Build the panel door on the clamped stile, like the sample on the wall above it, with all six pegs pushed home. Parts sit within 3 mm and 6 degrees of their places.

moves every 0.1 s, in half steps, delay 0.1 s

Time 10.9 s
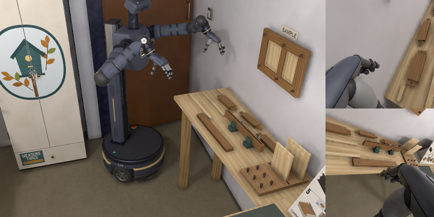C531 R495689670500600500594500465096t515488623i521606624m504606625r487607622l472604602e411686650 L583683743500600500406500535096t515512623i521394624m504394625r487393622l472396602e554666826

hold
R500494500 L500494500
R500482500e500482500 L500480500e500482500
R500468500e502470499 L498468501e500466500
R498464501e502468499 L498466501e501464502
R499474503e500476500 L501476502e501474502
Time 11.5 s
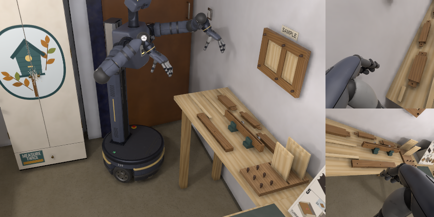C531 R495684670500600500594500465096t515488623i521606624m504606625r487607622l472604602e411682650 L582678743500600500406500535096t515512623i521394624m504394625r487393622l472396602e554662826

hold
hold
L500500500
hold
L498498501
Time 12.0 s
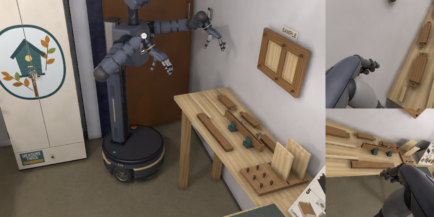C531 R495682670500600500594500465096t515488623i521606624m504606625r487607622l472604602e411679650 L583676743500600500406500535096t515512623i521394624m504394625r487393622l472396602e554659826

B500500499
B500500495
B501500487
B501500477
R497500497 L499500496 B502500469
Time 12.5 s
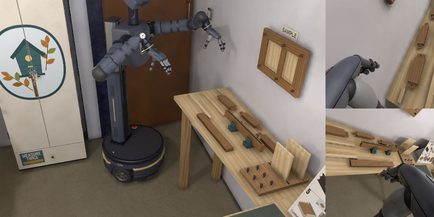C531 R492682669500600500593500462096t515488623i521606624m504606625r487607622l472604602e409679651 L582676740500600500407500537096t515512623i521394624m504394625r487393622l472396602e555659825

R497500497 B502500462
B503500454
B503500447
R498500501 B503500441
L497498499 B504500436
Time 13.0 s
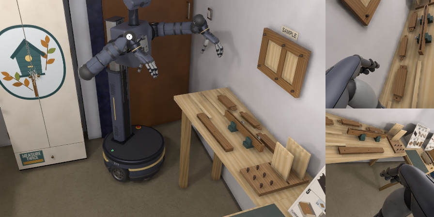C531 R472682660500600500585500448096t515488623i521606624m504606625r487607622l472604602e390679656 L573676715500600500415500552096t515512623i521394624m504394625r487393622l472396602e560659805

B504500431
B504500426
L500500500 B504500422
R498498501 B505500420
B505500418
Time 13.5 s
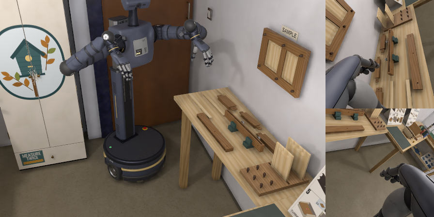C531 R438682654500600500568500427096t515488623i521606624m504606625r487607622l472604602e358680672 L550676680500600500432500573096t515512623i521394624m504394625r487393622l472396602e562659771

B505500417
B505500416
L498500501 B505500417
B504500419
B504500421
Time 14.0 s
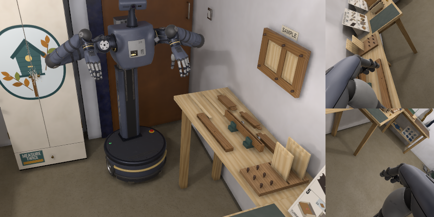C531 R399682659500600500542500409096t515488623i521606624m504606625r487607622l472604602e329680700 L513676649500600500458500591096t515512623i521394624m504394625r487393622l472396602e553659732

L501498502 B504500425
B505500429
B504500434
B504500439
L503500501 B503500446
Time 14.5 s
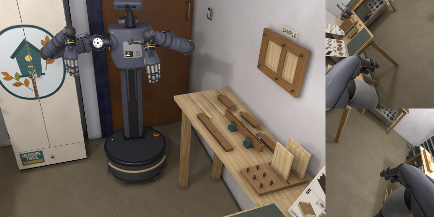C531 R368682672500600500516500401096t515488623i521606624m504606625r487607622l472604602e311680732 L475676633500600500483500599096t515512623i521394624m504394625r487393622l472396602e535659701

B503500453
B502500461
L503500501 B502500468
R504500499 B502500476
L503500501 B501500485
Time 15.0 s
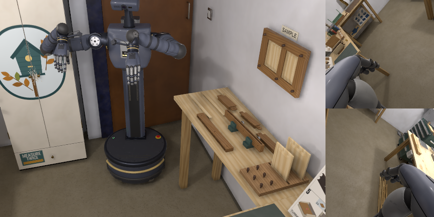C531 R352682684500600500501500400096t515488623i521606624m504606625r487607622l472604602e304680753 L452676628500600500499500600096t515512623i521394624m504394625r487393622l472396602e520659686

L504500500 B500500494
B502500499
B507500501
R501500497 B513500501
B519500500
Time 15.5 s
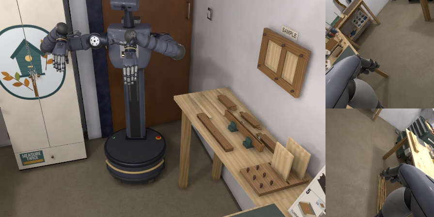C531 R351682684500600500499500400096t515488623i521606624m504606625r487607622l472604602e303679756 L450675627500600500500500600096t515512623i521394624m504394625r487393622l472396602e518659682

B525500500
B531500500
B536500500
B541500499
B546500500
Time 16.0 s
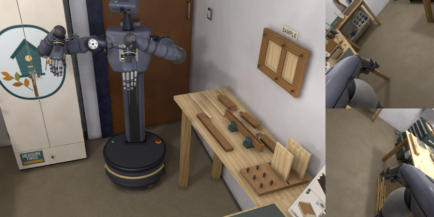C531 R351682667500600500500500400096t515488623i521606624m504606625r487607622l472604602e303679741 L450675611500600500500500600096t515512623i521394624m504394625r487393622l472396602e518659668

B551500500
B555500501
B559500501
B562500502
B565500502
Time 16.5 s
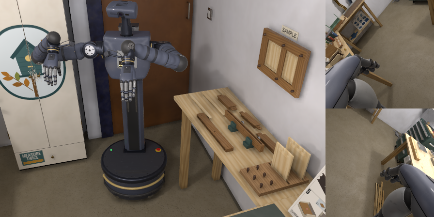C531 R351682638500600500500500400096t515488623i521606624m504606625r487607622l472604602e303679712 L450675581500600500500500600096t515512623i521394624m504394625r487393622l472396602e518659640

B568500502
B571500501
B572500502
B573500502
B574500502
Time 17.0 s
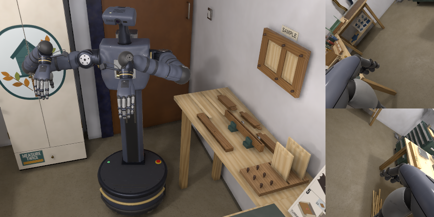C531 R351682599500600500500500400096t515488623i521606624m504606625r487607622l472604602e304679674 L451676543500600500499500600096t515512623i521394624m504394625r487393622l472396602e519659603

B575500501
B574500502
B573500502
B572500502
B571500502
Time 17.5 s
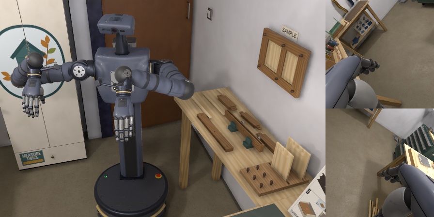C531 R352682559500600500501500400096t515488623i521606624m504606625r487607622l472604602e304679634 L452676503500600500499500600096t515512623i521394624m504394625r487393622l472396602e520659564

B569500502
B566500501
B563500501
B560500501
B556500502
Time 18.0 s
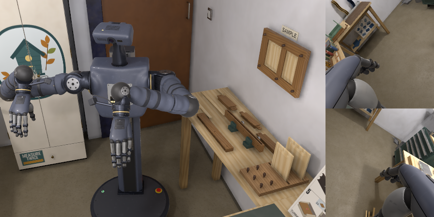C531 R353682522500600500501500400096t515488623i521606624m504606625r487607622l472604602e305679596 L454676467500600500498500600096t515512623i521394624m504394625r487393622l472396602e521659527

B551500501
L501498502 B547500501
B542500501
B537500501
B532500501
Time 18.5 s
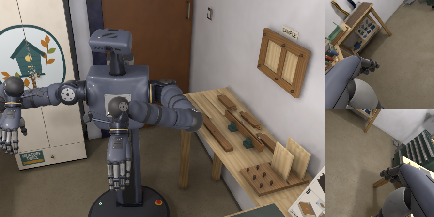C531 R354682496500600500502500400096t515488623i521606624m504606625r487607622l472604602e305679568 L455676441500600500498500600096t515512623i521394624m504394625r487393622l472396602e521659501

B526500501
B520500500
B514500500
B509500500
B503500501
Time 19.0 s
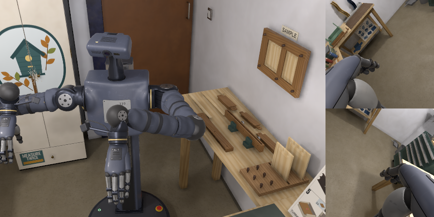C531 R355682484500600500502500400096t515488623i521606624m504606625r487607622l472604602e305679555 L455676430500600500498500600096t515512623i521394624m504394625r487393622l472396602e522659488

B501500504
B500500510
B501500516
B502500522
R503500497 B503500528
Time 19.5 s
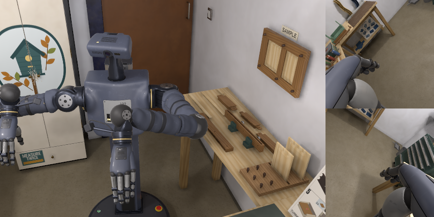C531 R358682481500600500505500400096t515488623i521606624m504606625r487607622l472604602e306679550 L460675430500600500494500600096t515512623i521394624m504394625r487393622l472396602e524659489

L504500499 B503500534
B503500539
B504500544
L501500502 B505500549
R502500499 B505500554
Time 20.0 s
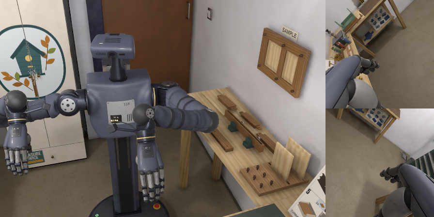C531 R373682468500600500520500402096t515488623i521606624m504606625r487607622l472604602e312678531 L482675432500600500480500598096t515512623i521394624m504394625r487393622l472396602e536659498

B505500559
L503500501 B506500563
B506500567
L503500501 B506500571
B507501574
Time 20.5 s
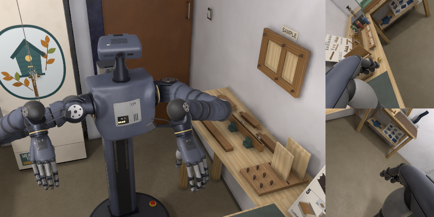C531 R403682451500600500542500409096t515488623i521606624m504606625r487607622l472604602e327678500 L517676442500600500458500591096t515512623i521394624m504394625r487393622l472396602e553659519

R503500501 B508501577
B507501579
B507501581
B508501583
B508501585
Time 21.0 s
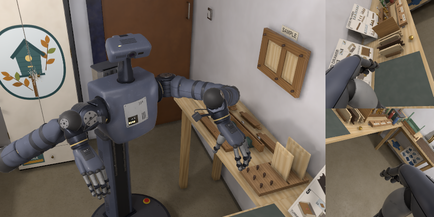C531 R444682441500600500567500425096t515488623i521606624m504606625r487607622l472604602e356678466 L555676466500600500433500574096t515512623i521394624m504394625r487393622l472396602e567659549

B508501586
L501500502 B508501586
B508501586
B508501586
B508501585
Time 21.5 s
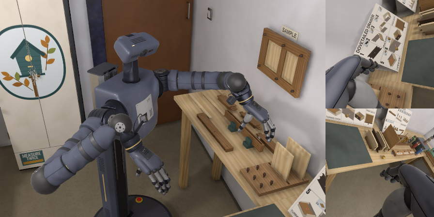C531 R489682445500600500587500451096t515488623i521606624m504606625r487607622l472604602e398678440 L587676504500600500413500549096t515512623i521394624m504394625r487393622l472396602e572659587

B507501583
B507501582
R498498501 B507501580
B507501578
B507501575
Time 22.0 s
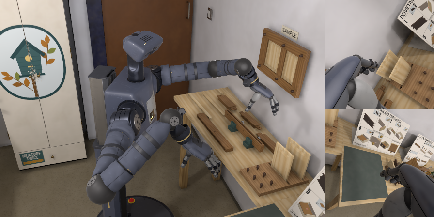C531 R530682461500600500598500480096t515488623i521606624m504606625r487607622l472604602e445678429 L605676548500600500402500520096t515512623i521394624m504394625r487393622l472396602e565659622

B507501571
B506501567
B505501564
L497498499 B505501560
B505501555
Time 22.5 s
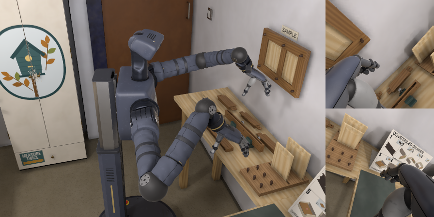C531 R559682484500600500600500506096t515488623i521606624m504606625r487607622l472604602e486677432 L609676587500600500400500494096t515512623i521394624m504394625r487393622l472396602e551659650

B505501550
R499500498 L501500497 B504501546
B503501541
B503501535
B503501529
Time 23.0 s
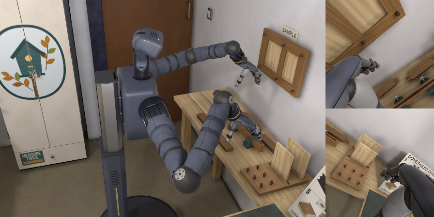C531 R574682504500600500597500523096t515488623i521606624m504606625r487607622l472604602e513678440 L606676614500600500403500477096t515512623i521394624m504394625r487393622l472396602e537659666

B502501523
R499500498 B501501518
L499500496 B501501512
B500501506
hold
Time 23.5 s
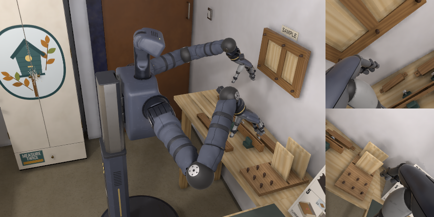C531 R579682512500600500595500530096t515488623i521606624m504606625r487607622l472604602e525678445 L603676624500600500405500470096t515512623i521394624m504394625r487393622l472396602e530659672

R499500498
L500498500
hold
hold
hold
R519520520511498496500t500501501i500499501m500498500r500498500l500499501 L486510536490512497500 B500500500
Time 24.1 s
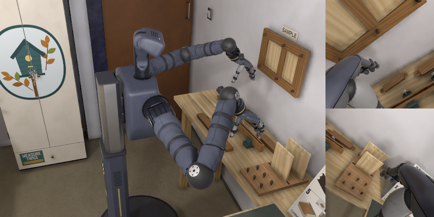C531 R579682512500600500595500530096t515488623i521606624m504606625r487607622l472604602e525679445 L603675624500600500405500470096t515512623i521394624m504394625r487393622l472396602e530659672

R539542543521496494500t500510501i500490501m500490500r500490500l500493504 L471524574479524495500
R552558566527496492500t500512501i500487501m500488500r500488500l500492504 L461536608472532490500
R559564578526496490500t500515501i500487500m500488500r500488500l501492504 L455540619468536485500
R558566582524494490500t500511500i500490500m500488500r500489500l501492503e527548526 L447544620468536478500e364580601
R557564585522496491500t500508500i500497500m500498500r500494500l500494503e546570544 L445546616468534474500e350572583
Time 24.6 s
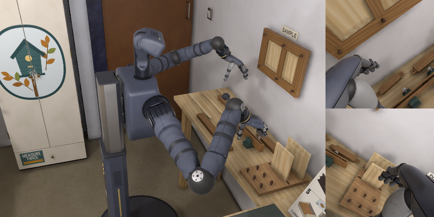C531 R590694525505598517594490532078t515501624i521592625m504594625r488594622l472596606e527687448 L596682643505598481400503491096t515512623i521394624m504394625r487393622l472396602e512673693

R560562590517496493500t500503500i500497500m500498500r500498500l499500500e561584568 L442550613470530469500e346564563
R562560596509496496500t500506500i500497500m500498500r500498500l500497501 L439554612470524469500e351552542
R563556600t501514499i500492500m500494499 L439554606473514470500e364534526
R565552599499500498500t500501500i500499500m500499500 L444552598476506471500
R570552595496500500500t500495500i500502500m500499500l499503499 L452544579481500475500
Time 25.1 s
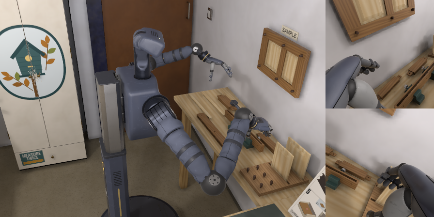C531 R606710550507595529592483534057t515513624i521584625m504587625r488587622l473588610e543707466 L581695671523585453406531511096t515512623i521394624m504394625r487393622l472396602e473688708

R573552592492500501500 L462534560486496482500
R574554589490500502500 L479520534492496490500
R574556589490500502500
R576558588487500501500 L500502500
R576560584484502502500
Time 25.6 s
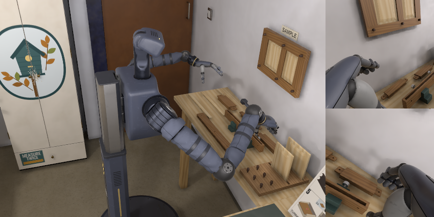C531 R625725574505597522593487536062t515509624i521586625m504586625r488586622l472588609e558714494 L573702685536575445411546505096t515512623i521394624m504394625r487393622l472396602e457691708

R569562576482502503500
R558564565482502503500
R544564547479502502500
R531558529479502502500 L499498498
R516536513487502501500
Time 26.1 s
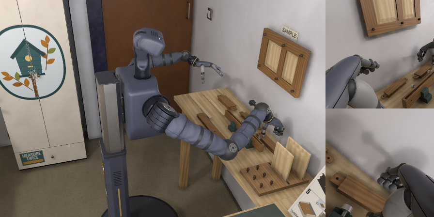C531 R641742592501600506593497536062t515508624i521586625m504586625r488586622l472588609e566710521 L573702685536576445411546505096t515512623i521394624m504394625r487393622l472396602e457691708

hold
hold
R499498498500500500500
hold
R501504502
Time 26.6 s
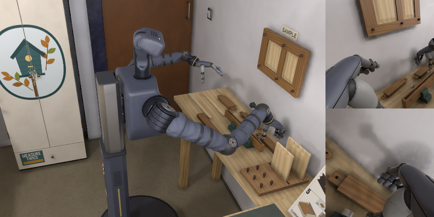C531 R643746594500600500593500536062t515508624i521586625m504586625r488586622l472588609e566709526 L573702685536576445411546505096t515512623i521394624m504394625r487393622l472396602e457691708

R500520500
R499538498
R501544497
R502538499
R502530499
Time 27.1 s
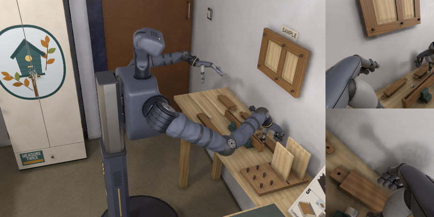C531 R643753594500600500593500536062t515508624i521586625m504586625r488586622l472588609e565711527 L573702685536576445411546505096t515512623i521394624m504394625r487393622l472396602e457691708

R500524500
R497516499
hold
R500500500
hold
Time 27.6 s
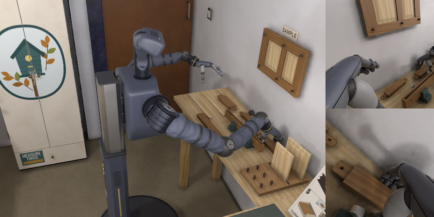C531 R643759594500600500593500536062t515508624i521586625m504586625r488586622l472588609e564713528 L573702685535576445411546505096t515512623i521394624m504394625r487393622l472396602e457691708

Rt500505500i500496500m500496500r500496500l500498500
R500498500i500495500m500495500r500495500
Rt500505500i500495500m500495500r500495500l500499499
Rt500504500i500495500m500495500r500495500l499502499
Rt500504500i500495500m500495500r500495500l499503498
Rt500504500i500495500m500495500r500495500l499503498
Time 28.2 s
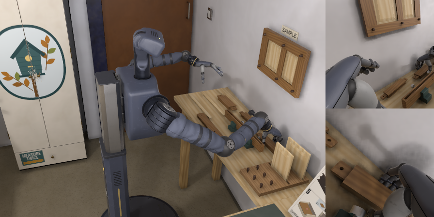C531 R643758594500600500593500536051t515514624i521580625m504580625r488580622l473583611e564713528 L573702685536576445411546505096t515512623i521394624m504394625r487393622l472396602e457691708

Rt500504500i500501500m500495500r500495500l499508498
Rt500504500m500495500r500495500
Ri500497500m500499500r500495500
Rt501516497i500489499m500497499r500498499l500501500
Rt502527493i500484497m500494498r500496499
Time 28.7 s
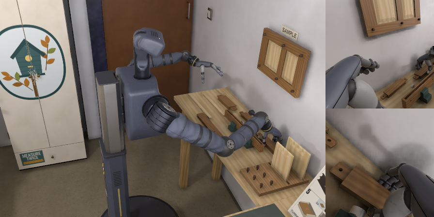C531 R643758594500600500593500536045t516517625i521578625m504575626r488574622l472590609e564713528 L573702685536576445411546505096t515512623i521394624m504394625r487393622l472396602e457691708

Rt502530492i500485497m500493498
Rt502530492i499484497m500491498l500499500
hold
R502498499l500499500
R502484499t501530491l500499500
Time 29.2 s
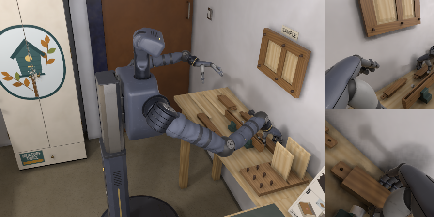C531 R643758594500600500593500536040t516519624i521574625m504574625r487574622l472588609e564713528 L573702685536576445411546505096t515512623i521394624m504394625r487393622l472396602e457691708

R500466500
R498438501498498494500
R496418500495494487500i500483496r501495499l500499500e515478477
R483408496490486474500
R468412491485480463500
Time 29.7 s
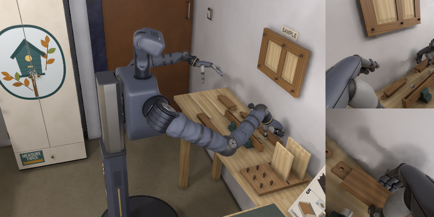C531 R643744594507600497592494539039t516520624i521575626m504574625r487574622l472587609e566710525 L573702685535576445411546505096t515512623i521394624m504394625r487393622l472396602e457691708

R457420485483476457500
R451426479482474455500
R450434477482472455500t500529491l500499500
R453442478483470457500
R461450479483470457500
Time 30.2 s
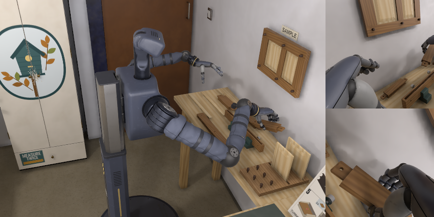C531 R633723589548587489572468562039t516520624i521574625m504574625r488574622l472586609e564710508 L573702685535576445411546505096t515512623i521394624m504394625r487393622l472396602e457691708

R471458481482470460500
R477468481480468461500
R483474483480468461500
R486480482478468461500
R488488481476468462500e483476442
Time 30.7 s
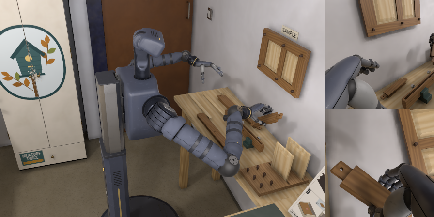C531 R627712584579561495536460584039t516520624i521574625m504574625r488574622l472585609e560708491 L573702685535576445411546505096t515512623i521394624m504394625r487393622l472396602e457691708

R490494480476470462500e482474443
R490496480477470464500e477480449
R488500481474470463500e475484452
R486504482474470463500
R489506483474470463500t499529492l500499500
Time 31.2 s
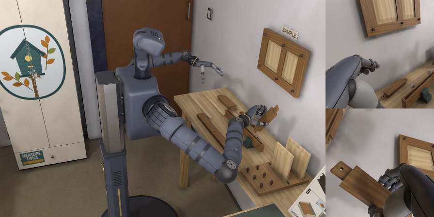C531 R624710579595529510497476597039t516520624i521574625m504574625r488574622l472585609e555702476 L573702685535576445411546505096t515512623i521394624m504394625r487393622l472396602e457690708

R492508484474472463500
R496510489476472462500
R497514493477474464500
R498528494485484478500
R499536496
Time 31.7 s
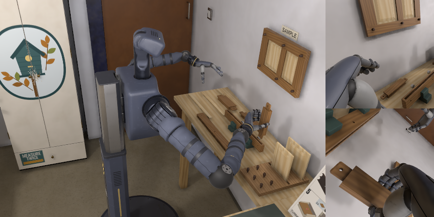C531 R623712577595501531469503595040t515519624i521574625m504574625r488574622l472584609e549702469 L573702685535576445411546505096t515512623i521394624m504394625r487393622l472396602e457690708

R500524500
R500508500500502500500
hold
hold
R501504497498498501500
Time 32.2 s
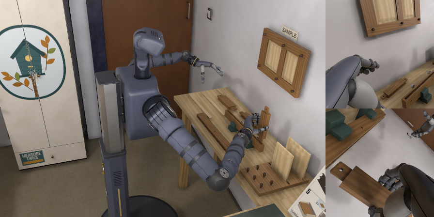C531 R622717577595500531469505595040t515519624i521574625m504574625r488574622l472584609e546706469 L573702685535576445411546505096t515512623i521394624m504394625r487393622l472396602e457690708

R503508497
R501512497
R498516501498500501500
R500522500
R500526500
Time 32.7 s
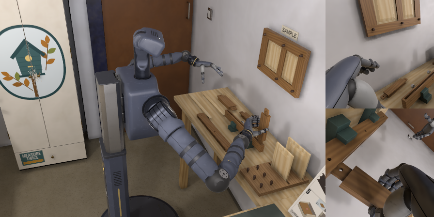C531 R623720576595501532468506594040t515519624i521574625m504574625r488574622l472584609e546707469 L573702685535576445411546505096t515512623i521394624m504394625r487393622l472396602e457690708

R500532500
R500530500
R500518500
hold
hold
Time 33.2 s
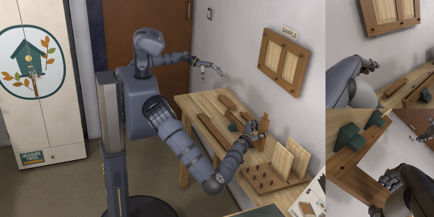C531 R623726576595501532468506594040t515519624i521574625m504574625r488574622l472584609e543714472 L573702685535576445411546505096t515512623i521394624m504394625r487393622l472396602e457690708

Rt500523495i500488498m501494499r500497499l500499500 L528516489501496513500t500496501i500504501m500504500r500504500l500503502
R500500500t500508499i500496500m500498500r500499500 L558536479503492525500t500489501i500512501m500512500r500512500l500509505
R502500499t500499500i500501500m500501500r500501500l500501500 L577552465508486531500t500489501i500513501m500512500r500512500
Rt500498500i500502500m500502500r500502500l500503500 L578566458513480533500t500487500i500511500m500512500r500512500l501509504
Rt500497500i500503500m500504500r500503500l500504500 L575572451517476532500t500496500i500501500m500501500r500506500
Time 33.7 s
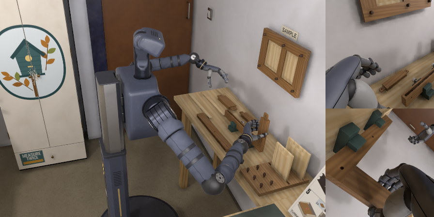C531 R623726577595501532468506594043t515517625i521575626m504575625r488575622l472584609e543714472 L585711679525583450404528500079t515501624i521407626m504405625r488405622l472404607e469693707

R497500499t500497500i500504500m500504500r500504500l500505500 L576574446522474528500t500486500i500506500m500504500r500505500l500505502
R490500497t500489500i500512500m500511500r500511500l500510497 L583572448525476525500t500497500i500501500m500501500r500503500l500503501
R483502494t500491500i500509500m500509500l500507498 L590566451525478520500t500488500i500506500m500504500
R475502491l500502499 L597558457526480518500t500503500i500501500m500503500
R468500489l500497501 L600552460527482515500
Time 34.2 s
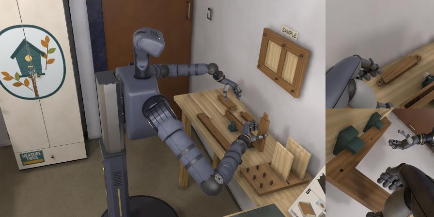C531 R620727576595502532468506594064t515507625i521587626m504586625r488587622l472595607e542714470 L606731667511595471402506482061t515488625i521413626m504410625r488412622l472410609e496696698

R465500488l500496502 L596550466527484513500
R470500490l500496501 L586550472526486511500
R483498494 L564550481526490511500
L541548488525492509500
Rt500501500 L520532496
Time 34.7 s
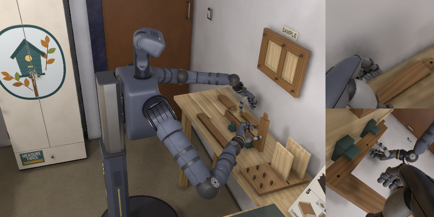C531 R613726573595501532468506594066t515506625i521587626m504586625r488587622l473586610e537714466 L628744661501600495404499471065t515493625i521413626m504412625r488412622l472410609e524695675

L506512500504498500500
Rl500503499
hold
hold
R500500500l499503499
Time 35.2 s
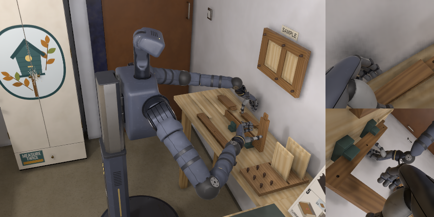C531 R613726573595501532468506594065t515507625i521587626m504586625r488587622l474586610e537714466 L629747661500600499405500470065t515493625i521413626m504412625r488412622l472410609e527695669

L500502500
hold
hold
hold
R498488490508508510500 L500520500t500496500i500504500m500505500r500505500l500505500e500500500
R496476480515516522500 L498540501
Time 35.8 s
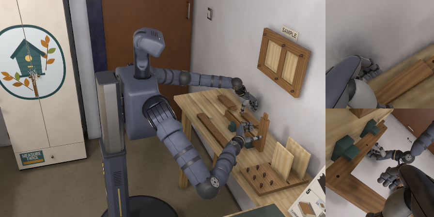C531 R613726573595501532468506594065t515507625i521587626m504586625r488587622l473585610e537714466 L630747661500600499405500470065t515493625i521413626m504412625r488412622l472410609e527695669

R493468472517520532500 L498542501t500496500i500504500m500505500r500505500l500505500
R495464470519522538500 L500534500502500499500t500496500i500504500m500505500r500505500l500505500
R496464469519522542500 L501528502t500496500i500505500m500505500r500505500l500505500
R499464470520522544500 L498524501t500496500i500505500m500505500r500505500l500505500
R499466470518520545500 L498514501t500496500i500505500m500505500r500505500l500505500
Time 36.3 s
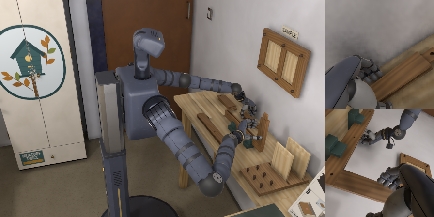C531 R612719566595526517487484598065t515507625i521587626m504586625r488587622l473585610e539703461 L629757661500600500405500470052t515487625i521420626m504420625r488420622l473419609e527698667

R500470472517518547500 Lt500496500i500506500m500505500r500505500l500505500
R502470473518516546500 L500500500t500496500i500506500m500505500r500505500l500505500
R505474474518512546500 Lt500495500i500506500m500505500r500505500l500505500
R507476474519510548500 Lt500495500i500506500m500505500r500505500l500505500
R509476475519510548500 Lt500495500i500500499m500505500r500505500l500505500
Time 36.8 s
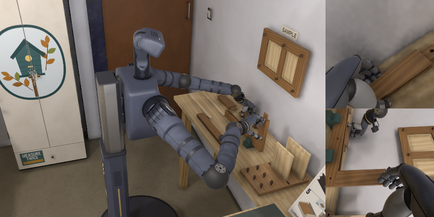C531 R612713558578562510513468594065t515507625i521587626m504587625r488587622l473585610e541689456 L629759661500600500405500470038t515481625i521428626m504428625r488428622l472427609e527699667

R511478474522508549500 Lt499500500m500505500r500505500l500505500
R513480473524506549500 Lt500494499i500505499m500501499l500504500
R514482475524504549500 L500500500t501482496i500511498m500503498
R514484475525504546500 Lt502470491i500516496m500506497r500504499
R516486474528504545500 Lt502468490i499516496m500507498r500505498
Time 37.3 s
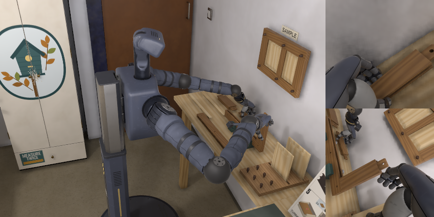C531 R614708551544587521536461585065t515507625i521587626m504587625r488587622l473585610e541681454 L629758661500600500405500470033t515480625i521431625m504432625r488432622l472434609e527699667

R517488472530504544500 L500496500i499517496m500507498l500501500
R519488471532504543500 L500484500m500508498
R521488470535504540500 L500466500i500518495
R519490473536504535500 L497438499505502496500l500502500
R518492474534506532500 L493416492512504493500
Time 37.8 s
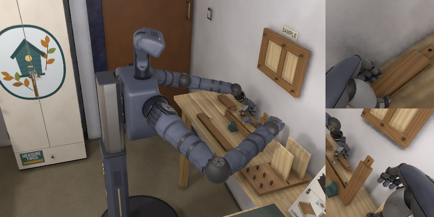C531 R618705544510588546555457571065t515507625i521587626m504587625r488587622l473585610e541681454 L629755661500600500405500470031t516478624i521431626m504432625r487432622l472435609e527698668

R515494477527506526500 L474412478523512487500
R512496480523506519500e497502499 L457416461532518479500r501504499l500499500
R508496488514504509500 L443426447537522474500
L436430437539524474500e469486542
L443438432540528476500t500471491l500501500
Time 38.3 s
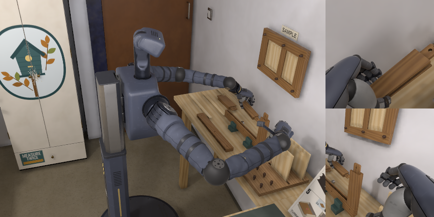C531 R621702539495576565567454558065t515507625i521587626m504587625r488587622l473585610e540683454 L622733654517596523404521484031t516478624i521431626m504432625r488432622l472435609e520693680

L454444434540530476500
L469452437539530478500
L479460442539530480500
L491464445539532480500
L499468449539532480500e509482496
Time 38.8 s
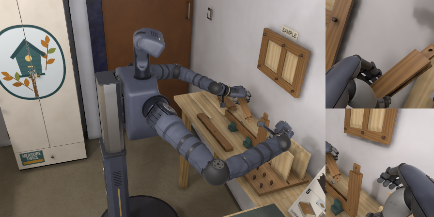C531 R621703539495575565567454558065t515507625i521587626m504587625r488587622l473585610e540684454 L612717638547575546412541522031t516478624i521431626m504432625r488432622l472435609e517691684

L502470450540532482500
L502474452541534484500
L502478452543532483500
L501480454543532485500
L497482454542532486500
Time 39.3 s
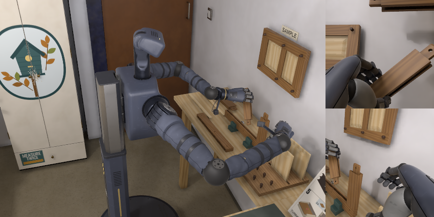C531 R621703539495576565567454558065t515507625i521587626m504587625r488587622l473585610e540684454 L613709625572545552432538562031t516478624i521431626m504432625r488432622l472435609e520686683

L494484457542530486500e506474500
L489488461544528487500e506470500
L487492467546528486500e501474504
L488500475546528486500e497478508
L492506486544526487500e494478511
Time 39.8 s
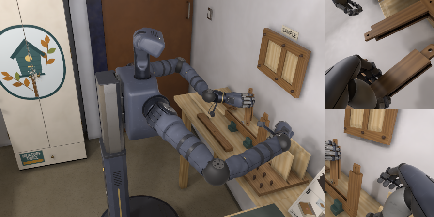C531 R621703539495575565567454558065t515507625i521587626m504587625r488587622l473585610e540683454 L612704613590515542457513589031t516478624i521431626m504432625r488432622l472435609e521680683

L496520495529516491500e496494506
L497534499511506496500e499516498
L499530498
L500512500
hold
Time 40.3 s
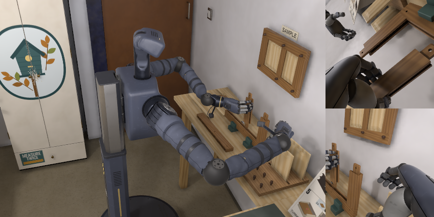C531 R621703539495576565567454558065t515507625i521587626m504587625r488587622l473585610e540684454 L611709610595500531469495595031t516478624i521431626m504432625r488432622l472435609e520680684

Lt499471491i499518494m501507498
hold
hold
hold
L499498503
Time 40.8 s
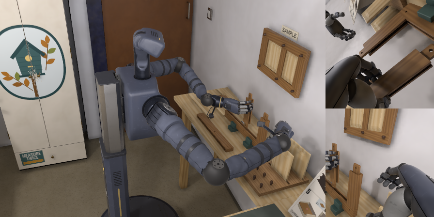C531 R621703539495576565567454558065t515507625i521587626m504587625r488587622l473585610e540684454 L611709610595500531469495595031t515478624i521432625m504432625r488432622l472436609e520680684

hold
L500498500
hold
hold
L500506500504504500500
L500512500507506502500
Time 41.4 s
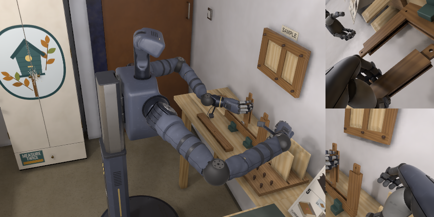C531 R621703539495576565567454558065t515507625i521587626m504587625r488587622l473585610e540684454 L611709611595500531469495595031t515478624i521432625m504432625r488432622l472436609e520680684

L500516500505504502500
L500516500503502501500
L499522498
L500528500
L500530500
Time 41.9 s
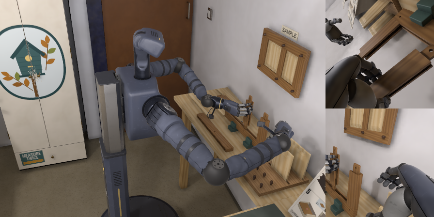C531 R621703539495576565567454558065t515507625i521587626m504587625r488587622l473585610e540684454 L611713610596500528472491596031t515478624i521432625m504432625r488432622l472436609e520681684

L500530500
L500518500
L498506501
Le502494499
hold
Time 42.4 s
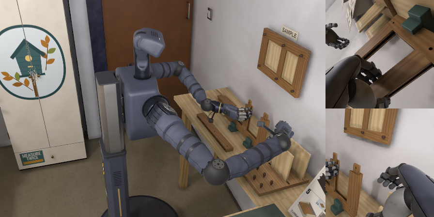C531 R621703539495576565567454558065t515507625i521587626m504587625r488587622l473585610e540684454 L611719610596500528472491596031t515478624i521432625m504432625r488432622l472436609e520686683

hold
L500500500t500478494i500514496m500505498r500504499
L500498500t500492499i500505499m500502500r500501500
Lt500501500i500499500m500499500r500499500l500499500
Lt500502500i500498500m500498500r500498500l500497500
Lt500502500i500497500m500496500r500496500l500496500
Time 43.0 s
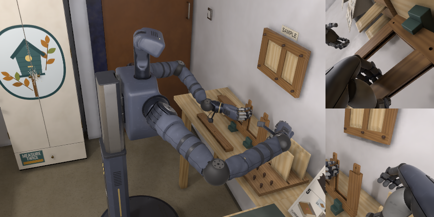C531 R621703539495576565567454558065t515507625i521587626m504587625r488587622l473585610e540683454 L611719610596500528472491596034t515480625i521430625m504431625r487431622l472435609e520685683

L497500499t500503500i500496500m500496500r500495500l500495500
L485500495t500510500i500488500m500488500r500489500l500486500
L467502492t500516500i500481500m500484500r500484500l500479500
L444500494495494504500t500520500i500478500m500478500r500478499l499477497
L427496505490488508500m500484500l501486497e483498517
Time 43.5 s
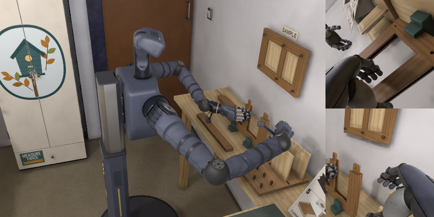C531 R622703539495575565567454558065t515507625i521587626m504587625r488587622l473585610e540683454 L607719609596500529471492595064t515493625i521413626m504415626r487415622l472414610e519686684

L435492543481480516500l500492497e468488534
L456490584472472522500t500501500r500497500e450486548
L476492602466468522500e441490551
L487498604463466521500e443488546
L496504598461468522500e448486538
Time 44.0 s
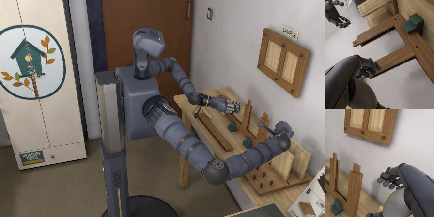C531 R621703540495575565567454558065t515507625i521587626m504587625r488587622l473585610e540684454 L593718627585525546451507587086t515504625i521403626m504403626r487402622l472403606e509684694

L502506592461468522500
L507512588463468521500
L511516588462468519500
L513520587462468519500
L517520586462470519500e475486514
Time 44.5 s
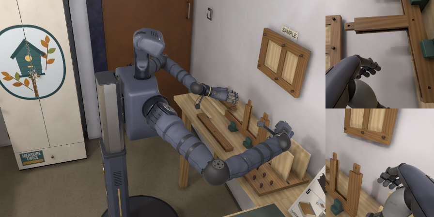C531 R621703539495575565567454558065t515507625i521587626m504587625r488587622l473585610e540684454 L594723652562558554425522562086t515504625i521403626m504403626r487402622l472403606e497681702

L521522586462470517500e484486508
L522526588462468517500e488488507
L524528592462468519500
L526530593462468519500
L527532595462468517500
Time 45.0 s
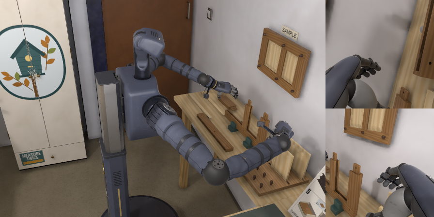C531 R621703539495575565567454558065t515507625i521587626m504587625r488587622l473585610e540684454 L599731676534584542407524529086t515504625i521403626m504403626r487402622l472403606e492678704

L528532597464468517500
L528534598464466517500
L528536597464466517500
L523534585467468515500
L518532572469470514500e544508476
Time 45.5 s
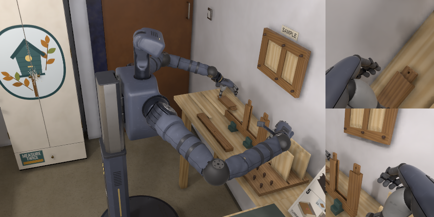C531 R621703539495576565567454558065t515507625i521587626m504587625r488587622l473585610e540684454 L605741701510598517401511492086t515504625i521403626m504403626r487402622l472403606e497678702

L511530549475472512500
L507522529482478509500
L503512512489488504500
hold
L500500500
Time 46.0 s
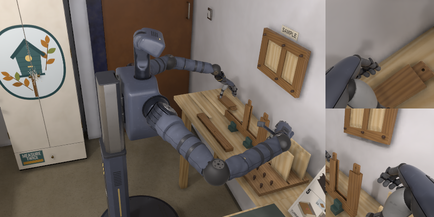C531 R622703539495576565567454558065t515507625i521587626m504587625r488587622l473585610e540684454 L607747710500600499404500473086t515504625i521403626m504403626r487402622l472403606e506681696

L500500500
L500504500t500497500i500504500m500504500r500504500l500504502
L500520500r500505500
L498536501t500497500i500504500m500505500r500505500l500504502
L498540501t500497500i500504500m500505500r500505500l500504502
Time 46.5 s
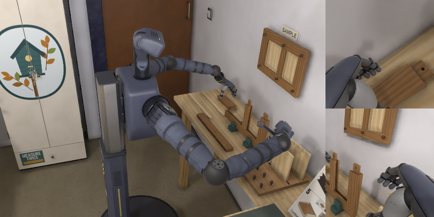C531 R621703539495576565567454558065t515507625i521587626m504587625r488587622l473585610e540684454 L607750710500600500404500473079t515501625i521406626m504406626r487406622l472406608e506682696

L501534502t500497500i500504500m500505500r500505500l500505501
L500528500t500497500i500504500m500505500r500505500l500505501
L500524500t500497500i500504500m500505500r500505500l500506500
L500514500i500504500m500505500r500505500l500506500
Lt500497500i500504500m500505500r500505500l500505500
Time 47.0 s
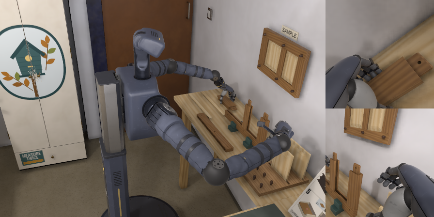C531 R621703539495576565567454558065t515507625i521587626m504587625r488587622l473585610e540684454 L607758710500600500404500473068t515496625i521413626m504414626r487414622l472415609e507687694

Li500504500m500505500r500505500l500505500
Lt500497500i500505500m500505500r500505500l500505500
Lt500497500i500505500m500505500r500505500l500505500
Lt500497500i500505500m500506500r500505500l500505500
Lt500497500i500505500m500501500r500505500l500505500
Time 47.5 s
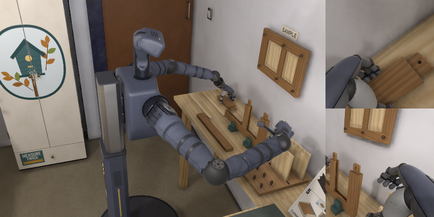C531 R621703539495576565567454558065t515507625i521587626m504587625r488587622l473585610e540684454 L607758710500600500404500473057t515493625i521420626m504421626r487421622l473423609e508687694

Lt500501500i500505500r500499500l500505500
Lt500495500i500502500m500502499r500501500l500499500
Lt500483499i500507499m500506499r500502500l500498500
Lt501471496i500513498m500509498r500504499
Lt502468495i500515497m500509498r500504499
Lt502467494i500517497m500511498r500505499l500502500
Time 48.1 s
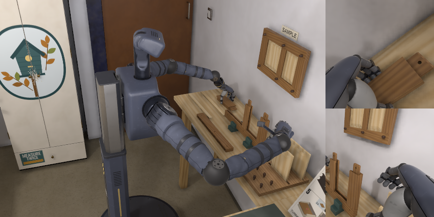C531 R621703539495576565567454558065t515507625i521587626m504587625r488587622l473585610e540684454 L607758710500600500404500473053t515491625i521423626m504423625r487423622l473426609e508687694

L500496500t501468494i499518497l500503500
L500484500
L500466500502500499500m500511497
L499446498506504498500
L498434494509508496500e484462519
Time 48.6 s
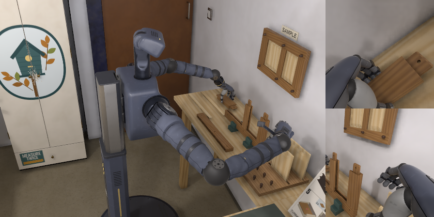C531 R622703540495576565567454558065t515507625i521587626m504587625r488587622l473585610e540684454 L607755711500600500404500473052t516491625i520423626m504424626r487423621l473428609e507685695

L495444493522518489500e471464524
L494462485532528483500
L491470478536534482500
L491468471537534479500
L490464463537534479500t499468494
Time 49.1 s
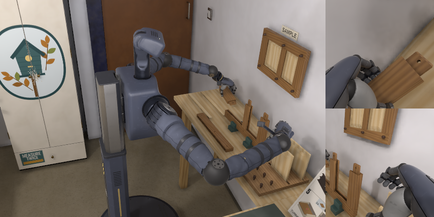C531 R621703539495575565567454558065t515507625i521587626m504587625r488587622l473585610e540683454 L606742708513597521401515494052t516491625i520423626m503424626r487424621l473428609e499678701

L489462457538534481500
L487456451538534483500
L485456446538534483500
L483452440538534481500
L480450435538534481500
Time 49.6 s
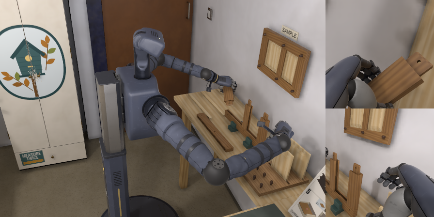C531 R621703539495575565567454558065t515507625i521587626m504587625r488587622l473585610e540683454 L604731697541580545410528533052t516491625i520423626m503424625r487424621l473428609e488678706

L480450428539532480500
L479454420539532480500
L479458414539530480500
L480464411539530478500e496504501
L482472412539530478500
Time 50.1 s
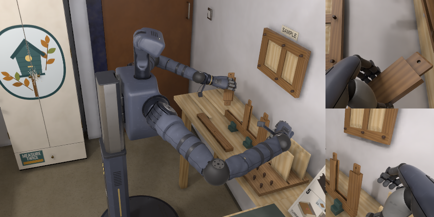C531 R621703539495575565567454558065t515507625i521587626m504587625r488587622l473585610e540683454 L600717677568551553430524567052t516491625i520423626m503424625r487424621l473428609e482681707

L485480418541530477500t498467494
L488490432538530476500
L492498447538530476500
L495504465538530476500
L496510480534528478500
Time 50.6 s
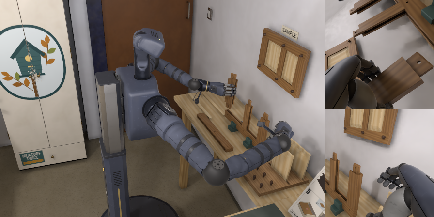C531 R621703539495576565567454558065t515507625i521587626m504587625r488587622l473585610e540684454 L597711656589516543456507589052t515491625i520423626m503424625r487423621l473428609e483685706

L496526495521518487500
L498536501
L500524500502500499500
L499508498
hold
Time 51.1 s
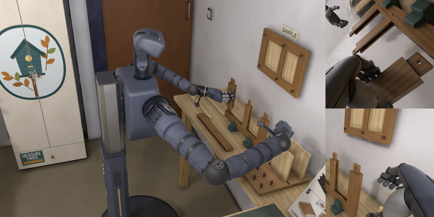C531 R621703540495576565567454558065t515507625i521587626m504587625r488587622l473585610e540684454 L597716654595500532468495595052t515491625i520423626m503424625r487423621l473428609e480693705

hold
L501506497503500501500
L503512497504500500500
L501516497504500500500
L499518498
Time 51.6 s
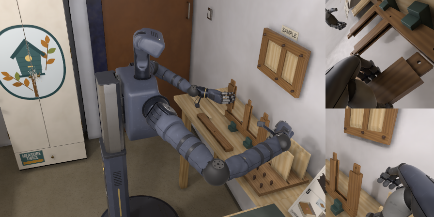C531 R621703539495576565567454558065t515507625i521587626m504587625r488587622l473585610e540684454 L597718653595500532468493595052t515491625i520423626m503424625r487423621l473428609e481694705

L500522500
L500526500e500512496
L498530501
L500530500
L500518500
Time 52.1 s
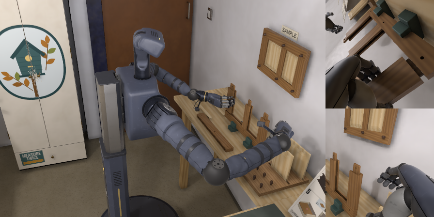C531 R621703539495576565567454558065t515507625i521587626m504587625r488587622l473585610e540684454 L597725653595500532468492595052t515491625i520423626m503424625r487423621l473428609e481697704

hold
L498502501
hold
R500500500498502501500t500504500i500497500m500496500r500496500l499501499 Lt499475497i500513498m501508498r501503500
R509508496486506503500t500511500i500489500m500489500r500488500l499494499 L500500500t500492500i500504500m500503500r500501500
R519514494472514505500i500489500r500489500l499494499 Lt500501500i500499500m500499500r500499500l500499500
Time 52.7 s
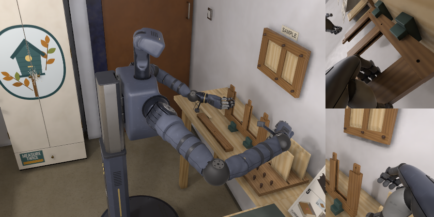C531 R621703539495576565568455558063t515508625i521586626m504586625r488587622l473585610e540683454 L597727653595500532468493595052t514491625i520423626m503424625r487423622l473428609e481699703

R528518493462520507500i500497500m500498500r500495500l500496498 Lt500502500i500498500m500498500r500498500l500497500
R530522495457524506500t500501500i500497500m500498500r500498500l500503499 Lt500502500i500497500m500496500r500496500l500496500
R532524494455526507500t500504499i500496499m500498499l500499500 Lt500503500i500496500m500496500r500495500l500495500
R534522493453528506500t501512498i500490499m500494499 L497498499t500509499i500487499m500486499r500487500l500482499
R530522495455528505500t500503500i500498500m500499500 L490500497t500507500i501487500m500486500r500487500l500481498
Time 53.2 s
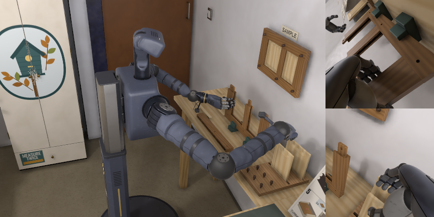C531 R629709537499593537580479556043t515518624i521575625m504576625r488576622l473580609e546679458 L597727653595500532468493595060t515495625i520420626m503420626r487419622l473424609e481699703

R524520495458526504500t500497501i500503501 L483502494t500503500m501490500
R516518498465522503500 L473502491
R509516501471518503500 L468500489t500498500
R503510501483510500500 L466498490
Ri500500499 L470498490
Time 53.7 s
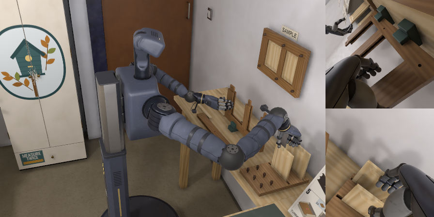C531 R634714534499600503592499540041t515519625i521575626m504575625r488576622l473578609e556677467 L592727651595500532468493595079t514501624i521406626m504407626r487406622l473405607e478698704

L482500492
hold
L500500500
hold
R500504500
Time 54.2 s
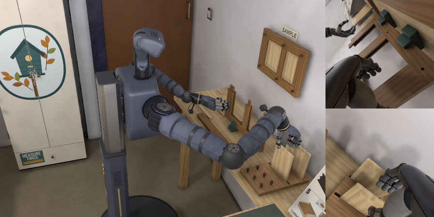C531 R635715534500600500592500539041t515519625i521575625m504575625r488576622l473578609e556677468 L588727650595500532468493595078t514500624i521406626m504407626r487406622l473405607e475698705

R499524498
R499546498
R497556499e497512499
R500554500e497510499
R498554501500500500500e497510499
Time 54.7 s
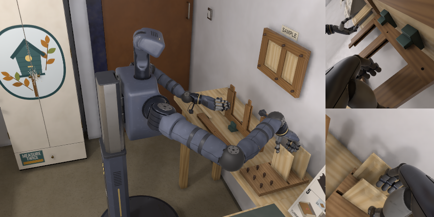C531 R634723534500600500592500539041t515519625i521575625m504575625r488576622l473578609e556679467 L588727650595500532468493595078t514500624i521406626m504407626r487406622l473405607e475698705

R498550501e498516501
R500530500
hold
hold
hold
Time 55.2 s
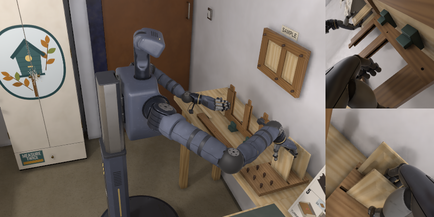C531 R634733534500600500592500539041t515519625i521575625m504575625r488576622l473578609e555682467 L588727650595500532468493595078t514500624i521406626m504407626r487406622l473405607e475698705

hold
Rt501510500i500493501m500492500
Rt501517499i502494501m500494501
Rt502523496i501488497m500488496
Rt503523494i500488497m500488495
Rt504521493i499488496m501489495
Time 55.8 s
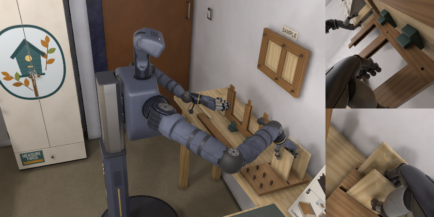C531 R634733534500600500592500539012t517538623i522565624m504565623r488576622l473578609e555682467 L588727650595500532468493595078t514500624i521406626m504407626r487406622l473405607e475698705

R500500500t503522492i499488496m501489495
Rt503524490
Rt502524489
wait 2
R500484500t502524489 L492488501490490506500
R500462500 L483476505477480513500
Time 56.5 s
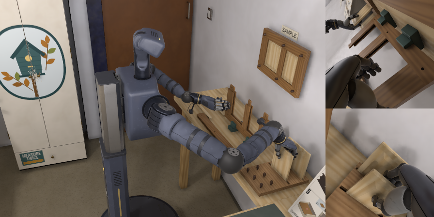C531 R634733534500600500592500539008t518541623i522564624m504563623r488576622l473578609e555682467 L588727650595500532468493595078t514500624i521406626m504407626r487406622l473405607e475698705

R500432500 L477470507471474518500
R497408503500500500500 L476466510466472522500
R489394526498496507500 L477464513464474527500e503458512
R477394550496492512500 L479466517460476529500e502454510
R465400570496490512500 L482468520461478531500
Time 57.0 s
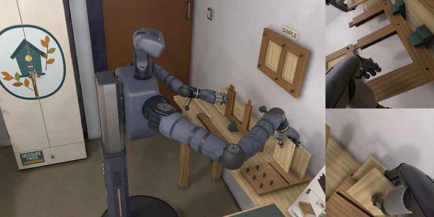C531 R633714536498600500592502540008t518541623i522565624m504563623r488576622l473578609e557676469 L582720653583527548448510585078t515500624i521406626m504407626r487406622l473405607e475690707

R458408579497492510500 L483468522459480531500
R451412584497496508500 L483466522459484531500
R450416586498498505500e531454557 L484468526456486530500
R456418589e528448560 L488470529454488531500
R461422593 L491474532453490529500
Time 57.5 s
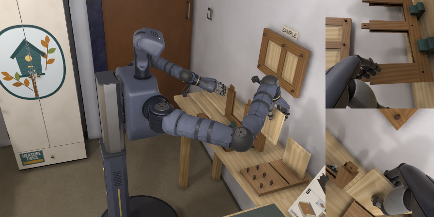C531 R622689557490599497589511545008t519541623i522565624m504563623r488576622l473578609e566666482 L576713658562566543430522568078t515500624i521406626m504407626r487406622l473405607e472678710

R470424598 L492474533453492527500
R480426601501500497500 L492476535452494525500
R490434601502502493500 L495478536451494524500
R499450595503504490500 L496480538448494521500
R508480579504504488500 L497484540447494519500
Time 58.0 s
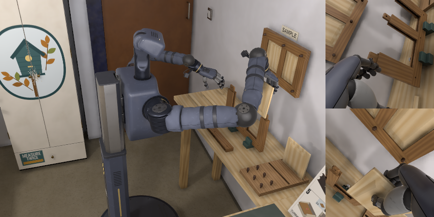C531 R615669583492600497589509545008t519541623i522566624m504563623r488576622l473578609e573653504 L574707666540591511419529551078t515500624i521406626m504407626r487406622l473405607e465672711

R510506558506506487500 L498486544448494514500e481496501
R505510530 L498490544446492511500
R501504508 L498492544445490509500
L497494542450490505500
L497496542455488501500
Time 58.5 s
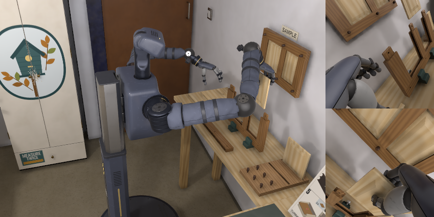C531 R616668596499600500591501541008t519541623i522566624m504563623r488576622l473578609e574651515 L573704677529590467412539528078t515500624i521406626m504407626r487406622l473405607e460672711

R499500498499500498500 L498500538461486498500
L501500530469488497500
L500500515483492496500
L500500504495498498500
hold
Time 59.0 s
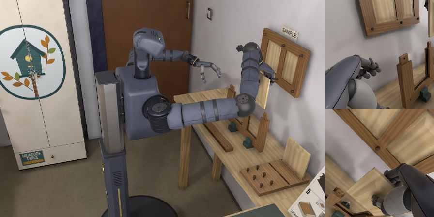C531 R616668596500600500591500541008t519542623i522566624m504563623r488576622l473578609e574651514 L573703685535576445411545506078t515500624i521406626m504407626r487406622l473405607e456675711

R500498500
hold
hold
L499500498
hold
L499500498
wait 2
R499514498501492502500
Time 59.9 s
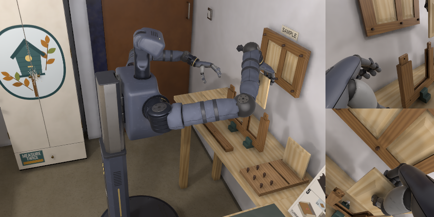C531 R617668596500600500591500541008t519541623i522566624m504563623r488576622l473578609e574651514 L573703685535575444411546506078t515500624i521406626m504407626r487406622l473405607e456675711

R499530496501488504500
R500544496501490504500
R501548497
R500540500
R498530501
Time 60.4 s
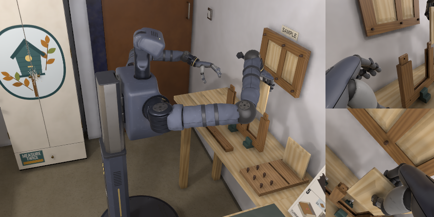C531 R616678596498600500588502548008t519541623i522566624m504563623r488576622l473578609e575657511 L573703685535575444411546506078t515500624i521406626m504407626r487406622l473405607e456675711

R500526500e500506494
R499526498
R499514498
hold
hold
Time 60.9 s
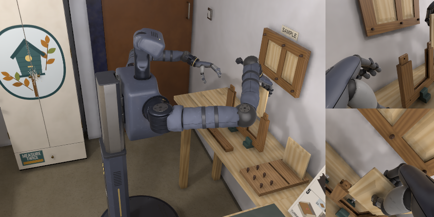C531 R616684596498600500588502547008t519541623i522566624m504563623r488576622l473578609e575660510 L573703685535575444411546506078t515500624i521406626m504407626r487406622l473405607e456676711

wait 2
R500524500
R500550500
R500568500
R500572500
R499576498
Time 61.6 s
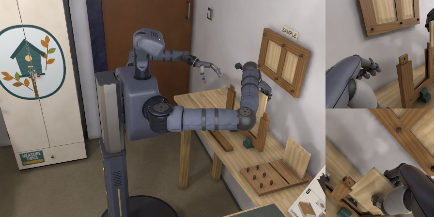C531 R616692596498600500588502547008t519541623i522566624m504563623r488576622l473578609e575665508 L573703685535575444411546506078t515500624i521406626m504407626r487406622l473405607e456676711

R499576498
R500572500e499532496
R500566500e499524496
R497550499
R497534499
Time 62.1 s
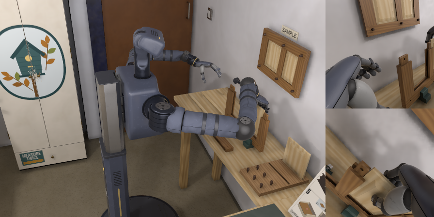C531 R617712596498600500588502547008t519541623i522566624m504563623r488576622l473578609e575674506 L573702685535575445411546506078t515500624i521406626m504407626r487406622l473405607e456675711

R500520500
R500518500
hold
R500502500
hold
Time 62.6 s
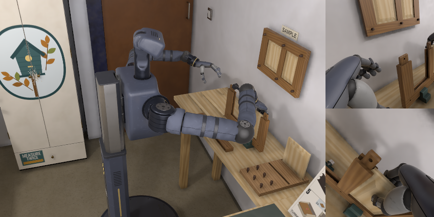C531 R616719596498600500588502547008t519542623i522566624m504563622r488576622l473578609e574677506 L573703685535575444411546506078t515500624i521406626m504407626r487406622l473405607e456675711

hold
Rt500512495i500493498m500495498
R499498498t499500500i500499500m500499500
Rt500499500i500501500m500501500r500502500l500502500
R500500500t500498500i500503500m500503500r500503500l500503500
Rt500497500i500504500m500504500r500505500l500505500
R500498500t499486501i500509501m500509501r500508500l500508500
R500486500t498482501i499510501m500510502r500507500l500506500
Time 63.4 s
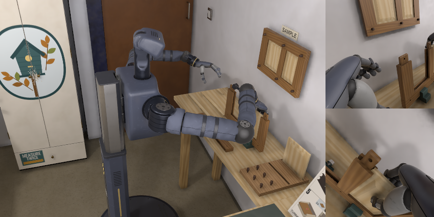C531 R616719596498600500588502547014t519538623i522569624m504566623r488579622l472581610e574677506 L573703685535575444411546506078t515500624i521406626m504407626r487406622l473405607e456675711

R500470500t497485501i499506501m500507502r500502500
R498438501t498491500i499500500m500502501r500497500l500499500
R501410497i500497500r500494500l500496500
R507402484498502501500t499498500i500498500r500494500
R515410466497504499500r500494500l500494500e497452486
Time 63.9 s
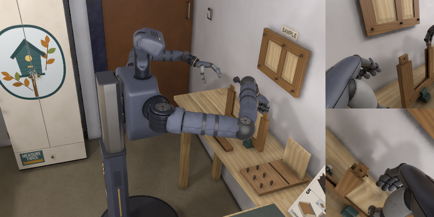C531 R617706596498600501588501547041t516519624i521576625m504575625r488581622l472585610e575672506 L573703685535575444411546506078t515500624i521406626m504407626r487406622l473405607e456675711

R533434437499504498500l500496500e491466461
R550464409499504498500m500501500l500496500e485484446
R557494395499504498500e482502438 Le500500500
R562512396499504498500e480512439
R562528402500504500500
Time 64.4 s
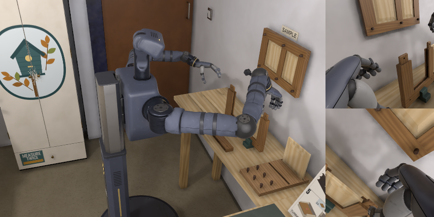C531 R626692577499600499590501544042t515518625i521575626m504575625r488576622l472578610e572666496 L572703685535575444411545506078t515500624i521406626m504407626r487406622l473405607e456676711

R560544407500504500500
R562550413499504498500
R565554414499504498500
R561552422
R554550431502502499500
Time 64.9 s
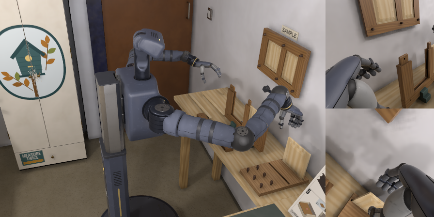C531 R644703552500600499591501541042t515518625i521575626m504576625r488576622l472578610e568672485 L573703685535575444411546506078t515500624i521406626m504407626r487406622l473405607e456676711

R542548449502504499500e495514493
R529546465
R514528481
hold
R500498500
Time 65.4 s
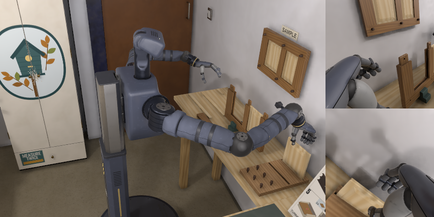C531 R654715540500600500592500539042t515518625i521575626m504576625r488576622l472578610e567676484 L573703685535575444411546506078t515500624i521406626m504407626r487406622l473405607e456675711

hold
hold
hold
R500524500
R499548498
R499560498499502503500
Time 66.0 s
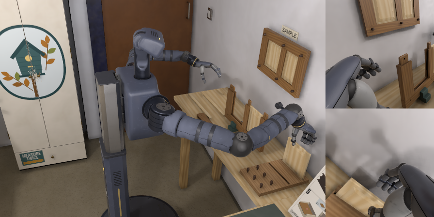C531 R654717540500600500592500539042t515518625i521575626m504576625r488576622l472578610e567677484 L573703685535575444411546506078t515500624i521406626m504407626r487406622l473405607e456675711

R499556498
R500554500500500500500
R500550500
R498530501
R500510500
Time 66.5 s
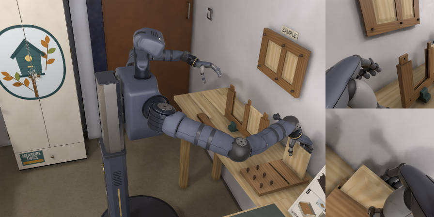C531 R654732540499600500592501539042t515518625i521575626m504576625r488576622l472578610e566683484 L573703685535575444411546506078t515500624i521406626m504407626r487406622l473405607e456675711

R500500500
hold
hold
hold
Rt501515500i500494501m500494502
Rt502522497i501488497m500488496
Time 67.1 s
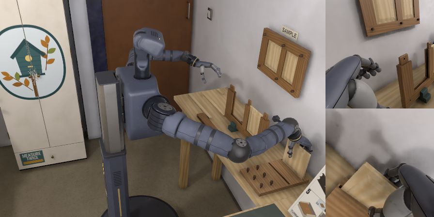C531 R654733540499600500592501539042t515519625i521575626m504576625r488576622l472578610e566684484 L573703685535575444411546506078t515500624i521406626m504407626r487406622l473405607e456675711

Rt503523496i501488498m500488497
Rt504522494i500488497m500488496
Rt503520493i499488496m501489495
Rt503523490m501489495
Rt502524489
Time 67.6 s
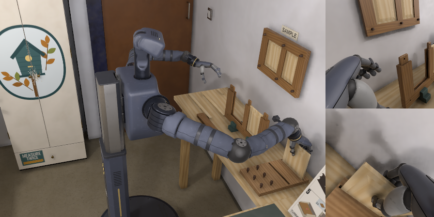C531 R654733540499600500592501539009t518540623i522564624m504563622r488576622l472578610e566684484 L573703685535575444411546506078t515500624i521406626m504407626r487406622l473405607e456675711

hold
hold
R500482500i500489496
R500460500
R500426500e503468497
R494404507e503456497
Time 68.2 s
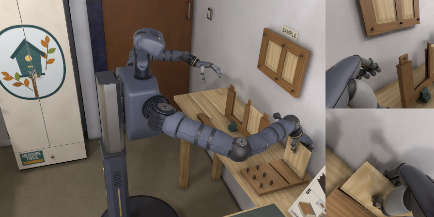C531 R654728540499600500592501539008t518541623i523565624m505563622r488576622l472578610e566682484 L573703685535575444411546506078t515500624i521406626m504407626r487406622l473405607e456675711

R479394534500498496500e504454499
R462398562500496496500
R455408582500496496500
R453416594
R454426602499498498500
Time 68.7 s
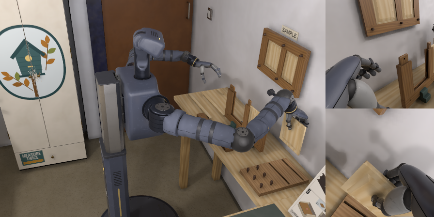C531 R646701554503600500591497541008t519541623i523565624m505563622r488576622l472578610e568672485 L573703685535575444411546506078t515500624i521406626m504407626r487406622l473405607e456675711

R455432608499498498500
R456438610499496498500e520462565
R456442612e519462576
R454446613500498500500e515464582
R453448615502496499500e511462586
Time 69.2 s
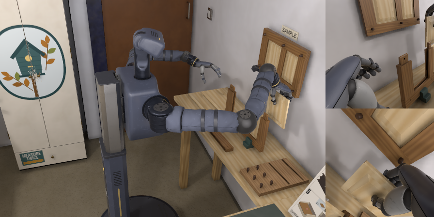C531 R634684583504600500590497543008t519541623i523565624m505563622r488576622l472578610e574663502 L573702685535575444411546506078t515500624i521406626m504407626r487406622l473405607e456675711

R450452612e505466588
R445450612501498502500e498462593
R440450608501498502500e492460594
R436452605e484462590
R433456597501498502500e479464588
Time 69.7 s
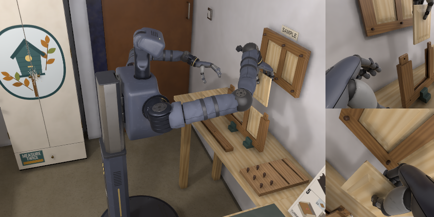C531 R619671613503600500590497544008t519541623i523565624m505563622r488576622l472578610e574652527 L573703685535575444411546506078t515500624i521406626m504407626r487406622l473405607e456675711

R436466588499498503500e475472579
R447490568499498503500e481486561
R461514548500498504500e488500541
R479516523
hold
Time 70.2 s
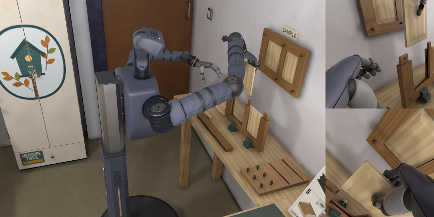C531 R605668633500600499589500546008t519541623i523565624m505563622r488576622l472578610e569647545 L572703685535575444411546506078t515500624i521406626m504407626r487406622l473405607e456675711

hold
R499498498
hold
hold
R499510498499504503500
R499520496497506503500
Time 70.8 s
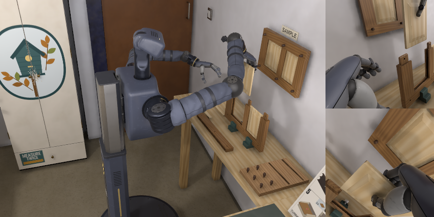C531 R605668633500600500589500546008t519541623i523565624m505563622r488576622l472578610e569647546 L573703685535575444411546506078t515500624i521406626m504407626r487406622l473405607e456675711

R499532496
R499538498
R500538500
R500534500
R499526498
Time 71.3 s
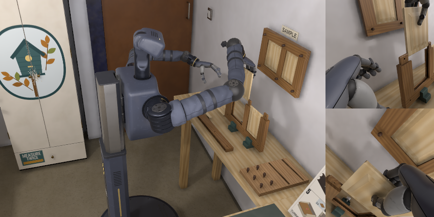C531 R604677632498600499590502544008t519541623i523565624m505563622r488576622l472578610e570652545 L573703685535575444411546506078t515500624i521406626m504407626r487406622l473405607e456675711

R499520498
R500520500
R500520500
R499512498
hold
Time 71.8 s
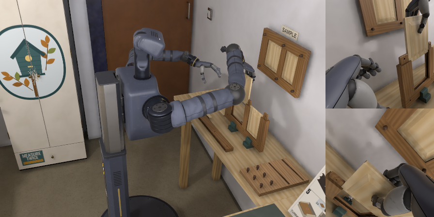C531 R604683632498600499590502544008t519541623i523565624m505563622r488576622l472578610e572655544 L573703685535575444411546506078t515500624i521406626m504407626r487406622l473405607e456675711

hold
hold
hold
R500522500
R500548500e506520493
R500568500e507528491
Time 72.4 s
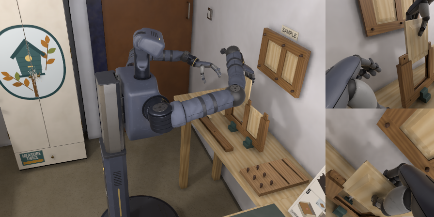C531 R604687632498600498590502544008t519541623i523565624m505563622r488576622l472578610e572657544 L572703685535575444411546506078t515500624i521406626m504407626r487406622l473405607e456675711

R500574500
R498578501
R497574499
R499570498
R500564500
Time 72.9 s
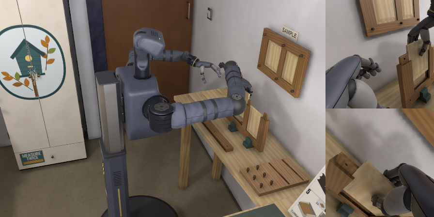C531 R604707632498600498590502544008t519541623i523565624m505563622r488576622l472578610e574667542 L573703685535575444411546506078t515500624i521406626m504407626r487406622l473405607e456675711

R500548500
R499532498
R499522498
R498518501
hold
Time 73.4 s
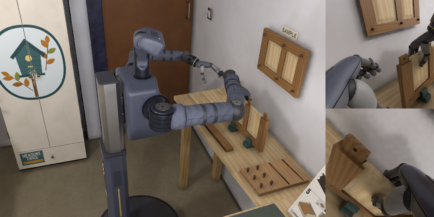C531 R604718632498600499590502544008t519541623i523565624m505563622r488576622l472578610e574674541 L573703685535575444411546506078t515500624i521406626m504407626r487406622l473405607e456675711

R500502500
Re501492502
hold
hold
Rt501517492i499491497m500492496 L498518473510498513500t500496500i500502500m500503500r501503500l500503501
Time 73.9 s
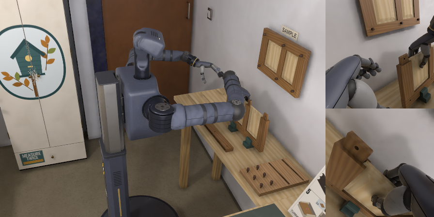C531 R604719632498600498590502544008t519541623i523565624m505563622r488576622l472578610e574673541 L573703685535575444411546506078t515500624i521406626m504407626r487406622l473405607e456675711

Rt500506498i500497499m500497499 L495538444521494526500i500503500
R499498498t500499500i500501500m500501500r500501500l500501500 L495550427527492530500
Rt500498500i500502500m500502500r500503500l500503500 L496556424528492532500t500497500i500501500r500501500
Rt500497500i500503500m500503500r500504500l500504500 L496564420528490532500t501492500i500502500m500502499
Rt500496500i500504500m500504500r500505500l500504500 L496570413528486532500t500499500i500499500m500500499e571490495
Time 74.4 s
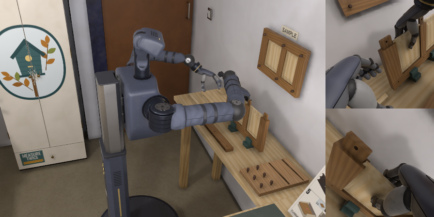C531 R604719632498600499590502544013t519539623i523567624m504565623r488577622l472580610e574673541 L571715669517591462403521508070t515495624i521409626m504410626r488409622l473408608e461672711

R500494500t498487501i499508501m500508502l500504500 L497576405527482530500t500503500i500501500e589492491
R500480500t497486501i499505501m500506502r500500499l500502500 L498578397526478526500e608506479
R500458500t497489501i499501501m500502502r500497500l500498500 L497576396525474520500
R500430500t498494500i499498500r500495500l500495500 L499572399524472512500m500500501
R499418498t499497500i499498500m500500501r500494500l500495500 L499566412522470506500
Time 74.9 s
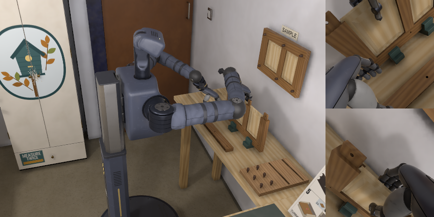C531 R604712632498600499590502544034t516524624i522574625m504572625r488579622l472582610e574671541 L569736644498599486400497491071t515496625i521410626m504410625r488409622l473408608e486673707

R499422498r500495500l500494500 L498554436522472500500
R500444500 L498538462517478495500
R500472500 L499520486
L499506498
hold
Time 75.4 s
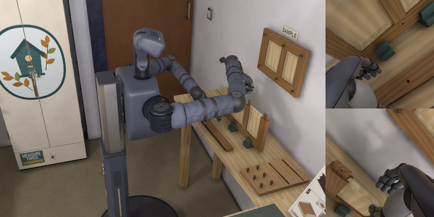C531 R604698632498600499590502544035t516522624i521572625m504572626r488573622l472575610e573663542 L569747632500600500404500472071t515496625i521410626m504410626r488409622l473408608e507682695

hold
R506488483505510513500t499492500i500507500m500507499r500507500l500506500 L500520500t500496500i500503500m500505500r500505500l500508501
R511476463512518525500e506494467 L501540502e502514495
R517466446520524533500m500506500e511496451 L500542500t500496500i500503500m500505500r500505500l500507500
R517460435521526537500t500498500e510502444 L502532499t500496500i500503500m500505500r500505500l499505500
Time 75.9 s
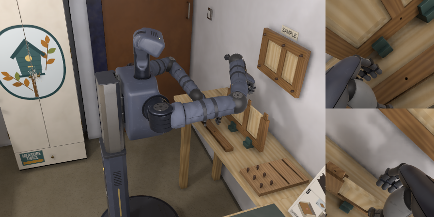C531 R605694628487599505593511536048t515515624i521578625m504578625r488579622l472581610e574663539 L569752633500600500404500473064t515493625i521413626m504414626r488414622l473416609e507684695

R517454424523528541500e509504436 L499528498t500496500i500503500m500505500r500505500l499505500
R516450421523528542500e506504435 L498524501t500496500i500504500m500505500r500505500l500506500
R511448414525528542500e504504423 L500514500t500496500i500504500m500506500r500505500l500506500
R506452407524528540500e501514420 Lt500496500i500504500m500506500r500505500l500506500
R497470405524528540500e495528412 L499500498t500496500i500504500m500506500r500505500l500506500
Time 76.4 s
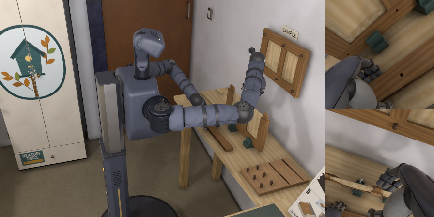C531 R608681607457583534590540517050t515514624i521579625m504580626r488580622l472581610e576664521 L569758632500600500404500473052t515487625i521418626m504422626r488421622l472425609e507687694

R487492408525526542500e490542405 Lt500496500i500505500m500506500r500505500l500505500
R483508429526526537500e486542415 Lt500495500i500505500m500501500r500505500l500505500
R481520452524524533500 Lt500495500i500506500m500500499r500505500l500505500
R482522477520520529500 Lt500500499i500506500r500505500l500505500
R487516494516516524500 Lt500501500i500507500r500500499l500499500
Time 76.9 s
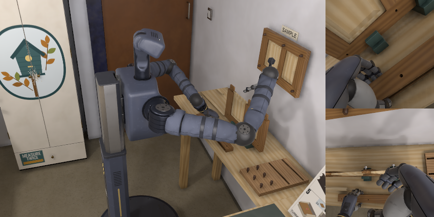C531 R604680589445555563575566509050t515514624i521579625m504580626r488580622l472581610e573674498 L569758632500600500404500473042t515483625i521426626m504426625r488428622l472433609e507688694

R492510501510510513500 Lt501487498i500505498m500503499r500502499l500496500
Lt502474495i500509498m500506499r500502499
Lt503465490i499514496m500509498r500503500l500499500
Lt502469491l500501500
Li499518496m500509498r500505499
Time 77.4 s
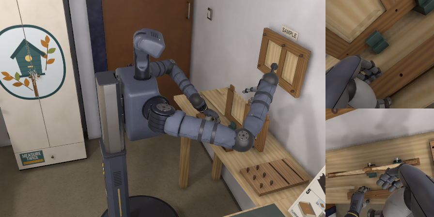C531 R603681589445546569570571509050t515514624i521579625m504580626r488580622l472581610e571679494 L569758632500600500404500473038t516480624i521426626m504427625r488428622l472430609e507688694

L501498502l500502500
L500486500
L500468500
L500444500503504497500
L501424497506510493500e498460507
L502408488513520484500e503450503
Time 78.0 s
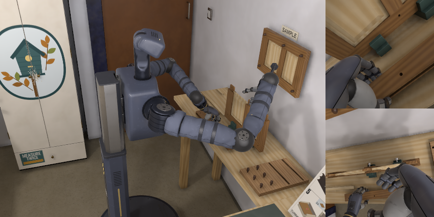C531 R603681590444546569570571509050t515514624i521579625m504580626r488580622l472581610e571679494 L569752632501600501403501474038t516480624i520426626m504427625r487429621l472432609e507685695

L505398479520530475500e505446502
L510390470523536471500t500471492m501510497r501505499
L517384467524536473500
L525382466520534475500e510440492
L532384466518534474500e504436494
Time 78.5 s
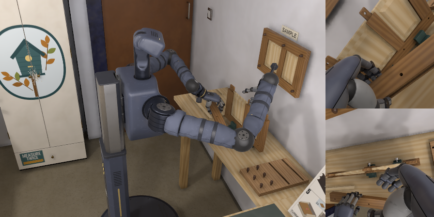C531 R603681589444546569570571509050t515514624i521579625m504580626r488580622l472581610e571678494 L572724627524596515403523502038t516480624i520427626m504428625r488429621l472432609e508671696

L541388469518538474500
L551396471516542476500t499470491m500509497
L561406469515544477500
L563420464513544478500e503468490
L563434458512544480500e509468486
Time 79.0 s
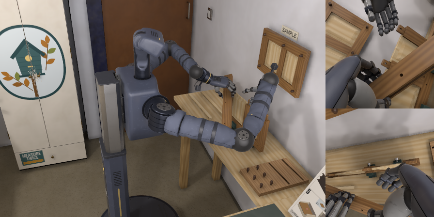C531 R603681589445546569570571509050t515514624i521579625m504580626r488580622l472581610e571678494 L586695619551585517418541541038t515480624i520427626m504428625r488429621l472432609e508657695

L558446456511542485500e514472481
L547460460510536487500e514474481
L535470469508528488500
L519484484504516494500
L505494496
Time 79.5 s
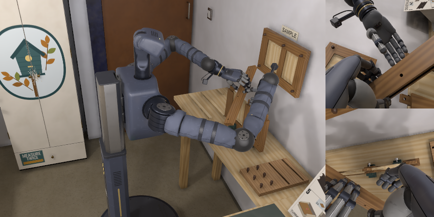C531 R603681589445546569570571509050t515514624i521579625m504580626r488580622l472581610e571678494 L600681608566575505444544571038t515480624i520427626m504428625r488429621l472432609e511649690

hold
hold
R489510515501496502500
R478520530503494501500
R475522534503494501500
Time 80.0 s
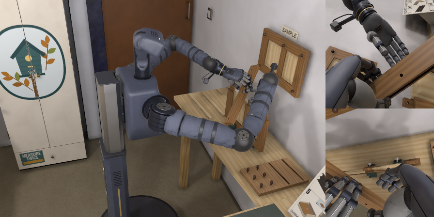C531 R602682591444546569570571509050t515514624i521579625m504580626r488580622l472581610e571679495 L601681607566575504446544572038t515480624i520427626m504428625r488429621l472432609e512648689

R479518528
R481514523500498500500
R483512517 L499498498
R489506511
hold
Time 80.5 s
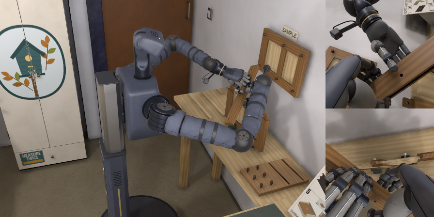C531 R597687598441545567569571512050t515514624i521579625m504580626r488580622l472581610e572682498 L601681607566575504446544572038t515480624i520427626m504428625r488429621l472432609e512648689

hold
hold
Rt502515500i500494501m499493501
Rt502517500i502492500m499490499
Rt503522497i501488498m500488497
Rt503522495i501488497m500488496
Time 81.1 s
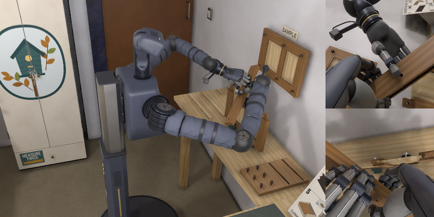C531 R596687598441545567569571512034t516525624i522574626m504574626r488580622l472581610e572682498 L601681607566575504446544572038t515480624i520427626m504428625r488429621l472432609e512648689

Rt503521495i499488497m501489496
Rt502522493i499488497m501489495 Lt499470492i501517496l499500500
Rt501523491m501489495
Rt500524491
hold
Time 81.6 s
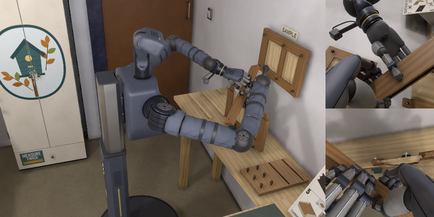C531 R596687598441545567569571512016t518536624i523567624m504566623r488580622l472581610e572682498 L601681607566575504446544572038t515481624i522427626m504428625r488429621l472432609e512648689

Ri499488496
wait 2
Lt499484497i499508499m500505499r500503499
Lt499500500i500501500m500501500r500501500
Lt500501500i500499500m500498500r500498500l500498500
Lt500502500i501497500m500497500r500497500l500497500
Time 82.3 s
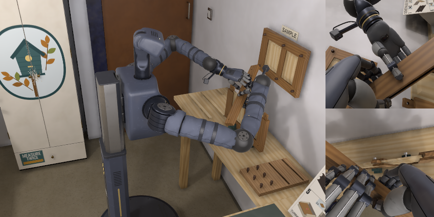C531 R596687598441545567569572512016t517536624i523567624m504567623r488580622l472581610e572682498 L601681607566575504446544572041t515483625i522427626m504428625r488429621l472432609e512649689

Lt500502500i500496500m500496500r500495500l500495500
L496498500t500506499i500492499m500493500r500492500l500488500
L487488499t500512499i499488499m500488500r500487500l501485501
L476476499t500510500i499491500l500486500
L463458500494502502500t500504500
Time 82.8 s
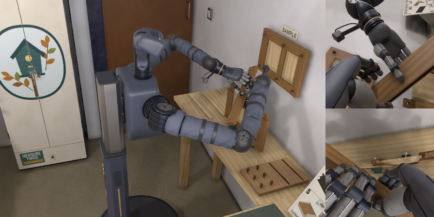C531 R596687598441545567569572512016t517536624i522568624m504567623r488580622l472581610e572682498 L599679607566575504446544572061t515492624i521415625m504416625r488416622l472415610e511648690

L453448506488502507500l500498499
L456460524474504515500
L465480542459506521500t500499500
L476502563451504524500l499496499
R501500502499498498500 L482520578449502524500l499496499e427528544
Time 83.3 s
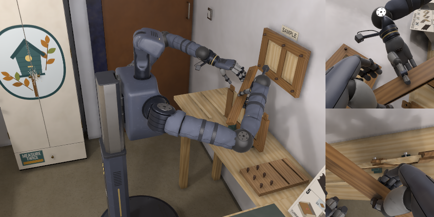C531 R596687598441545567569571512016t517536624i522568624m504566623r488580622l472581610e572682498 L589670612557580483443554562066t515494624i521413626m504413625r488413621l473414610e499645697

R504496505494494490500 L485534588449498523500e429550543
R508492510486488480500 L487542591450494520500e432588544
R510488515480484471500 L484556601451490524500
R512488519478482466500 L481564609454488525500
R512488519475480465500 L477564610461488522500
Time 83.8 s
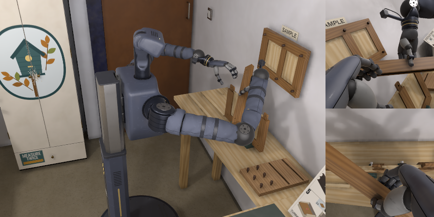C531 R598686600444562555579561512016t517536624i522568624m504566623r488580622l472581610e574677503 L584682636543575449428562531065t515493624i521413626m504413625r488413621l472410609e480663708

R513488516475480465500 L476560608469486521500
R513488516477480464500 L474554609480486521500
R516488519478480461500 L471550612488486520500
R518488523478480461500 L473544610496488517500
R517490526476478462500 L475538605503490512500
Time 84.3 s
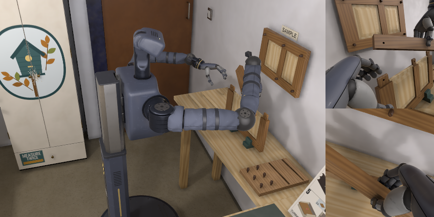C531 R603685604462588529592534518016t517536624i522568624m504566623r488580622l472581610e576667513 L577697666537570439415552508065t515493624i521413626m504413625r488413621l472410609e462677711

R519492527477478464500 L480528590506492510500
R521492526479476463500 L483522571507494508500
R522498523480474465500 L490512540506496504500
R521506522480474467500 L496504512
R511520513487482477500 L500500500
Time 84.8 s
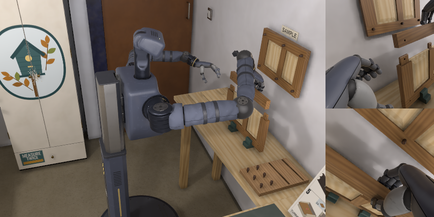C531 R610684611490599504593508535016t517536624i522568624m504566623r488580622l472581610e576660524 L572703685536575444411546505065t515493624i521413626m504413625r488413621l472410609e456677711

R504530505494492490500
R500522500
R499508498
hold
hold
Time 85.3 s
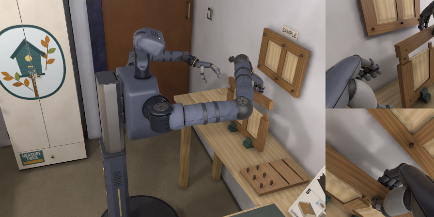C531 R611689612497600498592503540016t517536624i522568624m504566623r488580622l472581610e576661525 L573703685535575444411546505065t515493624i521413626m504413625r488413621l472410609e456677711

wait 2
R502506499506500504500
R502514499510502509500
R503516497512502508500e502514482
R503514497509500507500e501510487
R501514497506500504500e501510491 Le503494501
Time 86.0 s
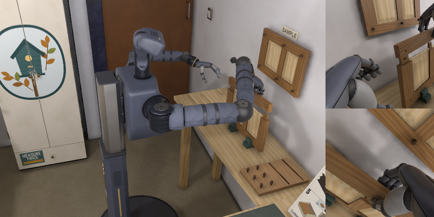C531 R611692612493600504592505540016t517536624i522568624m504566623r488580622l472581610e576664523 L573703685535575444411546505065t515493624i521413626m504413625r488413621l472410609e456677711

R498514501
R498514501
R500520500
R500522500
R499522498
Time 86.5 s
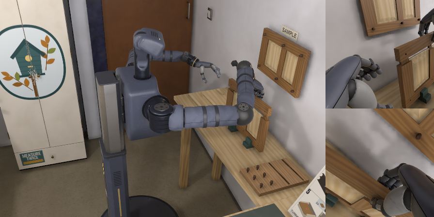C531 R612697612491599507592506540016t517536624i522568624m504566623r488580622l472581610e576667522 L573703685535575444411546505065t515493624i521413626m504413625r488413621l472410609e456676711

R499520498
R500518500
hold
hold
hold
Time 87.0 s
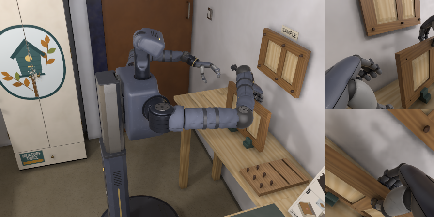C531 R612702612491599507592506540016t517536624i522568624m504566623r488580622l472581610e576669521 L573703685535575444411546505065t515493624i521413626m504413625r488413621l472410609e456676711

Rt500518493i499491497m500492497
Rt500506498i500497499m500497499
Rt500499500i500501500m500501500r500501500l500501500
Rt500498500i500502500m500502500r500503500l500503500
Rt500497500i500503500m500503500r500504500l500504500
Rt500496500i500504500m500504500r500505500l500504500
R499490498t499486500i500509501m500509502r500506500l501504500
R499478498t498487500i499506501m500507502r500503500l501502500
R500462500i499502501m500503502r500499500
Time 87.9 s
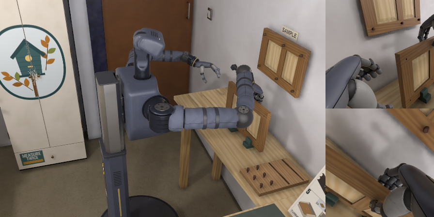C531 R612701612491599507592505540030t517528625i522574624m504573623r487586622l472587610e576669521 L573703685535575444411546505065t515493624i521413626m504413625r488413621l472410609e456676711

R498450501i499498501m500499501r500495500l499501499
R500448500r500494500l499498500
R500456500r500493500l500495500
R500476500r500493500l501491500
R500492500l501491499
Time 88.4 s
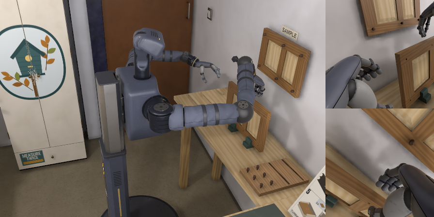C531 R612689612491599507592506540042t516519625i521575626m504575625r487581622l473583611e576663523 L572703685535575444411546505065t515493624i521413626m504413625r488413621l472410609e456676711

Rl500494498
Rl498504499
Rl499504499
Rt499496500i500504500m500502500r500499500
Rt499487501i501514501m501510501r500486494l501496499
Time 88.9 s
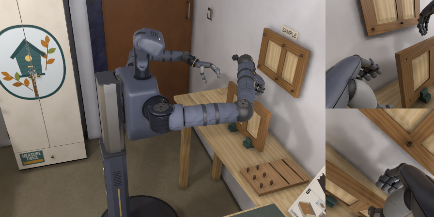C531 R612688612491599507592506540042t515519625i521575626m504575625r488576622l472578610e576663523 L573703685535575444411546505065t515493624i521413626m504413625r488413621l472410609e456676711

Rt500478500i502521500m501521501r502468475l503477491
Rt501478499i502525498m502526500r502467456l506462472
Rt500482498m502521499r503481455l505470459
Rt500490498r501497473l503486465
Rr500501489l500499481
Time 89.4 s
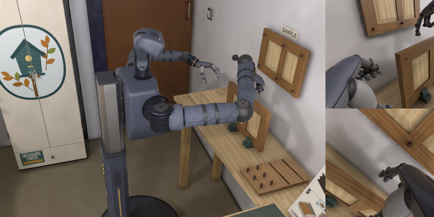C531 R612688612491599507592506540096t515492624i523604625m506602626r490539578l478540581e576663523 L573703685535575444411546505065t515493624i521413626m504413625r488413621l472410609e456676711

Rl500500492
R498498494500498500500t500505501i500496501m500496500r500500498l501500495 L506502498503500501500
R492492469501486497500t500511501i500488501m500488500l501500497e500494461 L530516488508502499500
R485486439502470495500t500512501i500487501 L561532476516504498500
R482486412502460495500t500512500i500489500m500489500 L585546464525504497500
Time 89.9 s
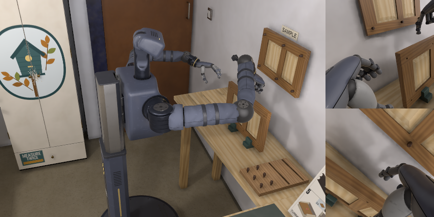C531 R611687610492599507590505544092t515494624i523600626m507601626r490540567l479539560e576663520 L575704684535576446411546507065t515493624i521413626m504413625r488413621l472410609e459677711

R480494396504454494500t500511500i500489500m500489500 L598552459528504495500
R480506390504448494500t500512500i500489500m500488500 L599552461528506495500
R479520388504446494500t500512500i500489500m500488500 L591550464526504496500
R480540390502448495500t500511500i500489500m500488500 L576544470525502497500e580504475
R482556391502450495500t500509500i500490500m500489500 L562532478518502497500e566498476
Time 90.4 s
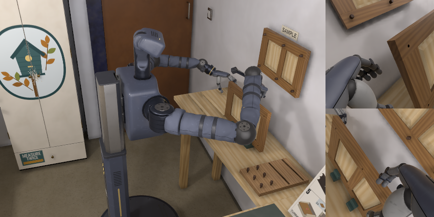C531 R606688583495600507563498577054t515513625i523581626m507582626r490541566l479539560e570670490 L600718675535586463413545522065t515493624i521413626m504413625r488413621l472410609e484682707

R485570396502452495500t500502500i500494500m500494500 L534518489510502498500e537498485
R487580402502454495500t500503500i500497500m500496500 L511506496e513500495
R487586408503456497500t500501499i500498499m500498499 Le500500500
R488590415501456497500t500507499i500496499m500496499r500500498l500500499
R489596418500456496500t500501500i500499500m500499500r500500499l501500500
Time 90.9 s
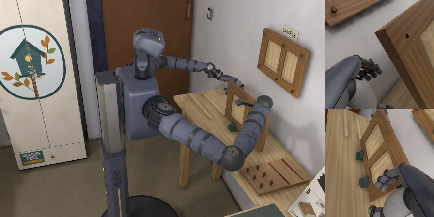C531 R602707556498600508524493597035t515521624i523571625m506571625r490541566l479539560e555680466 L608723672536589470414544527065t515493624i521413626m504413625r488413621l472410609e493682703

R489598423500454496500t500504500i500498500m500498500r500500499l500500499
R488598436498454494500t500499500i500502500m500502500r500500501l500500501
R489594451498456494500t500499500e493518498
R493582471499462496500
R496566484500470496500
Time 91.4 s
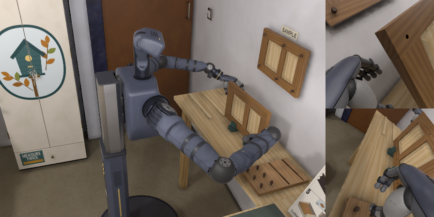C531 R599733537499600507483493598032t515524624i523570625m506571625r490540566l479539560e547686460 L608723672536588470414544527065t515493624i521413626m504413625r488413621l472410609e493682703

R498540494499482498500
hold
hold
hold
hold
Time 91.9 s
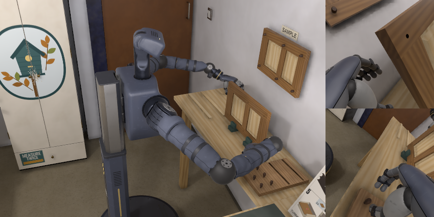C531 R598742535500600507469494595033t515523624i523571625m506571625r490540566l479539560e548690462 L608723672536588470414544527065t515493624i521413626m504413625r488413621l472410609e493682703

R500500500
R500512500t500504500i500497500m500496500
R500532500
R500542500t500504500i500496500m500496500
R499538498501500497500t500504500i500496500m500496500
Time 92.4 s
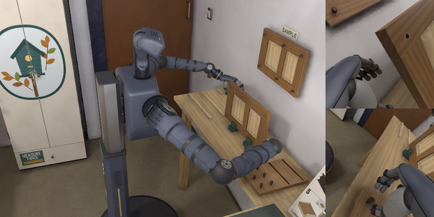C531 R598746535499600507469494595027t515526624i523568625m506568625r490540566l479539560e548691462 L608723672536588470414544527065t515493624i521413626m504413625r488413621l472410609e493682703

R499526498m500496500
R500512500t500503500i500496500m500496500
Rt500503500i500496500m500495500
Rt500503500i500496500m500496500
Rt500503500i500496500m500495500
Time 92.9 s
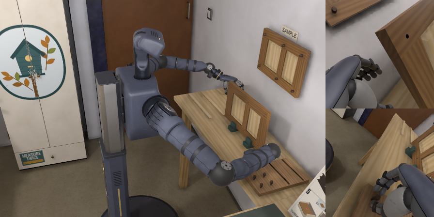C531 R598751535501600507469494595016t515531624i523562625m506561625r490540566l479539560e547693463 L608723672536588470414544527065t515493624i521413626m504413625r488413621l472410609e493682703

Rt500504500i500496500m500495500
Ri500496500m500495500
Rt499504500i500496500m500495500
Rt499499500i500496500m499500500
Ri500496500m500501500
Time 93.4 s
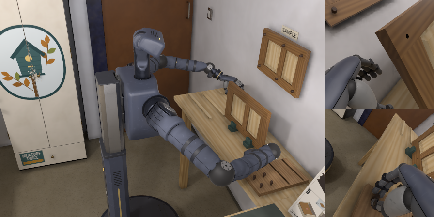C531 R598751535501600507469494595007t515534625i524556625m507556626r490540566l479539560e547693463 L608723672536588470414544527065t515493624i521413626m504413625r488413621l472410609e493682703

Ri500495500
Rt500505499i500499500m500497499
R500492500t501511498i499499499m500495498r500500498l500500498
R500476500t501509498r500500497l501500497
R497456510500498496500t501509497i499498498r500500497
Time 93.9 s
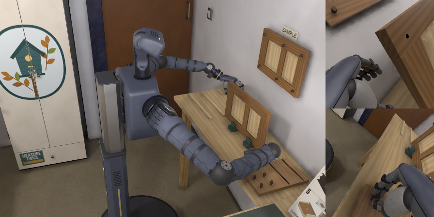C531 R598750535500600507469494595005t515535624i523554625m506556626r490540565l479539559e547693463 L608723672536588470414544527065t515493624i521413626m504413625r488413621l472410609e493682703

R490440528501498487500t501509497i499496498m499494497r500500497l501501497
R481444561502498478500r500500497
R474468598502494467500t501510497r500500497l500500498e516494513
R470486624502490461500r500500497l500500498
R469496633503488458500t501511496i499495498m500494497l500500498
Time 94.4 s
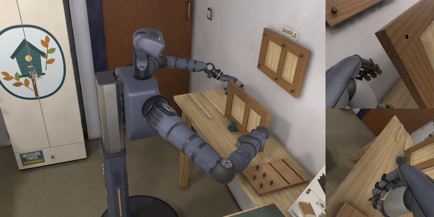C531 R595738551520598508464500593004t515536624i523554625m506556625r490540561l479540555e548690462 L608723672536588470414544527065t515493624i521413626m504413625r488413621l472410609e493682703

R471498632503488454500t501513496i499494498m500493497r500501497l500501498
R470500630502486450500l500501498
R470502630502484450500
R468506631501484448500t500513496r499501498l500501499
R468512631501484448500l500501499
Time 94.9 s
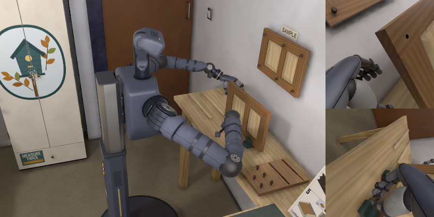C531 R588737586558580514456516588004t515536624i523554625m506556625r490541557l478541552e559698479 L608723672536588470414544527065t515493624i521413626m504413625r488413621l472410609e493682703

R467518629501484448500
R469526628500484451500
R470532626498484451500
R472536625497484449500
R474540624497484449500
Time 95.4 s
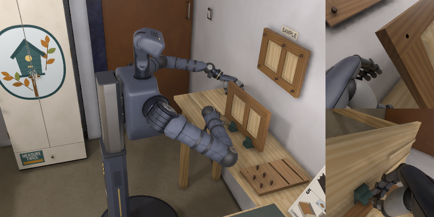C531 R581742622585546525455537581004t515536624i523554625m506556626r490542556l478542551e564712510 L608723672536589470414544527065t515493624i521413626m504413625r488413621l472410609e493682703

R484540616496484448500
R495538601496484448500
R509530572497486454500e479512562
R525520542498490468500
R530510516498494484500
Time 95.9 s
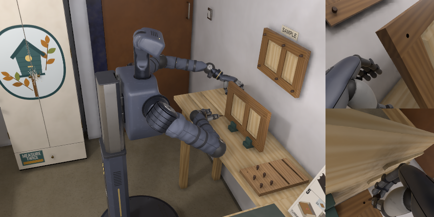C531 R580748648593507537466557575004t515536624i523554625m506556626r490542556l478542551e557721536 L608723672536588470414544527065t515493624i521413626m504413625r488413621l472410609e493682703

R519506503498498494500
hold
hold
hold
R506504498502498493500m499492496r500501500
R512506497504498490500 L500500500
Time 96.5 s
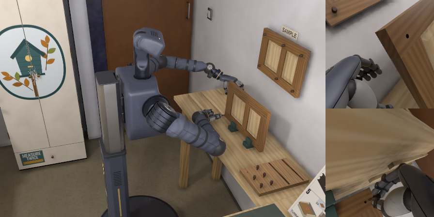C531 R583749650593503538468559574004t515536624i523554625m506556626r490542556l478542551e557720538 L608723672536588470414544527065t515493624i521413626m504413625r488413621l472410609e493682703

R514504499503498492500
R514500503
R515498505
R515500505
R517500506
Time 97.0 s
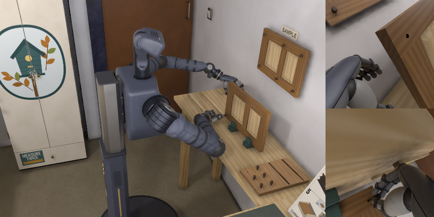C531 R586750650592497539470559575003t515537624i523553625m505556625r490543556l478542551e556721537 L608723672536588470414544527065t515493624i521413626m504413625r488413621l472410609e493682703

R520498507
R522498506
R517500506
R512500504
hold
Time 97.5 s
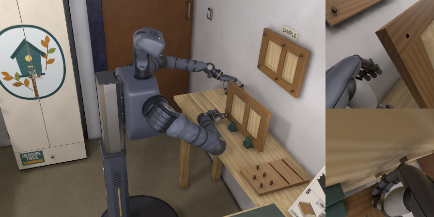C531 R592750652592497539470559575003t515537624i523553625m505556625r490543556l478542551e557719539 L608723672536588470414544527065t515493624i521413626m504413625r488413621l472410609e493682703

hold
hold
R500502500t500506498i499498499m500496498
Rt500501500i500499500m500499500
Rt500499500i500502500m500502500
Rt500498500i500503500m500503500
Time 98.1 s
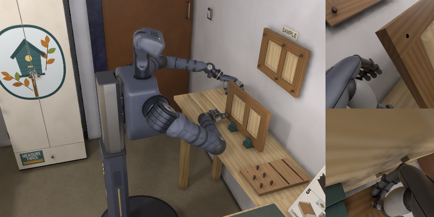C531 R592750652592497539470559575005t515535624i523554625m505556626r490543556l478542551e557719539 L608723672536588470414544527065t515493624i521413626m504413625r488413621l472410609e493682703

Rt500497500i500504500m500504500
R497500499t500492500i500509501m500508500r500499502l500499501
R483500496t500487500i500514501m500512500r500497503l501497503
R470496488499502503500t500491500m501510500r500498506l501498505
R466490479500504515500m501505500r500499504l500499503
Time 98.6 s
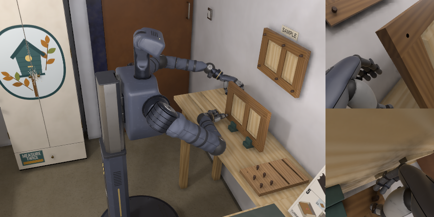C531 R590750651592498539470559575028t515525625i523566626m505568625r490540559l478539553e557720539 L608723672536588470414544527065t515493624i521413626m504413625r488413621l472410609e493682703

R472480468501506530500l500500502
R495462444500508543500r500500502l500500502
R513448419498510550500e549442429
R527438399497510553500r500500502l501500502
R533438388497510551500r500500502l501500502
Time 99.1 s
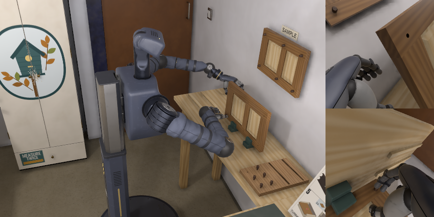C531 R587742636590529533457547577033t515522624i523570626m506571626r490540563l478539557e563713528 L608723672536588470414544527065t515493624i521413626m504413625r488413621l472410609e493682703

R537444382495510547500r500500502
R538454379492510544500r500500502l500500502
R539464377490508545500l500500501
R540476374490506545500
R542488373490506545500
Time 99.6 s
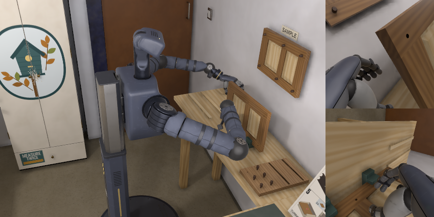C531 R596731604571566523446531578033t515522624i523570626m506571626r490540566l479539560e570694500 L608723672536588470414544527065t515493624i521413626m504413625r488413621l472410609e493682703

R542500372490504545500
R540510372490500545500
R538518373489498543500
R535522372490496540500
R535522372492494540500
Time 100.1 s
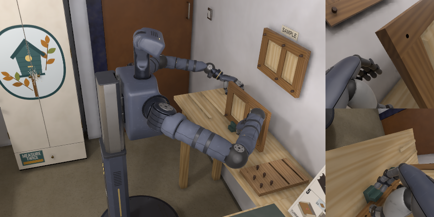C531 R605734570540590515437515576033t515522624i523570626m506571626r490540566l479539560e563687480 L608723672536588470414544527065t515493624i521413626m504413625r488413621l472410609e493682703

R533518377493490537500
R530518387494486535500e504498505
R524524413495484532500e516500524
R518528441498486527500e520506533
R510520470498490516500
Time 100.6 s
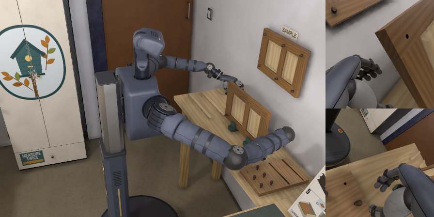C531 R611740541507599514426496567033t515522624i523570626m506571626r490540566l479539560e562687478 L608723672536588470414544527065t515493624i521413626m504413625r488413621l472410609e493682703

hold
hold
hold
R499520498t500506500i500494500m500494500
R499540498
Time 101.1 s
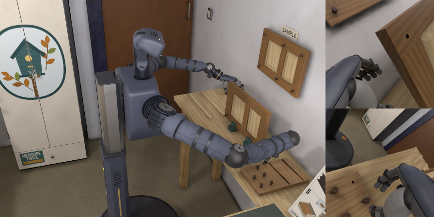C531 R611742539503599514425493565033t515522624i523570626m506570626r490540566l479539560e564688482 L608723672536588470414544527065t515493624i521413626m504413625r488413621l472410609e493682703

R500544500t500505500i500493500m500494500
R500534500499500498500t500505500i500493500m500494500
R499518498t500505500i500493500m500494500
Ri500493500m500494500
Rt500505500i500493500m500494500
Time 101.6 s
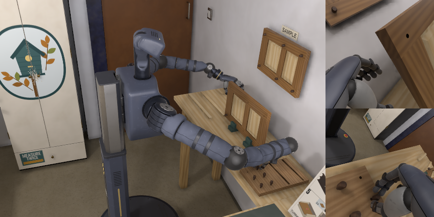C531 R611751539503599513425494565013t515531625i523559626m506560626r490540566l479539560e564692483 L608723672536588470414544527065t515493624i521413626m504413625r488413621l472410609e493682703

Rt500505500i500493500m500494500
Rt500505500m500494500
Rt500504498i499496498m500498498
Rt501510497i499495498m500496497r500500498l500500498
Rt502516494i498494497m499494496r500500497l501500497
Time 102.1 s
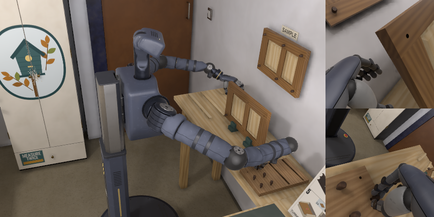C531 R611751539503599513425494565006t515533625i524552626m506555626r490540566l479539560e564692483 L608723672536588470414544527065t515493624i521413626m504413625r488413621l472410609e493683703

Rt502513495m499494497r500500497
Rt501510497i499495498m500495498r500500497l501501497
Rr500500497
R500498500r500500497l500500498
R500484500r500500497l500500498
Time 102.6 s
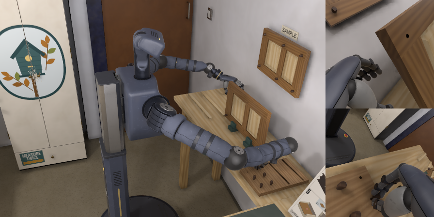C531 R611751539503599513425494565004t515535624i524552626m507556626r490540561l479540555e564692483 L608723672536588470414544527065t515493624i521413626m504413625r488413621l472410609e493683703

R499466503
R495444515501500491500t502510497m499495497r500501497l500501498
R487430533501500480500e490468470
R473436567503502469500e487470467
R462448599506504461500t502511497m500495498r500501499l500501499
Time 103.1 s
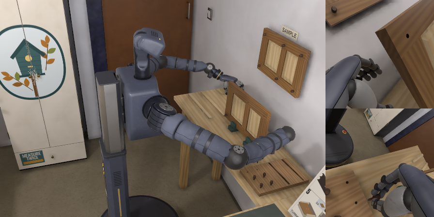C531 R610738544513598514425501566004t515535624i524552626m506555625r490541557l478540552e563687479 L608723672536588470414544527065t515493624i521413626m504413625r488413621l472410609e493682703

R458458616509504458500t502513496i498494497m500494497
R459460619513504456500t502514495i498493497m500493497r500501499l500501499
R459462619516504455500r499501499
R459464619518506454500e517496526
R459464619520506453500r500501499
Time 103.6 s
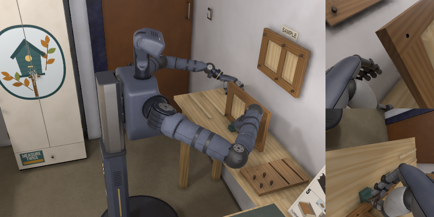C531 R600726575552583521433524570003t515536624i524552625m507556625r490542556l478542551e562685478 L608723672536588470414544527065t515493624i521413626m504413625r488413621l472410609e493682703

R462462621522504453500
R462464621522504453500
R462466621524504452500
R461466619524504452500
R461466619525504454500
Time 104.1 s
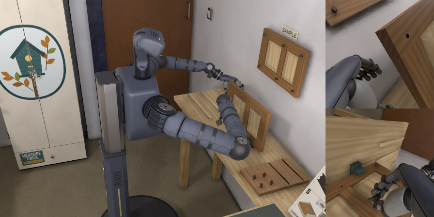C531 R591715608582548532449535579003t515536624i524552625m507556625r490543556l478542551e569689494 L608723672536588470414544527065t515493624i521413626m504413625r488413621l472410609e493682703

R460466621525502454500
R463470622524500456500
R466476621524496456500
R474480614522494459500
R495488584518494469500
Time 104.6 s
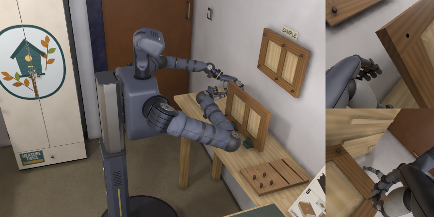C531 R582705640592505538463534586003t515536624i524552625m507556625r490543556l478542551e569703524 L608723672536588470414544527065t515493624i521413626m504413625r488413621l472410609e493682703

R515496548512494480500
R518502519
hold
R503502501501500497500
hold
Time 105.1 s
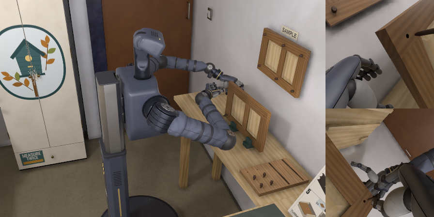C531 R583704650591491541464532587003t515536624i524552625m507556625r490543556l478542551e566707533 L608723672536588470414544527065t515493624i521413626m504413625r488413621l472410609e493682703

hold
R508500499499500503500
R517500500500498504500
R519498503499498503500
R517498504
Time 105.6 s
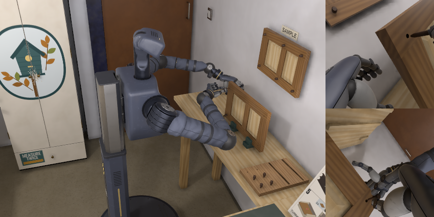C531 R585704650591492542463532587003t515536624i524552625m507556625r490543556l478542551e566707533 L608723672536588470414544527065t515493624i521413626m504413625r488413621l472410609e493682703

R517500506
R520500507
R522500506
R524500506
R524500507t502513496m499492496
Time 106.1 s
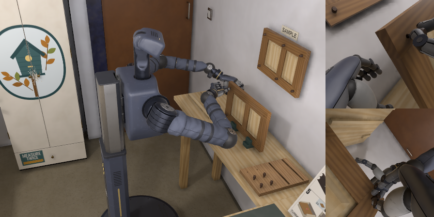C531 R591704652590492542463532587003t515536624i524552625m507556625r490543556l478542551e567705533 L608723672536588470414544527065t515493624i521413626m504413625r488413621l472410609e493682703

R523500508
R515500505
hold
R500502500
R495502498
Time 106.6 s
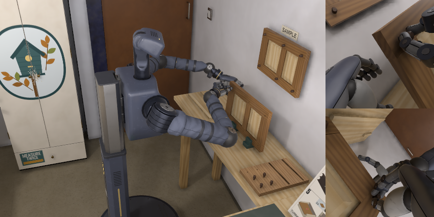C531 R594704653590492542463532587003t515536624i524552625m507555625r490543556l478542551e568704534 L608723672536588470414544527065t515493624i521413626m504413625r488413621l472410609e493682703

hold
hold
hold
Rt501507498i499497499m499496498 L506482493509510496500
R500502500t500499500i500499500m500499500 L514464486519522493500
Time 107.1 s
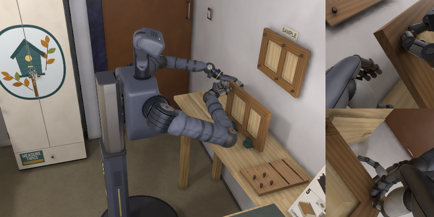C531 R593704653590492542463532587003t515535624i524552625m507555625r490543556l478542551e567704534 L608723672536589471415544528065t515493624i521413626m504413625r488413621l472410609e493682703

Rt500499500i500502500m500502500 L521450477525530492500
Rt500498500i500503500m501503500 L522444470527534492500
Rt500497500i500504500m500504500 L524440463530536490500
R497500499t500492500i500513501m500509500r500499502l500499501 L523442454533536491500
R485498495t500485500i500513500m500513500r500498506l500500503 L522444446533536491500
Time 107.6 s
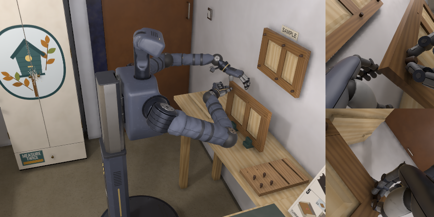C531 R593704653590492542463532587011t515532624i524556625m507560625r490543556l478542551e567705534 L614709665536592483432539562065t515493624i521413626m504413625r488413621l472410609e502679699

R473498485501502502500t500489500i500513500m500510500r500499504l500499503 L521448440535534490500e548458468
R467504461496504510500t500496500r500499503l501498506e496506495 L520452432536532488500e547456466
R468510435489508522500t500502500i499503500r500499505e512486459 L519456424536532488500e545458463
R487518406486508529500l500500503 L519462417536532488500e545462456
R510524389484508536500r500500504l500500502 L519466413537530485500e542460455
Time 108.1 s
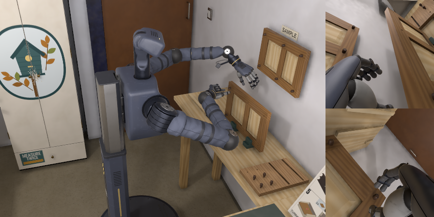C531 R586706642592504539462533587034t515522624i524571626m507571626r490540563l479539558e568705529 L620696648543590501459519589065t515493624i521413626m504413625r488413621l472410609e515668690

R519528380484508541500 L518470411536528483500
R521526380484506541500 L518470411536528482500
R519528380483504543500 L515476419533526480500
R522528382482504546500 L514480428529524482500
R522528382482504548500 L511486442524520484500
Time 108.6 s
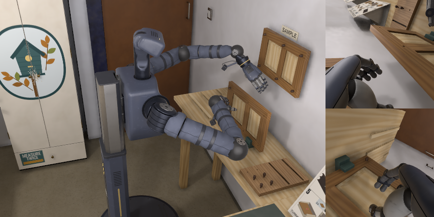C531 R590715610585543530455530584033t515523624i523570626m507571626r490540566l478539559e570695501 L625688625559579516485491598065t515493624i521413626m504413625r488413621l472410609e526659677

R522528382484504547500 L510488455518516486500e515482473
R522528382485504549500 L505492474510510492500
R522528382483504550500 L501496491
R523528383485504549500
R524528383487504548500
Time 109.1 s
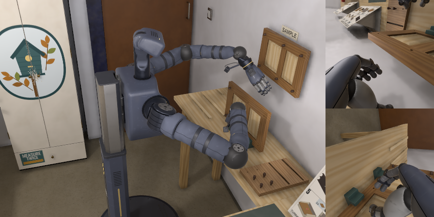C531 R595725578559579519446521581033t515523624i523570626m507571626r490540566l478539559e562684477 L627685617567572519493481598065t515493624i521413626m504413625r488413621l472410609e529656671

R524528381488502546500
R523528379489502543500
R523530379489504543500
R524532381490504540500
R524532387492504535500e489500489
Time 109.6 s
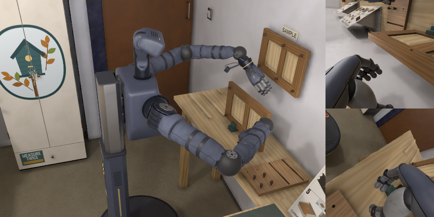C531 R599733545522597509442506581033t515523624i523570626m507571626r490540566l478539559e554683466 L627685617567572518493481598065t515493624i521413626m504413625r488413621l472410609e529656671

R521532397495504532500e496498495
R517532414500504526500
R515528434499504520500
R508518465500504511500
R502506488500502504500
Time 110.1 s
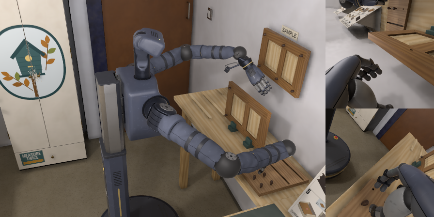C531 R603742522498600507445493583033t515523624i523570626m507571626r490540566l478539559e552684465 L627685617566572518493481598065t515493624i521413626m504413625r488413621l472410609e529656671

hold
hold
R499520503t500504500i500495500m500495500
R500540500t500505500i500494500
R500544500i500494500m500494500
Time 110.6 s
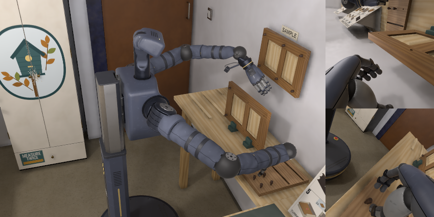C531 R603745522497600507445493583029t515525624i523568626m507569626r490540566l478539559e552685465 L627685617566572518493481598065t515493624i521413626m504413625r488413621l472410609e529656671

R500534500t500504500i500494500m500494500
R498518501t500504500i500494500m500494500
Rt500504500i500494500m500494500
Rt500504500i500494500m500494500
Rt500504500i500494500m500494500
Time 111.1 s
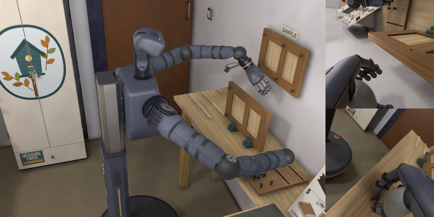C531 R603751522497600507445493583013t515531624i523559626m507559626r490540566l478539559e553688466 L627685617566572518493481598065t515493624i521413626m504413625r488413621l472410609e529656671

Rt500504500i500493499m500494499
Rt500505500m500494499
R500500500t500505499i500498499m500498499
Rt501511496i499497498m499496497r500500497l501500498
Rt501516494i498495498m499494496
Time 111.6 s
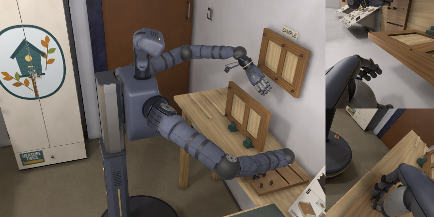C531 R603751522498600507445493583006t515533625i524553625m507555626r490540566l478539559e553688466 L627685617566572518493481598065t515493624i521413626m504413625r488413621l472410609e529656671

Rt501514495r500500497l501500497
Ri498493498m499492497r500500497
R500498500l500500498
R500486500r500500497l500500498
R500470500499500498500
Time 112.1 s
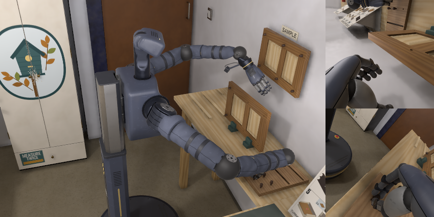C531 R603750522497600507445493583003t515535624i523553626m505554626r491540561l479539555e553688466 L627685617566572518493481598065t515493624i521413626m504413625r488413621l472410609e529656671

R498454505497498493500i499493497r500500497l500501498
R494450517495496487500
R487466555493492472500r499501498l500501498e493476488
R483488593492490458500
R479502616496490452500
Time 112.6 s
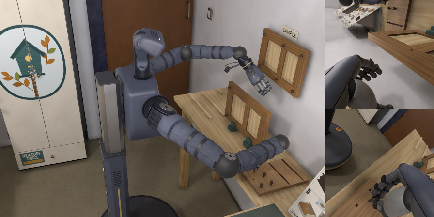C531 R602741530513599503442506581002t516536624i524551625m505554626r490540557l479541552e551683464 L627685617566572518493481598065t515493624i521413626m504413625r488413621l472410609e529656671

R478508623501492452500t500513496i498496498m500492496r500501499l500501499
R478512618502492452500
R477514617503490449500
R478514612505488448500i499495498r500502499
R478514608508488450500
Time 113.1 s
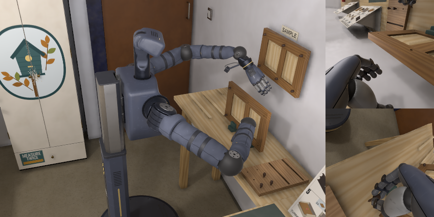C531 R598743561556583505444533576002t516536624i523552625m505555626r490542556l478542551e556686469 L627685617566572518493481598065t515493624i521413626m504413625r488413621l472410609e529656671

R479516603509488451500e525538552
R479520599509486451500
R481522594508486450500
R483524588508486450500
R489522580511484451500
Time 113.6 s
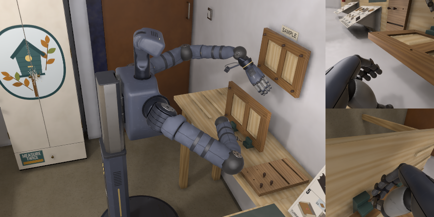C531 R593746589585549519454551573002t516536624i524552625m505555626r490543556l478542551e562698484 L627685617566572518493481598065t515493624i521413626m504413625r488413621l472410609e529656671

R495522569509484451500t499512496
R502522555507482452500
R510520541508482454500
R521514526505488468500
R527510515501492480500
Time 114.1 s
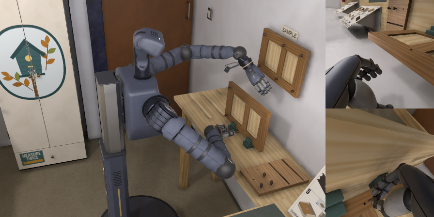C531 R594749605593509536467562571002t515536624i524552625m505555626r490543556l478542551e558714494 L627685617566572518493481598065t515493624i521413626m504413625r488413621l472410609e529656671

R522506506501496491500
Rt498512496m500491495
hold
R499500498
hold
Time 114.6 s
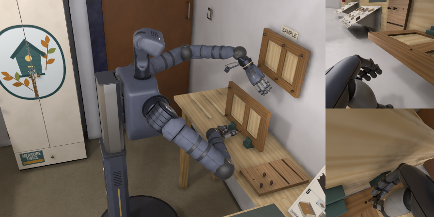C531 R597749607593503538469563571002t515536624i524552625m505555626r490543556l478542551e557716495 L627685617566572518493481598065t515493624i521413626m504413625r488413621l472410609e529656671

R506500500499496503500
R514498499498492505500
R516498498
R513500501
R513500506
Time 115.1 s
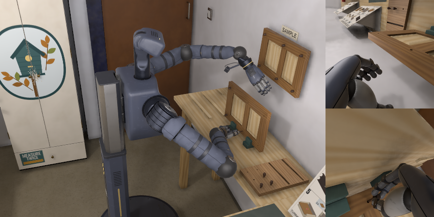C531 R600750606591506541465563569002t515536624i524552625m505555626r490543556l478542551e559713495 L627685617566572518493481598065t515493624i521413626m504413625r488413621l472410609e529656671

R516498507
R517498506
R520500507
R520500507
R519500505
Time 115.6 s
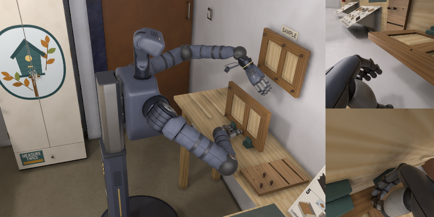C531 R605749608591506541465563569002t515536624i524552625m505555625r490543556l478542551e560712497 L627685617566572518493481598065t515493624i521413626m504413625r488413621l472410609e529656671

R512498504
hold
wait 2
R503500501t499506498i499498499m500495498
R503502501t499500500i500499500m500499500
Rt500498500i500501500m500501500
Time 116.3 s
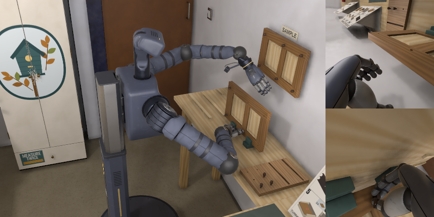C531 R607749609591506541465563569003t515536624i524552625m505555626r490543556l478542551e561711498 L627685617566572518493481598065t515493624i521413626m504413625r488413621l472410609e529656671

Rt500497500i500503500m500503500
Rt500496500i500505500m500504499
R500500500t500491500i501512500m500509499r500499502l500499501
R487498494t500483501i500515500m500513500r500497503l500500503
R472498490499500503500t500483500m501510500r500499505l500499503
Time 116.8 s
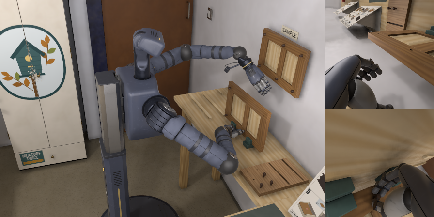C531 R606750609591506541465563569012t515533623i524558625m505561625r490543556l478541551e561711498 L627685617566572518493481598065t515493624i521413626m504413625r488413621l472410609e529656671

R464494484497502514500t500494500r500499504l501497504
R465490477493504526500t500502500l501498505
R478480466489506539500r500500502
R493474449489508548500i500501500r500500502
R505466431488508550500r500500502l500500502
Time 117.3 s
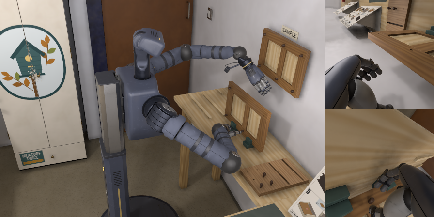C531 R599748603589524538456559567034t515521624i524570625m506571625r490541562l479539558e563704493 L627685617566572518493481598065t515493624i521413626m504413625r488413621l472410609e529656671

R512464418488508550500r500500502
R519464406488508550500r500500502
R524468398487508548500r500500502e481436441
R527474390487508548500e471468443
R533484382487506548500e473480455
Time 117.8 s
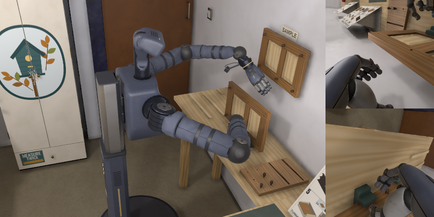C531 R602741580572565526438543565034t515522624i524571625m506571625r490541565l478539560e564681479 L627685617567572518493481598065t515493624i521413626m504413625r488413621l472410609e529656671

R538494379487506548500
R540498379489506548500
R542502378489504548500
R542500378487502548500
R539500392489502548500e520496529
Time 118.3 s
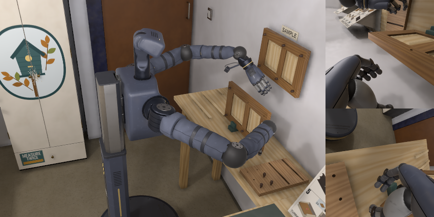C531 R610740548538591515427520565034t515522624i524571625m506571625r490541566l478539560e559678471 L627685617566572518493481598065t515493624i521413626m504413625r488413621l472410609e529656671

R534502411489504548500
R525506438490504540500
R515512466492502533500
R507512484494500522500
hold
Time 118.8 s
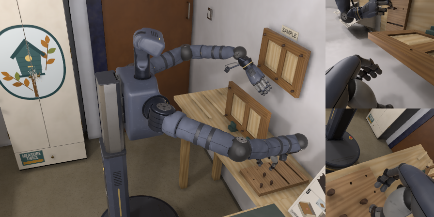C531 R616741527500600507425495566034t515522624i524571625m506571625r490541566l478539560e566680483 L627685617566572518493481598065t515493624i521413626m504413625r488413621l472410609e529656671

hold
hold
R499520498t500501500m500498500
R499540498498502501500t500504500i500496500m500495500
R499544498t500504500
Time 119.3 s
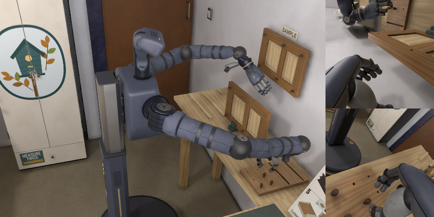C531 R616743526496600506425493566033t515522624i524571625m506570625r490541566l478539560e567681485 L627685617567572518493481598065t515493624i521413626m504413625r488413621l472410609e529656671

R500534500t500504500i500496500m500495500
R498518501t500504500i500496500m500495500
Ri500496500m500495500
R500500500t500503500i500496500m500495500
Rt500504500i500496500m500495500
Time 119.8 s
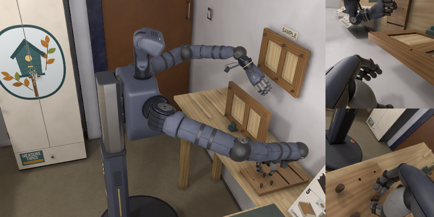C531 R616751526496600505426493567020t515528624i524565625m506562625r490541566l478539560e567685487 L627685617566572518493481598065t515493624i521413626m504413625r488413621l472410609e529656671

Ri500496500m500495500
Rt500504500i500496500m500495500
Rt500504500i500496500m500495500
Rt500504500i500496500m500495500
Rt500499500i500496500m500500499
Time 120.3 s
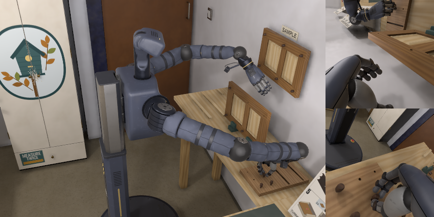C531 R616751526496600505426493567009t515533624i524559625m506555626r490541566l478539560e567685487 L627685617566572518493481598065t515493624i521413626m504413625r488413621l472410609e529656671

Ri500495500
Ri500495500
R500498500t500504500i499500500m500499500
R500484500t501510498i499499499m500496499r500500499l501500498
R500468500499498498500t501511497r500500497
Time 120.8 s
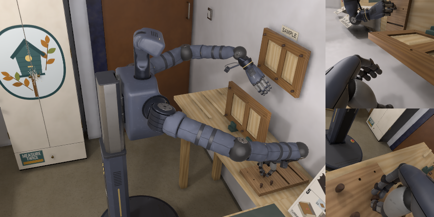C531 R616751526496600505426493567008t515532625i524554626m506555625r490541566l478539560e567685487 L627685617566572518493481598065t515493624i521413626m504413625r488413621l472410609e529656671

R497454503499496492500t501510497i499496498m500495498l501500497e492468475
R493444509498492484500i499494498r500500497
R484446530495486470500t500509497m500495497r500500497l501500497
R475452557494482457500
R467454580493480451500r500500497l500500498
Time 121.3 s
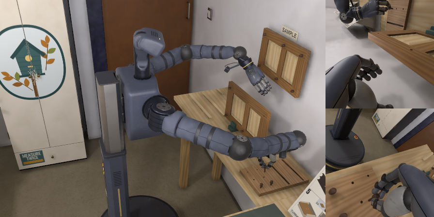C531 R615739529509600503421505562004t516535624i524555626m506554625r490541562l479539556e565677480 L627685617566572518493481598065t515493624i521413626m504413625r488413621l472410609e529656671

R464452594493480451500t500511497m499495498l500500498e492468484
R463452603496480452500t501512496i498494497m499494497r500501497l500500498e504468505
R463454607496478452500t501513496i498493497l500501498e514474520
R461456608496478452500r499501498e520472533
R463456607496480452500r499501498
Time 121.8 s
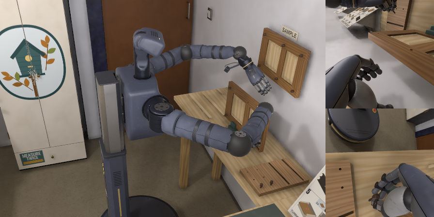C531 R607726554552586503423545545004t516535624i524555625m506553625r491541558l479539553e564669477 L627685617566572518493481598065t515493624i521413626m504413625r488413621l472410609e529655671

R464456605496480452500l500501499
R464456605496478452500
R465460602496478452500
R466460599495478450500
R470464592495478450500t500510497i499494498m500495498r500501499l500501500
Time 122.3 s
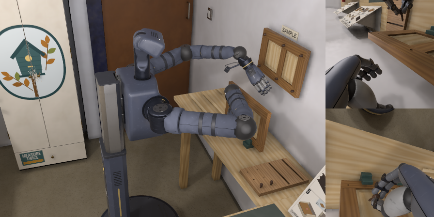C531 R599713583583555513444578529004t516535624i524555625m506553624r490542556l478541551e571662494 L627685617566572518493481598065t515493624i521413626m504413625r488413621l472410609e529656671

R475468583498478451500t500509497i499495498m500496498
R484476569499478453500t500510497i499494498m500495498e508482570
R497484551498480456500t500509497i498495498m500496498
R511492534497484467500t500511497i498494498m500495498
R523500519498490479500t500512496m500494497
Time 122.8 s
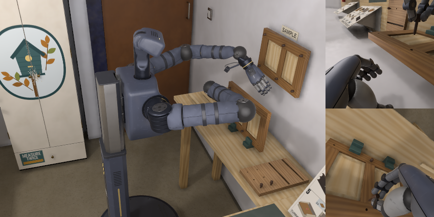C531 R594704604594515530479596519004t515535624i524555625m506553625r490543556l478542551e575657515 L627685618567572518493481598065t515493624i521413626m504413625r488413621l472410609e529656671

R520500507t500511497m500495498
R506500500499498498500t500508497i499495498m499496498
hold
hold
R507498502500502500500
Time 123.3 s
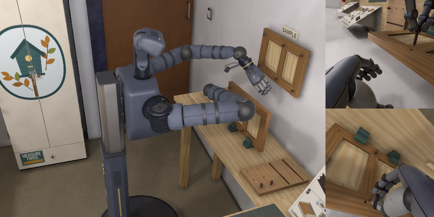C531 R597704607594506535487598517004t515535624i524555625m506553625r490543556l478542551e575657516 L627685617566572518493481598065t515493624i521413626m504413625r488413621l472410609e529656671

R514498503500506500500
R515498505
R513500506
R516500507
R517500506
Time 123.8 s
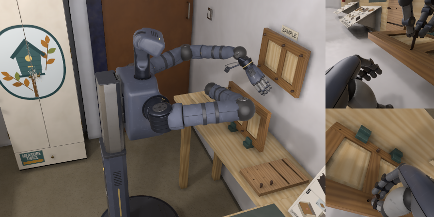C531 R600703607595506532488598517004t515535624i524555625m506553625r490543556l478542551e575657517 L627685618566572518493481598065t515493624i521413626m504413625r488413621l472410609e529656671

R522500506
R524500507
R524500507
R520500507
R512500504
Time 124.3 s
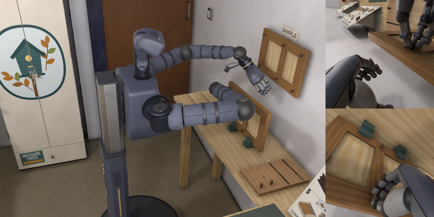C531 R606703609595506532488598517004t515535624i524555625m506553625r490543556l478542551e575658518 L627685617566572518493481598065t515493624i521413626m504413625r488413621l472410609e529656671

hold
R497500499
R492500497
hold
hold
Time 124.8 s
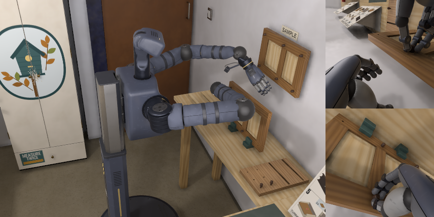C531 R607703610594506532487598517004t515535624i524555625m506553625r490543556l478542551e575658518 L627685617566572518493481598065t515493624i521413626m504413625r488413621l472410609e529656671

hold
R498500501t500504499i500498499m500498499
R498502501t501500500i500499500m500499500
Rt500498500i500501500m500502500
Rt500497500i500503500m500503500 L500500496
Rt500497500i500504500m500505500 L504498473494498496500
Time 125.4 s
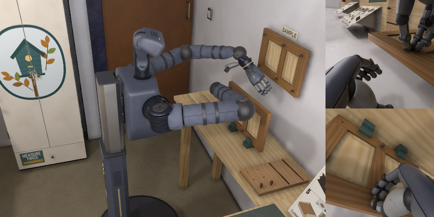C531 R607703610595506532488598517007t516533624i524556625m506554625r490543556l478542551e575658518 L627685617566572518493481598065t515493624i521413626m504413625r488413621l472410609e529656671

R497500499t500492500i500510500m500511500r500499502l500499501 L508496445486498491500
R486498493t499487500i500513500m500514500r500498506l500500503 L512494428483498490500
R473498487501502502500t499490500r500498506l500499503 L514494426483498490500
R464500475503508512500t500497500r500497504l501498506 L511494431483498490500e511502478
R466504462505514524500t500502500r500500504 L508496443486500491500
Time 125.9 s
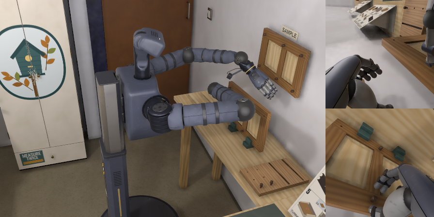C531 R603704608595508531486597518034t515520624i524570625m506569625r490541561l478541554e575658517 L630684601572569511490495599065t515493624i521413626m504413625r488413621l472410609e532658667

R481512436508520536500l500500503 L503496469
R501524411511524543500r500501503l500500502 L500500489497500497500
R513530396512526547500 L501500497
R516534388512526547500e471516393
R516536388510526546500e464514392
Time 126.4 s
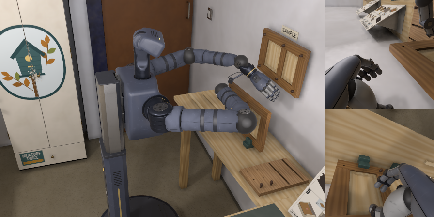C531 R601710586590540514457585532033t515523624i524571625m506570625r490540565l478539559e573661500 L631684595574567507490500599065t515493624i521413626m504413625r488413621l472410609e533658665

R514536389510526546500l501500500
R515536391512526547500
R516536393512524547500
R516538393512524547500
R515538391510526546500
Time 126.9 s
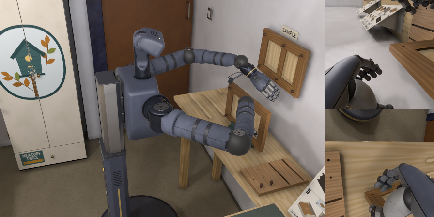C531 R604721555567574502436556552033t515523624i524571625m506570625r490540566l479539559e561666474 L631684595574567507490500600065t515493624i521413626m504413625r488413621l472410609e534658665

R512538390510526546500
R512538390512524547500e465512460
R513540387512524547500
R514538389511524545500
R510540401511524543500
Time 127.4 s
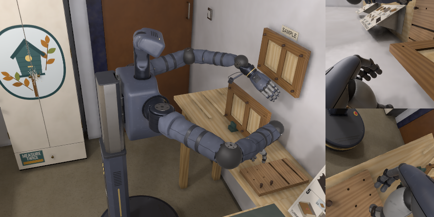C531 R606733525529596500433520572033t515523624i524571625m506570625r490540566l479539559e551671462 L631684595574567507490500600065t515493624i521413626m504413625r488413621l472410609e533658665

R511538418509522539500
R508532445509518533500
R505526470506514526500
R504516488501510514500
R501504497500504504500
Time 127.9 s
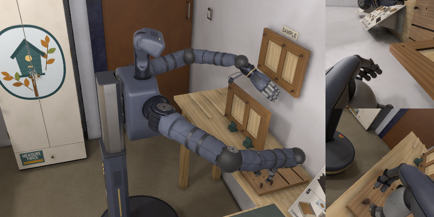C531 R607742509499600506444494583033t515523624i524571625m506570625r490540566l479539559e553677464 L631684595574567507490500599065t515493624i521413626m504413625r488413621l472410609e534658664

hold
hold
R500522500t500503500i500496500m501497500
R498542501t500504500e510508509
R498544501t500504500i500496500m500496500
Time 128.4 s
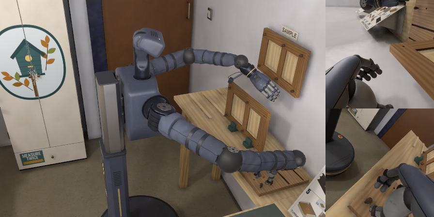C531 R607745509498600506445494583029t515524624i524569625m506569625r490540566l479539559e553678464 L631684595574567507490500599065t515493624i521413626m504413625r488413621l472410609e534658664

R500530500500500500500t500504500i500496500m500496500
R500518500t500503500i500496500
Rt500503500i500495500m500496500
Rt500503500i500495500m500496500
Rt500503500i500495500m500496500
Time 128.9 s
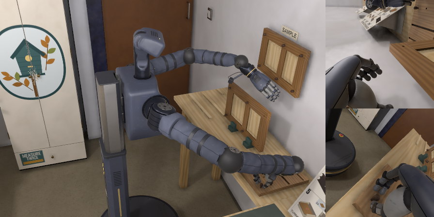C531 R607751509498600506445494583018t515530624i524562625m506563625r490540566l479539559e554680466 L631684595574567507490500600065t515493624i521413626m504413625r488413621l472410609e534658664

Rt500504500i500495500m500496500
Rt500504500i500495500m500496500
Rt500504500i500495500m500496500
Rt500504500i500495500m500496500
Rt499500500i500497500m500501500
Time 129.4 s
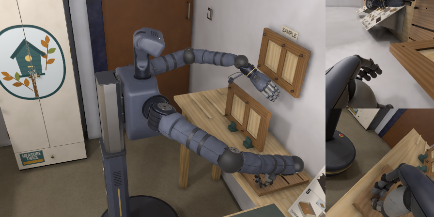C531 R607751509498600506445494583007t515534624i524555626m506557625r490540566l479539559e554680466 L631684595574567507490500599065t515493624i521413626m504413625r488413621l472410609e534658664

Rt500506498i499498499m500498499
Rt501511496i498496498m500496498r500500497l500500497
R500498500t502512496m500495498
R498484501t501508497r500500497
R498468501t501507498i499496498r500500497l501501498
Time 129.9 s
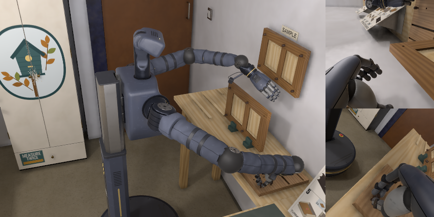C531 R607750509498600506445494583004t515536624i524554626m507557625r490540563l479539557e554680466 L631684595574567507490500599065t515493624i521413626m504413625r488413621l472410609e534658664

R497454503499498492500l501501498
R496448510496498484500r500500497l501501498
R489460532492498469500i499497499r500500497l500500498
R483480560491496456500
R482498589493494451500t501509497r500501498l500500498
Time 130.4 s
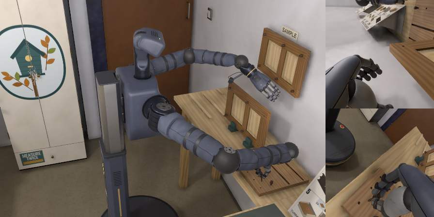C531 R606740513515599502444507582005t515536624i523554625m507557625r490540559l479540554e549675460 L631684595574567507490500600065t515493624i521413626m504413625r488413621l472410609e534658664

R486508611495492448500t501510497i499495498m499495498r500501498e496490495
R492516620497490449500t501511496i499494498m499494497l500501498 L501500502
R495518618502486450500t501512496r499501499
R495522607502482450500i499494498m500494497l500501499
R495522595502480450500r500502499
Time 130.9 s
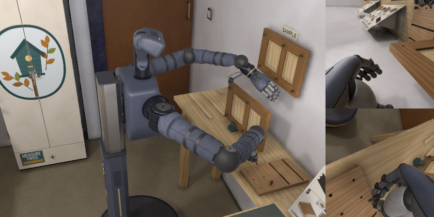C531 R605742543558581503447536577004t516537624i524553625m506556625r490541557l478541551e550674460 L631684596574567507490500599065t515493624i521413626m504413625r488413621l472410609e534658664

R494524582502480452500
R496524572502478452500
R496524562501478452500
R497524551498478451500
R498522539498478451500
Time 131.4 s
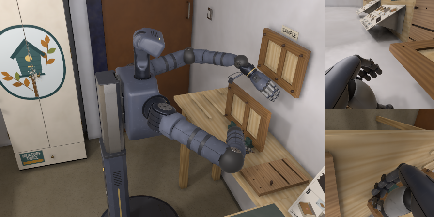C531 R605746564586548518454558567003t516536624i524553625m506557625r490543556l478542551e556682468 L631684595574567507490500599065t515493624i521413626m504413625r488413621l472410609e534658664

R499520530498478451500
R502516521496478452500
R506514515497480454500
R515510511497486467500
R521506509499492481500
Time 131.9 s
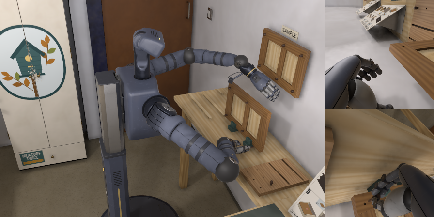C531 R606749571593510535470576558003t516536624i524553625m506557625r490543556l478542551e554695470 L631684595574567507490500600065t515493624i521413626m504413625r488413621l472410609e534658665

R517500504498496490500
hold
hold
hold
R506498500498500505500
R513498501497502510500
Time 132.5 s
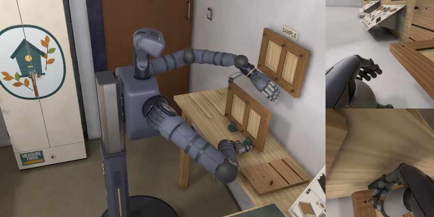C531 R609749572593505537473578557003t516536624i524553625m506557625r490543556l478542551e553697471 L631684595574567507490500600065t515493624i521413626m504413625r488413621l472410609e534658665

R514498503498502507500
R512500504
R514500503
R515500505
R517500506
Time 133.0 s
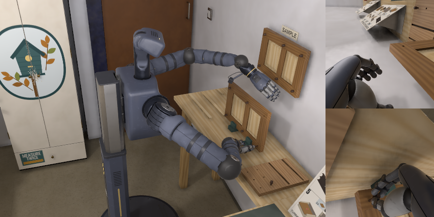C531 R613749573593509536471578556003t516536624i524553625m506556625r490543556l478542551e556695473 L631684595574567507490500599065t515493624i521413626m504413625r488413621l472410609e533658665

R520500507
R520498507
R519498505
R512500504
Rt500512496m499493497
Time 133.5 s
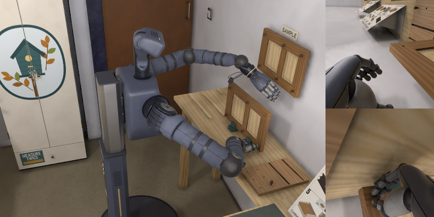C531 R618749575593509536471577556003t516537624i524553625m506557625r490543556l478542551e558694476 L631684595574567507490500599065t515493624i521413626m504413625r488413621l472410609e533658665

hold
hold
Rt500509498i499496499m500495498
R498502501t500503499i500499499m500498499
Rt500499500i500501500m500501500
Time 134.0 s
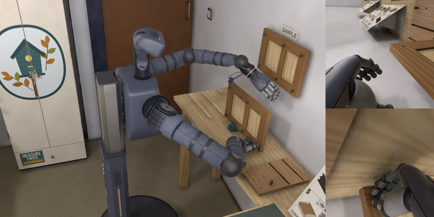C531 R618749574593509536471577556003t516537624i524553625m505556625r490543556l478542551e558694476 L631684595574567507490500600065t515493624i521413626m504413625r488413621l472410609e534658665

Rt500498500i500503500m500502500
Rt500497500i500504500m500503500
R498500501t500496500i500505500m500504500
R485498495t500488500i500514500m500512500r500498504l500499504
R472496490501502502500t500490500i500514500m501511500r500499504l500499503
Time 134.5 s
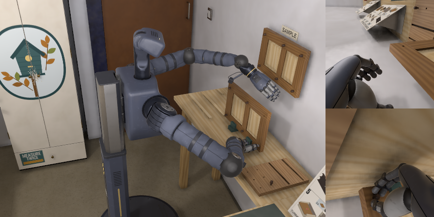C531 R617749575593509536471577556013t515532624i524558625m505561625r490543556l478542551e558694476 L631684595574567507490500599065t515493624i521413626m504413625r488413621l472410609e534658665

R464496486506510509500r500498507l501498506
R466496485513518516500l500499503
R478492483519526525500r499500503l500500503
R493488477523532530500m500500501r500500502l500500502
R501486470523534532500r500500502l501499502
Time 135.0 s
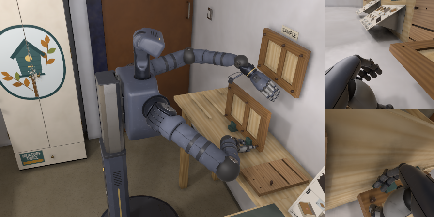C531 R610748570595520523469566568033t515523624i524571625m506571625r490541564l478540557e555695472 L631684595574567507490500600065t515493624i521413626m504413625r488413621l472410609e533658665

R504484462526534533500l500500501
R508480454526534533500r500500501l500500501e485476474
R512480448525536531500e484470470
R512480444525534531500e479470469
R513482441525534531500
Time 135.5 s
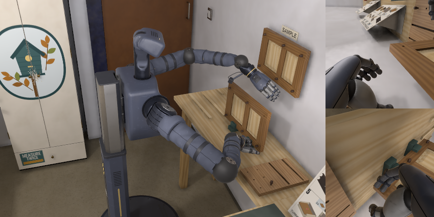C531 R612745557589545500479539590033t515523624i524571625m506571626r490541566l478539559e551691465 L631684595574567507490500600065t515493624i521413626m504413625r488413621l472410609e534658665

R514484438525534531500
R514486438525536531500
R516488438525536531500
R515490436525536531500
R517490435524536529500
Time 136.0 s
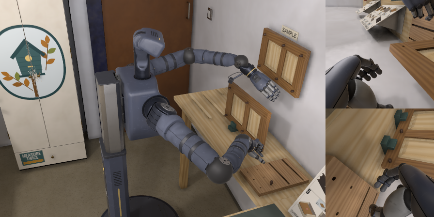C531 R615742540570571488503514599033t515523624i524571625m506571626r490541566l478539559e544684457 L631684595574567507490500600065t515493624i521413626m504413625r488413621l472410609e534658665

R517492433524536529500
R515494434524536529500
R515494436523538530500
R515494440523538530500
R515496447523536530500
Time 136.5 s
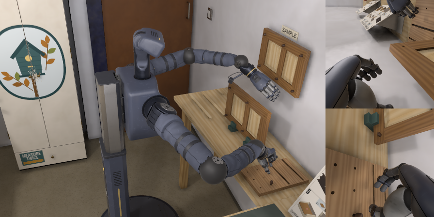C531 R618741522542590487536497593033t515523624i524571625m506571626r490541566l478539559e537679451 L631684595574567507490500600065t515493624i521413626m504413625r488413621l472410609e534658665

R513500456522534528500
R509502468519532527500
R505506481515528522500
R505506491513522516500
R503504497506512510500
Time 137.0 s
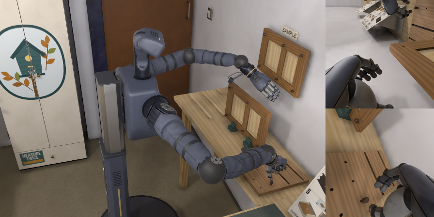C531 R620742513517598495563493578033t515523624i524571625m506571626r490541566l478539559e535678450 L631684595574567507490500600065t515493624i521413626m504413625r488413621l472410609e534658665

R500500500501504504500
hold
hold
R500522500t500503501i499497501m500495500
R502540499t500504501m500494500
R502544499t500504500i500495500m500494499
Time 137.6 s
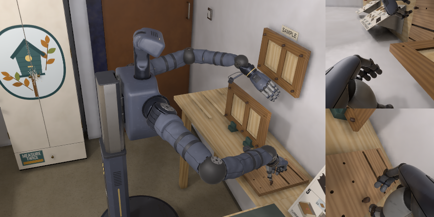C531 R620743513514599497566493575032t515523624i524570625m506570626r490541566l478539559e536678451 L631683595574567507490500599065t515493624i521413626m504413625r488413621l472410609e534658665

R500532500t500506500i500494500m500494500
R498518501t499506500i500494500m500495500
Ri500494500m500495500
Rt500505500i500494500m500494500
Rt500506500i500494500m500495500
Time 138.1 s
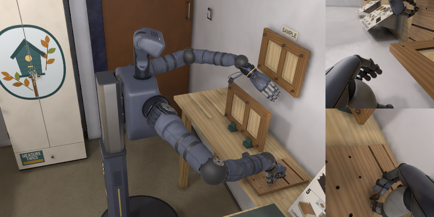C531 R620751513514599497566493575015t515531625i524562626m506560625r490541566l478539559e537680452 L631684595574567507490500600065t515493624i521413626m504413625r488413621l472410609e534658665

Rt500506500i500494500m500495500
Ri500493500m500494500
Rt500505499i499497499m500498499
R500500500t501511496i499496497m500496497r500500498l501500499
Rt502517494i498494497m499495496r500500497l501500497
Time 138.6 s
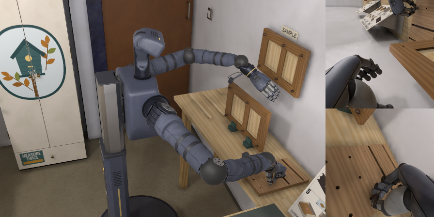C531 R620750513514599497566493575006t515534626i524555627m506554626r490541566l478539559e537680452 L631684595574567507490500600065t515493624i521413626m504413625r488413621l472410609e534658665

Rt502516494i498493497
Ri498491497m499492497r500500497l501500497
R501496502i498490496m500493497r500500497
R500486500i498489496l500500498
R500470500502500499500m500497498r500500497l500500498
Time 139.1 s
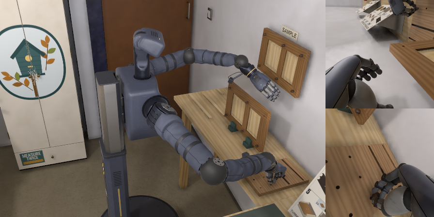C531 R620750513514599497566494575002t515538624i524557626m505552624r490541561l479539555e537680452 L631684595574567507490500600065t515493624i521413626m504413625r488413621l472410609e534658665

R498454501504500494500
R496448501510498487500i497489496r500501497l500501498
R488454507519496477500
R481462516527494466500
R474464527529494460500r499501499l500501499
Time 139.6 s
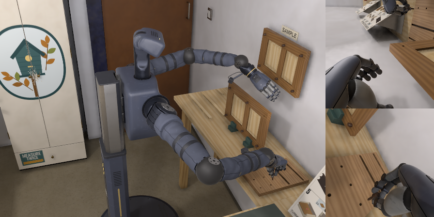C531 R620739514523597505563481575001t515538624i525557626m505552624r490541557l479540552e532677448 L631684596574567507490500600065t515493624i521413626m504413625r488413621l472410609e533658665

R471462540529494458500
R471462550528494457500
R470464561527496455500i497488496r500501499l500501499
R469464573525498456500
R469464579523500454500
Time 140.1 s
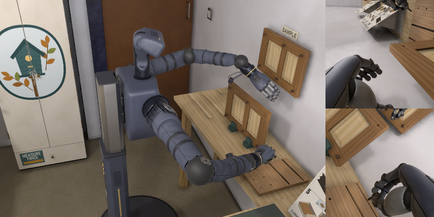C531 R614728526557576530543441568001t515538624i525557626m505552624r490542556l478541551e524673444 L631684595574567507490500600065t515493624i521413626m504413625r488413621l472410609e534658665

R472464586522500453500
R473464590522502453500
R472464593523506454500
R474460592521512455500
R475456588522516457500i497487495m501497500
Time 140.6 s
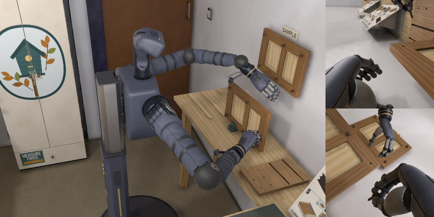C531 R607717549583538541513416552001t515538624i525557626m505552624r490543556l478542551e534685450 L631684595574567507490500599065t515493624i521413626m504413625r488413621l472410609e534658665

R479454582522518459500
R492460572525522460500
R507468560525522464500
R523484542519518477500
R534494525513510489500
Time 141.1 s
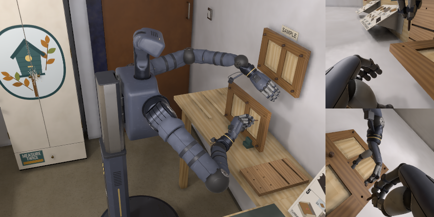C531 R604704569596497528487406533002t515538624i525556626m507552625r490543556l478542551e546708470 L631684595574567507490500599065t515493624i521413626m504413625r488413621l472410609e533658665

R523498510506504493500
R507498502
hold
hold
R508502499501494497500
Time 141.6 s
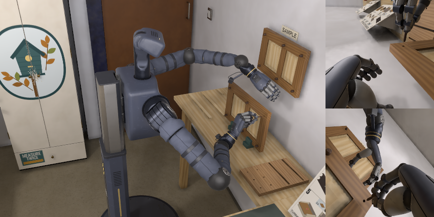C531 R609703572597489522483405528002t515538624i525556626m507552625r490543556l478542551e549713477 L631684595574567507490500600065t515493624i521413626m504413625r488413621l472410609e534658665

R514504499502488493500
R517504500
R516502502501496497500
R516500507e511496511
R518500508t502513496i496487494m499497498e513494510
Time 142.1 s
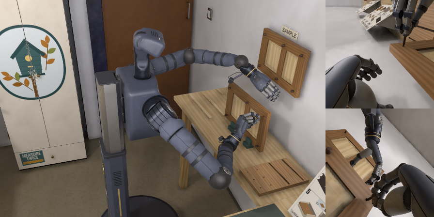C531 R612704572595485528478406526002t515538624i525556626m507552625r490543556l478542551e550712478 L631684595574567507490500600065t515493624i521413626m504413625r488413621l472410609e534658665

R523500508
R524500507
R523498508
R520498507
R514498503
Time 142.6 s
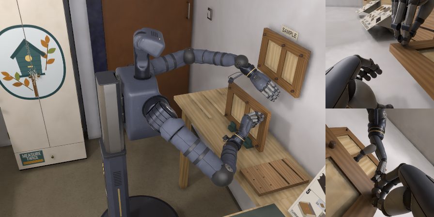C531 R618704575595485528478406525002t515537624i525556626m506552625r490543556l478542551e553712481 L631684595574567507490500599065t515493624i521413626m504413625r488413621l472410609e533658665

hold
R497500499
R495500498
R495500498
hold
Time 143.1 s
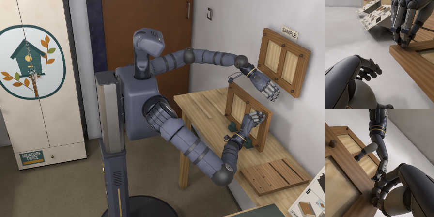C531 R619704575595485528478406526002t515538624i525556626m506552625r490543556l478542551e553712482 L631684595574567507490500599065t515493624i521413626m504413625r488413621l472410609e533658665

hold
hold
Rt502510496i497491496m500499499 L478490515510492509500
R498502501t501504499i499497499m500499500 L452480530520484518500
Rt500499500i500501500m500501500 L432470540527478524500
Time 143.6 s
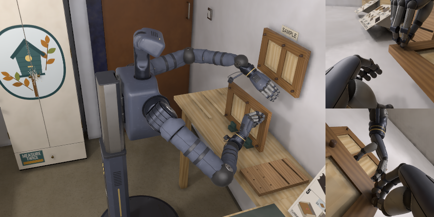C531 R619704575595485528478406526002t515538624i525556626m506552625r490543556l478542551e553712481 L630683597572568511488497599065t515493624i521413626m504413625r488413621l472410609e533656665

Rt500498500i500501500m500502500 L423470545531474529500
R500500500t500497500i500502500m500504500 L427468548531474531500e476428494
R500500500t500496500i500503499m500505500 L432472544529474529500e478432487
R490500497t500487500i501511500m500516500r500500503l500498503 L441478536525478525500
R477496490t500483499i499513499m500516500r500499504l500499503 L453482529521484520500
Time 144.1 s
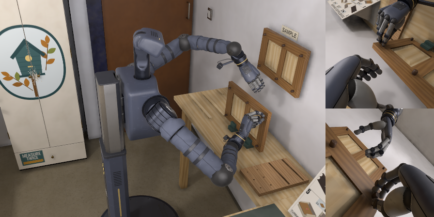C531 R618704575595485528478406526009t515534624i525560626m505556625r490543556l478542551e553712481 L610676610548576543471467590065t515493624i521413626m504413625r488413621l472410609e526638666

R453492478t500489500i499509500m501511501r500498507l501498506 L472488516511490513500
R431488467t500497500i499503500r500499504l501499504e473486455
R428478455t500502500r500501503l500500503e472474445
R439470449t500502500r500500502l500500502
R449470452r500500502
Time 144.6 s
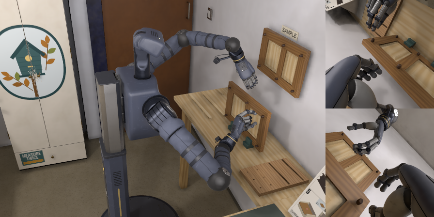C531 R605701568595486528478406526035t515521624i524571625m506571626r490541563l478540557e547709472 L603673614537576554468456584065t515493624i521413626m504413625r488413621l472410609e525633664

R457476461
R474486478r500499501l501500501
Rr500499501
Rr500499501
Rl500499501
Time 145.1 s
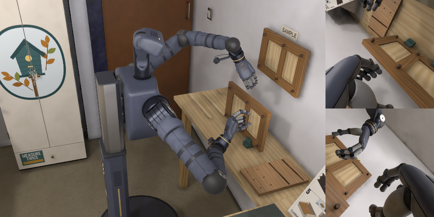C531 R596696559595486528478406526034t515522624i524571625m506571626r490540565l479540559e542703463 L603673614537576554468456584065t515493624i521413626m504413625r488413621l472410609e525633664

hold
hold
Ri499501500m500499499
Rt500492502i498510502m499491494
Rt500480502i496520502m498480479
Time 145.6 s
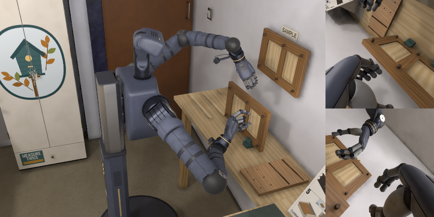C531 R596696559595485528478406526034t515522624i524571625m506571625r490540566l479539560e542703463 L603673614537576554468456584065t515493624i521413626m504413625r488413621l472410609e525633664

Rt501474500i494528499m499475461
Rt501475497i495524496m501483462
Rt500484497i495514496
Rm501498491
Rt500497499m500500494
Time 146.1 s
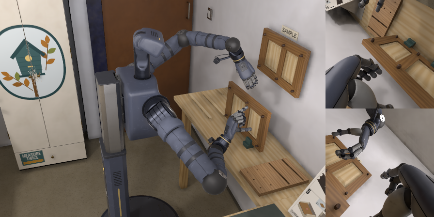C531 R596696559595485528478406526067t515491624i517603625m506543581r490540566l479539560e542703463 L603673614537576554468456584065t515493624i521413626m504413625r488413621l472410609e525633664

hold
Rm500501497
hold
hold
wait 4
R494500535501500504500t500506502i500497501 L509506529487494501500
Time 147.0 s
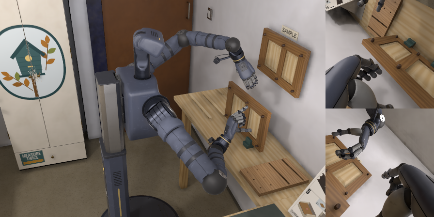C531 R596696559595485528478406526071t515488623i515604624m506544575r490540566l479539560e542703463 L603673614537576554468456584065t515493624i521413626m504413625r488413621l472410609e525633664

R489502569501498508500t500510501i500495501 L518512557472486500500
R487506598502498510500t500509501i500495501e535552572 L527520584460480501500
R487506613503498512500i500497500e538556590 L528526598453478501500
R484508618503498512500t500505500e532558603 L528530603452476499500
R482508617502498510500t500505500e525554611 L526534604452476498500
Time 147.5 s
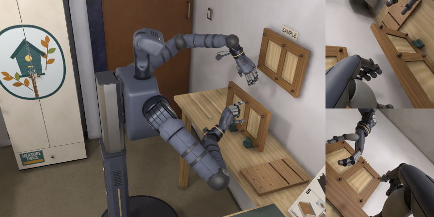C531 R593698582595493529486404523056t515498624i515594627m506544575r490540566l479539560e548714478 L609678632530590533454483587065t515493624i521413626m504413625r488413621l472410609e521642677

R482508617503498507500t500505500e518548616 L522544605451476496500
R483508619502498506500t500505500i500504498e512540618 L517554607453474495500
R483508619500498506500t500505500i500504498e505532616 L511566603455472496500
R482508617500498506500t500505500i500508498e499524617 L503576594455470496500
R481508615501498504500t500505500e493516617 L494586578457466495500
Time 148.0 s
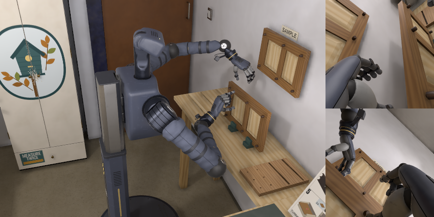C531 R588700614595499530492403522048t515506624i515594627m506544575r490540566l479539560e553726509 L613693659529596498434521572065t515493624i521413626m504413625r488413621l472410609e510661694

R481508615501498504500t500505500i500507498e487508615 L486592563460464497500
R481508609t500504500e484502607 L482592548463466500500
R483508599501498502500t500504500e482496595 L481586533466468501500
R492506583t500503500e489486580 L484572519470472501500
R499504563t500503500e502472564 L487556510477478501500
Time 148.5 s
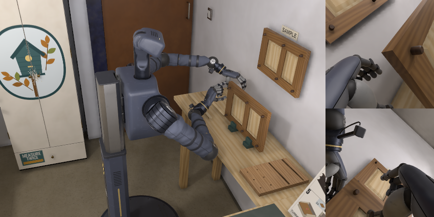C531 R584702643595500531494402520044t515512624i515599626m506544575r490540566l479539560e549728540 L609717672535590475417542537065t515493624i521413626m504413625r488413621l472410609e496679702

R501502534t500503500e507478534 L491532504487488501500
hold
hold
Rt500502500
Rt500501500i500499500m500500499l500500499
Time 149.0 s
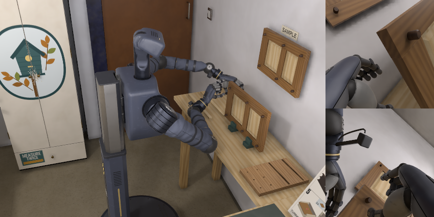C531 R584703650595500531494402520041t515516624i515599626m506544575r490540566l479539560e549724549 L608722673537588471414544527065t515493624i521413626m504413625r488413621l472410609e492683703

Rt499500500i500500499m500500499l500501500
Rt500501500i500500499m500499500
Rm500500501
hold
R500500500t500501500
R503500501t500502500e507492502
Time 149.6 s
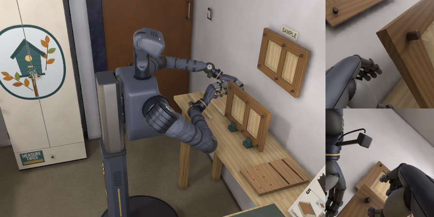C531 R584703650595500531494402520036t515517624i515593627m506544575r490540566l478540560e549724548 L608722673537588471414544527065t515493624i521413626m504413625r488413621l472410609e492683703

Rt500499500i500506499m500500499e510488503
Rt500505499i499500500m500500498r500500499l501500498
Rt500502500i500503498m500500499r500500501l501499500
Ri500501499m500500501r500500501
Rt500501501m500500501r500500501l500500501
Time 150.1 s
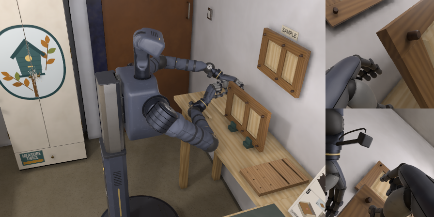C531 R584703650595500531494402520034t515520624i515595627m506544573r490540566l479539559e550723549 L608722673537588471414544527065t515493624i521413626m504413625r488413621l472410609e492683703

Rt500501500
Ri500504498
Rt500502500i500504498
Ri500508498
R500500500t500502500
Rt500502500i500507498
Rt500502500
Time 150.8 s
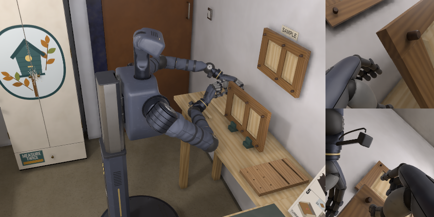C531 R584703650595500531494402520034t515523624i515599626m506544574r490540566l479539560e550723549 L608722673537588471414544527065t515493624i521413626m504413625r488413621l472410609e492683703

Rt500502500
Rt500502500
hold
Rt500502500
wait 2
R503500501t500502500
R510500503500498500500e510488503
R517500504t500502500e512484504
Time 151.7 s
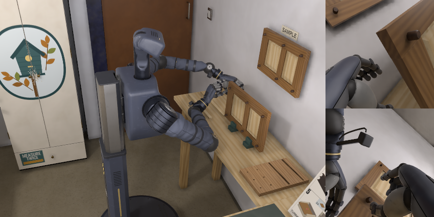C531 R585703650595500531494402520029t515528624i515599626m506544574r490540566l479539560e550723549 L608722673537588471414544527065t515493624i521413626m504413625r488413621l472410609e492683703

R519500505t500502500e509488505
R515502505t500502500
R512500504t500502500
R510498504t500502500
R510498504t500502500
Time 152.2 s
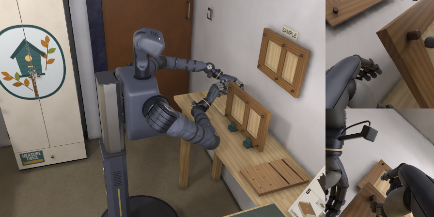C531 R589703651595500532494402520026t515531624i515599626m506544574r490540566l479539560e552720550 L608722673537588471414544527065t515493624i521413626m504413625r488413621l472410609e492683703

R510500503
Rt500501500
R497500499t500500499i500499500r500500499
R492500497t500505498i500493502m500500498r500500498l500500498
R492500497t500501500i500499499m501500500r500501500l500500499
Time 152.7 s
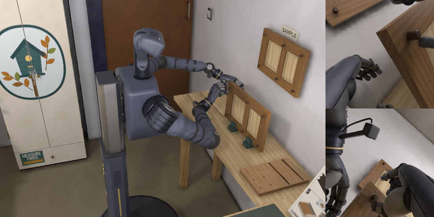C531 R590703652595500532494402520023t515533624i515596626m506544574r490540566l479539560e552720550 L608722673537588471414544527065t515493624i521413626m504413625r488413621l472410609e492683703

Rt500499501m500500501r500500501
Ri500502498m500500501r500500501l500500501
Rt500500501i500497499
Rt500502500i500494500
Rt500503500i500494500
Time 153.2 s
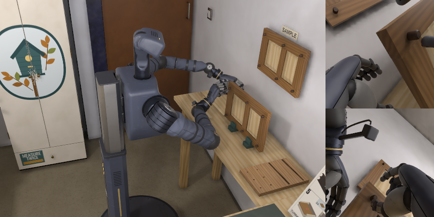C531 R589703652595500532494402520021t515533625i515593625m506544574r490540566l479539559e552720550 L608722673537588471414544527065t515493624i521413626m504413625r488413621l472410609e492683703

Rt500504499i500493500
Rt500503500i500494500
Ri500494500
Rt500502500i500494500
Rt500503500i500495500
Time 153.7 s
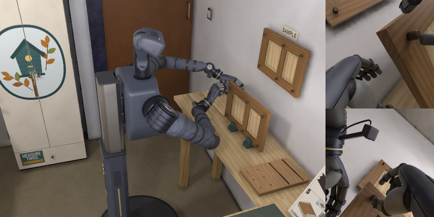C531 R589703652595500532494402520012t515537625i515583625m506544574r490540566l478539560e552720550 L608722673537588471414544527065t515493624i521413626m504413625r488413621l472410609e492683703

R490498496t500487500i500488500 L501488497504504500500
R470498488t500487500 L503462492516514502500
R451496479t500486500e494514485 L507434484527524504500
R438490469e496514478 L508414477535532506500
R436482459e498516473 L506400467539534506500
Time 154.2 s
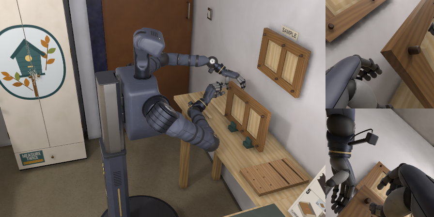C531 R582702649595500532494402520018t515525625i516571625m506544574r490540566l478539560e551722548 L609713671532593479418538543065t515493624i521413626m504413625r488413621l472410609e495678703

R442474452e501514470 L504394455542534507500e549422472
R451472453e501512470 L502394439542534507500e551416465
R458474459e499508477 L497402422543532506500
R469482469e500506485 L491416402545530504500
R485492484 L488434389546528503500
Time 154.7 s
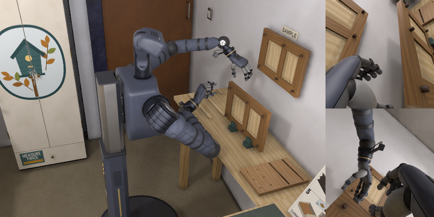C531 R568696637595501532494402520020t515522625i516571625m506544574r490540566l478539560e551725540 L609686656524597508436509576065t515493624i521413626m504413625r488413621l472410609e508658694

L484450384548528501500
L483466382547528499500
L484478388545526499500e538440427
L484484399542526498500e533446427
L485490413538524498500e527460433
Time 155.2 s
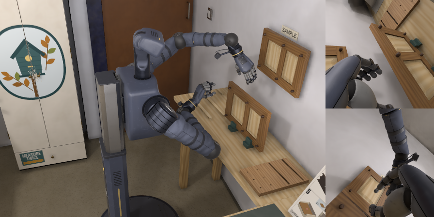C531 R567696636595500532494402520020t515522625i516571625m506544574r490540566l478539560e551726539 L605675627530586542457473586065t515493624i521413626m504413625r488413621l472410609e520640677

L487496430530520499500e522472442
L492496454521514498500
L496498480
L499500496
L499500503500500500500
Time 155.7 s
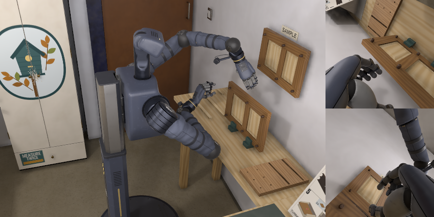C531 R567696636595500532494402520020t515522625i516571625m506544574r490540566l478539560e551726539 L603673614537575554468456584065t515493624i521413626m504413625r488413621l472410609e525633664

hold
hold
hold
hold
L500500500
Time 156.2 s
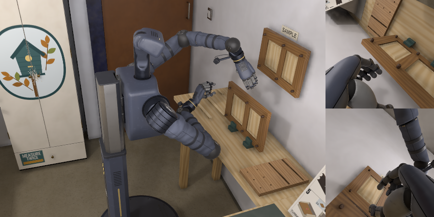C531 R567696636595500532494402520020t515522625i516571625m506544574r490540566l478539560e551726539 L603673614537575554468456584065t515493624i521413626m504413625r488413621l472410609e525633664

hold
hold
hold
hold
hold
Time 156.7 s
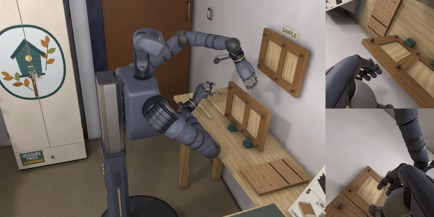C531 R567696636595500532494402520020t515522625i516571625m506544574r490540566l478539560e551726539 L603673614537575554468456584065t515493624i521413626m504413625r488413621l472410609e525633664

hold
hold
hold
hold
hold
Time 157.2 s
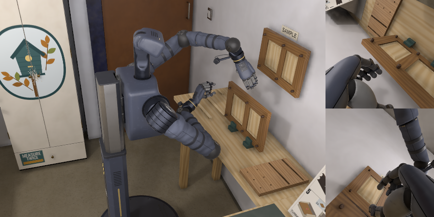C531 R567696636595500532494402520020t515522625i516571625m506544574r490540566l478539560e551726539 L603673614537575554468456584065t515493624i521413626m504413625r488413621l472410609e525633664

done
